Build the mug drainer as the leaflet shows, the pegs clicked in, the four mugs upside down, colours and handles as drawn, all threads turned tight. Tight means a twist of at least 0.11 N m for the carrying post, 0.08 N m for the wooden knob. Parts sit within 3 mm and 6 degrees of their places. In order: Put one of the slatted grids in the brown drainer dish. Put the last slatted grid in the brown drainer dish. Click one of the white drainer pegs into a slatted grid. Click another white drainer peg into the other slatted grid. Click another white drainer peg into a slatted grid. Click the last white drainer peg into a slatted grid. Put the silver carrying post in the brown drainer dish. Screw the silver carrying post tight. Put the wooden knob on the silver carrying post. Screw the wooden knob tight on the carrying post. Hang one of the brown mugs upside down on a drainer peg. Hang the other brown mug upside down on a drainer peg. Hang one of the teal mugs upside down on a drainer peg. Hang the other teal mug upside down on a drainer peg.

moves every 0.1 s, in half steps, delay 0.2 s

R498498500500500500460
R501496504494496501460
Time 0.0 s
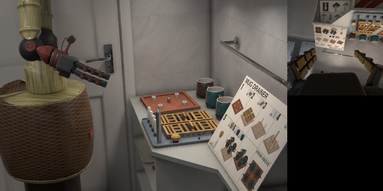C519 R471607613591542498493520598132e401489669

R505496511486492503460
R513494520475486506500e498494527
R521494530463478510460
R498496500500500500460
R485500489517510494460
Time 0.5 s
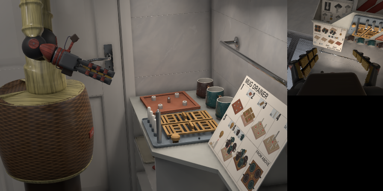C519 R474607616589546500482535592116e401489674

R487500487513508495460
R497498497502500500460
R498496500500500500460
R497496503500500500460
R497496503500500500460
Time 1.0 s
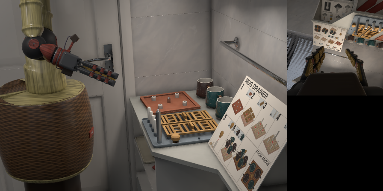C519 R472607615590545499486529595070e401489671

hold
R498498498
hold
hold
R505492505496492501500
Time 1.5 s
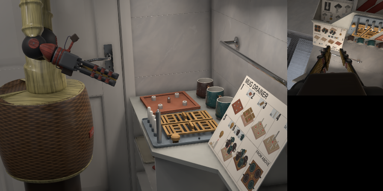C519 R472607615589545499486529595030e401489671

R516486509490484500500
R530478514482470502500
R541474520474460504500
R548470524470452504500
R549470526468448505500
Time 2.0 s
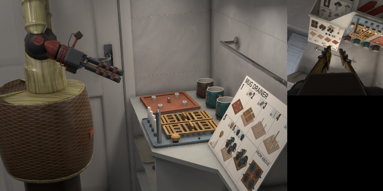C519 R480603618587548513464541584030e401488671

R547470529468446503500
R546474531467444501500
R543480536467444499500
R539486537467446499500
R535490539469446497500
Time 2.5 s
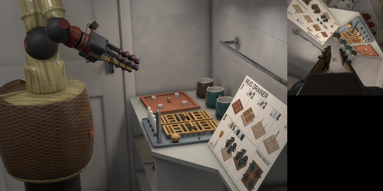C519 R492598626572558537431559543030e404487667

R533492540468444495500
R531496540470444494500
R529498541470444494500
R527498541472444492500
R526498541472444492500
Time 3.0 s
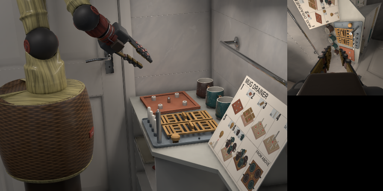C519 R501597636552569551425566488030e410487663

R526502541473444490500
R525502540473444490500
R525502540475444489500
R523502540475444489500
R523504540477444487500
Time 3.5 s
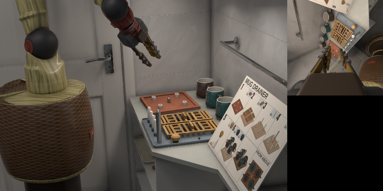C519 R508598645532577555446562443030e417488661

R523502540479442486500
R525502540479442486500
R525504540479442486500
R523504540479442486500
R523504540481442488500
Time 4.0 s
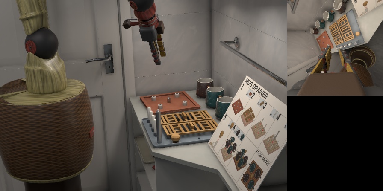C519 R516600656512587549496549413030e424489662

R526504541481442486500
R526506543482442485500
R524504544482442485500
R524504544483442487500
R526504545485440487500
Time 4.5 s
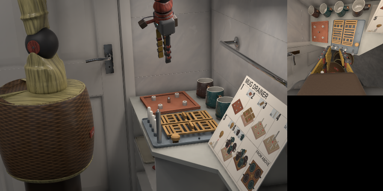C519 R522602665500593537543534416030e432490665

R527504547485440487500
R525506550485440487500e529514522
R526506552485442487500e526514525
R524508554485442487500
R525508556487440487500
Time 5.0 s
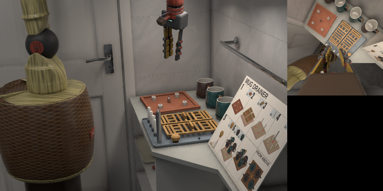C519 R530604678494598521583517447030e439493671

R523510558487440487500
R521512559487440488500
R521512557487444488500
R519510551488448490500
R513506538492460492500
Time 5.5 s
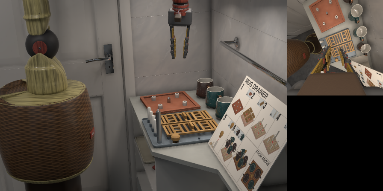C519 R537608695497600504600503501030e444495679

R508502525494474493500
R502500510497488497500
R498498502500496498500
hold
hold
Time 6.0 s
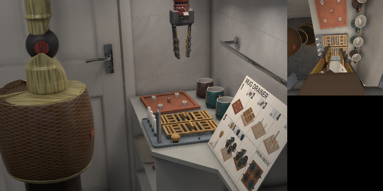C519 R539609699500600500598500518030e445496682

hold
hold
R497494497
R495492497
R495494497
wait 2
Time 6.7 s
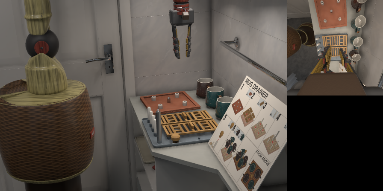C519 R539608699500600500598500518030e444496682

hold
hold
R498504498
R497516497e506528501
R497530497e506544501
R495540497e504554501
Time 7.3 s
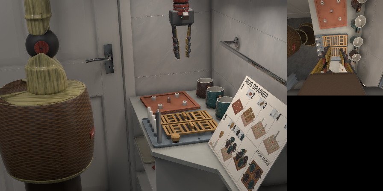C519 R539610699500600500598500518030e445497682

R498546498e509552502
R498556498e513556503
R498554498e513554501
R498548498e509552502
R498540498e506550501
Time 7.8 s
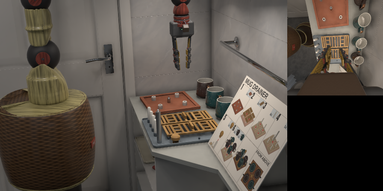C519 R539624699500600500598500518030e445510682

R496544499e507550503
R498544498e509550502
R498544498e509550502
R498540498e506548501
R498540498e506548501
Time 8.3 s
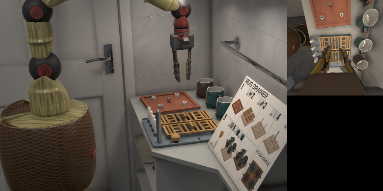C519 R539636699500600500598500518030e445522682

R498538498e506548501
R497540497e506548501
R498542498e508548500
R498542498e509548502
R498540498e509548502
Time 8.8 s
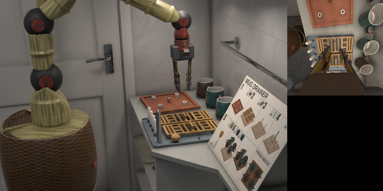C519 R539647699500600500598500518030e445534682

R498534498e504546501
R498524498e502542500
R498512498e504528501
hold
hold
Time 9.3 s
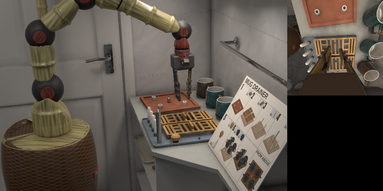C519 R539656699500600500598500518030e444544682

hold
R498500498
hold
R497504497
R498514492
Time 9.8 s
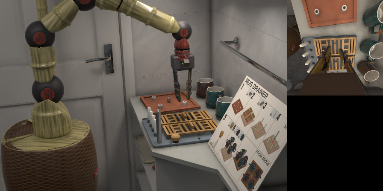C519 R539656699500600500598500518030e444544682

R500530490
R499548488
R499558488
R498558492
R497550497
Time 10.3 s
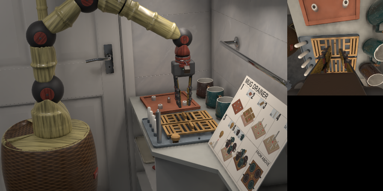C519 R539666697500600500598500518030e448547682

R495542497
R498526498
hold
hold
R498500498500500500470
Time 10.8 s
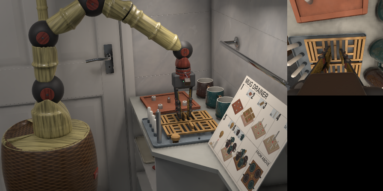C519 R539675697500600500598500518030e451549682

hold
hold
hold
R498500498
hold
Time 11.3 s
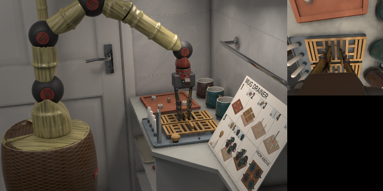C519 R539675697500600500598500518018e452550682

hold
hold
R498496498
R498480498
R496462501
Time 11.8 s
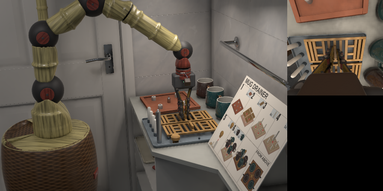C519 R539675697500600500598500518009e452550682

R493442522
R486434550502498500500
R481442582500496500500
R474458606
R471472619500496500500
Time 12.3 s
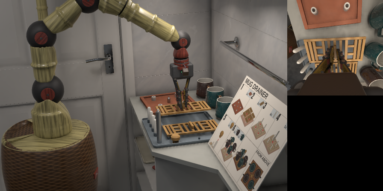C519 R536662709500600499598500519009e446545685

R467480620
R467490618504496501500
R465498618
R465510618502496502500
R462518617502496500500
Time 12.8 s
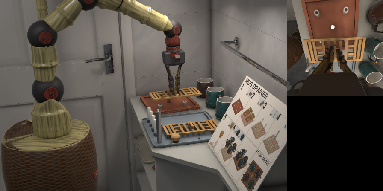C519 R530660737500600500598500522009e444545695

R462528609502496500500
R466532598
R473528573
R483520551502498500500
R489508525
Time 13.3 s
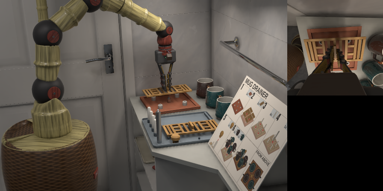C519 R522667765500600499597500524009e446550708

hold
hold
hold
R500510498500500502500
R502526498
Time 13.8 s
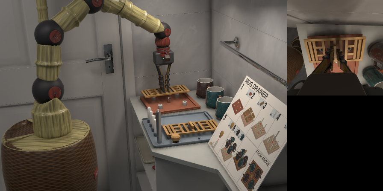C519 R521668767500600500597500525009e446551710

R502534498
R502528498502500500521
R497514497
hold
hold
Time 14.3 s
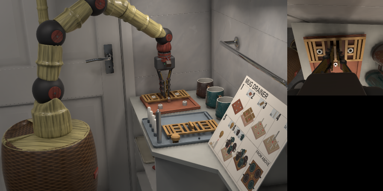C519 R522675767499600500597501525011e449554711

hold
hold
hold
R498500498
hold
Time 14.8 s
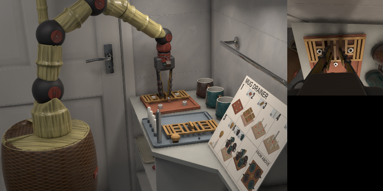C519 R521675767499600501597500525029e449554711

hold
R498482498
R500466492
R506450464500502500500
R513452430
R521460401500502500500
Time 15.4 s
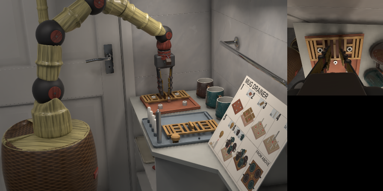C519 R522669763499600500597501524031e447551709

R526470386
R527476379498504500500
R527478381
R527480381498502498500
R527484379498502498500
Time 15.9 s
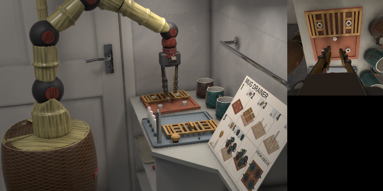C519 R528662737499600501598501522031e445545695

R526486377
R526488377498504500500
R527490379
R529492379498502498500
R528496377498502498500
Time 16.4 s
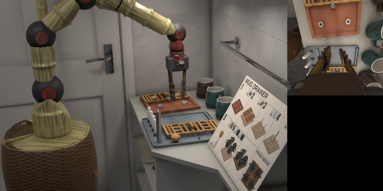C519 R536660703499600501598500520031e444543684

R529496379498504498500
R526498386
R522498397
R517500420498502498500
R512498444
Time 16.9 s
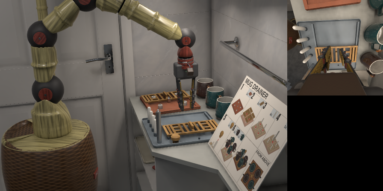C519 R542660676500600501598500518031e448544675

R506498472
hold
R498498498498500500500
R498496498
hold
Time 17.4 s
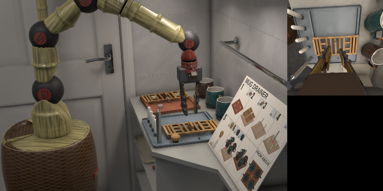C519 R543660669500600500598500517031e449544672

hold
hold
R498512500
R500530500
R500552500
R502558500
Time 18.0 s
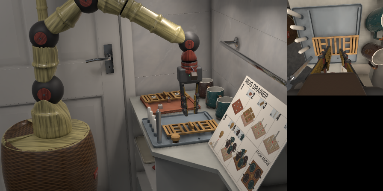C519 R544664669500600500598500517031e451545672

R500554500
R498540498
R498518498
R498502498
Re498514498
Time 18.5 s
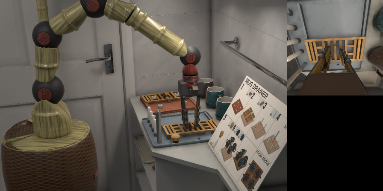C519 R544675669500600500598500517031e455549672

hold
hold
R498498498500498498470
hold
hold
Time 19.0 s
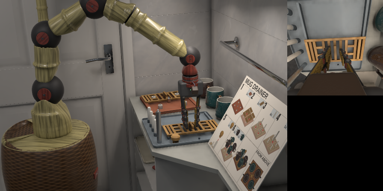C519 R544675669500600500598500518031e455550672

hold
hold
R498498498
hold
hold
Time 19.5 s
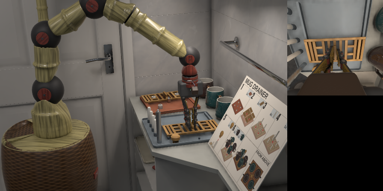C519 R544675669500600499598500518010e455550672

R498494498
R498480498
R497462503
R493446522
R486442548
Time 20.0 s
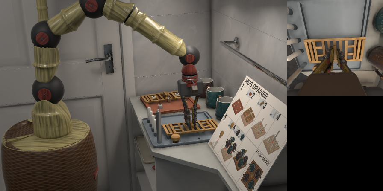C519 R544671670501600499598500518009e453549672

R479454580500498502500
R472474605502496502500
R470488615
R470492615502496500500
R470496615
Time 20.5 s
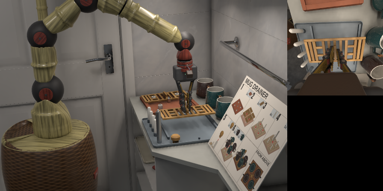C519 R538663694500600499598500520009e447544680

R470500615502496500500
R469506618
R470510615502496502500
R472512606
R476512595502496502500
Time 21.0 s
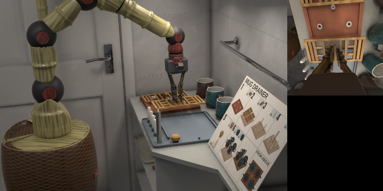C519 R532665721501600499597500523009e445545690

R479510572
R484506549
R493500522
R497496507
R498496498502500500500
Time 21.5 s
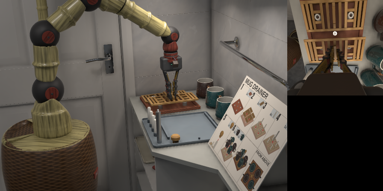C519 R528667738500600499597500524009e446547697

hold
R500500498
R502512500500500498500
R502526500500498498500
R500534498
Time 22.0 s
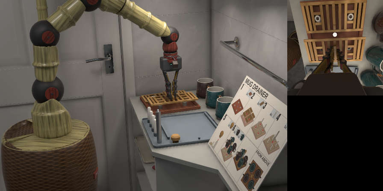C519 R529670738500600500597500525009e447547697

R498530498500500500521
R498516498
R498502498e500514500
R498498498502500498500
hold
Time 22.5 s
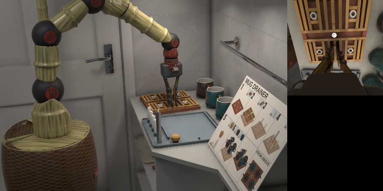C519 R529675738500600500597500525015e449549698

hold
hold
hold
hold
Re505516503
hold
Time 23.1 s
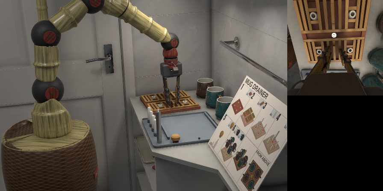C519 R529675738501600500597499525030e449549698

hold
hold
R495482497
R492464493500504500504
R485448479503522495500
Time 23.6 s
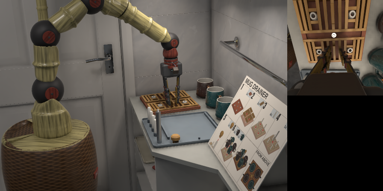C519 R529673738501600500597499525031e448549698

R473450461505540493500
R464458447506554490500
R461468443508560490500
R461476443508562490500
R461478443508564492500
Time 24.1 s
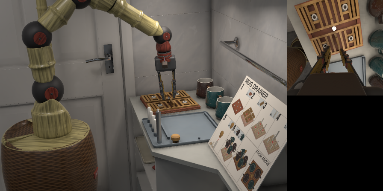C519 R521663727510599503598491484034e434542689

R460480441510562492500
R460482441512562491500
R458484442512562491500
R458486442515562493500
R460488441517560492500
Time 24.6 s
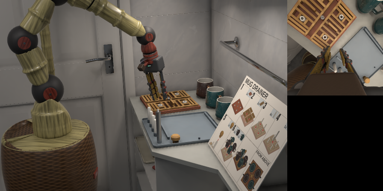C519 R512660714520598505577488437034e415537679

R460490441517560492500
R461492445517558494500
R465494450515552495500
R475494460511540495500
R482494473508526498500
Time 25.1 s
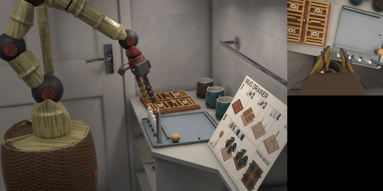C519 R501658699531595508531498405034e396536673

R491496486504514499500
hold
hold
hold
R500514500
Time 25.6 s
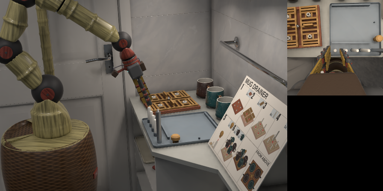C519 R500658697532594507522500402034e392537672

R502534500
R504556501
R506564501
R504558499
R502544498
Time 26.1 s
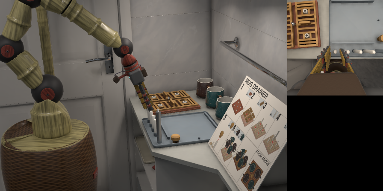C519 R501668698532595507522500402034e399538674

R500522498
hold
hold
hold
R500498500500498498466
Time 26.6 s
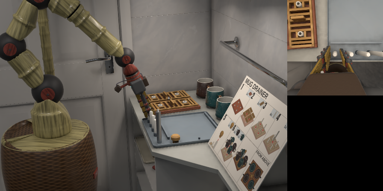C519 R502675697532594507522500402034e404539675

hold
R498496498500500500500
hold
hold
hold
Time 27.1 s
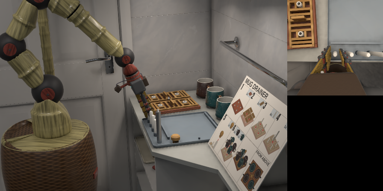C519 R502674698533594507523500403019e404539675

hold
hold
R498494498
R498478500
R502460508502498500500
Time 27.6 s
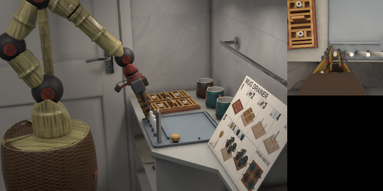C519 R502674698533594507523500403015e404539675

R514452538502494500500
R530456573500490500500
R545460601500486500500
R549466612500482502500
R550470616502480500500
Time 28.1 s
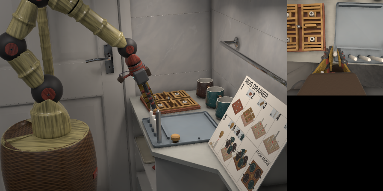C519 R508665711532594509528499404015e406538676

R549478618504482499500
R549484618504482499500
R549492618504482499500
R551502618503480497500
R551508618503480497500
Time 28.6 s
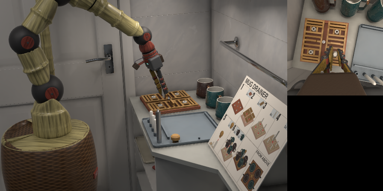C519 R523660744529595514545499411015e424539687

R547512611503482497500
R542516599504484499500
R531512577503488497500
R522508553503492497500
R509500525
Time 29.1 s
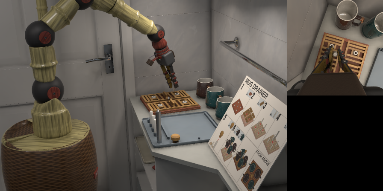C519 R534665769528594518556500417015e440547702

R503496505
hold
hold
hold
hold
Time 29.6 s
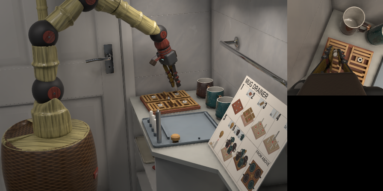C519 R535665771528594520557500418015e442548704

R500508498
R502518498
R502526498
R500524498
R498522498
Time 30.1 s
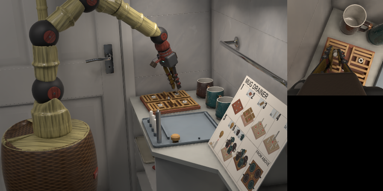C519 R536669771528594520557500418015e443549705

R497522497
R498526498
R498528498500500500500
R498526498
hold
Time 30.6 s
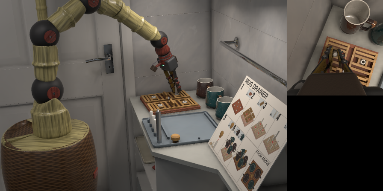C519 R536672771529594520557500418015e445551706

hold
R497512497
R497502497
R497496497
R497492497
R495490497
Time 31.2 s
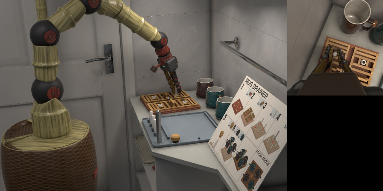C519 R536672771529594520557500418015e445551706

hold
hold
R497494497
R497496497500500500519
R497498497
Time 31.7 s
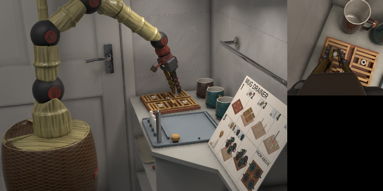C519 R536672771529594520557500418015e444550705

hold
hold
hold
hold
hold
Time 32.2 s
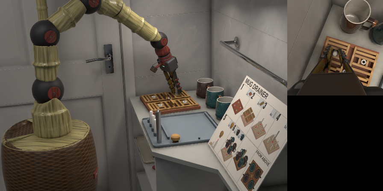C519 R536673771529594520557500418031e444551705

hold
R498492498
R495478497
R493458495
R492430493
R489414486
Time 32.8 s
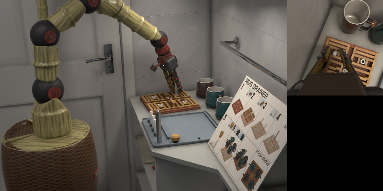C519 R536669771529594520557500418034e443549704

R481422449500506502500
R470444410500514502500
R462462385498518502500
R462468381498520502500
R462474381498520502500
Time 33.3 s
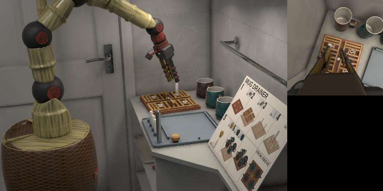C519 R529652752530594518549501413034e430540693

R460480382498520502500
R458486382496520501500
R457494380496520501500
R455502381498520502500
R455510381498522502500
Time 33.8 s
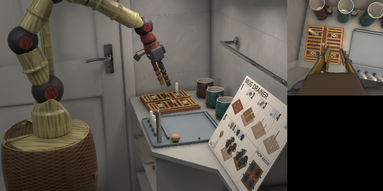C519 R519649726532594513535501406034e412535679

R454518383496522501500
R454524385496520501500
R456528391498520500500
R460528402498518500500
R467524425496514501500
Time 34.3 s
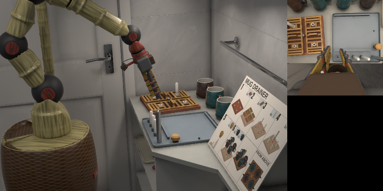C519 R508654697533594508518502402034e397535673

R477516450496510501500
R488508472498506500500
hold
hold
hold
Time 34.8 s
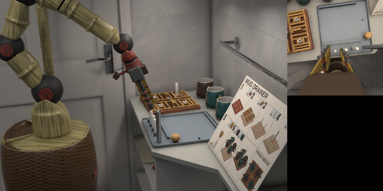C519 R503658685533594504511501401034e393535673

R498496498
R498498498
R498514500
R500534500
R504554501498498498500
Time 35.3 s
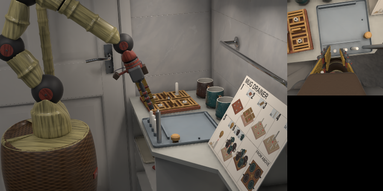C519 R503660686533594504510500401034e394535673

R506562501
R502558500
R502542498
R500520498
R498506498
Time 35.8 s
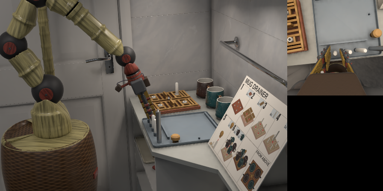C519 R504674686533594503511499401034e404538675

R498498498
hold
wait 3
R500498498
hold
hold
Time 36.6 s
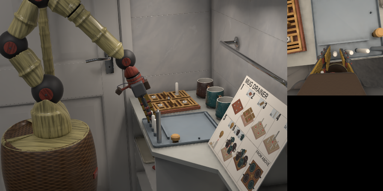C519 R504674686534594503511499401034e405538675

hold
R498496498500500500466
hold
hold
hold
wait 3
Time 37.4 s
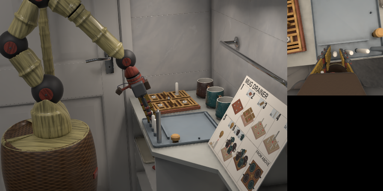C519 R504675686533594503511499401021e405538675

hold
hold
hold
R498494498
R498482498
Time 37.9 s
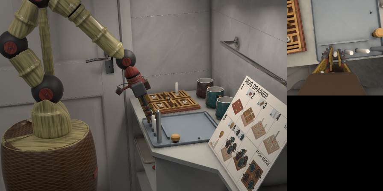C519 R504675686533594503511499401015e405538675

R501468504
R516460525502496500500
R534462552500492500500
R551470575500486502500
R558476588502484502500
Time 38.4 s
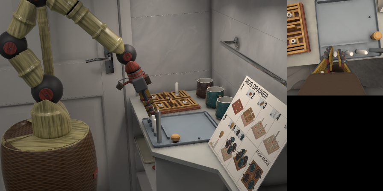C519 R509667693533594504515499401015e405537675

R561480593502482500500
R561484593502482498500
R561488593503484497500
R562490595503484497500
R562494595503482497500
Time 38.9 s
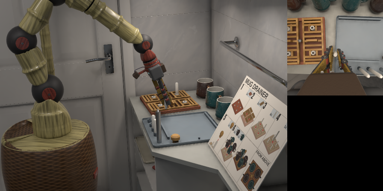C519 R524664714532594508528499404015e421538681

R561500593504482499500
R558502586503484497500
R549502575502486498500
R535502556502490498500
R525500538503492497500
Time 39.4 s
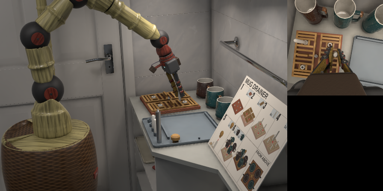C519 R541665739530594513542499409015e438543691

R512496518
Re498534498
R498496498500500500500
hold
Re495522497
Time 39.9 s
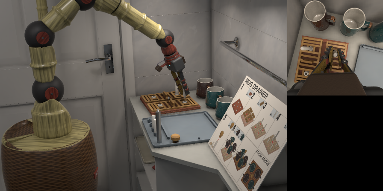C519 R544665742531594515544500410015e441545693

hold
hold
hold
R497508497500500498500
R495520497499500496500
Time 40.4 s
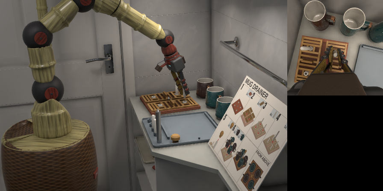C519 R544665742531594515544500410015e440547693

R496526499
R498522498
R498520498
R497524497
R497526497
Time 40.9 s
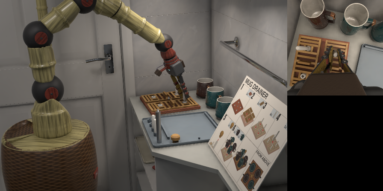C519 R544671742533593515544499410015e442548694

R497528497
R497526497
hold
hold
R497512497
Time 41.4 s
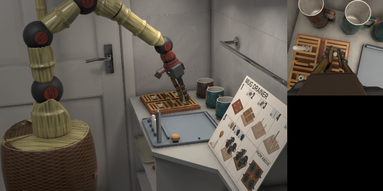C519 R544672742533593515544499410015e443549694

R497504497
R497496497
R497492497
hold
R497490497
hold
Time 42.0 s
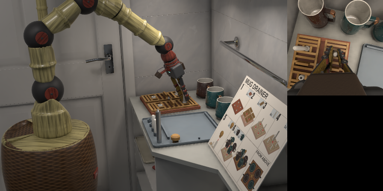C519 R544672742532594515544499410015e443549694

hold
R497494497
R497498497500500498519
hold
hold
hold
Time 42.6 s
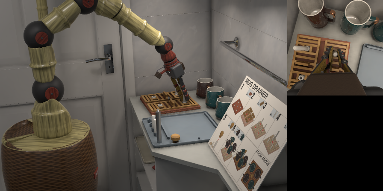C519 R544672742533593515544499410015e442549694

hold
hold
hold
hold
R498494498
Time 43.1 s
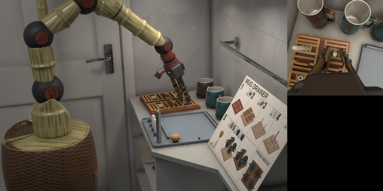C519 R544673742533593514544498410034e442549694

R495480497
R493458495
R490430494
R487412487500502502500
R474420455500508502500
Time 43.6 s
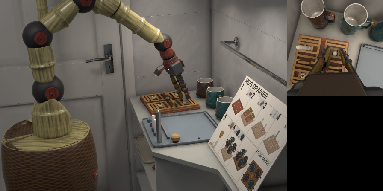C519 R542663741533593515544498410034e439546692

R459442417500514502500
R448458393500518502500
R444462387500520502500
R444472387498522502500
R443482388498522502500
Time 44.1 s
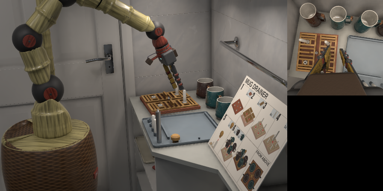C519 R531650719534593511532500405034e421538682

R441494388499522504500
R439502389498522502500
R437514389498524502500
R438522393498524502500
R441530400498522502500
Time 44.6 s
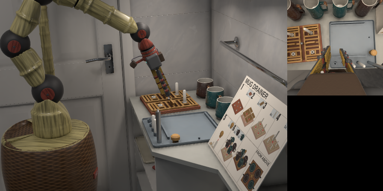C519 R515651692534594505513501401034e403536674

R448532411498518502500
R456528430498514500500
R469518452498512500500
R484508475
hold
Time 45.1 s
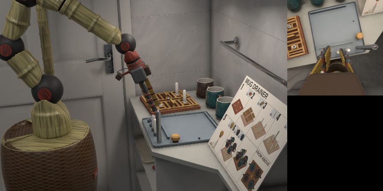C519 R505657675535594501500501400034e393537674

hold
hold
R499514496498500500500
R501534496
R503554497
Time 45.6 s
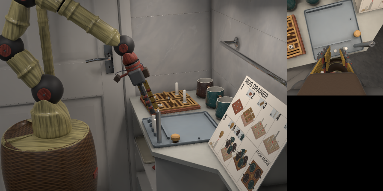C519 R504660674534594500499500400034e394537674

R506562499
R504558499
R502544498
R500522498
hold
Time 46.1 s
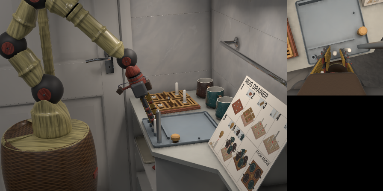C519 R506673674533594499499500400034e404539674

hold
R498496498500498500500
hold
hold
R500498500
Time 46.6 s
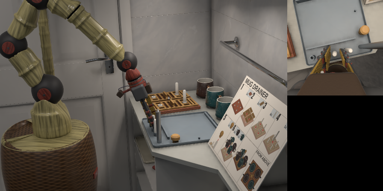C519 R506675674533594500500500400034e405539674

R500498502500502498466
hold
hold
hold
hold
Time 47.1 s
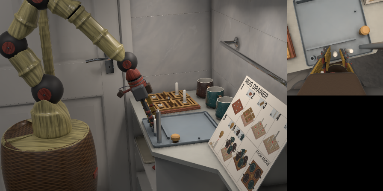C519 R506675674534594499499499400029e405540674

hold
hold
hold
R498494498
R498478500
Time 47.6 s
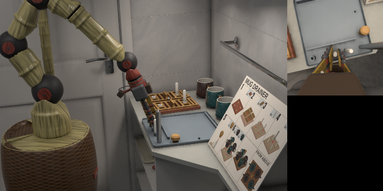C519 R506675674534594499499499400015e405540674

R497464507502498500500
R498458539502490502500
R498466576500482502500
R498474605498478502500
R498480619500474502500
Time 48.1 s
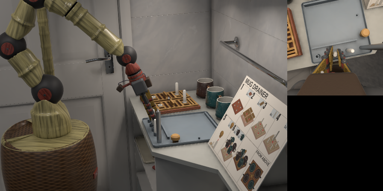C519 R507668682534594501506499400015e401538674

R497484624502472502500
R497484626504470501500
R495488624504470501500
R497490626504472501500
R497496626504472501500
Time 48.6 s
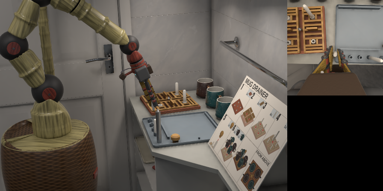C519 R507664713532594508529498404015e406537676

R497498626504472501500
R497500624504472499500
R497502624504472499500
R497504617504472499500
R497504605504474499500
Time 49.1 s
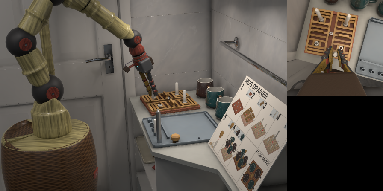C519 R507664748528594517553499415015e417538685

R497504580504480499500
R496502554504488499500
R497500525504494499500
R497498507
hold
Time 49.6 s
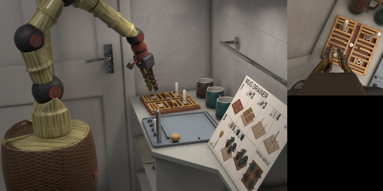C519 R507666764526594521563500422015e423541693

hold
R498508498500500498500
R497518497499500496500
R495524497
R498520498502500498500
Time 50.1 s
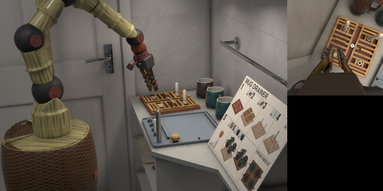C519 R507668764528594522563499422015e424541694

R498520498
R500522498
R500526498
R500528498
hold
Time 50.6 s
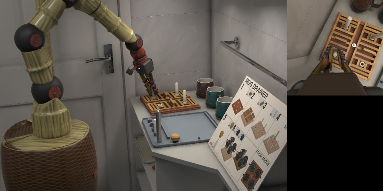C519 R507673764528593523563500422015e425543695

hold
R497510497
R497500497
R497494497
R497490497
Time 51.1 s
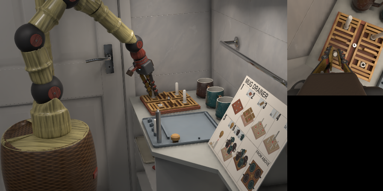C519 R507673764528593522563500422015e425543695

R497488497
hold
hold
R498492498
R498496498500500500519
R498498498
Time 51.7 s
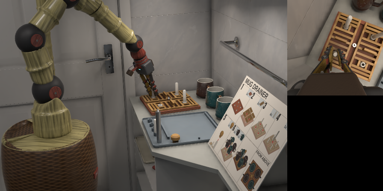C519 R507672764528593522563500422015e425542695

hold
hold
hold
hold
hold
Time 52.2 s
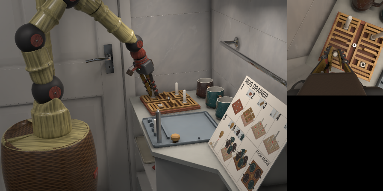C519 R507672764528593522563500422025e425543695

hold
R498494498
R497480497
R495458495
R492430493
R493412487
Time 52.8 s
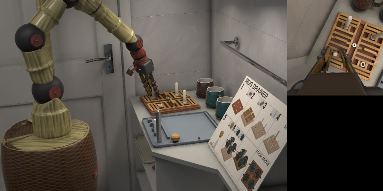C519 R507671764528593522563500422034e423541694

R494416456500508500500
R498434418498516500500
R501454391498522502500
R502464381498524502500
R502472377498526500500
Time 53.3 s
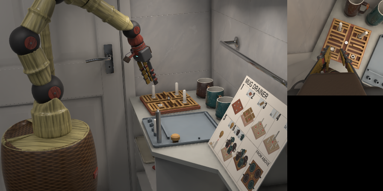C519 R506653752530593520557499418034e412535682

R501478375498526500500
R501484373498526500500
R501490373498528500500
R501498373498528498500
R501504373498526498500
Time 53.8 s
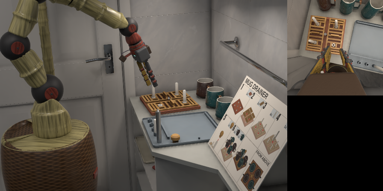C519 R506647718533594513536501407034e398534673

R501512373498526498500
R503516374498526498500
R503524374498526498500
R502528377498526498500e500510510
R499530384498526498500
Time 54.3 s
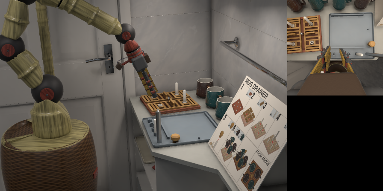C519 R506651687536593506515501401034e391534673

R500528396498522498500
R498522418498518498500
R500516443498512498500
R499506469496508499500
R499500488
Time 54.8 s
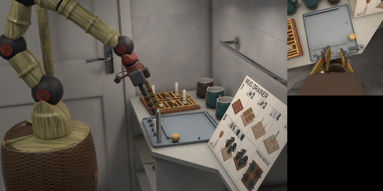C519 R506657665537593501499502400034e394536675

hold
hold
R500514498
R503534497
R506556499
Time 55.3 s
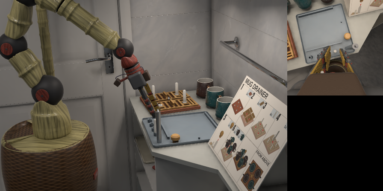C519 R507658663538593498496500400034e395536675

R508566498
R504560499
R502546500
R500524498
hold
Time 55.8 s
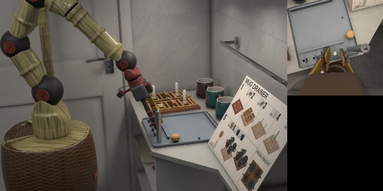C519 R508673663537593498496500400034e406539673

hold
hold
R498498498500500500466
hold
hold
hold
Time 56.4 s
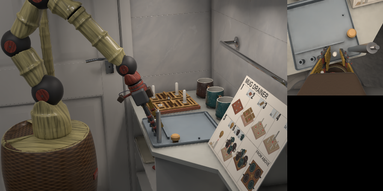C519 R509675663537593498496500400034e407539673

hold
hold
hold
hold
R498494500
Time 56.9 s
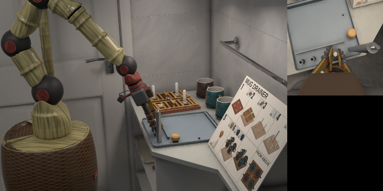C519 R509675663537593498496500400015e407539673

R498480500
R499464506502498500500
R501458533502492500500
R502462567500486500500
R505470597500480500500
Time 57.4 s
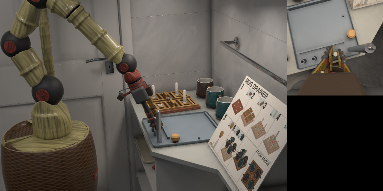C519 R509670665538593500498500400015e404538674

R507474613502476500500
R506480620502474502500
R506484620502474502500
R506490620504474499500
R504492620504474499500
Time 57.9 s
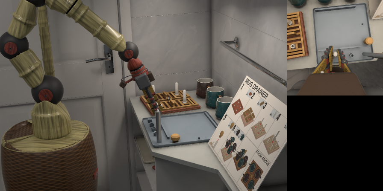C519 R511664690537593504516498401015e404536675

R504496620504474499500
R506500620504474499500
R504504612504474499500
R503506598504478499500
R502504573504484499500
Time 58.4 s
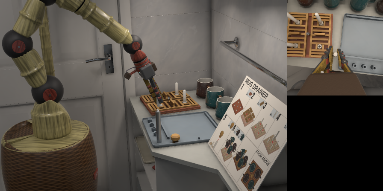C519 R513664723535593514539499408015e413537679

R501502551504488499500
R499498525
hold
hold
R498498498
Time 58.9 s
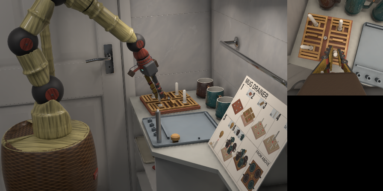C519 R514665735534592518547500412015e417538683

hold
R500508500500500498500
R502518500498500498500
R500526498498500498500
R500524498
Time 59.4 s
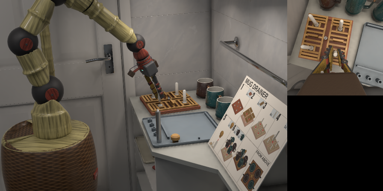C519 R514668735534592518547499412015e418539684

R497522497
R498522498
R498526498
R498528498
R498522498
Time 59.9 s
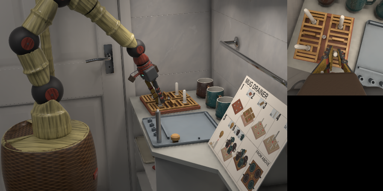C519 R515672735535592517547499412015e421540685

hold
hold
R498512498
R497502497
R497496497
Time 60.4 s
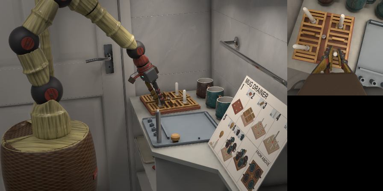C519 R515673735535592517547499412015e422540686

R497492497
R497490497
hold
hold
R498494498
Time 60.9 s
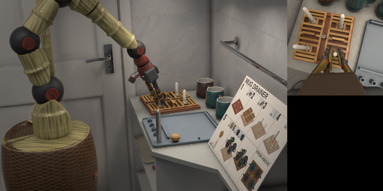C519 R515673735535592517547499412015e421540685

R498498498500500500519
hold
hold
hold
hold
hold
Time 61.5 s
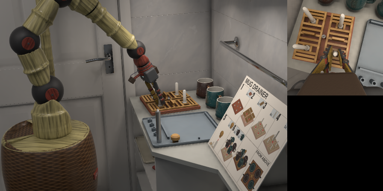C519 R515673735535592517547499412032e421540685

R498494498
R495478497
R493458495
R490430494
R489412488500498500506
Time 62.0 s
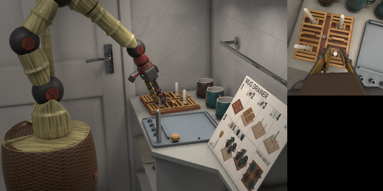C519 R514668734535592517547499412034e419539684

R493408459495494503500
R495420423491488506500
R498434398488482511500
R499444385486480511500
R498450382486480511500
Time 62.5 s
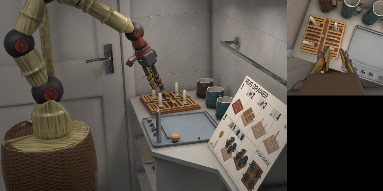C519 R513648718529594515556496417039e406534676

R498456380486480511500
R498464378486480511500
R497472376484478512500
R497480374484478512500
R496488372487478513500
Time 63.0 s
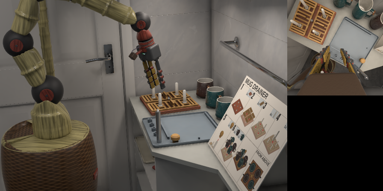C519 R512639691518598511569495428040e403532674

R496500370487478513500
R498506371487478513500
R498512380488478513500
R496512390488482513500
R496512415490486510500
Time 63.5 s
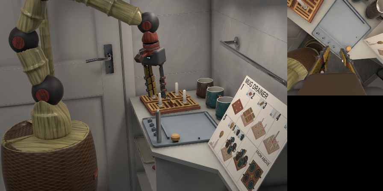C519 R511639660506600504583498444040e411531672

R497508441493490506500
R497504470
R497500488496498501500
hold
hold
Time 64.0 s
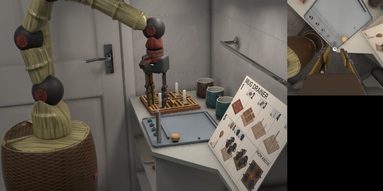C519 R511641647501600501587500450040e417532670

R498514500
R496530499
R496550499
R498558498
R496566501
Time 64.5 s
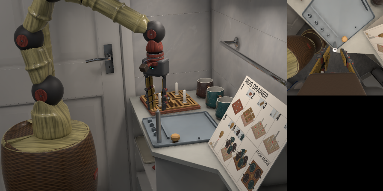C519 R511647647500600500587500450040e419533669

R498564498
R498552498
R498540498
R498520500
hold
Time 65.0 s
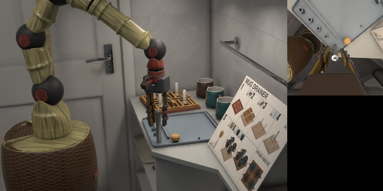C519 R511663647500600500587500450040e426536668

hold
hold
R498498498500500500460
hold
hold
hold
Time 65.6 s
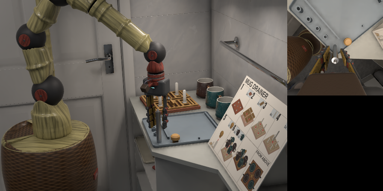C519 R511664647500600500587500450039e426536668

hold
hold
hold
hold
R498494498
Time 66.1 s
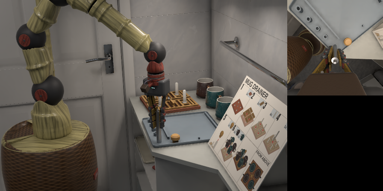C519 R511664647500600500587500450017e426536668

R498480500
R500464508500494500500
R502460536500478500500
R506464566500460500500
R510470590500446500500
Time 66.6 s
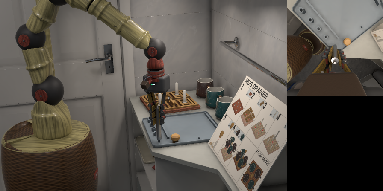C519 R511658651500600499591500459017e423535669

R512472600502440502500
R510474602502438502500
R510474602502438500500
R510476602504438499500
R512480600504438499500
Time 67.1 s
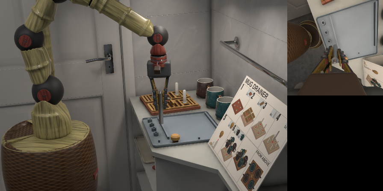C519 R515652677500600499599500512017e422534674

R512484600502438502500
R510488602502438500500
R510488602502438500500
R510492600504438499500
R512494600504438499500
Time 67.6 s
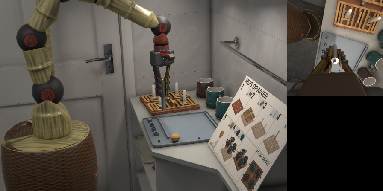C519 R518649704500600499578501562017e426534680

R510498602502436500500
R510500602502436500500
R512502602502438500500
R512506600504438499500
R510508600504438499500
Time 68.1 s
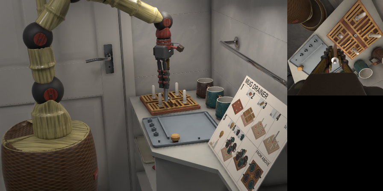C519 R522649730500600499533501594017e434537689

R508508594502442500500
R508506584502448500500
R508504564502460500500
R505502542502474500500
R502498520502486500500
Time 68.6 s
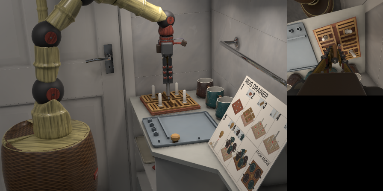C519 R525652750500600499492501600017e442542700

R499498504
hold
hold
R497504497
R495512497
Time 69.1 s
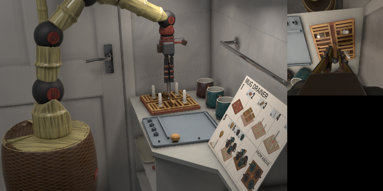C519 R525652753500600500485500599017e443542701

R495516497
R495512497
R498510498
R498508498502508498500
R498504498502544500500
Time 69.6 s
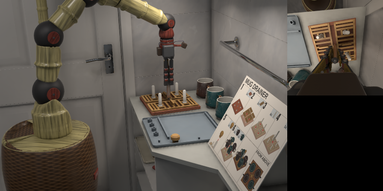C519 R525656753500600500485500599017e444543701

R498500498502584500500
R498500498500608502500
R498500498500614502500
R498500498500614502500
R498500498500614502500
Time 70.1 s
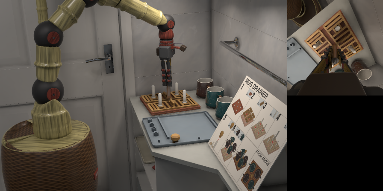C519 R525657753500600500560500580017e444543702

R498500498502614502500
R498500498502614500500
R498500498500612500500
R498500498500612502500
R496500499500614502500
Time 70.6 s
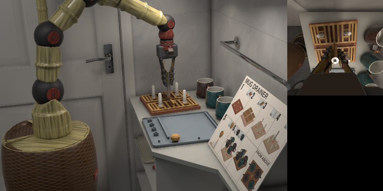C519 R525657753500600500600500502017e444543702

R496500499500614502500
R496500499500614502500
R498500498502614502500
R498500498502614502500
R498500498502614502500
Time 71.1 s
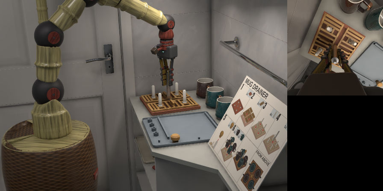C519 R525657753500600500556500417017e444543702

R498500498500614502500
R498500500500614502500
R498500498502614500500
R498498498502614500500
R498498500502612500500
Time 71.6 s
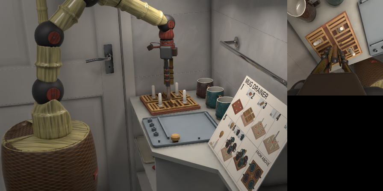C519 R525657753500600500451500413017e444543702

R498498500500612502500
R498498498502612502500
R498498498502614500500
R498498498500614500500
R498498498500612500500
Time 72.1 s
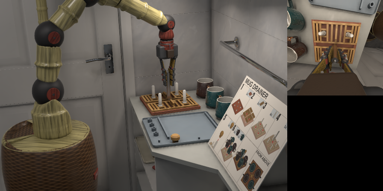C519 R525657753500600500400500495017e444543702

R498498498500612500500
R498498498500604502500
R498498498500568502500
hold
R498498498502504500500
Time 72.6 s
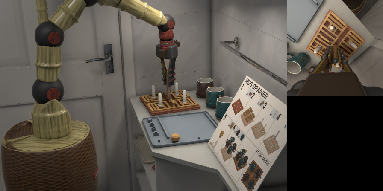C519 R525657753500600500425500566017e444543702

hold
hold
R498498498500500500513
hold
hold
hold
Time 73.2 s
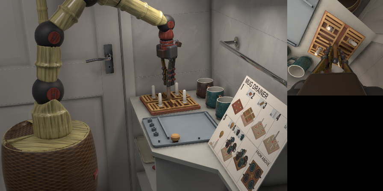C519 R525657753500600500427500568017e444543702

hold
hold
R498496498500492500500
R498496498500454500500
R498496498500412500500
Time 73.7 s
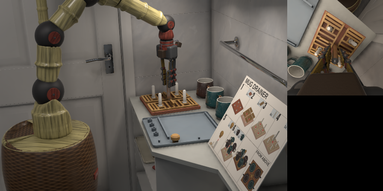C519 R525657753500600500426500567030e444543702

R498496498500390498500
R498496498500386498500
R498496498500384500500
R500496498500384500500
R500498498500384500500
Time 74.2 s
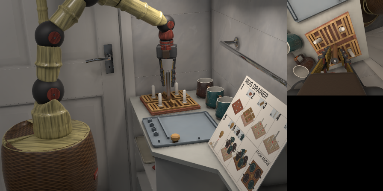C519 R525657753500600500402500482030e444543702

R498496498500386498500
R498496498500386498500
R498496498500384500500
R498496498500384500500
R498496498500386500500
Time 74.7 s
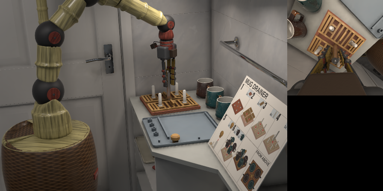C519 R525657753500600500464500407030e444543702

R497496497500386498500
R497496497500384498500
R498496498500384500500
R498496500500384500500
R500498498500386500500
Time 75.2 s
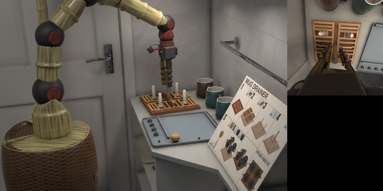C519 R525657753500600500562500421030e444543702

R498496498500386498500
R498496498500384498500
R498496498500384498500
R498496498500386500500
R498496498500386500500
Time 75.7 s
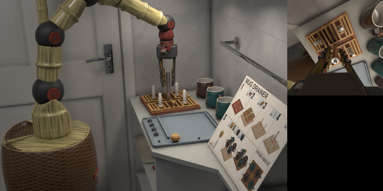C519 R525657753500600500600500502030e444543702

R498496498502384500500
R498496498502384498500
R497496497500386498500
R498496498500386498500
R500496498500384498500
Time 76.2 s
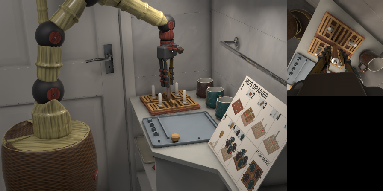C519 R525657753500600500550500587030e444542702

R500496498500392498500
R498496498500430500500
hold
hold
R497498497500500500470
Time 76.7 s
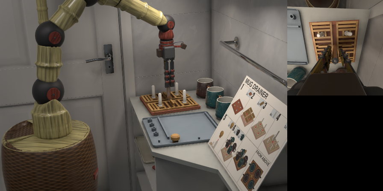C519 R525657753500600500470500595030e445542702

hold
R498496498
hold
hold
hold
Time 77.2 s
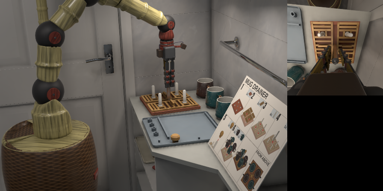C519 R525657753500600500470500595027e445542702

hold
hold
R498496498500508500500
R498496498500546500500
R498496498500588500500
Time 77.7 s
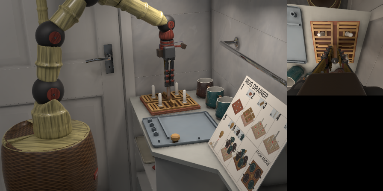C519 R525657753500600500470500596017e445542702

R498496498502610500500
R498496498500614500500
R498496498500614502500
R498496498502616502500
R498496498502616502500
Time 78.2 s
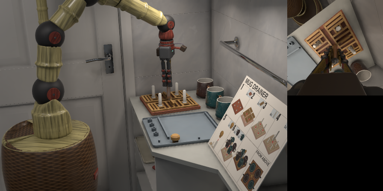C519 R525657753500600500549500587017e444542702

R498496498500616500500
R498496498500614500500
R498496498500614502500
R498496498502616502500
R496496499502616502500
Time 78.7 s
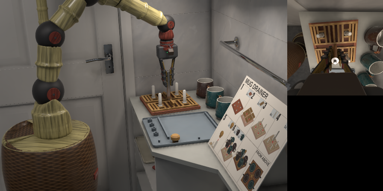C519 R525657753500600500600500493017e444542702

R496496499500616502500
R498496498500616502500
R498496498500616502500
R498496498502614502500
R498496498502614502500
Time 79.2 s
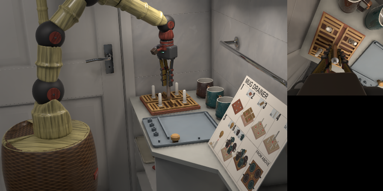C519 R525657753500600500544500410017e445542702

R498496498502616500500
R498496500500616500500
R498496500502614502500
R498496498502614502500
R498496498502616500500
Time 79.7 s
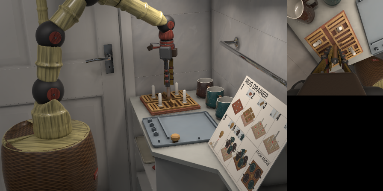C519 R525657753500600500455500410017e445542702

R498496498500616500500
R498494498500616500500
R498494498500616500500
R498494498500614502500
R498494498502614502500
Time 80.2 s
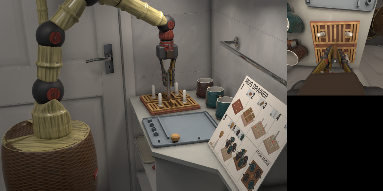C519 R525657753500600500400500503017e444542702

R498494498502608500500
R498494498500570500500
R498494498500528500500
hold
hold
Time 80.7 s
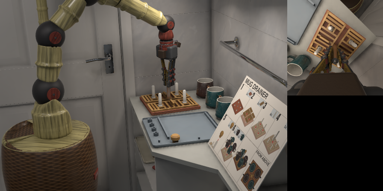C519 R525657753500600500426500567017e444542702

hold
hold
hold
R498492498
hold
hold
R498492498500500500513
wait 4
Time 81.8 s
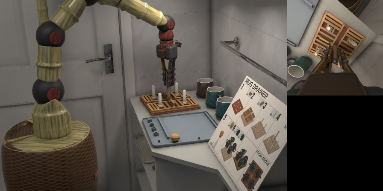C519 R525656753501600500426500568026e444542702

R498498498
R498498498500476500500
R497496497500432500500
R497496497500398500500
R498496498500386500500
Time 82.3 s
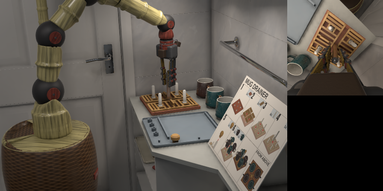C519 R525657753500600500409500542030e444542702

R498498498500384498500
R498498498500384498500
R498496498500386500500
R498494498500386500500
R498496498500386500500
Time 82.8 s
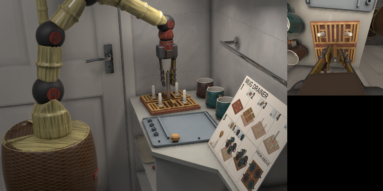C519 R525657753500600500417500444030e444542702

R497498497500384498500
R498496498500384498500
R498496498500384500500
R498496498500386500500
R498498498500386500500
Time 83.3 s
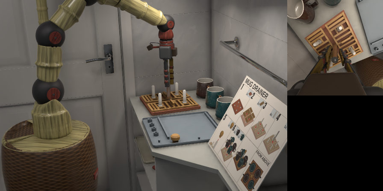C519 R525657753500600500505500400030e444542702

R498496498500386498500
R498496498500384498500
R498496498500384498500
R498496498500384500500
R500496498500386500500
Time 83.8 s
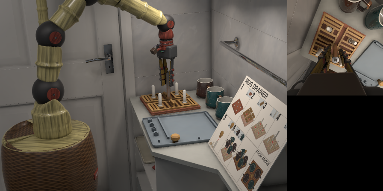C519 R525657753500600500588500453030e444542702

R500496498500386498500
R498498498500386498500
R496496499500384500500
R498496498500384500500
R500496498502386498500
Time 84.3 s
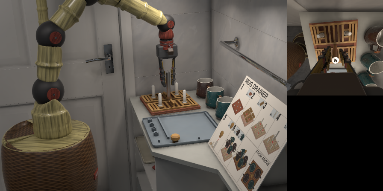C519 R525657753500600500586500551030e445542702

R497498497500386498500
R497496497500384498500
R498496498500384500500
R498496498500386500500
R498496498500410500500
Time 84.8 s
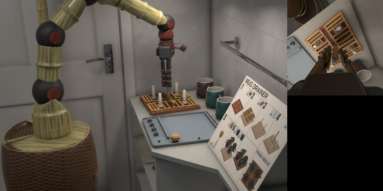C519 R525657753500600500511500599030e444542702

R498496498500452498500
hold
R498496498502500500500
R498496498502502500470
hold
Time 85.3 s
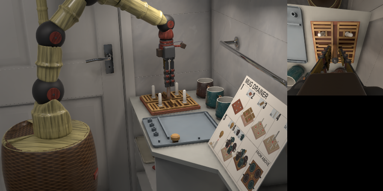C519 R525657753500600500470500595030e444542702

R498496498500500500500
hold
hold
hold
hold
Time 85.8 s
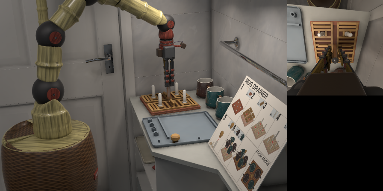C519 R525657753500600500470500595018e444542702

hold
hold
hold
R498498498500524500500
R498498498500568500500
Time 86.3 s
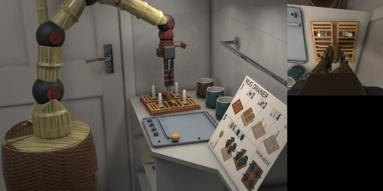C519 R525657753500600500470500596017e444542702

R498498498500602500500
R498496498500614502500
R498496498500616502500
R498496498500616502500
R497496497500614502500
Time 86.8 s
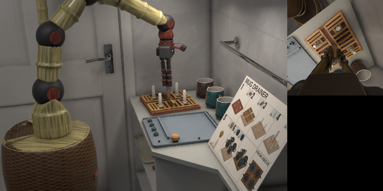C519 R525657753500600500559500581017e444542702

R497496497500614502500
R495496497500616502500
R495496497500616502500
R495496497500616502500
R495496497500614502500
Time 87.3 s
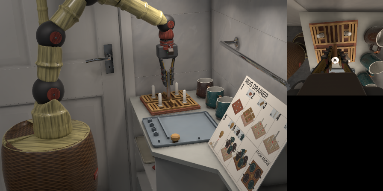C519 R525657753501600500600499492017e444542702

R495496497500614502500
R496496499500616502500
R496496499500616502500
R496496499500616502500
R496496499502614502500
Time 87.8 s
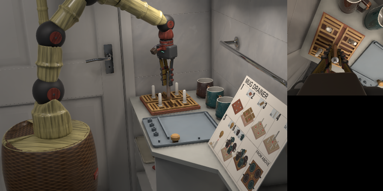C519 R525657753501600500553499415017e444541702

R496496499502614502500
R496496499502616502500
R496496499502616502500
R496496499502616502500
R496496499502614502500
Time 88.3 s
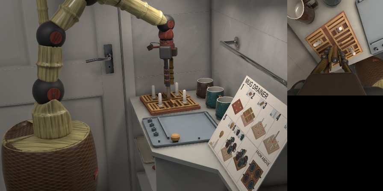C519 R525657752501600499446500416017e444542702

R496496499502614502500
R496496499502616502500
R496496501502616502500
R496496501502616500500
R498496500500616500500
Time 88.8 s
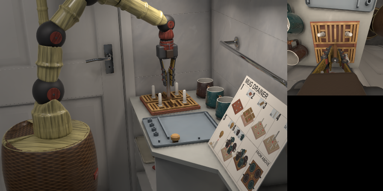C519 R525657752500600500400500492017e444542702

R498496498500616502500
R498494498500590502500
R498494498502546500500
Re505512503
hold
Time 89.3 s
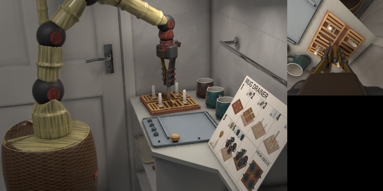C519 R525657753500600500426500568017e444541702

R498494498500500500500
hold
hold
R498494498500500500513
hold
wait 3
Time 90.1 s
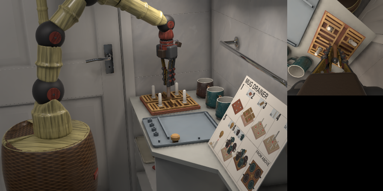C519 R525657753500600500427500568018e444542702

R498498498
R498498498500476500500
R498498498500432500500
R498496498500398500500
R498496498500386498500
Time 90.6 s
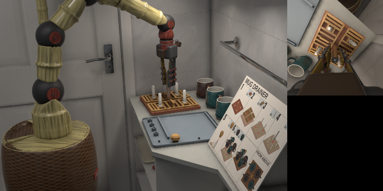C519 R525657753500600500414500551030e444542702

R498496498500384498500
R498496498500384500500
R498496498500386500500
R498498498500386500500
R497496497500386498500
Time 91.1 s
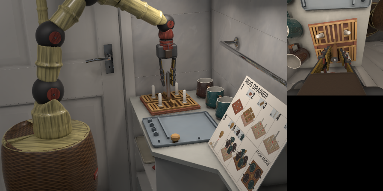C519 R525657753500600500412500453030e444542702

R498496498500384498500
R498496498500384500500
R498498498500384500500
R500496498500386500500
R498496498500386498500
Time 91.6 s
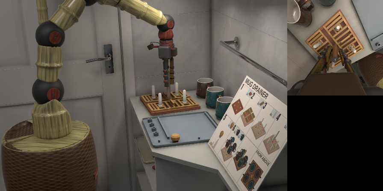C519 R525657753500600500484500401030e444542702

R498496498500386498500
R497496497500384500500
R498496498500384500500
R500496498500384498500
R498498498500386498500
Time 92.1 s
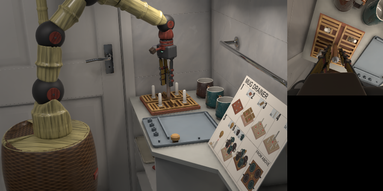C519 R525657753500600500583500444030e444542702

R498496498500386498500
R498496498500384500500
R498496498500384500500
R498496498500386500500
R498496498500386498500
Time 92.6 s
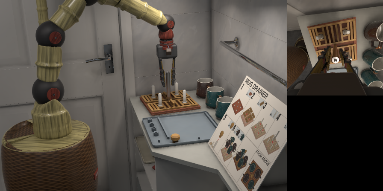C519 R525657753500600500591500542030e445542702

R498496498502384498500
R498498498502384498500
R497496497500386500500
R498496498500386498500
R498496498500410498500
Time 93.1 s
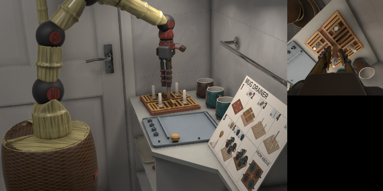C519 R525657753500600500511500599030e444542702

R498498498500452500500
R498496498
hold
R498496498500502500470
hold
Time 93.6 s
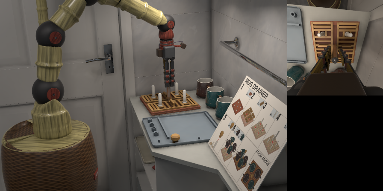C519 R525657753500600500470500595030e444542702

hold
hold
hold
hold
R498496498
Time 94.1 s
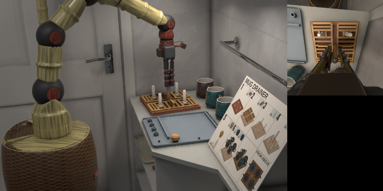C519 R525657753500600500471500596018e445542702

hold
R498496498500524500500
R498496498500568500500
R498496498500602500500
R498496498500612500500
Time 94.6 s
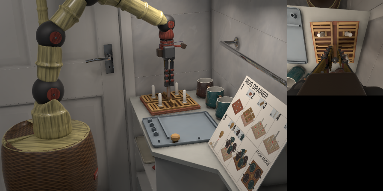C519 R525657753500600500482500598017e445542702

R498496498500614500500
R498496498500616502500
R497496497500616502500
R497496497500616502500
R497496497500614500500
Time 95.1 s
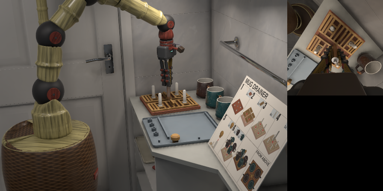C519 R525657753500600500580500560017e444542702

R495496497500614500500
R495496497500616502500
R495496497500616502500
R495496497500616502500
R495496497500614502500
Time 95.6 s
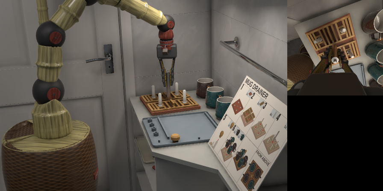C519 R525657753501600500596499472017e444542702

R495494497500614502500
R496494499502616502500
R496494499502616502500
R496494499502616502500
R496494499500616502500
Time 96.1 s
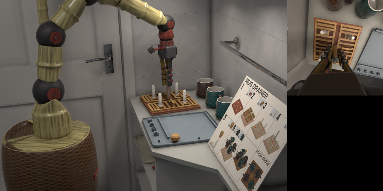C519 R525657753501600500525500403017e444542702

R496494499502614502500
R496494499502614502500
R496494499502616502500
R496494499502616502500
R496494499502616502500
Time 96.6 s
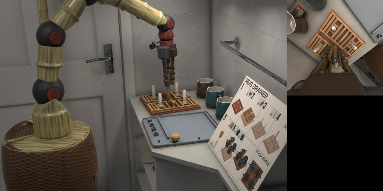C519 R525657752501600500430500428017e444542702

R496494501502614502500
R496494501502614502500
R498494500500616502500
R498494498500616502500
R498494498500590500500
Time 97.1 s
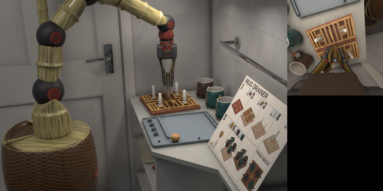C519 R525657752500600500403500523017e444542702

R498494498500546500500
R498494498500514500500
hold
hold
R498494498500500500513
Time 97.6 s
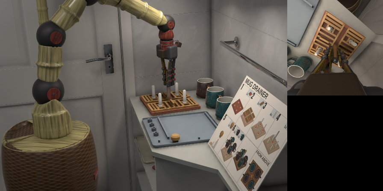C519 R525657753500600500427500568017e444542702

hold
hold
hold
Re502512502
hold
R498496498500476500500
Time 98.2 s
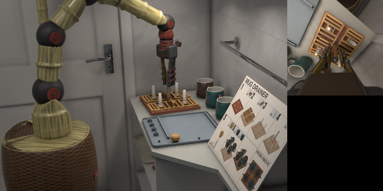C519 R525657753500600500427500568030e444542702

R498496498500432500500
R498496498500398500500
R498496498502386498500
R498496498502384498500
R497496497500384500500
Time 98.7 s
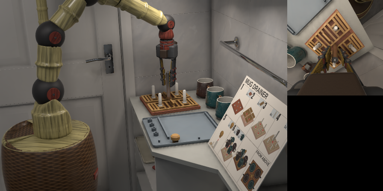C519 R525657753500600500401500513030e444542702

R498496498500384500500
R500496498500386498500
R498496498500386498500
R498496498500384498500
R498496498500384500500
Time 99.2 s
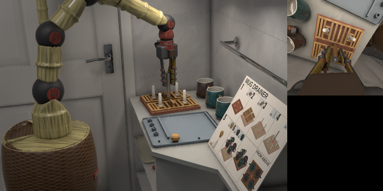C519 R525657753500600500437500422030e444542702

R498498498500384500500
R498496498500386498500
R498496498500386498500
R498496498500384498500
R498498498500384500500
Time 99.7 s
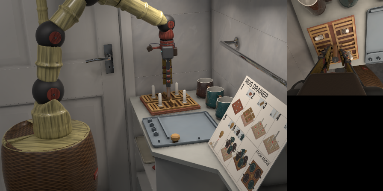C519 R525657753500600500535500406030e444542702

R498496498500386500500
R500496498500386498500
R497496497500384498500
R497496497500384498500
R498496498500386498500
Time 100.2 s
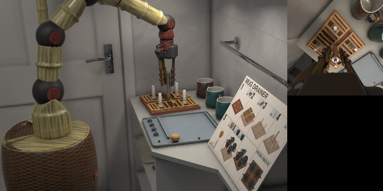C519 R525657753500600500596500471030e444542702

R498496498500386498500
R498496498500384500500
R498496498500384500500
R498496498500384500500
R498496498500386498500
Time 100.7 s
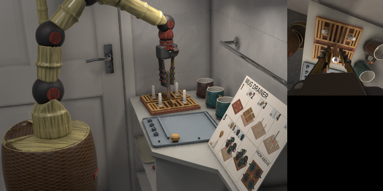C519 R525657753500600500566500575030e444542702

R498496498502386498500
R498498498500384498500
R498496498500408500500
R498496498500454500500
hold
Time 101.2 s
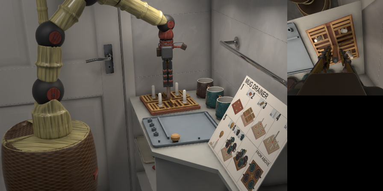C519 R525657753500600500475500597030e444542702

hold
R498496498500500500470
hold
hold
hold
hold
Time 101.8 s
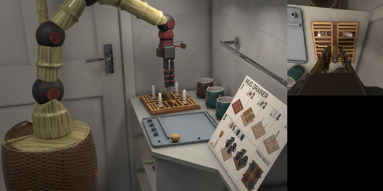C519 R525657753500600500470500595030e444542702

hold
hold
hold
R498498498
R498500498
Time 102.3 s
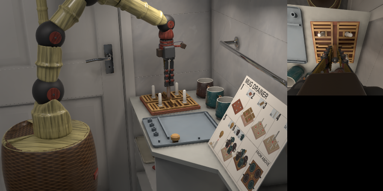C519 R525657753500600500470500595018e444542702

R498500498500524500500
R498502498500568500500
R498502498500602500500
R498502498500614500500
R498500498500616502500
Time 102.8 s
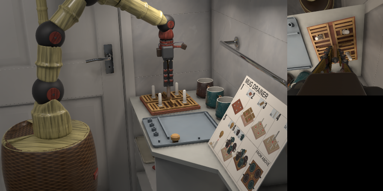C519 R525657753500600500520500598017e444542702

R498500498500618502500
R497500497500618502500
R497500497500616500500
R497500497500616500500
R497500497500616502500
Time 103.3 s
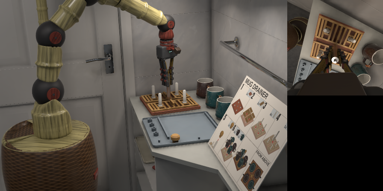C519 R525657753500600500590500543017e444542702

R497500497500618502500
R495500497500618502500
R495500497500616500500
R496500499500616500500
R496500499500618502500
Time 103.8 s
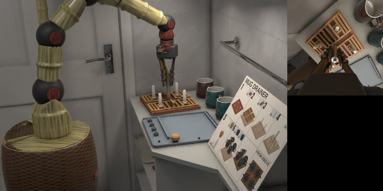C519 R525657753500600500583500445017e444542702

R496500499500618502500
R496500499500592502500
R496500499500548500500
R496498499502516500500
hold
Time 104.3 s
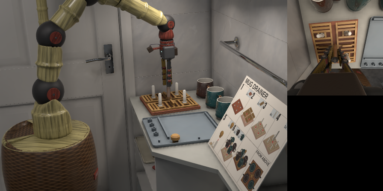C519 R525657753500600500516500401017e445542702

hold
R496498499500544502500
R496498499500586502500
R498498498500608502500
R496498499500604502500
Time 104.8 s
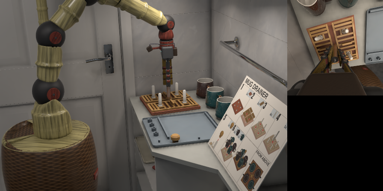C519 R525657753500600500477500403018e444542702

R496498499502568500500
R498498498502528500500
hold
hold
R496498499500544500500
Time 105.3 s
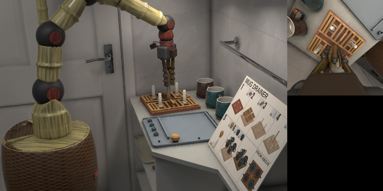C519 R525657753500600500441501420017e444542702

R496498499500588502500
R498498498500610502500
R498498498500604502500
R498498498500568500500
hold
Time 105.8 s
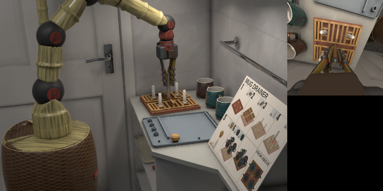C519 R525657753500600500404500474018e445542702

hold
hold
R498498498500500500513
hold
hold
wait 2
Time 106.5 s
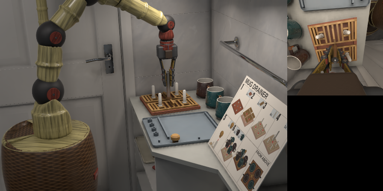C519 R525657753500600500401500485018e445542702

hold
hold
hold
R498486498
R498468498
R498440498
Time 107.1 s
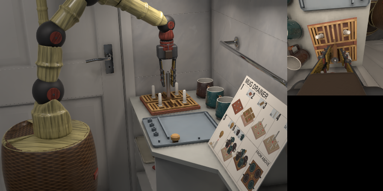C519 R525657753500600500401500485030e445542702

R495414497
R498404490502494500524
R499412476500482500500
R500438455500466500500
R502470434500450500500
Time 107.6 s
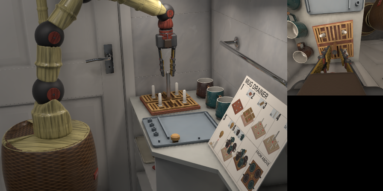C519 R525640752500600501402501482030e439537698

R501494422500440500500
R500500418498436500500
R500500418498436498500
R500500418498436498500
R500502418498436498500
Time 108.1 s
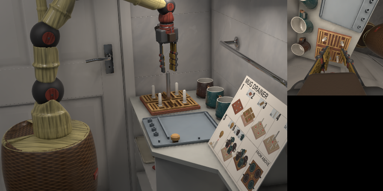C519 R525635734500600501421500439049e434534689

R501504420498434500500
R501508420500434500500
R501510420500436498500
R501510420498436498500
R499512422498436498500
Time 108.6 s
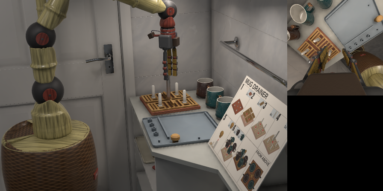C519 R526637714500600501468501405054e431532683

R501514422498436498500
R499516422498436498500
R499520422498434498500
R499522422498434498500
R499524422498436498500
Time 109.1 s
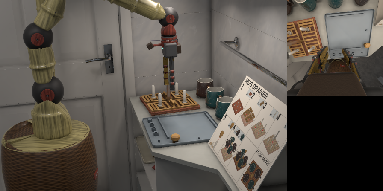C519 R526642692500600501531501405054e430532678

R500524424498436500500
R500526424498436498500
R500528424498436498500
R498532427498436498500
R500534426498436498500
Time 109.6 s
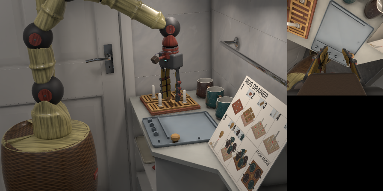C519 R526649674500600501574500433054e432533673

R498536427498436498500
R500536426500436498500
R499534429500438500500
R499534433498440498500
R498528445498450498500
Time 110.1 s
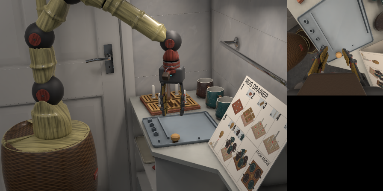C519 R526658656500600501599500484054e437536668

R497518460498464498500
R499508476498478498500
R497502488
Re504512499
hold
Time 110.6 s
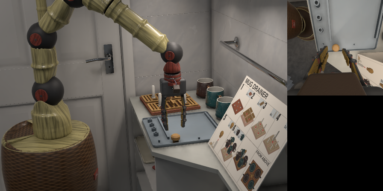C519 R526664645500600500598500518054e440538665

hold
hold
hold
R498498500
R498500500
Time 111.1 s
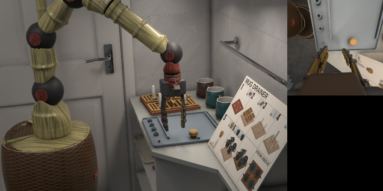C519 R526664645500600500598500518054e440538665

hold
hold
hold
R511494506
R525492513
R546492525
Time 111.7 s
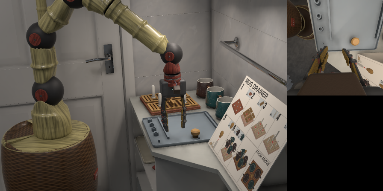C519 R526665645500600500598500518054e440539665

R558492532
R567496536500502502500
R565500535
R551502528
R533500517502500498500
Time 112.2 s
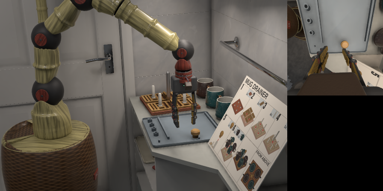C519 R540664652499600500599501517054e452543666

R516496507
R504496501
hold
hold
R497510497
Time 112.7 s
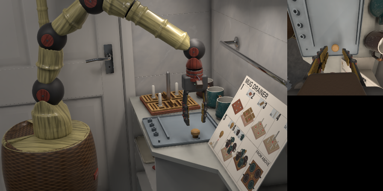C519 R547664655500600500599500517054e455545667

R497524497
R497540497
R498548498500500498500
R498546498
R498532498
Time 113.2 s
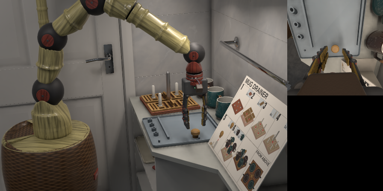C519 R547672655500600500599500517054e458547666

R498514498
hold
hold
hold
R498496498500500500460
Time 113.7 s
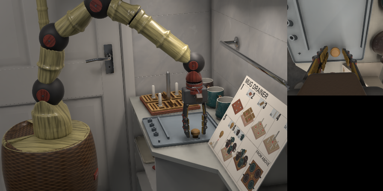C519 R547677655500600500599500517054e460549666

R498496498500500500460
R498496498500500500460
hold
R500498498500500500460
R500498498500500500460
R498498498500500500463
hold
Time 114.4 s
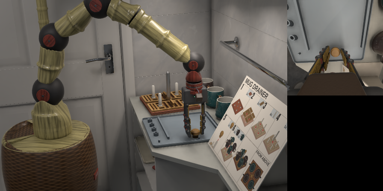C519 R547677655500600500599500517034e460549666

hold
hold
R498488500
R498472500
R494454518500490500500
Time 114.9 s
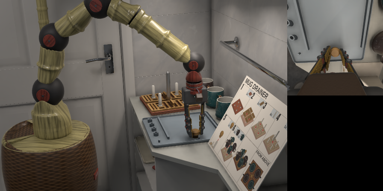C519 R547677655500600500599500517034e460549666

R486444548500476500500
R478438578500464500500
R476436595500458500500
R475436600502454500500
R475438602502452502500
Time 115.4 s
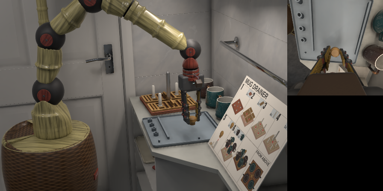C519 R544663669501600499592500538034e451542672

R473438602502452502500
R472442605502452502500
R472442605502452502500
R472446605502452502500
R472446606502450500500
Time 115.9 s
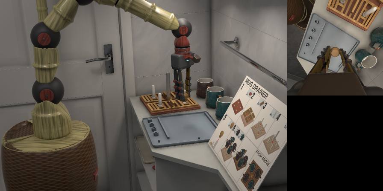C519 R538649696500600499568500573034e442537681

R473448608502450500500
R471450611500450502500
R473454610500448502500
R471458611502448502500
R471458611502448502500
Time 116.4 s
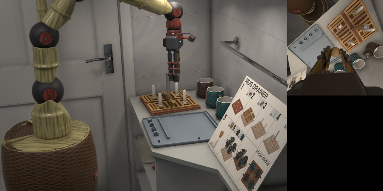C519 R531635727500600499525501597034e438535689

R470464607502450502500
R473472600502454500500
R480492576502464500500
R489514543502480502500
R495524515502492502500
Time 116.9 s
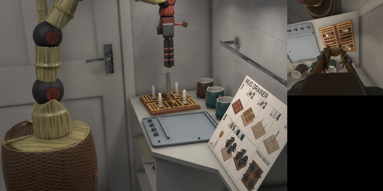C519 R525629750501600499489501599034e438536697

hold
R497500497
hold
hold
hold
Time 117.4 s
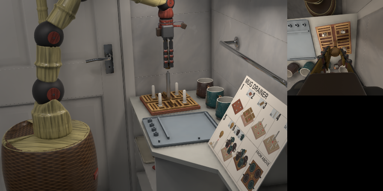C519 R525633752500600500485500599034e439537698

R498506500
R498514500
R498516498
R500514498
R497512497
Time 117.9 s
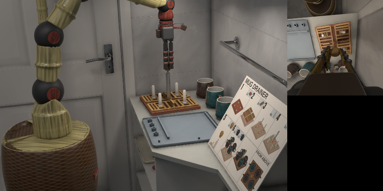C519 R525636753500600500485500599034e440537699

R497510497500508500500
R498510498500544500500
R500502498500584500500
R500502498500608500500
R500502498500614500500
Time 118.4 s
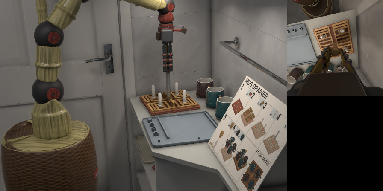C519 R525638753500600500524500597034e440538699

R500502498500614500500
R500502498500612500500
R500502498500612500500
R500502498502614500500
R498502498502614500500
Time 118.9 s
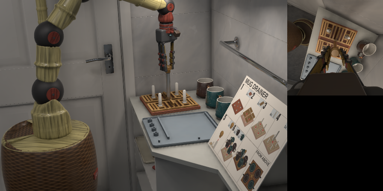C519 R525638753500600500591500541034e440538699

R498502498502614500500
R498502498500614502500
R498502498500612502500
R498500498502612500500
R498500498502614500500
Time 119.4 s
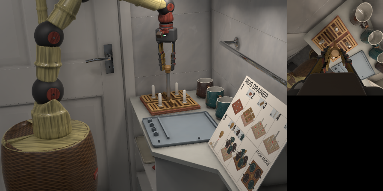C519 R525638753500600500578500438034e440538699

R498500498502614502500
R498500498502614502500
R498500498502614502500
R498500498502612502500
R498500498502612500500
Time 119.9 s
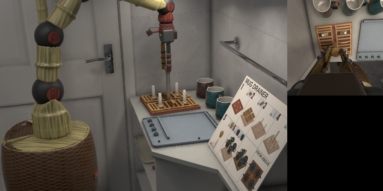C519 R525638753500600499489500401034e440538699

R498500498502614500500
R498500498502614500500
R500500500502614500500
R500500500502614500500
R498500498502614500500
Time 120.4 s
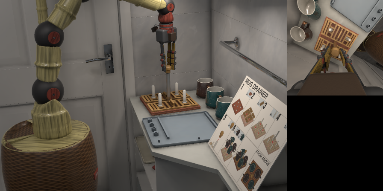C519 R525638753500600499410499456034e440538699

R500500498502612500500
R500500498502612500500
R500500498500614500500
R500500498500606500500
R500500498500568500500
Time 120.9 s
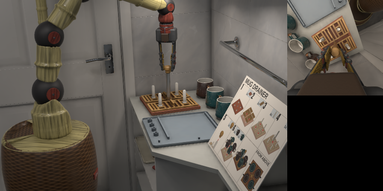C519 R525638753500600500414500551034e440538699

R500500498500528500500
hold
hold
R500500498500500500514
hold
hold
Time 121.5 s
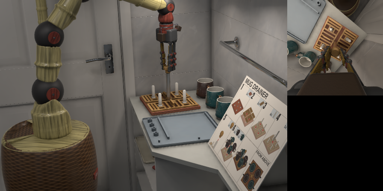C519 R525638753500600500426500568034e440538699

hold
hold
hold
R496494499502494498500
R498496498502456500500
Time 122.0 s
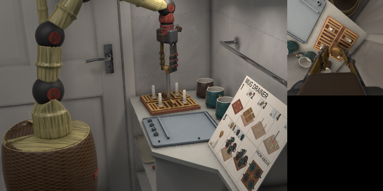C519 R525638753500600500426500568048e440538699

R498496498500412500500
R498496498500390500500
R498496498500386498500
R498496498500384498500
R498496498500384500500
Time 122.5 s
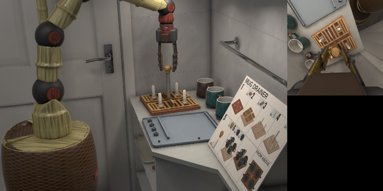C519 R525638753500600500400500493048e440538699

R498496498500386500500
R498496498500386500500
R498496498500384498500
R498496498500384498500
R497496497500386500500
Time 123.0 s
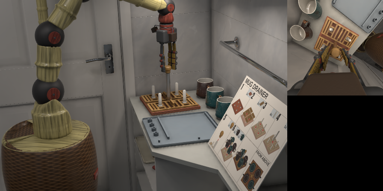C519 R525638753500600500455500411048e440538699

R497496497500386500500
R500498498500386500500
R498498498500384500500
R498496498500384500500
R498496498502386498500
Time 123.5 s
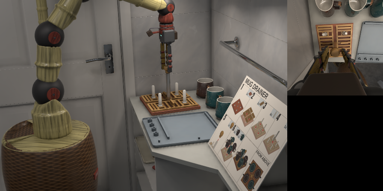C519 R525638753500600500553500415048e440538699

R498496498502386498500
R498496498500386498500
R498496498498384500500
R498496498500384500500
R498496498500386500500
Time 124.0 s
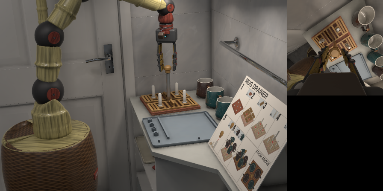C519 R525638753500600500600500502048e440538699

R497496497502386498500
R498496498502386498500
R498496498500386498500
R498496498500384498500
R498498498500384500500
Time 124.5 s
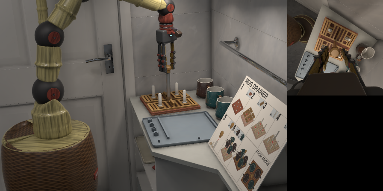C519 R525638753500600500559500581048e440538699

R498496498500386500500
R498496498500394500500
R498496498500430498500
hold
R498496498502496500500
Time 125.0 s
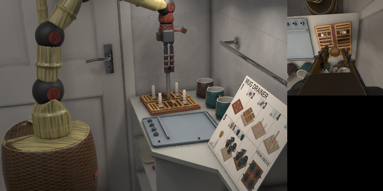C519 R525638753500600499471501596048e440538699

R498496498502500500460
R497496497500500500460
R497496497500500500460
hold
R498498498500500500460
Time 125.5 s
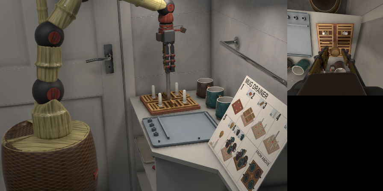C519 R525638753500600500470500596042e440537699

R498498498500500500465
hold
hold
R498498498500508500500
R498498498500546500500
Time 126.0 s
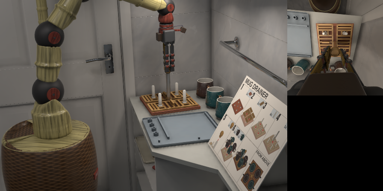C519 R525638753500600500470500596034e440537699

R498498498500588500500
R498496498500610500500
R498496498500614502500
R498496498500616502500
R498496498500616502500
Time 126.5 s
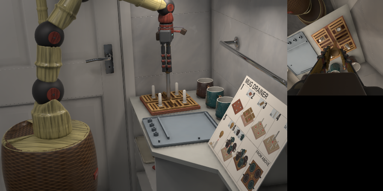C519 R525638753500600500541500591034e440538699

R498496498500616500500
R498496498500614500500
R498496498500614500500
R498496498502616502500
R498496500502616502500
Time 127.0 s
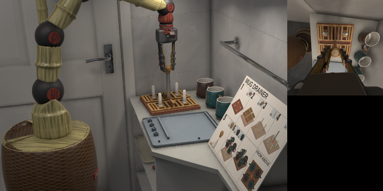C519 R525638753500600500599500512034e440537699

R498496500500616502500
R498496500500614502500
R500496500502614502500
R500496500502616500500
R500496500502616500500
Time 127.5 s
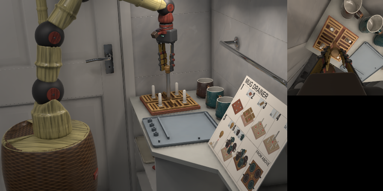C519 R525638753500600499553499415034e440538699

R500496500502614500500
R500496500502614500500
R500496500502616500500
R500496498502616500500
R500496498502616500500
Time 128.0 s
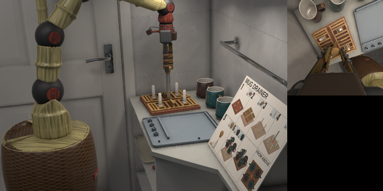C519 R525638753500600499464499407034e440538699

R500496498502614500500
R500496498502614500500
R500496498502616500500
R500496498500616500500
R500496498500616500500
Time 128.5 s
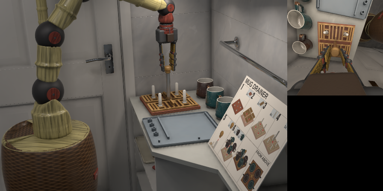C519 R525638753499600500400499493034e440538699

R500496498500614500500
R499496496500608500500
R499494496500570500500
hold
hold
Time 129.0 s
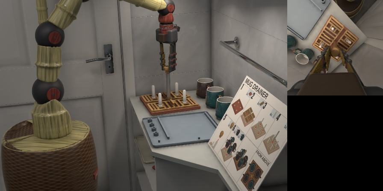C519 R525638753500600500426500567034e440537699

hold
R498494498500500500514
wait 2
Re502512502
hold
R497498497
hold
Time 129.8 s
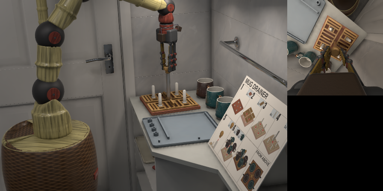C519 R525638753500600500427500568042e440538699

hold
R498496498500476500500
R498496498500432498500
R498496498500398498500
R498496498500386500500
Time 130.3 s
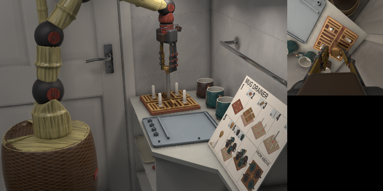C519 R525638753500600500414500552048e440538699

R498496498500384500500
R498498498500384500500
R498498498500384500500
R498496498500386500500
R498496498502386500500
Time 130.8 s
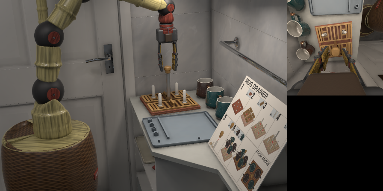C519 R525638753500600500412500453048e440538699

R497496497502386500500
R497496497500384498500
R498496498500384498500
R498496498500386498500
R498496498500386500500
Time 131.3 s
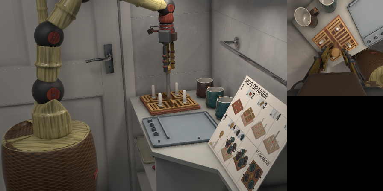C519 R525638753500600500484500401048e440538699

R498496498500384500500
R498496498500384500500
R498498498500386498500
R497498497500386498500
R498496498500386498500
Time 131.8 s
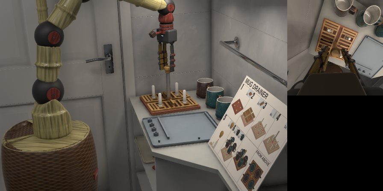C519 R525638753500600500576500436048e440538699

R498496498500384500500
R498496498500384500500
R498498498500386500500
R498496498502386498500
R498496498502386498500
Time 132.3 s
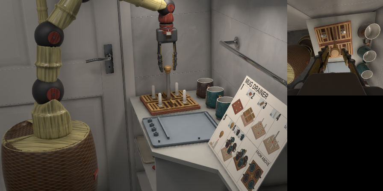C519 R525638753500600500591500542048e440538699

R497496497500384498500
R498496498500384500500
R498496498500386500500
R500496498500386500500
R498496498500410498500
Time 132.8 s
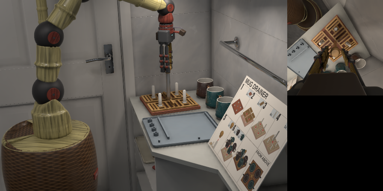C519 R525638753500600500521500598048e440538699

R498496498500452498500
hold
hold
R498496498500502500460
R498496498500502500460
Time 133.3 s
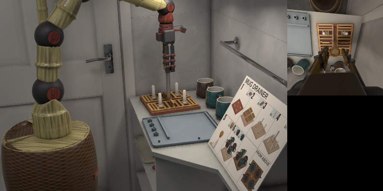C519 R525638753500600500470501595048e440538699

R498496498502500500460
hold
R497498497500500500460
R498498498500500500461
hold
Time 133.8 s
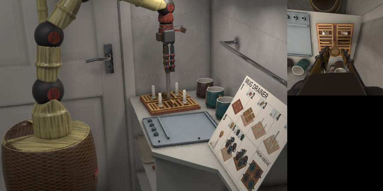C519 R525638753500600500470500595035e440538699

hold
R498498498500524500500
R498498498500568500500
R498498498500602502500
R498496498500614502500
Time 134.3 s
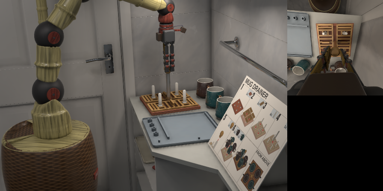C519 R525638753500600500482500598034e440538699

R498496498500616502500
R498496498500616500500
R498496498500614500500
R498496498500614500500
R498496498500616500500
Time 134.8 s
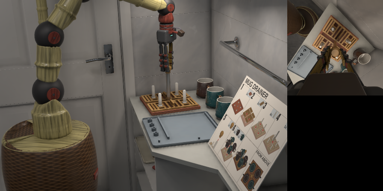C519 R525638753500600500574500567034e440538699

R498496500500616500500
R498496500502614502500
R498496500502614502500
R500496500502616502500
R500496500500616502500
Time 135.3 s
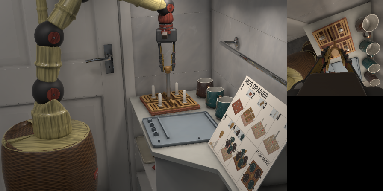C519 R525638752500600500596500472034e440538699

R500496500502616502500
R500496500502614500500
R500496500502614500500
R500496500502616500500
R500496498502616500500
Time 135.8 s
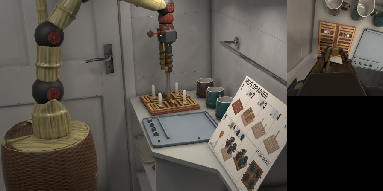C519 R525638753500600499525499403034e440538699

R500496498502614500500
R500496498502614500500
R500496498502616500500
R500496498502616500500
R500496498502616500500
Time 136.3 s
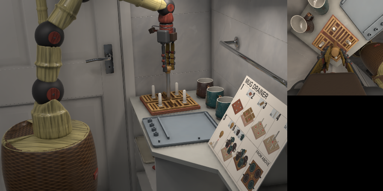C519 R525638753499600500423499436034e440538699

R500496498500616500500
R500496498500614500500
R499496496500614500500
R499496496500616500500
R497494497500592500500
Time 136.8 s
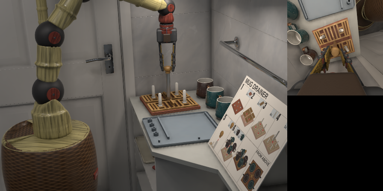C519 R525638753499600500403500523034e440538699

R498494498500546500500
hold
hold
hold
hold
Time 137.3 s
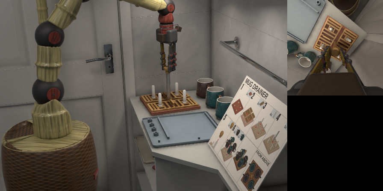C519 R525638753500600500426500568034e440538699

R497494497
R497492497
hold
hold
R497492497500500500514
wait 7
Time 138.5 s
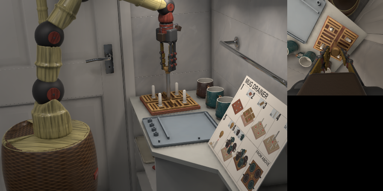C519 R525638752500600500426500568048e440537699

R498498498500478500500
R498496498500436498500
R498496498500404498500
R498496498500392500500
R498496498500390500500
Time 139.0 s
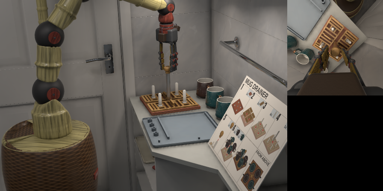C519 R525638753500600500406500535048e440537699

R498496498500390500500
R498496498500390500500
R498496498500390500500
R498496498502392500500
R497496497502392498500
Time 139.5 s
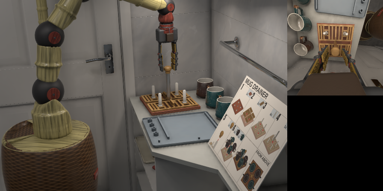C519 R525638753500600500414500450048e440538699

R497496497500390498500
R498496498500390498500
R498498498500392500500
R498498498500392500500
R498496498500390500500
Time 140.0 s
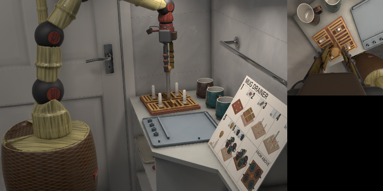C519 R525638753500600500493500400048e440537699

R498496498500390498500
R497496497500390498500
R497496497500392498500
R498496498500392500500
R498496498500390500500
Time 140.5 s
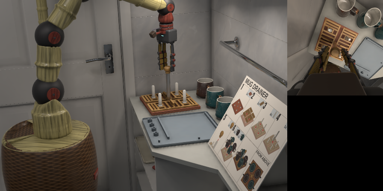C519 R525638752500600500585500447048e440537699

R500496498500390500500
R498496498500392498500
R498496498500392498500
R498496498502390498500
R498496498502390500500
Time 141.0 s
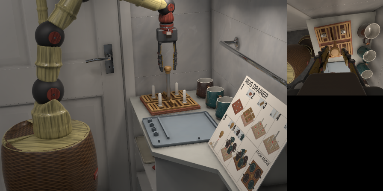C519 R525638753500600500595500531048e440537699

R498496498500390500500
R498496498500414500500
R498496498500456498500
hold
R498496498500500500500
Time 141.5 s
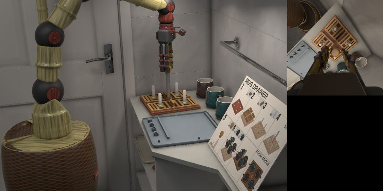C519 R525638753500600500538500593048e440537699

R498498498500500500460
R498498498500500500460
R498496498500500500460
hold
R498496498500502500460
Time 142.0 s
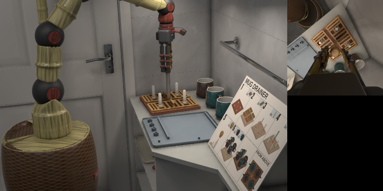C519 R525638753500600500536500593044e440537699

R498496498500502500463e502510502
Re502510502
Re502510502
R498498498
R498500498
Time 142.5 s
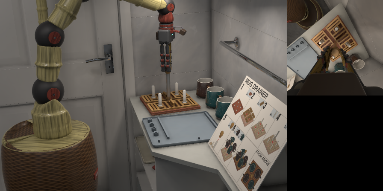C519 R525638753500600500537500593034e440537699

R498502498502522500500
R498502498502560500500
R498502498500590500500
R498502498500602500500
R498502498502604500500
R498502498502604500500
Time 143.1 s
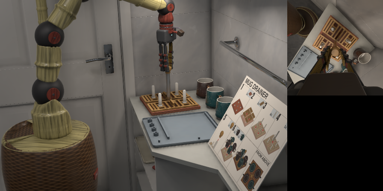C519 R525638753500600499574500568034e440538699

R498502498500604500500
R498500498500604500500
R498500498502604500500
R498500498502606500500
R498500498500606500500
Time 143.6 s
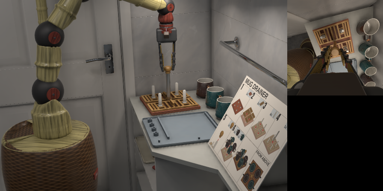C519 R525638753500600500599500483034e440537699

R500500498500606502500
R500500498502584502500
R498500498502544500500
hold
Re507512505
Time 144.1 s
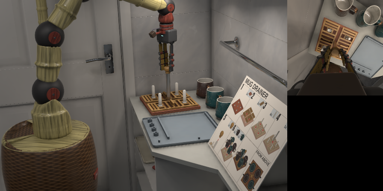C519 R525638753500600500556500417034e440537699

R498498498500504500500
hold
hold
R497498497500502500514
hold
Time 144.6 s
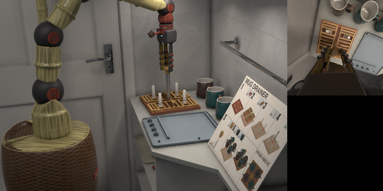C519 R525638753500600500553500415034e440538699

hold
hold
hold
hold
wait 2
R498488500
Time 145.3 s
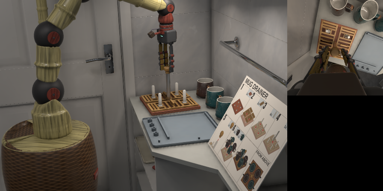C519 R525639752500600500553500415048e440538699

R498470498
R499446496500498500540
R502422489498494498540
R512430469495482497540
R529468438490462492540
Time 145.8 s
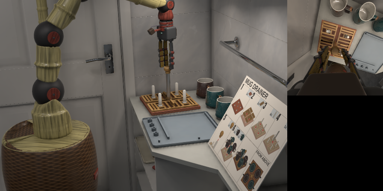C519 R525629752500600500554499416048e438536698

R543506415486448491540
R547518408483442489539
R547518408483442487500
R548520410481442488500
R552522411479442490500
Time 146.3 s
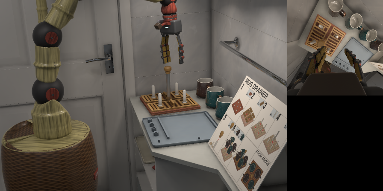C519 R534628735509599492581488443081e437535693

R556526412477442491500
R560530411476442493500
R562530411474442493500
R567532412472444494500
R569534413472446494500
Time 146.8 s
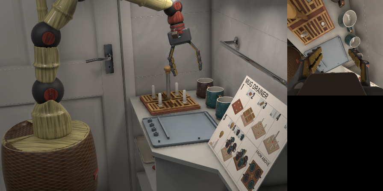C519 R549634712522596482597477494098e441536689

R573538414471446496500
R576540416469446497500
R580542417467448497500
R581542421467450499500
R580540425467452499500
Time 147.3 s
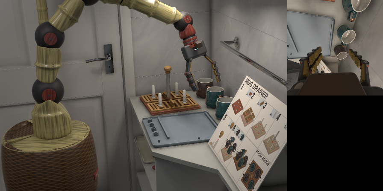C519 R570646688536589471585482550098e451541686

R574538428469454499500
R561530442475462497500
R543522456481474498500
R523512474487484499500
R508504490
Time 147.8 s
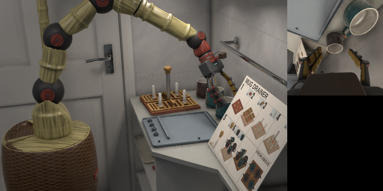C519 R587655672546582466562498579098e463549683

hold
hold
hold
R500498498
hold
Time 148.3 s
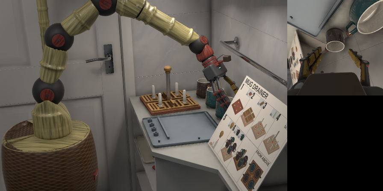C519 R588656671547581465559500581098e464549682

R500498498
R500498498
hold
hold
hold
R497510497
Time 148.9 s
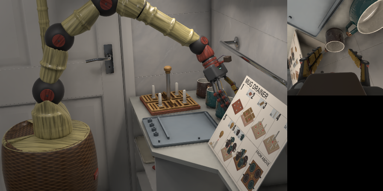C519 R589656671547581465559500581098e464550682

R499526496
R503546493
R507554492
R505560493
R505556493
R505542493502500498500
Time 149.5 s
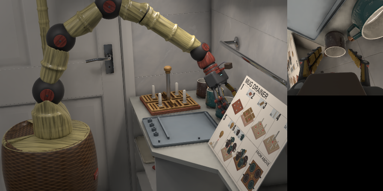C519 R590667670547581465559500581098e469555683

R503532493
R501514496
hold
R498496498
hold
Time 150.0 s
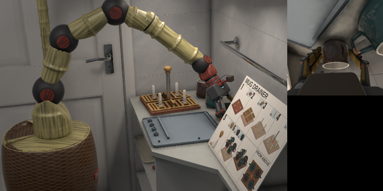C519 R591676669548581466559500581098e473559682

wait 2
R498496498
hold
R496494499
hold
R498496498
hold
R498496498500500500460
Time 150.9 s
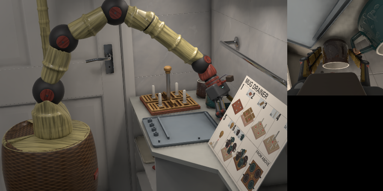C519 R591676669548581466559499581098e472559682

R498496498500500500460
R498496498500500500460
hold
hold
R498496498500500500460
R498496498500500500460
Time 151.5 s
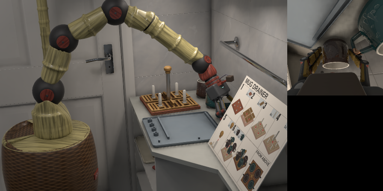C519 R591676669547581465559500581090e473559682

R498496498500500500490
R498496498500500500490
R498496498500500500490
R494488499
R489470498502500500500
R477450497511504502500
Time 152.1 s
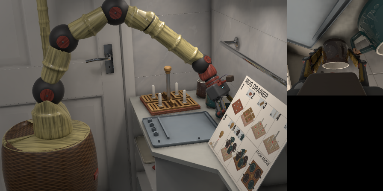C519 R591676669547581465559500581090e472559682

R460438494528512506500
R445444494544518513500
R443452492554520515500
R441462494557522518500
R442468496558524520500
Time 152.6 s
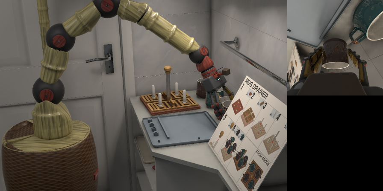C519 R582665668540589480567486573090e463547676

R445472500558524522500
R445478502557524524500
R446482504554522529500
R446486506552522532500
R448494507551522536500
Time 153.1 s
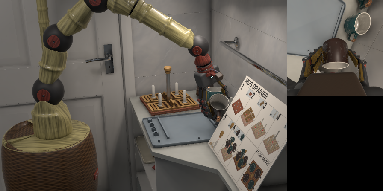C519 R568659668524595520585470544090e459544665

R449500509549522538500
R452508513546520543500
R452514515545520545500
R453520519543518548500
R453524521541516548500
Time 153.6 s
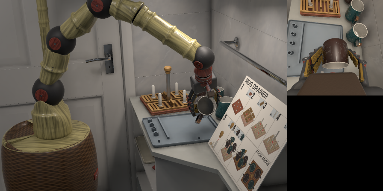C519 R554660671499581559599491514090e467551655

R456528522537512549500
R460528521535510548500
R465524518529508541500
R474516512523508528500
R483506508514504517500
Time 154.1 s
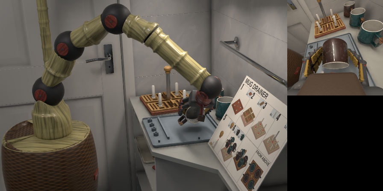C519 R544667677479553582596529505090e479565647

hold
R498496500500500502500
hold
R498496500
hold
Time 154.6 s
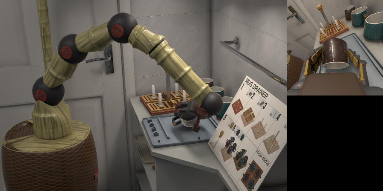C519 R542668678477547585593536505090e482568645

hold
R498496502
hold
hold
hold
R498508498502500500500
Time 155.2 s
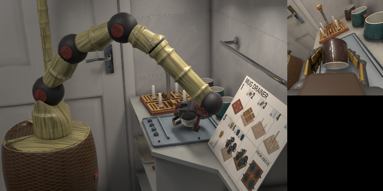C519 R543669678477547585593536505090e482568646

R498518498
R498526498502500500500
R500522498502498498528
R498512498
hold
hold
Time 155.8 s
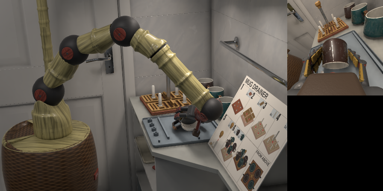C519 R543674678477546586593535506090e484572645

hold
hold
hold
hold
R498496500498500500500
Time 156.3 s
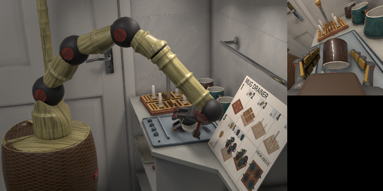C519 R543674678477546586593535506118e484572645

R498496498491498498500
R500494498481494496500
R500492498468490495500
R500490500455486491500
R500490500449484491500
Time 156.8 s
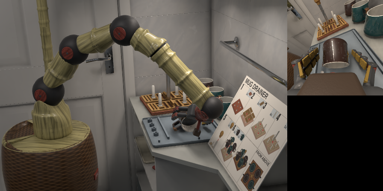C519 R543674677475557578594534506118e482568648

R500490502445482492500
R499492504443482494500
R499492506443482494500
R498494509443482494500
R498496509444482496500
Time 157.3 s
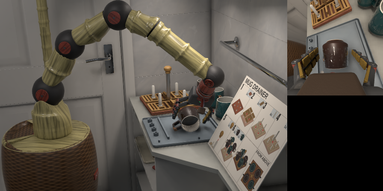C519 R543673678470587540595531505118e475556663

R498496509444484496500
R498496509444484496500
R494496510443484494500
R494498511443482494500
R494500511443484494500
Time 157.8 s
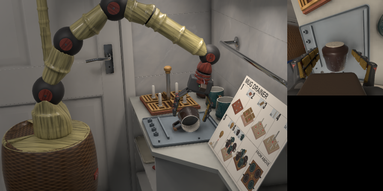C519 R543672680470595495595530504118e472553680

R494502511443484494487
R494504510443484494500
R494502510443484494500
R493504508443486494500
R495502507447486493500
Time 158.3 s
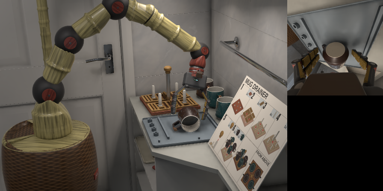C519 R543673684481579442596527505118e474558697

R497502505458490495500
R496498501471492496500
R495498497483496498500
hold
R498498498
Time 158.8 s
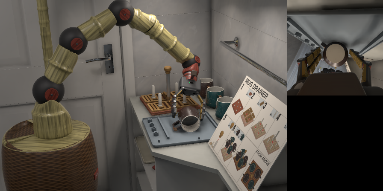C519 R542673685489557419597525504105e476566708

hold
hold
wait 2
R497496497
hold
hold
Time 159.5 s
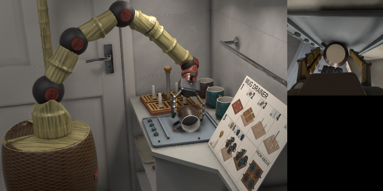C519 R542674685489557418597525504105e477566708

hold
R500496498502498500500
R501496496502496500460
R499496496502498500460
R498496498500500500460
hold
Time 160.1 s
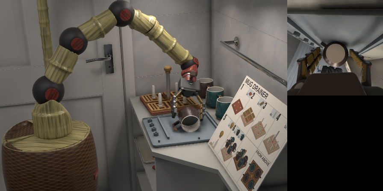C519 R543673684490558419597525506105e476565708

R500496498500500500460
R498498498500500500460
R498498498500500500490
R498498498500500500490
R498494498500500500490
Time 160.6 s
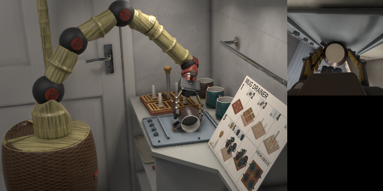C519 R543673685490557419597525506089e476565708

R498478498
R496456499
R486428509503500497500
R469412525505502495500
R445414549508502492500
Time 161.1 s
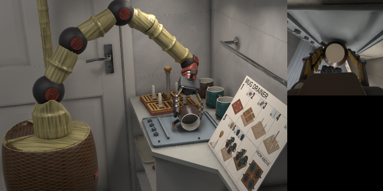C519 R542666685491558419597524506089e473561707

R427426567510504492500
R417434578512504489500
R415436578514506489500
R415438580520508487500
R418440586526510486500
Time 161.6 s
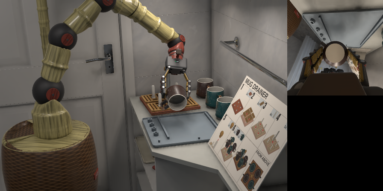C519 R527650700495565424599515506089e453545707

R424448592535512480500
R429456597542516476500
R438466600549520473500
R449476595554524474500
R462486588556526477500
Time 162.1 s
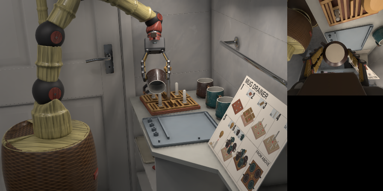C519 R508637724502584446600496498089e431533699

R475494581559526479500
R488504574560526483500
R495510569560526485500
R500514564561526487500
R503518561561524489500
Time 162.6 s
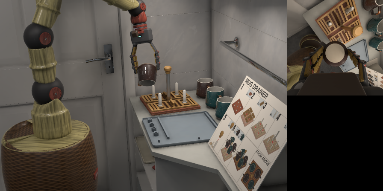C519 R501638747515599495593484467089e417529688

R506516556559524489500
R508514547553522490500
R506508536541518493500
R505504523527512494500
R503500512516506497500
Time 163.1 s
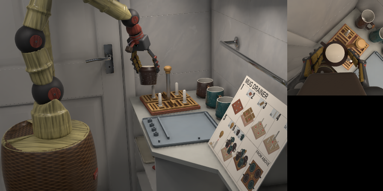C519 R502643760526591534584496445089e410529681

hold
R500494498
hold
hold
hold
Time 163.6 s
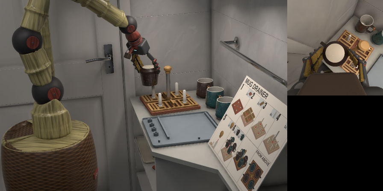C519 R503643762529587541581500442089e410530681

R502508500500502500500
R504524501
R509544502
R513554503
R515558501500500500500
R512550499
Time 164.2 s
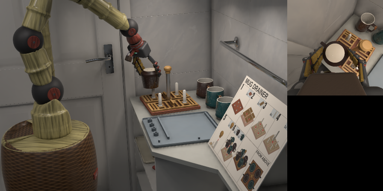C519 R505652763529587540581500441089e415532685

R506538499
R500522498
R497510497
hold
hold
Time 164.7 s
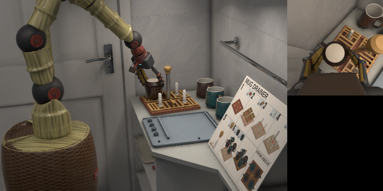C519 R507662764529587540581500441089e421535688

R498498498
hold
R498494498
R496492499
R496494499
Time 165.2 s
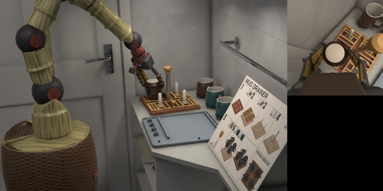C519 R507662763529587540581500441089e421535688

R498498498500500500510
R500500498
hold
hold
hold
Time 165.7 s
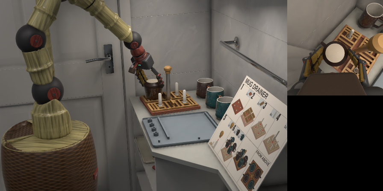C519 R507662763529587540581501441090e421535689

hold
R495492497
R494478493
R492458490
R488430484
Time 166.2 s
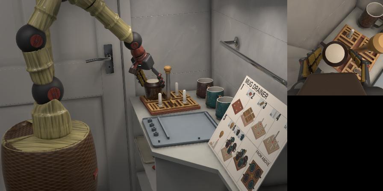C519 R507662763529587540581500441099e420535688

R484408483
R484388491500498500500
R484378501
R486374511500494500500
R495380515500492500500
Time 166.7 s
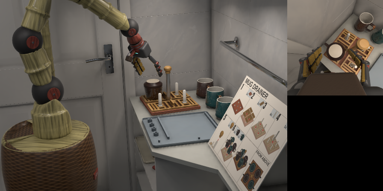C519 R503638761529587541581500442099e408529679

R539414520500492500500
R587456524500492500500
R618502523
R623528520500496500500
R616544513
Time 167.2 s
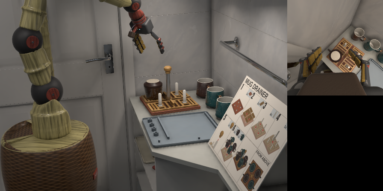C519 R514620766526587542585500447099e415528683

R610550508
R608556507502500498500
R610560508
R611562510502500498500
R608564509
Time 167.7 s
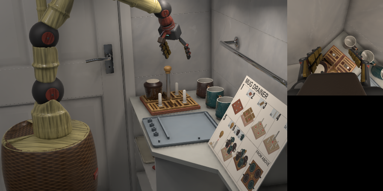C519 R547634769525587543586501449099e442538695

R594566508
R575570506501500496500
R544562503
R518548500502500498500
R502524500
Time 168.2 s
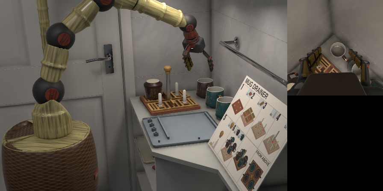C519 R569652771525587543586500449099e462551701

hold
hold
hold
R498512502
R499526506
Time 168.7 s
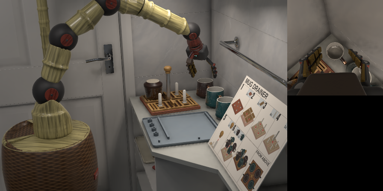C519 R570655771525587543586500449099e464552702

R502546508500498500500
R504558507
R503562505
R501556506
R501542506
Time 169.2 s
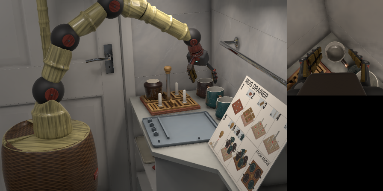C519 R571668773525587543587500450099e469558705

R499534504
R500516502
hold
hold
hold
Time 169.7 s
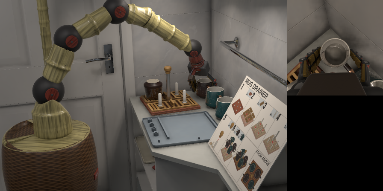C519 R571676775525587543587500450099e471562706

R498496498500500498460
R498498498500500500460
R498496498500500500460
hold
R498494498500500500460
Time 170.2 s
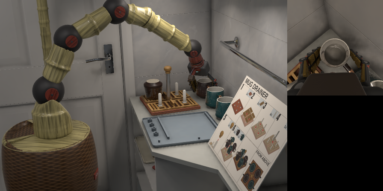C519 R571676775525587543587500450099e471562706

R496496499500500500460
R498496498500500500490
R498496498500500500490
R497494497500500500490
R493478495
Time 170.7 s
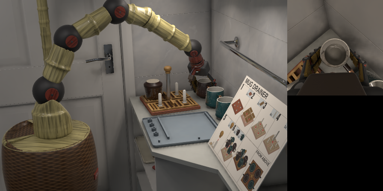C519 R571676775525587543587500450089e471562706

R490456494
R490420494
R488396490500502502500
R484388475506510509500
R480398455512520518500
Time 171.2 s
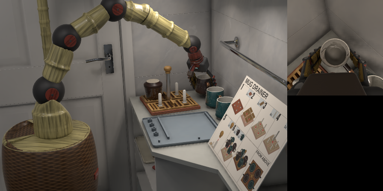C519 R570666774525587543586500450089e466556704

R474436430519530529500
R469472415524538536500
R465496407527542539500
R465500405526544541500
R463502406524542542500
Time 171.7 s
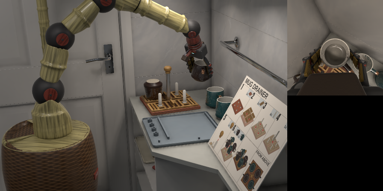C519 R563650757518583552565529430089e459547692

R463502406524542542500
R463504406522542544500
R465506405521540547500
R465508405521538549500
R465510405519538549500
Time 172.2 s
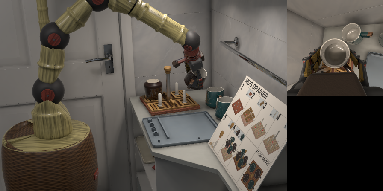C519 R553652733510576564519562424089e457545679

R465512405519536549500
R465512405517534551500
R463514406516534554500
R462518404514534554500
R463520406514532554500
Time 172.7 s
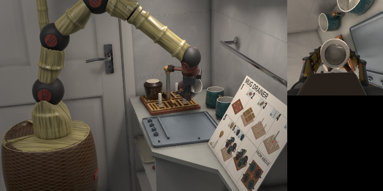C519 R544655709501567575465570438089e460546667

R465520405514530556500
R465522405512528557500
R462524404511526559500
R463524406511526559500
R463524406511524559500
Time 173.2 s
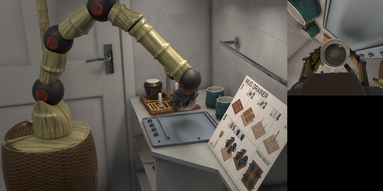C519 R536660688494556582425551459089e466553652

R464524412508522556500
R468524421507520552500
R476516440507516539500
R481510459504510528500
R489504480501504514500
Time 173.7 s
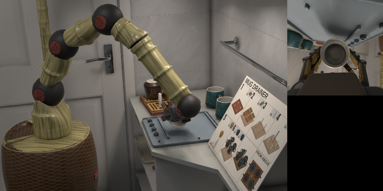C519 R527667665487543589402509482089e471562637

hold
R498496500500500500500
R498496502
R498498500
R500510502502500500500
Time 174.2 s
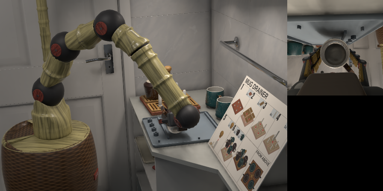C519 R526668662486542590401503484089e471564635

R504522501502498500500
R502530502
R500528502502500500535
R498516502
R498504500500500500500
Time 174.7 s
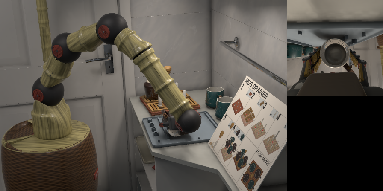C519 R527673662485541590402503483089e474568633

hold
hold
hold
hold
hold
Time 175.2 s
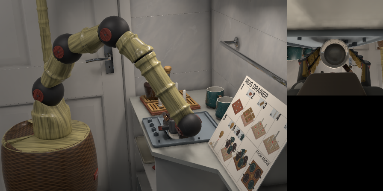C519 R527675662486540590402503483114e475569633

hold
hold
R498496500498500498500
R498496500493502495500
R498496500484504491500
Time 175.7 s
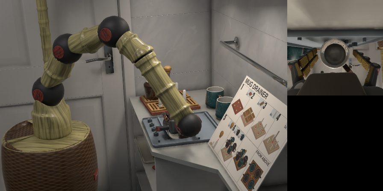C519 R527675662486541590402503483125e475569633

R498494500472504484500
R498492500461506480500
R498490500452508478500
R498492500448508479500
R498492502447508481500
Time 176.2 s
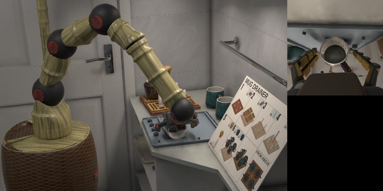C519 R527674662499568574402514486125e463555642

R499496504447508483500
R499496504446510485500
R497496505446510487500
R495494507446510487500
R495494507444510490500
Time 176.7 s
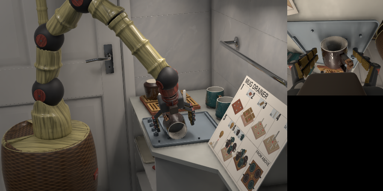C519 R527674663514593535403519486125e445539659

R497494507447510491500
R497496507451510492500
R497498507454508494500
R497496507454508494500
R495498507450508497500
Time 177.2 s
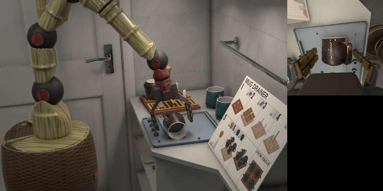C519 R527674665521597491403520485125e436534672

R495498505447508499500
R497498505445506500500
R499498506443506500500
R497500507441508503480
R497500505441508503500
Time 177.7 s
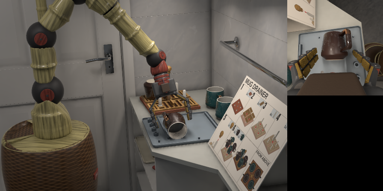C519 R526674667520583447402513483125e442539684

R497498505443506502500
R495498503445502502500
R495496503449502501500
R496498501459502501500
R498496500473502500500
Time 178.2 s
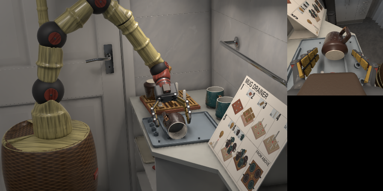C519 R526674669516551416402503483109e457553700

R497496497486500501500
hold
hold
hold
R499496496500502498500
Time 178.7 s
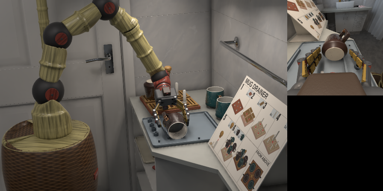C519 R526674669516544411401501483105e461557704

R503494493499504496460
R501494494500502498460
R499496496500500500460
Re498514498
R498496498500500500460
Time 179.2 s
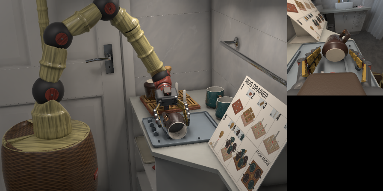C519 R527673668515543411401502484100e462558704

R498496498500500500460
R498496498500500500460
R498496498500500500490
R498494498500500500490
R498480500500500500490
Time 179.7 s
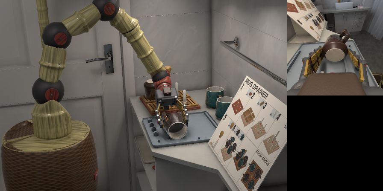C519 R527673668515543411401502484090e461558703

R499462504502500502500
R504444526512498510500
R509434549523494522500
R514432573536492531500
R517440584541490536500
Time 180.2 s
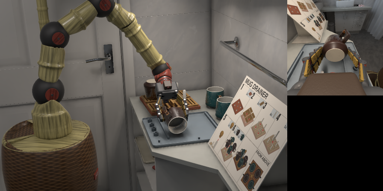C519 R528664673513551415402496482090e455551701

R520446592545488537500
R521448594547486537500
R521450594549484534500
R518454592548482532500
R518458592550482530500
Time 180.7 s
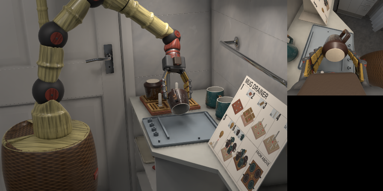C519 R533651697500582443410475465090e450542697

R518460592551480528500
R518464592553478525500
R519466594554478521500
R519470594555478519500
R518474592555478517500
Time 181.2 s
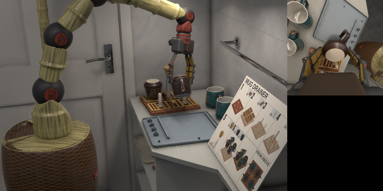C519 R538643721485597482425477438090e455543696

R518482584552480513500
R516492574546482512500
R509510549530488508500
R503524524517494504500
R499518506
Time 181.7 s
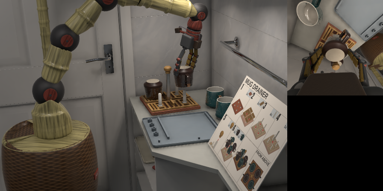C519 R543642742473595519439499421090e464548696

hold
R498496498
hold
hold
hold
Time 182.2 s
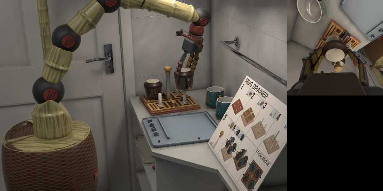C519 R543644742473594521439500421090e465549695

R499508496498502500500
R499522496
R500542498498502500500
R500554498
R498558498
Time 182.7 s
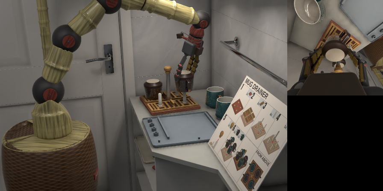C519 R543649742473594520438499421090e467551696

R497552497
R497536497
R498522498
R498508498
R498500498
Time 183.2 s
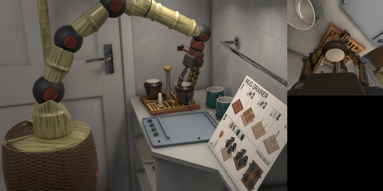C519 R543662742473594520438499422090e470554697

hold
hold
R498498498500500500510
R498498498500500500509
hold
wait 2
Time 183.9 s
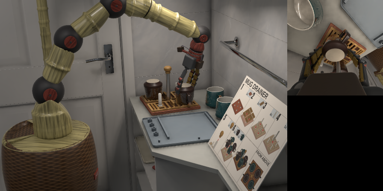C519 R543662742473594520438499422092e470555697

hold
R497486497
R499468496
R503446497500494498500
R508428498501484494500
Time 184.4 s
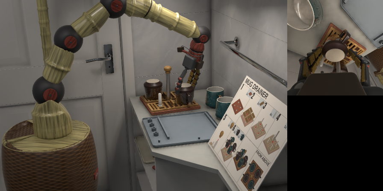C519 R543660742473594520438499422099e470554697

R515434501501470487500
R521458502502454483500
R525480501504444479500
R529490502504440479500
R527490500504440479500
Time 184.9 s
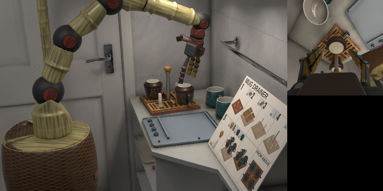C519 R548648742479597514465506406099e467551698

R527490500502440479500
R524492499500440480500
R523492501498440480500
R522496499496440480500
R522496499494440481500
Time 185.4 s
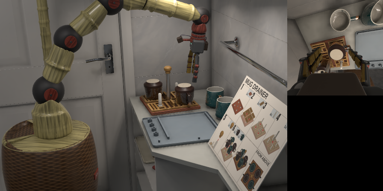C519 R555647742489599507515509401099e467552700

R522496497492438483500
R520496498493438485500
R520498498491440486500
R520500498489440486500
R520500498487440487500
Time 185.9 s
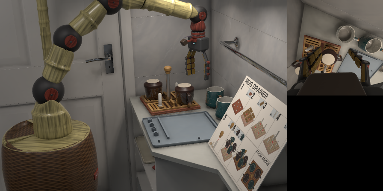C519 R561647742502600499565498424099e466552702

R518500498485440489500
R518500498483440489500
R518502496484440491500
R518504496482440492500
R518504496480440492500
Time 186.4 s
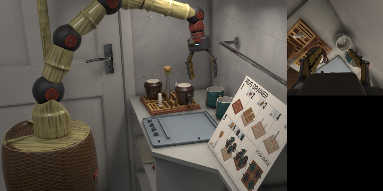C519 R567648742515598490596483476099e465552705

R516504497478440493500
R513506495476442493500
R513508495474442495500
R513508495474442495500
R513508495473444498500
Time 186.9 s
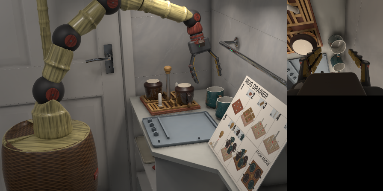C519 R571650741526595482594479527099e464552707

R511510494471444498500
R509512494471446498500
R507512494473450498500
R505508495477460499500
R503504495484470500500
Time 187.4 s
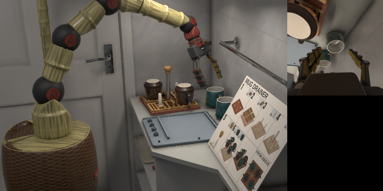C519 R575654740539589475564493576099e463553709

R503500497490482500500
R500498498496492499500
hold
hold
hold
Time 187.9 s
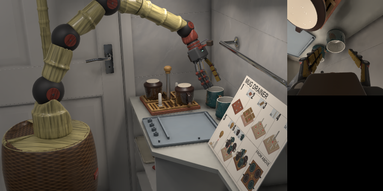C519 R576656740543586474552500586099e463553710

R502510498
R504526499
R505546497
R505556497
R505562495
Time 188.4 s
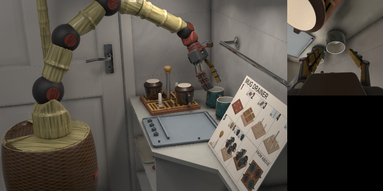C519 R577661740543587474552500585099e465556711

R505554495
R505544493
R503532493502498500500
R501516496
hold
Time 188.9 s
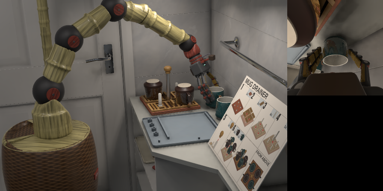C519 R579674739543587474552500585099e469562712

hold
hold
R498496500500500500460
R498496500500500500460
R498496498500500500460
hold
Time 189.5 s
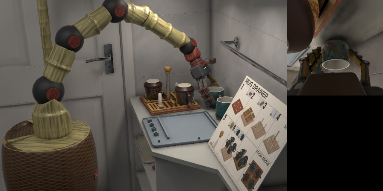C519 R579676739543587475551500586099e470562712

hold
R498496498500500498460
R498496498500500498460
R498496498500500500490
R498494498500500500490
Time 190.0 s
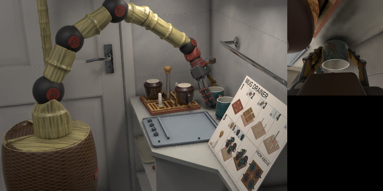C519 R579676739543586474551500586089e470562712

R493480497500500500490
R489460494502502500500
R483434487508504498500
R476422477515508501500
R470438455529516502500
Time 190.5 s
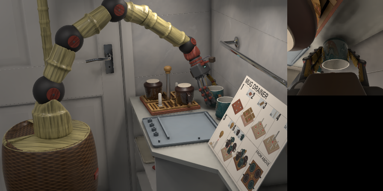C519 R577670738543587476552498585089e466558710

R464464438546524502500
R459484427554526502500
R457484427554528504500
R457484427553528507500
R460486429553528509500
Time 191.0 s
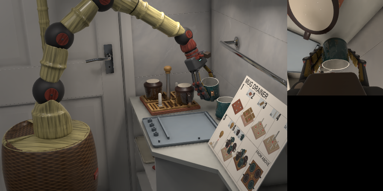C519 R569661725540591498566472570089e454544693

R463488426554528513500
R465488426552528515500
R468492427551526519500
R468494429552526521500
R470496429552524523500
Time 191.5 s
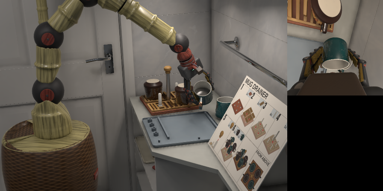C519 R558659706535587535585455529089e447540677

R472496428551524526500
R474500428550522530500
R474504428548520532500
R476508427547518535500
R476508429545516537500
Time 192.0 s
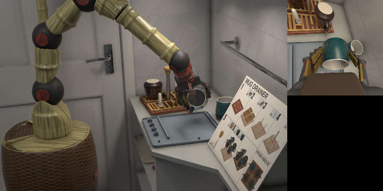C519 R551660688526572564596473492089e452545662

R479510431545514539500
R479512431544512540500
R480514435541510538500
R484516444536510533500
R488524464526508523500
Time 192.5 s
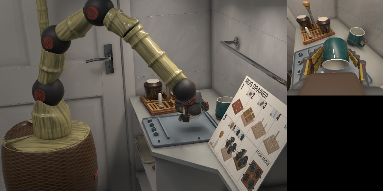C519 R546663671514549586596512477089e465558644

R492530481515504513500
R495520495
R498506500
hold
hold
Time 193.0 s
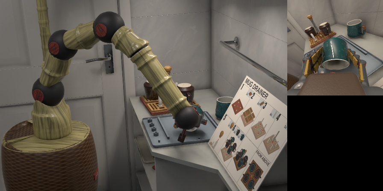C519 R544669666513539591593527476089e471566637

hold
hold
hold
R500496502
hold
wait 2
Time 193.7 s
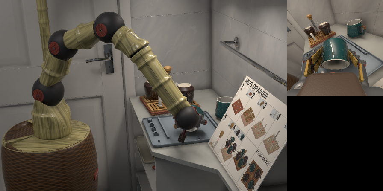C519 R544669666512539591593526476089e471566637

R498508500
R500520498
R500528498500500502500
R500526498500500502529
R498514498
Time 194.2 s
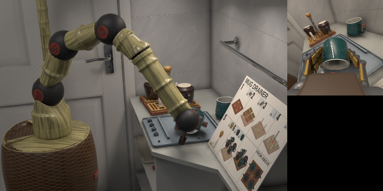C519 R545673666512539591593527476089e473569636

hold
R498498500
hold
hold
hold
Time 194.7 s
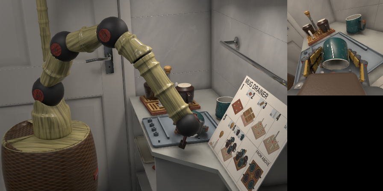C519 R545675666512539591593527476101e474570635

hold
R498496500498500500500
R498494500490498502500
R498492500482494504500
R498490500469490509500
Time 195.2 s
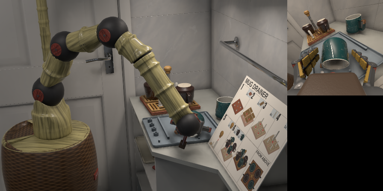C519 R545675665511543590593527476118e473569636

R500490498458486513500
R500488500450484513500
R500490502448484514500
R501490504446484514500
R501492504446482514500
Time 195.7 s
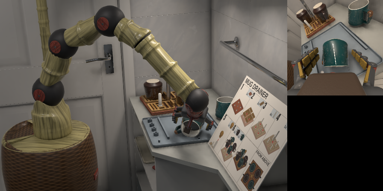C519 R545673665496571571593529477118e470559646

R499494506446482514500
R500496508446484514500
R500496510446484514500
R500496510445482512500
R498498509446482514500
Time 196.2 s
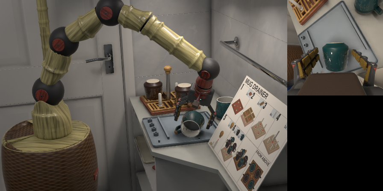C519 R546672667476594525593530477118e471554661

R498496509446484514500
R498498509446484514500
R498500509448482514500
R498502509448482516500
R498502509446482516500
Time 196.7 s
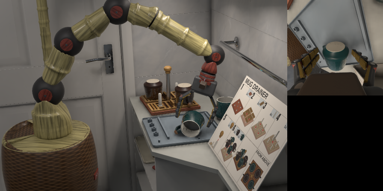C519 R546672669465591476593530477118e477558677

R496502509446482516500
R496502509446482516487
R495502507446482516500
R497504507446480516500
R495502505448482516500
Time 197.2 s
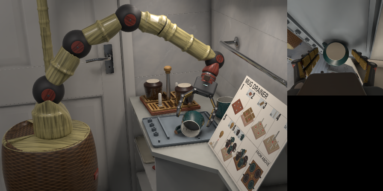C519 R547673671461568438592532477118e486571694

R495502503452482515500
R494500501461486511500
R496500501473490508500
R496498499484494503500
hold
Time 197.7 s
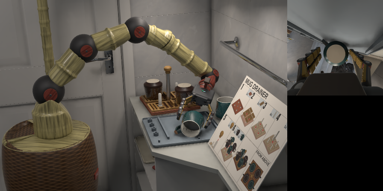C519 R547673673466535413591534478105e491584705

hold
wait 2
R498496498
R497496497
hold
R495496497
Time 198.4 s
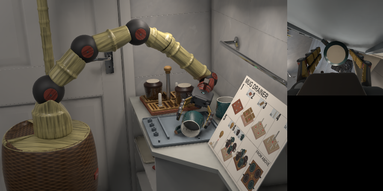C519 R547673673466533412591534478105e491585706

hold
R498496498
hold
R499496496
R503496493502502502500
R505496493502502502460
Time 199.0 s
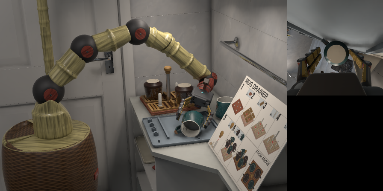C519 R546673672466533412591534478105e491585706

R501496496502500500460
R498496498500500498460
hold
R498496498500500500500
hold
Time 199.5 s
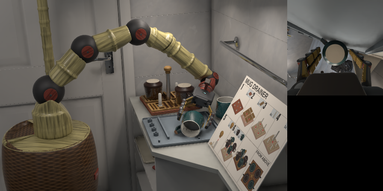C519 R547673672465534413591534477104e492585705

R498496498500500500460
R498498498500500500460
R498498498500500500490
R498498498500500500490
R498488498500500500490
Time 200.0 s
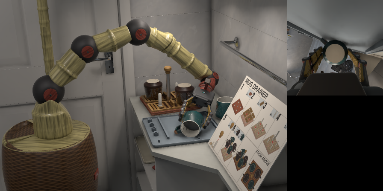C519 R547673672465534413591535478091e492585705

R498470498
R494446511503500497500
R487426534510502492500
R482414559515504486500
R478412578519506484500
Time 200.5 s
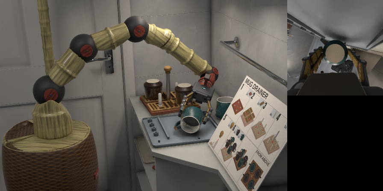C519 R546665675466538414592533479091e488578705

R478414587523506483500
R477414589525506482500
R477412589525506482500
R477414591525506482500
R477416593524506480500
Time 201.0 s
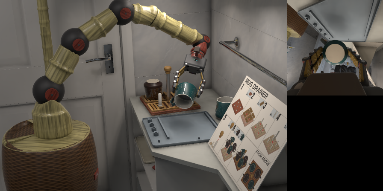C519 R541644696470559425595522480091e474561708

R478418595526508480500
R478420597530510479500
R481424600534510478500
R482428602538510477500
R482432606540512477500
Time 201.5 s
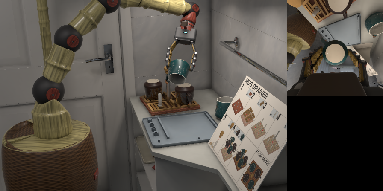C519 R536623724481582446597508477091e461549709

R485438608544514476500
R488444611548516475500
R493460608552518474500
R498478603554520476500
R505502597556520477500
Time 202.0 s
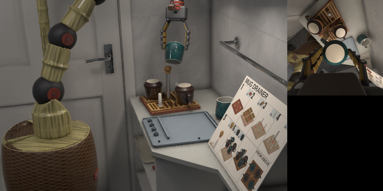C519 R534611750495598480594498466091e449540706

R508524592557520479500
R508554574547516481500
R506586546532510487500
R503606522517506494500
R501608506508502498500
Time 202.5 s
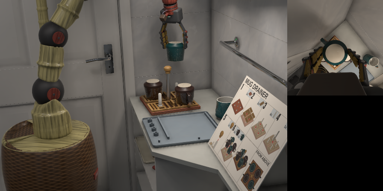C519 R536622770512597520587499452091e441537700

R500590500
R497564497
R497534497
R497512497
hold
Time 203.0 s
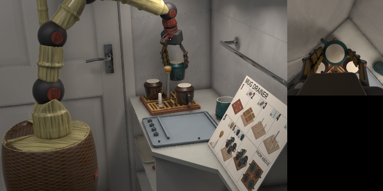C519 R536643771512597523587500451091e444540702

hold
hold
R498508498
R496522499500502498500
R496542499
R498552498
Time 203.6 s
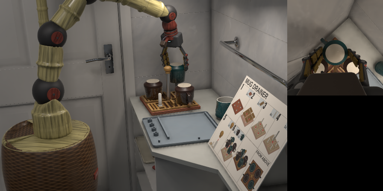C519 R536647771513597522587500450091e445541702

R498558498
R497552497
R497536497
R497520497
R498508498
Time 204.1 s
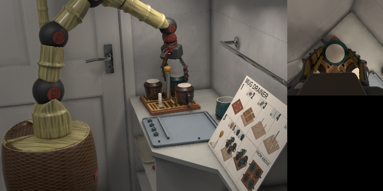C519 R536660771513597522587500450091e448544705

hold
hold
R498498498498500500510
R498498498498500500508
hold
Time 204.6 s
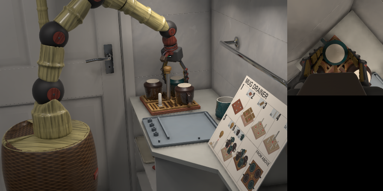C519 R536662771513597522587500450091e449545705

hold
hold
hold
R498486498
R498468498
R497440497
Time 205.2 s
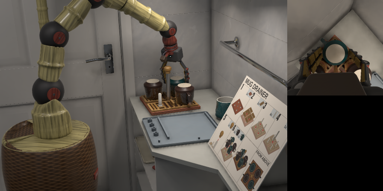C519 R536662771513597521587500450099e449545705

R495414497
R499390494500496498500
R503378493495490497500
R513388487488478490500
R524416480478464484500
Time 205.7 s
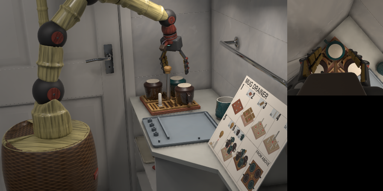C519 R536640770514597521588498453099e443539701

R533446472471452480500
R539464465469448478500
R543478456467446479500
R547492445465448479500
R550506432463448481500
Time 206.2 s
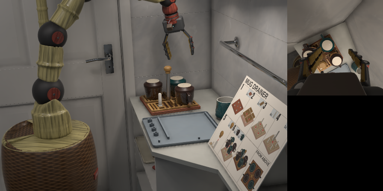C519 R544626764522597507597478489099e442538702

R556518420462448484500
R560530411462450486500
R565540404461452488500
R562550398461454490500
R560556399464460494500
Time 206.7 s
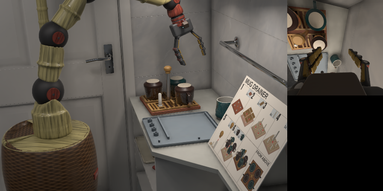C519 R560632743537592488584472546099e446540700

R558560399466464495500
R558566399466466495500
R554564402466468495500
R551558407469472497500
R540548422475476497500
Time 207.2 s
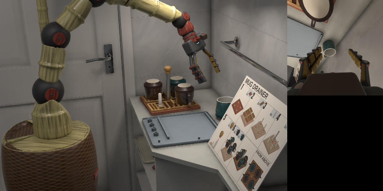C519 R574646720545586476565487575099e455545697

R530536442481482498500
R517522464489488496500
hold
R499500494498500498500
hold
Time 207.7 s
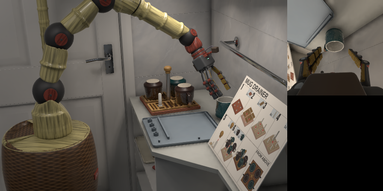C519 R582656705551581470551499586099e460548695

hold
hold
hold
R500510498500498500500
R502526498
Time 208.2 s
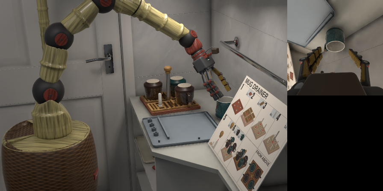C519 R582656705550581469552500586099e460549695

R505546497500498500500
R507556494
R507560494
R505556493
R505544495
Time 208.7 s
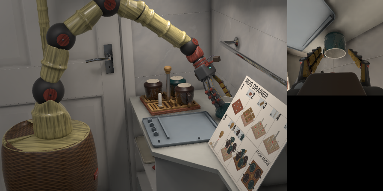C519 R584670704551581470551500586099e465554696

R505532495
R503514497
hold
hold
hold
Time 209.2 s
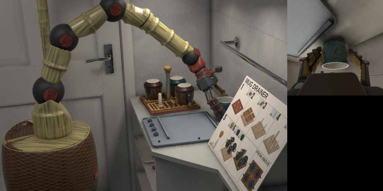C519 R585676703551581470550500586099e469558697

R498496498502500500460
R498496498502500500460
R498496498500500500460
hold
R498496498500500500460
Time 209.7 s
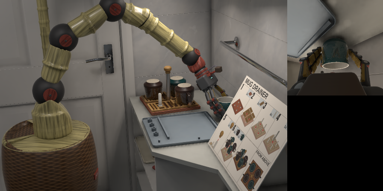C519 R585676703551581471550500586093e469558697

R498496498500500500460
R498496498500500500490
R498496498500500500490
R498494498500500500490
R493480497
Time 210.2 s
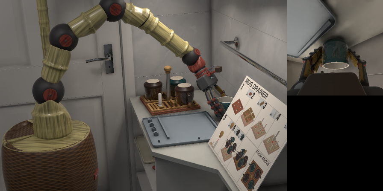C519 R585676703551581470550500586089e469558697

R487462495503504497500
R480446492510520490500
R473446488515536484500
R470460484518548482500
R472472484522552479500
R474480483524554478500
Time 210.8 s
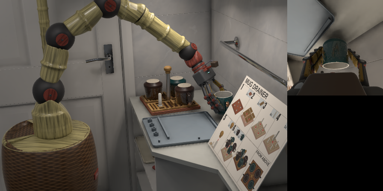C519 R580666701552579467567487573089e462553695

R474480483523554476500
R473480481523554476500
R472484484523554474500
R474484483523554472500
R472486484523554472500
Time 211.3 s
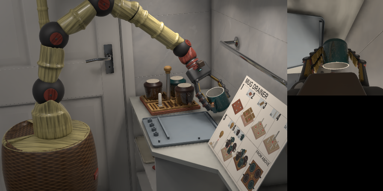C519 R574662697550576459586458528089e457552695

R474486483523552472500
R474488483522552471500
R471492482522550469500
R472492484522550469500
R472492484522550469500
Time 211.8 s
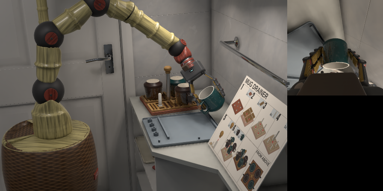C519 R568661694548572451576437483089e452552695

R474492483521550467500
R472496484521550465500
R472494484521548465500
R472496484520548463500
R474498483520548463500
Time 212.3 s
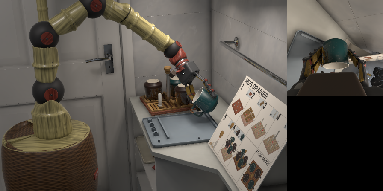C519 R561660690546568443538427443089e449554695

R474500483520546463500
R474498483518546461500
R472498484518546459500
R472500484520544459500
R472502484519542457500
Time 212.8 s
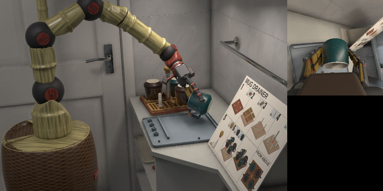C519 R555661686543563435485434426089e446557695

R471502482517544457500
R472504484517544457500
R474506483517542455500
R472508484516540453500
R472510484516540453500
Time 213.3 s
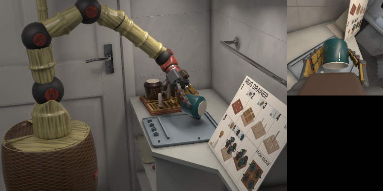C519 R548662682540557429436462433089e444560695

R472510484516540453500
R474512483516538453500
R474512485515536456500
R477512487513532458500
R481508490509526467500
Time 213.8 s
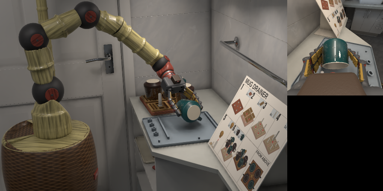C519 R541667678537551422408508462089e443565695

R486504491507516478500
R490500494504508489500
R495496497
hold
hold
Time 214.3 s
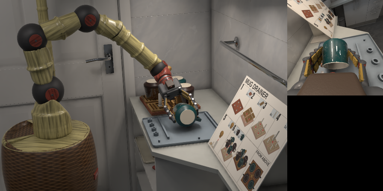C519 R538668676535549420407526475089e442567695

R498506498500502500500
R498518498
R500526500500502498500
R500524500500500498529
R498514500
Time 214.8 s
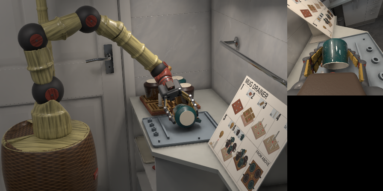C519 R539672677534549419406526477089e445569696

hold
hold
hold
hold
hold
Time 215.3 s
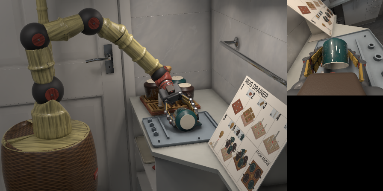C519 R539674677534548419407527476093e445571697

hold
hold
hold
R498496498502500500500
R498494498509498502500
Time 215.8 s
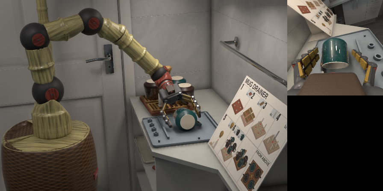C519 R539674677534549420407527476118e445571697

R498494498519496504500
R498492498532490505500
R496490501543486509500e448460450
R496488501550484512500e441458447
R496490499552484511500
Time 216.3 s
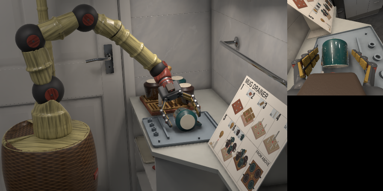C519 R538674677536565433407527476118e438564690

R500490498554484511500
R499494496554484513500
R501492494554484515500
R500494492554484515500
R502494489552484513500
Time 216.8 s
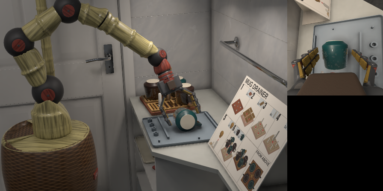C519 R538673676534592480407529476118e428552679

R502496489550486512500
R502496489550484512500
R502496489552484513500
R502496491554482513500
R502498491556482512500
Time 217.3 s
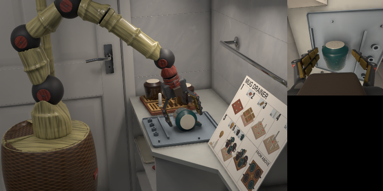C519 R539672674523594525408529476118e434550670

R502500491556482512500
R502502491556482512500
R500502492554482513500
R500502492554482513487
R500502492556482512500
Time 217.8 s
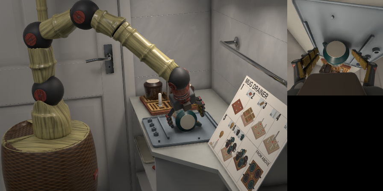C519 R540672672509576564408531476118e452560656

R498502492556480512500
R498502492554480511500
R497502495550482512500
R495502497541486509500
R496498501530490508500
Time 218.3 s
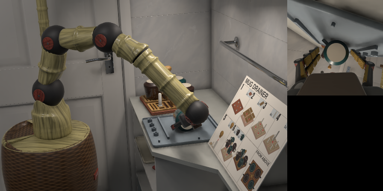C519 R540673670491540591409534476105e471581641

R497496503517494504500
R497498503509496502500
hold
hold
hold
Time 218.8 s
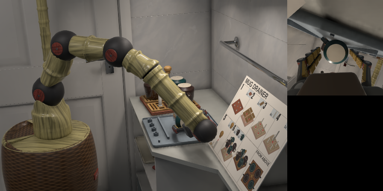C519 R540673670484526595409535476105e477589638

hold
hold
R498498502
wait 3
R495498503
R495498505498500500460
R495498505498500500460
R497496503498500500460
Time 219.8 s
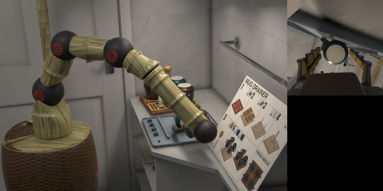C519 R540674670484526595409534476105e477589638

hold
R498496500500500498460
R498496500500500498460
R500496500500500500490
R500496500500500500490
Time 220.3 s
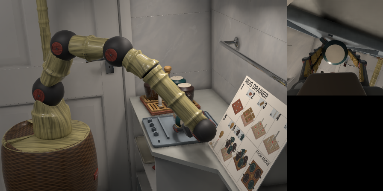C519 R540674671484527595409534475091e477588639

R498494500500500500490
R497478503
R495460507496502501500
R489444525481506508500
R478440548467508516500
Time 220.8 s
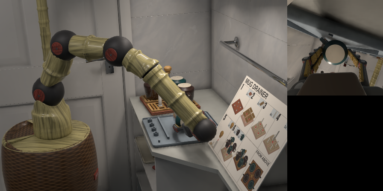C519 R540672671485527595409534476091e475585640

R470442568456510522500
R468450577448512524500
R468458579446516524500
R468460577446518524500
R467462575447522522500
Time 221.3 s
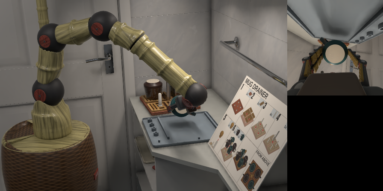C519 R533658688486560579403506479091e458560657

R467462575447524518500
R465464575446526516500
R465466575446526514500
R467470575447528510500
R468472577448532507500
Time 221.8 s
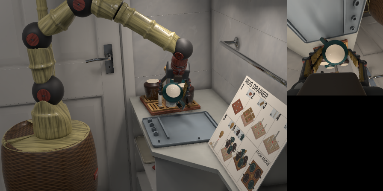C519 R526651706487587548401485501091e439544675

R465474575449534503500
R465476575451534501500
R466478571452532498500
R471480564457528499500
R478484548467522499500
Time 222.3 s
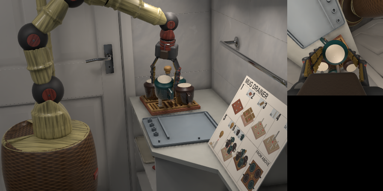C519 R517645727492600501408492538091e433540688

R482490531479516498500
R488492513492508500500
R494492501498502500500
hold
hold
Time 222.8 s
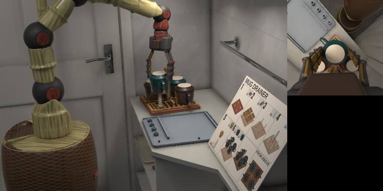C519 R514643735491598485413500550091e435541694

hold
hold
hold
R497496497
hold
R497494497
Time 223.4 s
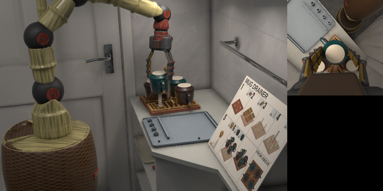C519 R514644735491598485413500550091e435541694

hold
hold
R498508498
R497524497498500500500
R497544497
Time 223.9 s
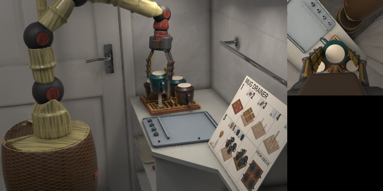C519 R514644735491598485413500550091e435541694

R500554498
R498556498
R497550497
R497534497
R498522498
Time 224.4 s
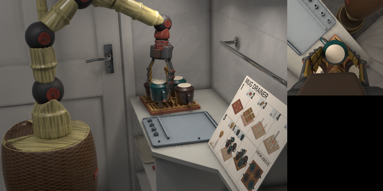C519 R514658734491598484413500549091e439545697

R498508498
R498500498
hold
hold
R498496498500500500510
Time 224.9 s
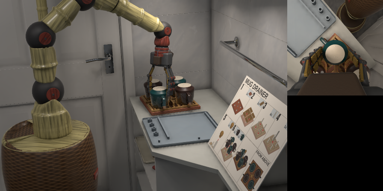C519 R514662734491598484413500549091e440546697

R498496498500500500508
hold
hold
hold
hold
R498490498
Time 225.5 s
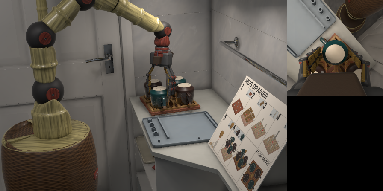C519 R514662734491598484413500549099e440546697

R498474498
R498450498
R493426497
R484410493
R470398484
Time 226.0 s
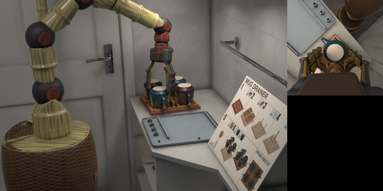C519 R514653734491598484413500550099e437543696

R456396477
R449394472
R446402471
R448412470
R454430475
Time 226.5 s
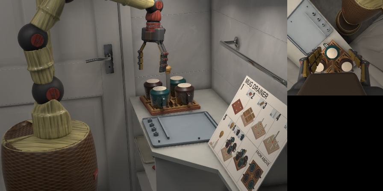C519 R503626728492598484413501550099e422535687

R465448481
R479468488
hold
R498494498
hold
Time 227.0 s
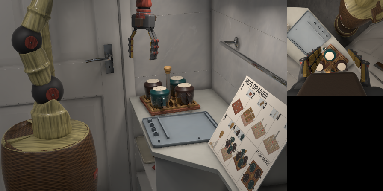C519 R497617725491598484413500550099e414532682

hold
R495498497
hold
hold
hold
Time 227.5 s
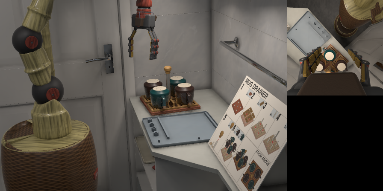C519 R497617725491598484413500550099e414532683

hold
hold
hold
hold
hold
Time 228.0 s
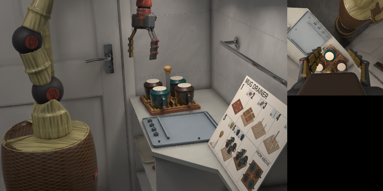C519 R497617725491598484413500550099e415532683

hold
hold
hold
hold
hold
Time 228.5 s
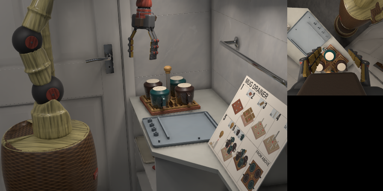C519 R497617725491598484413500550099e415532683

done
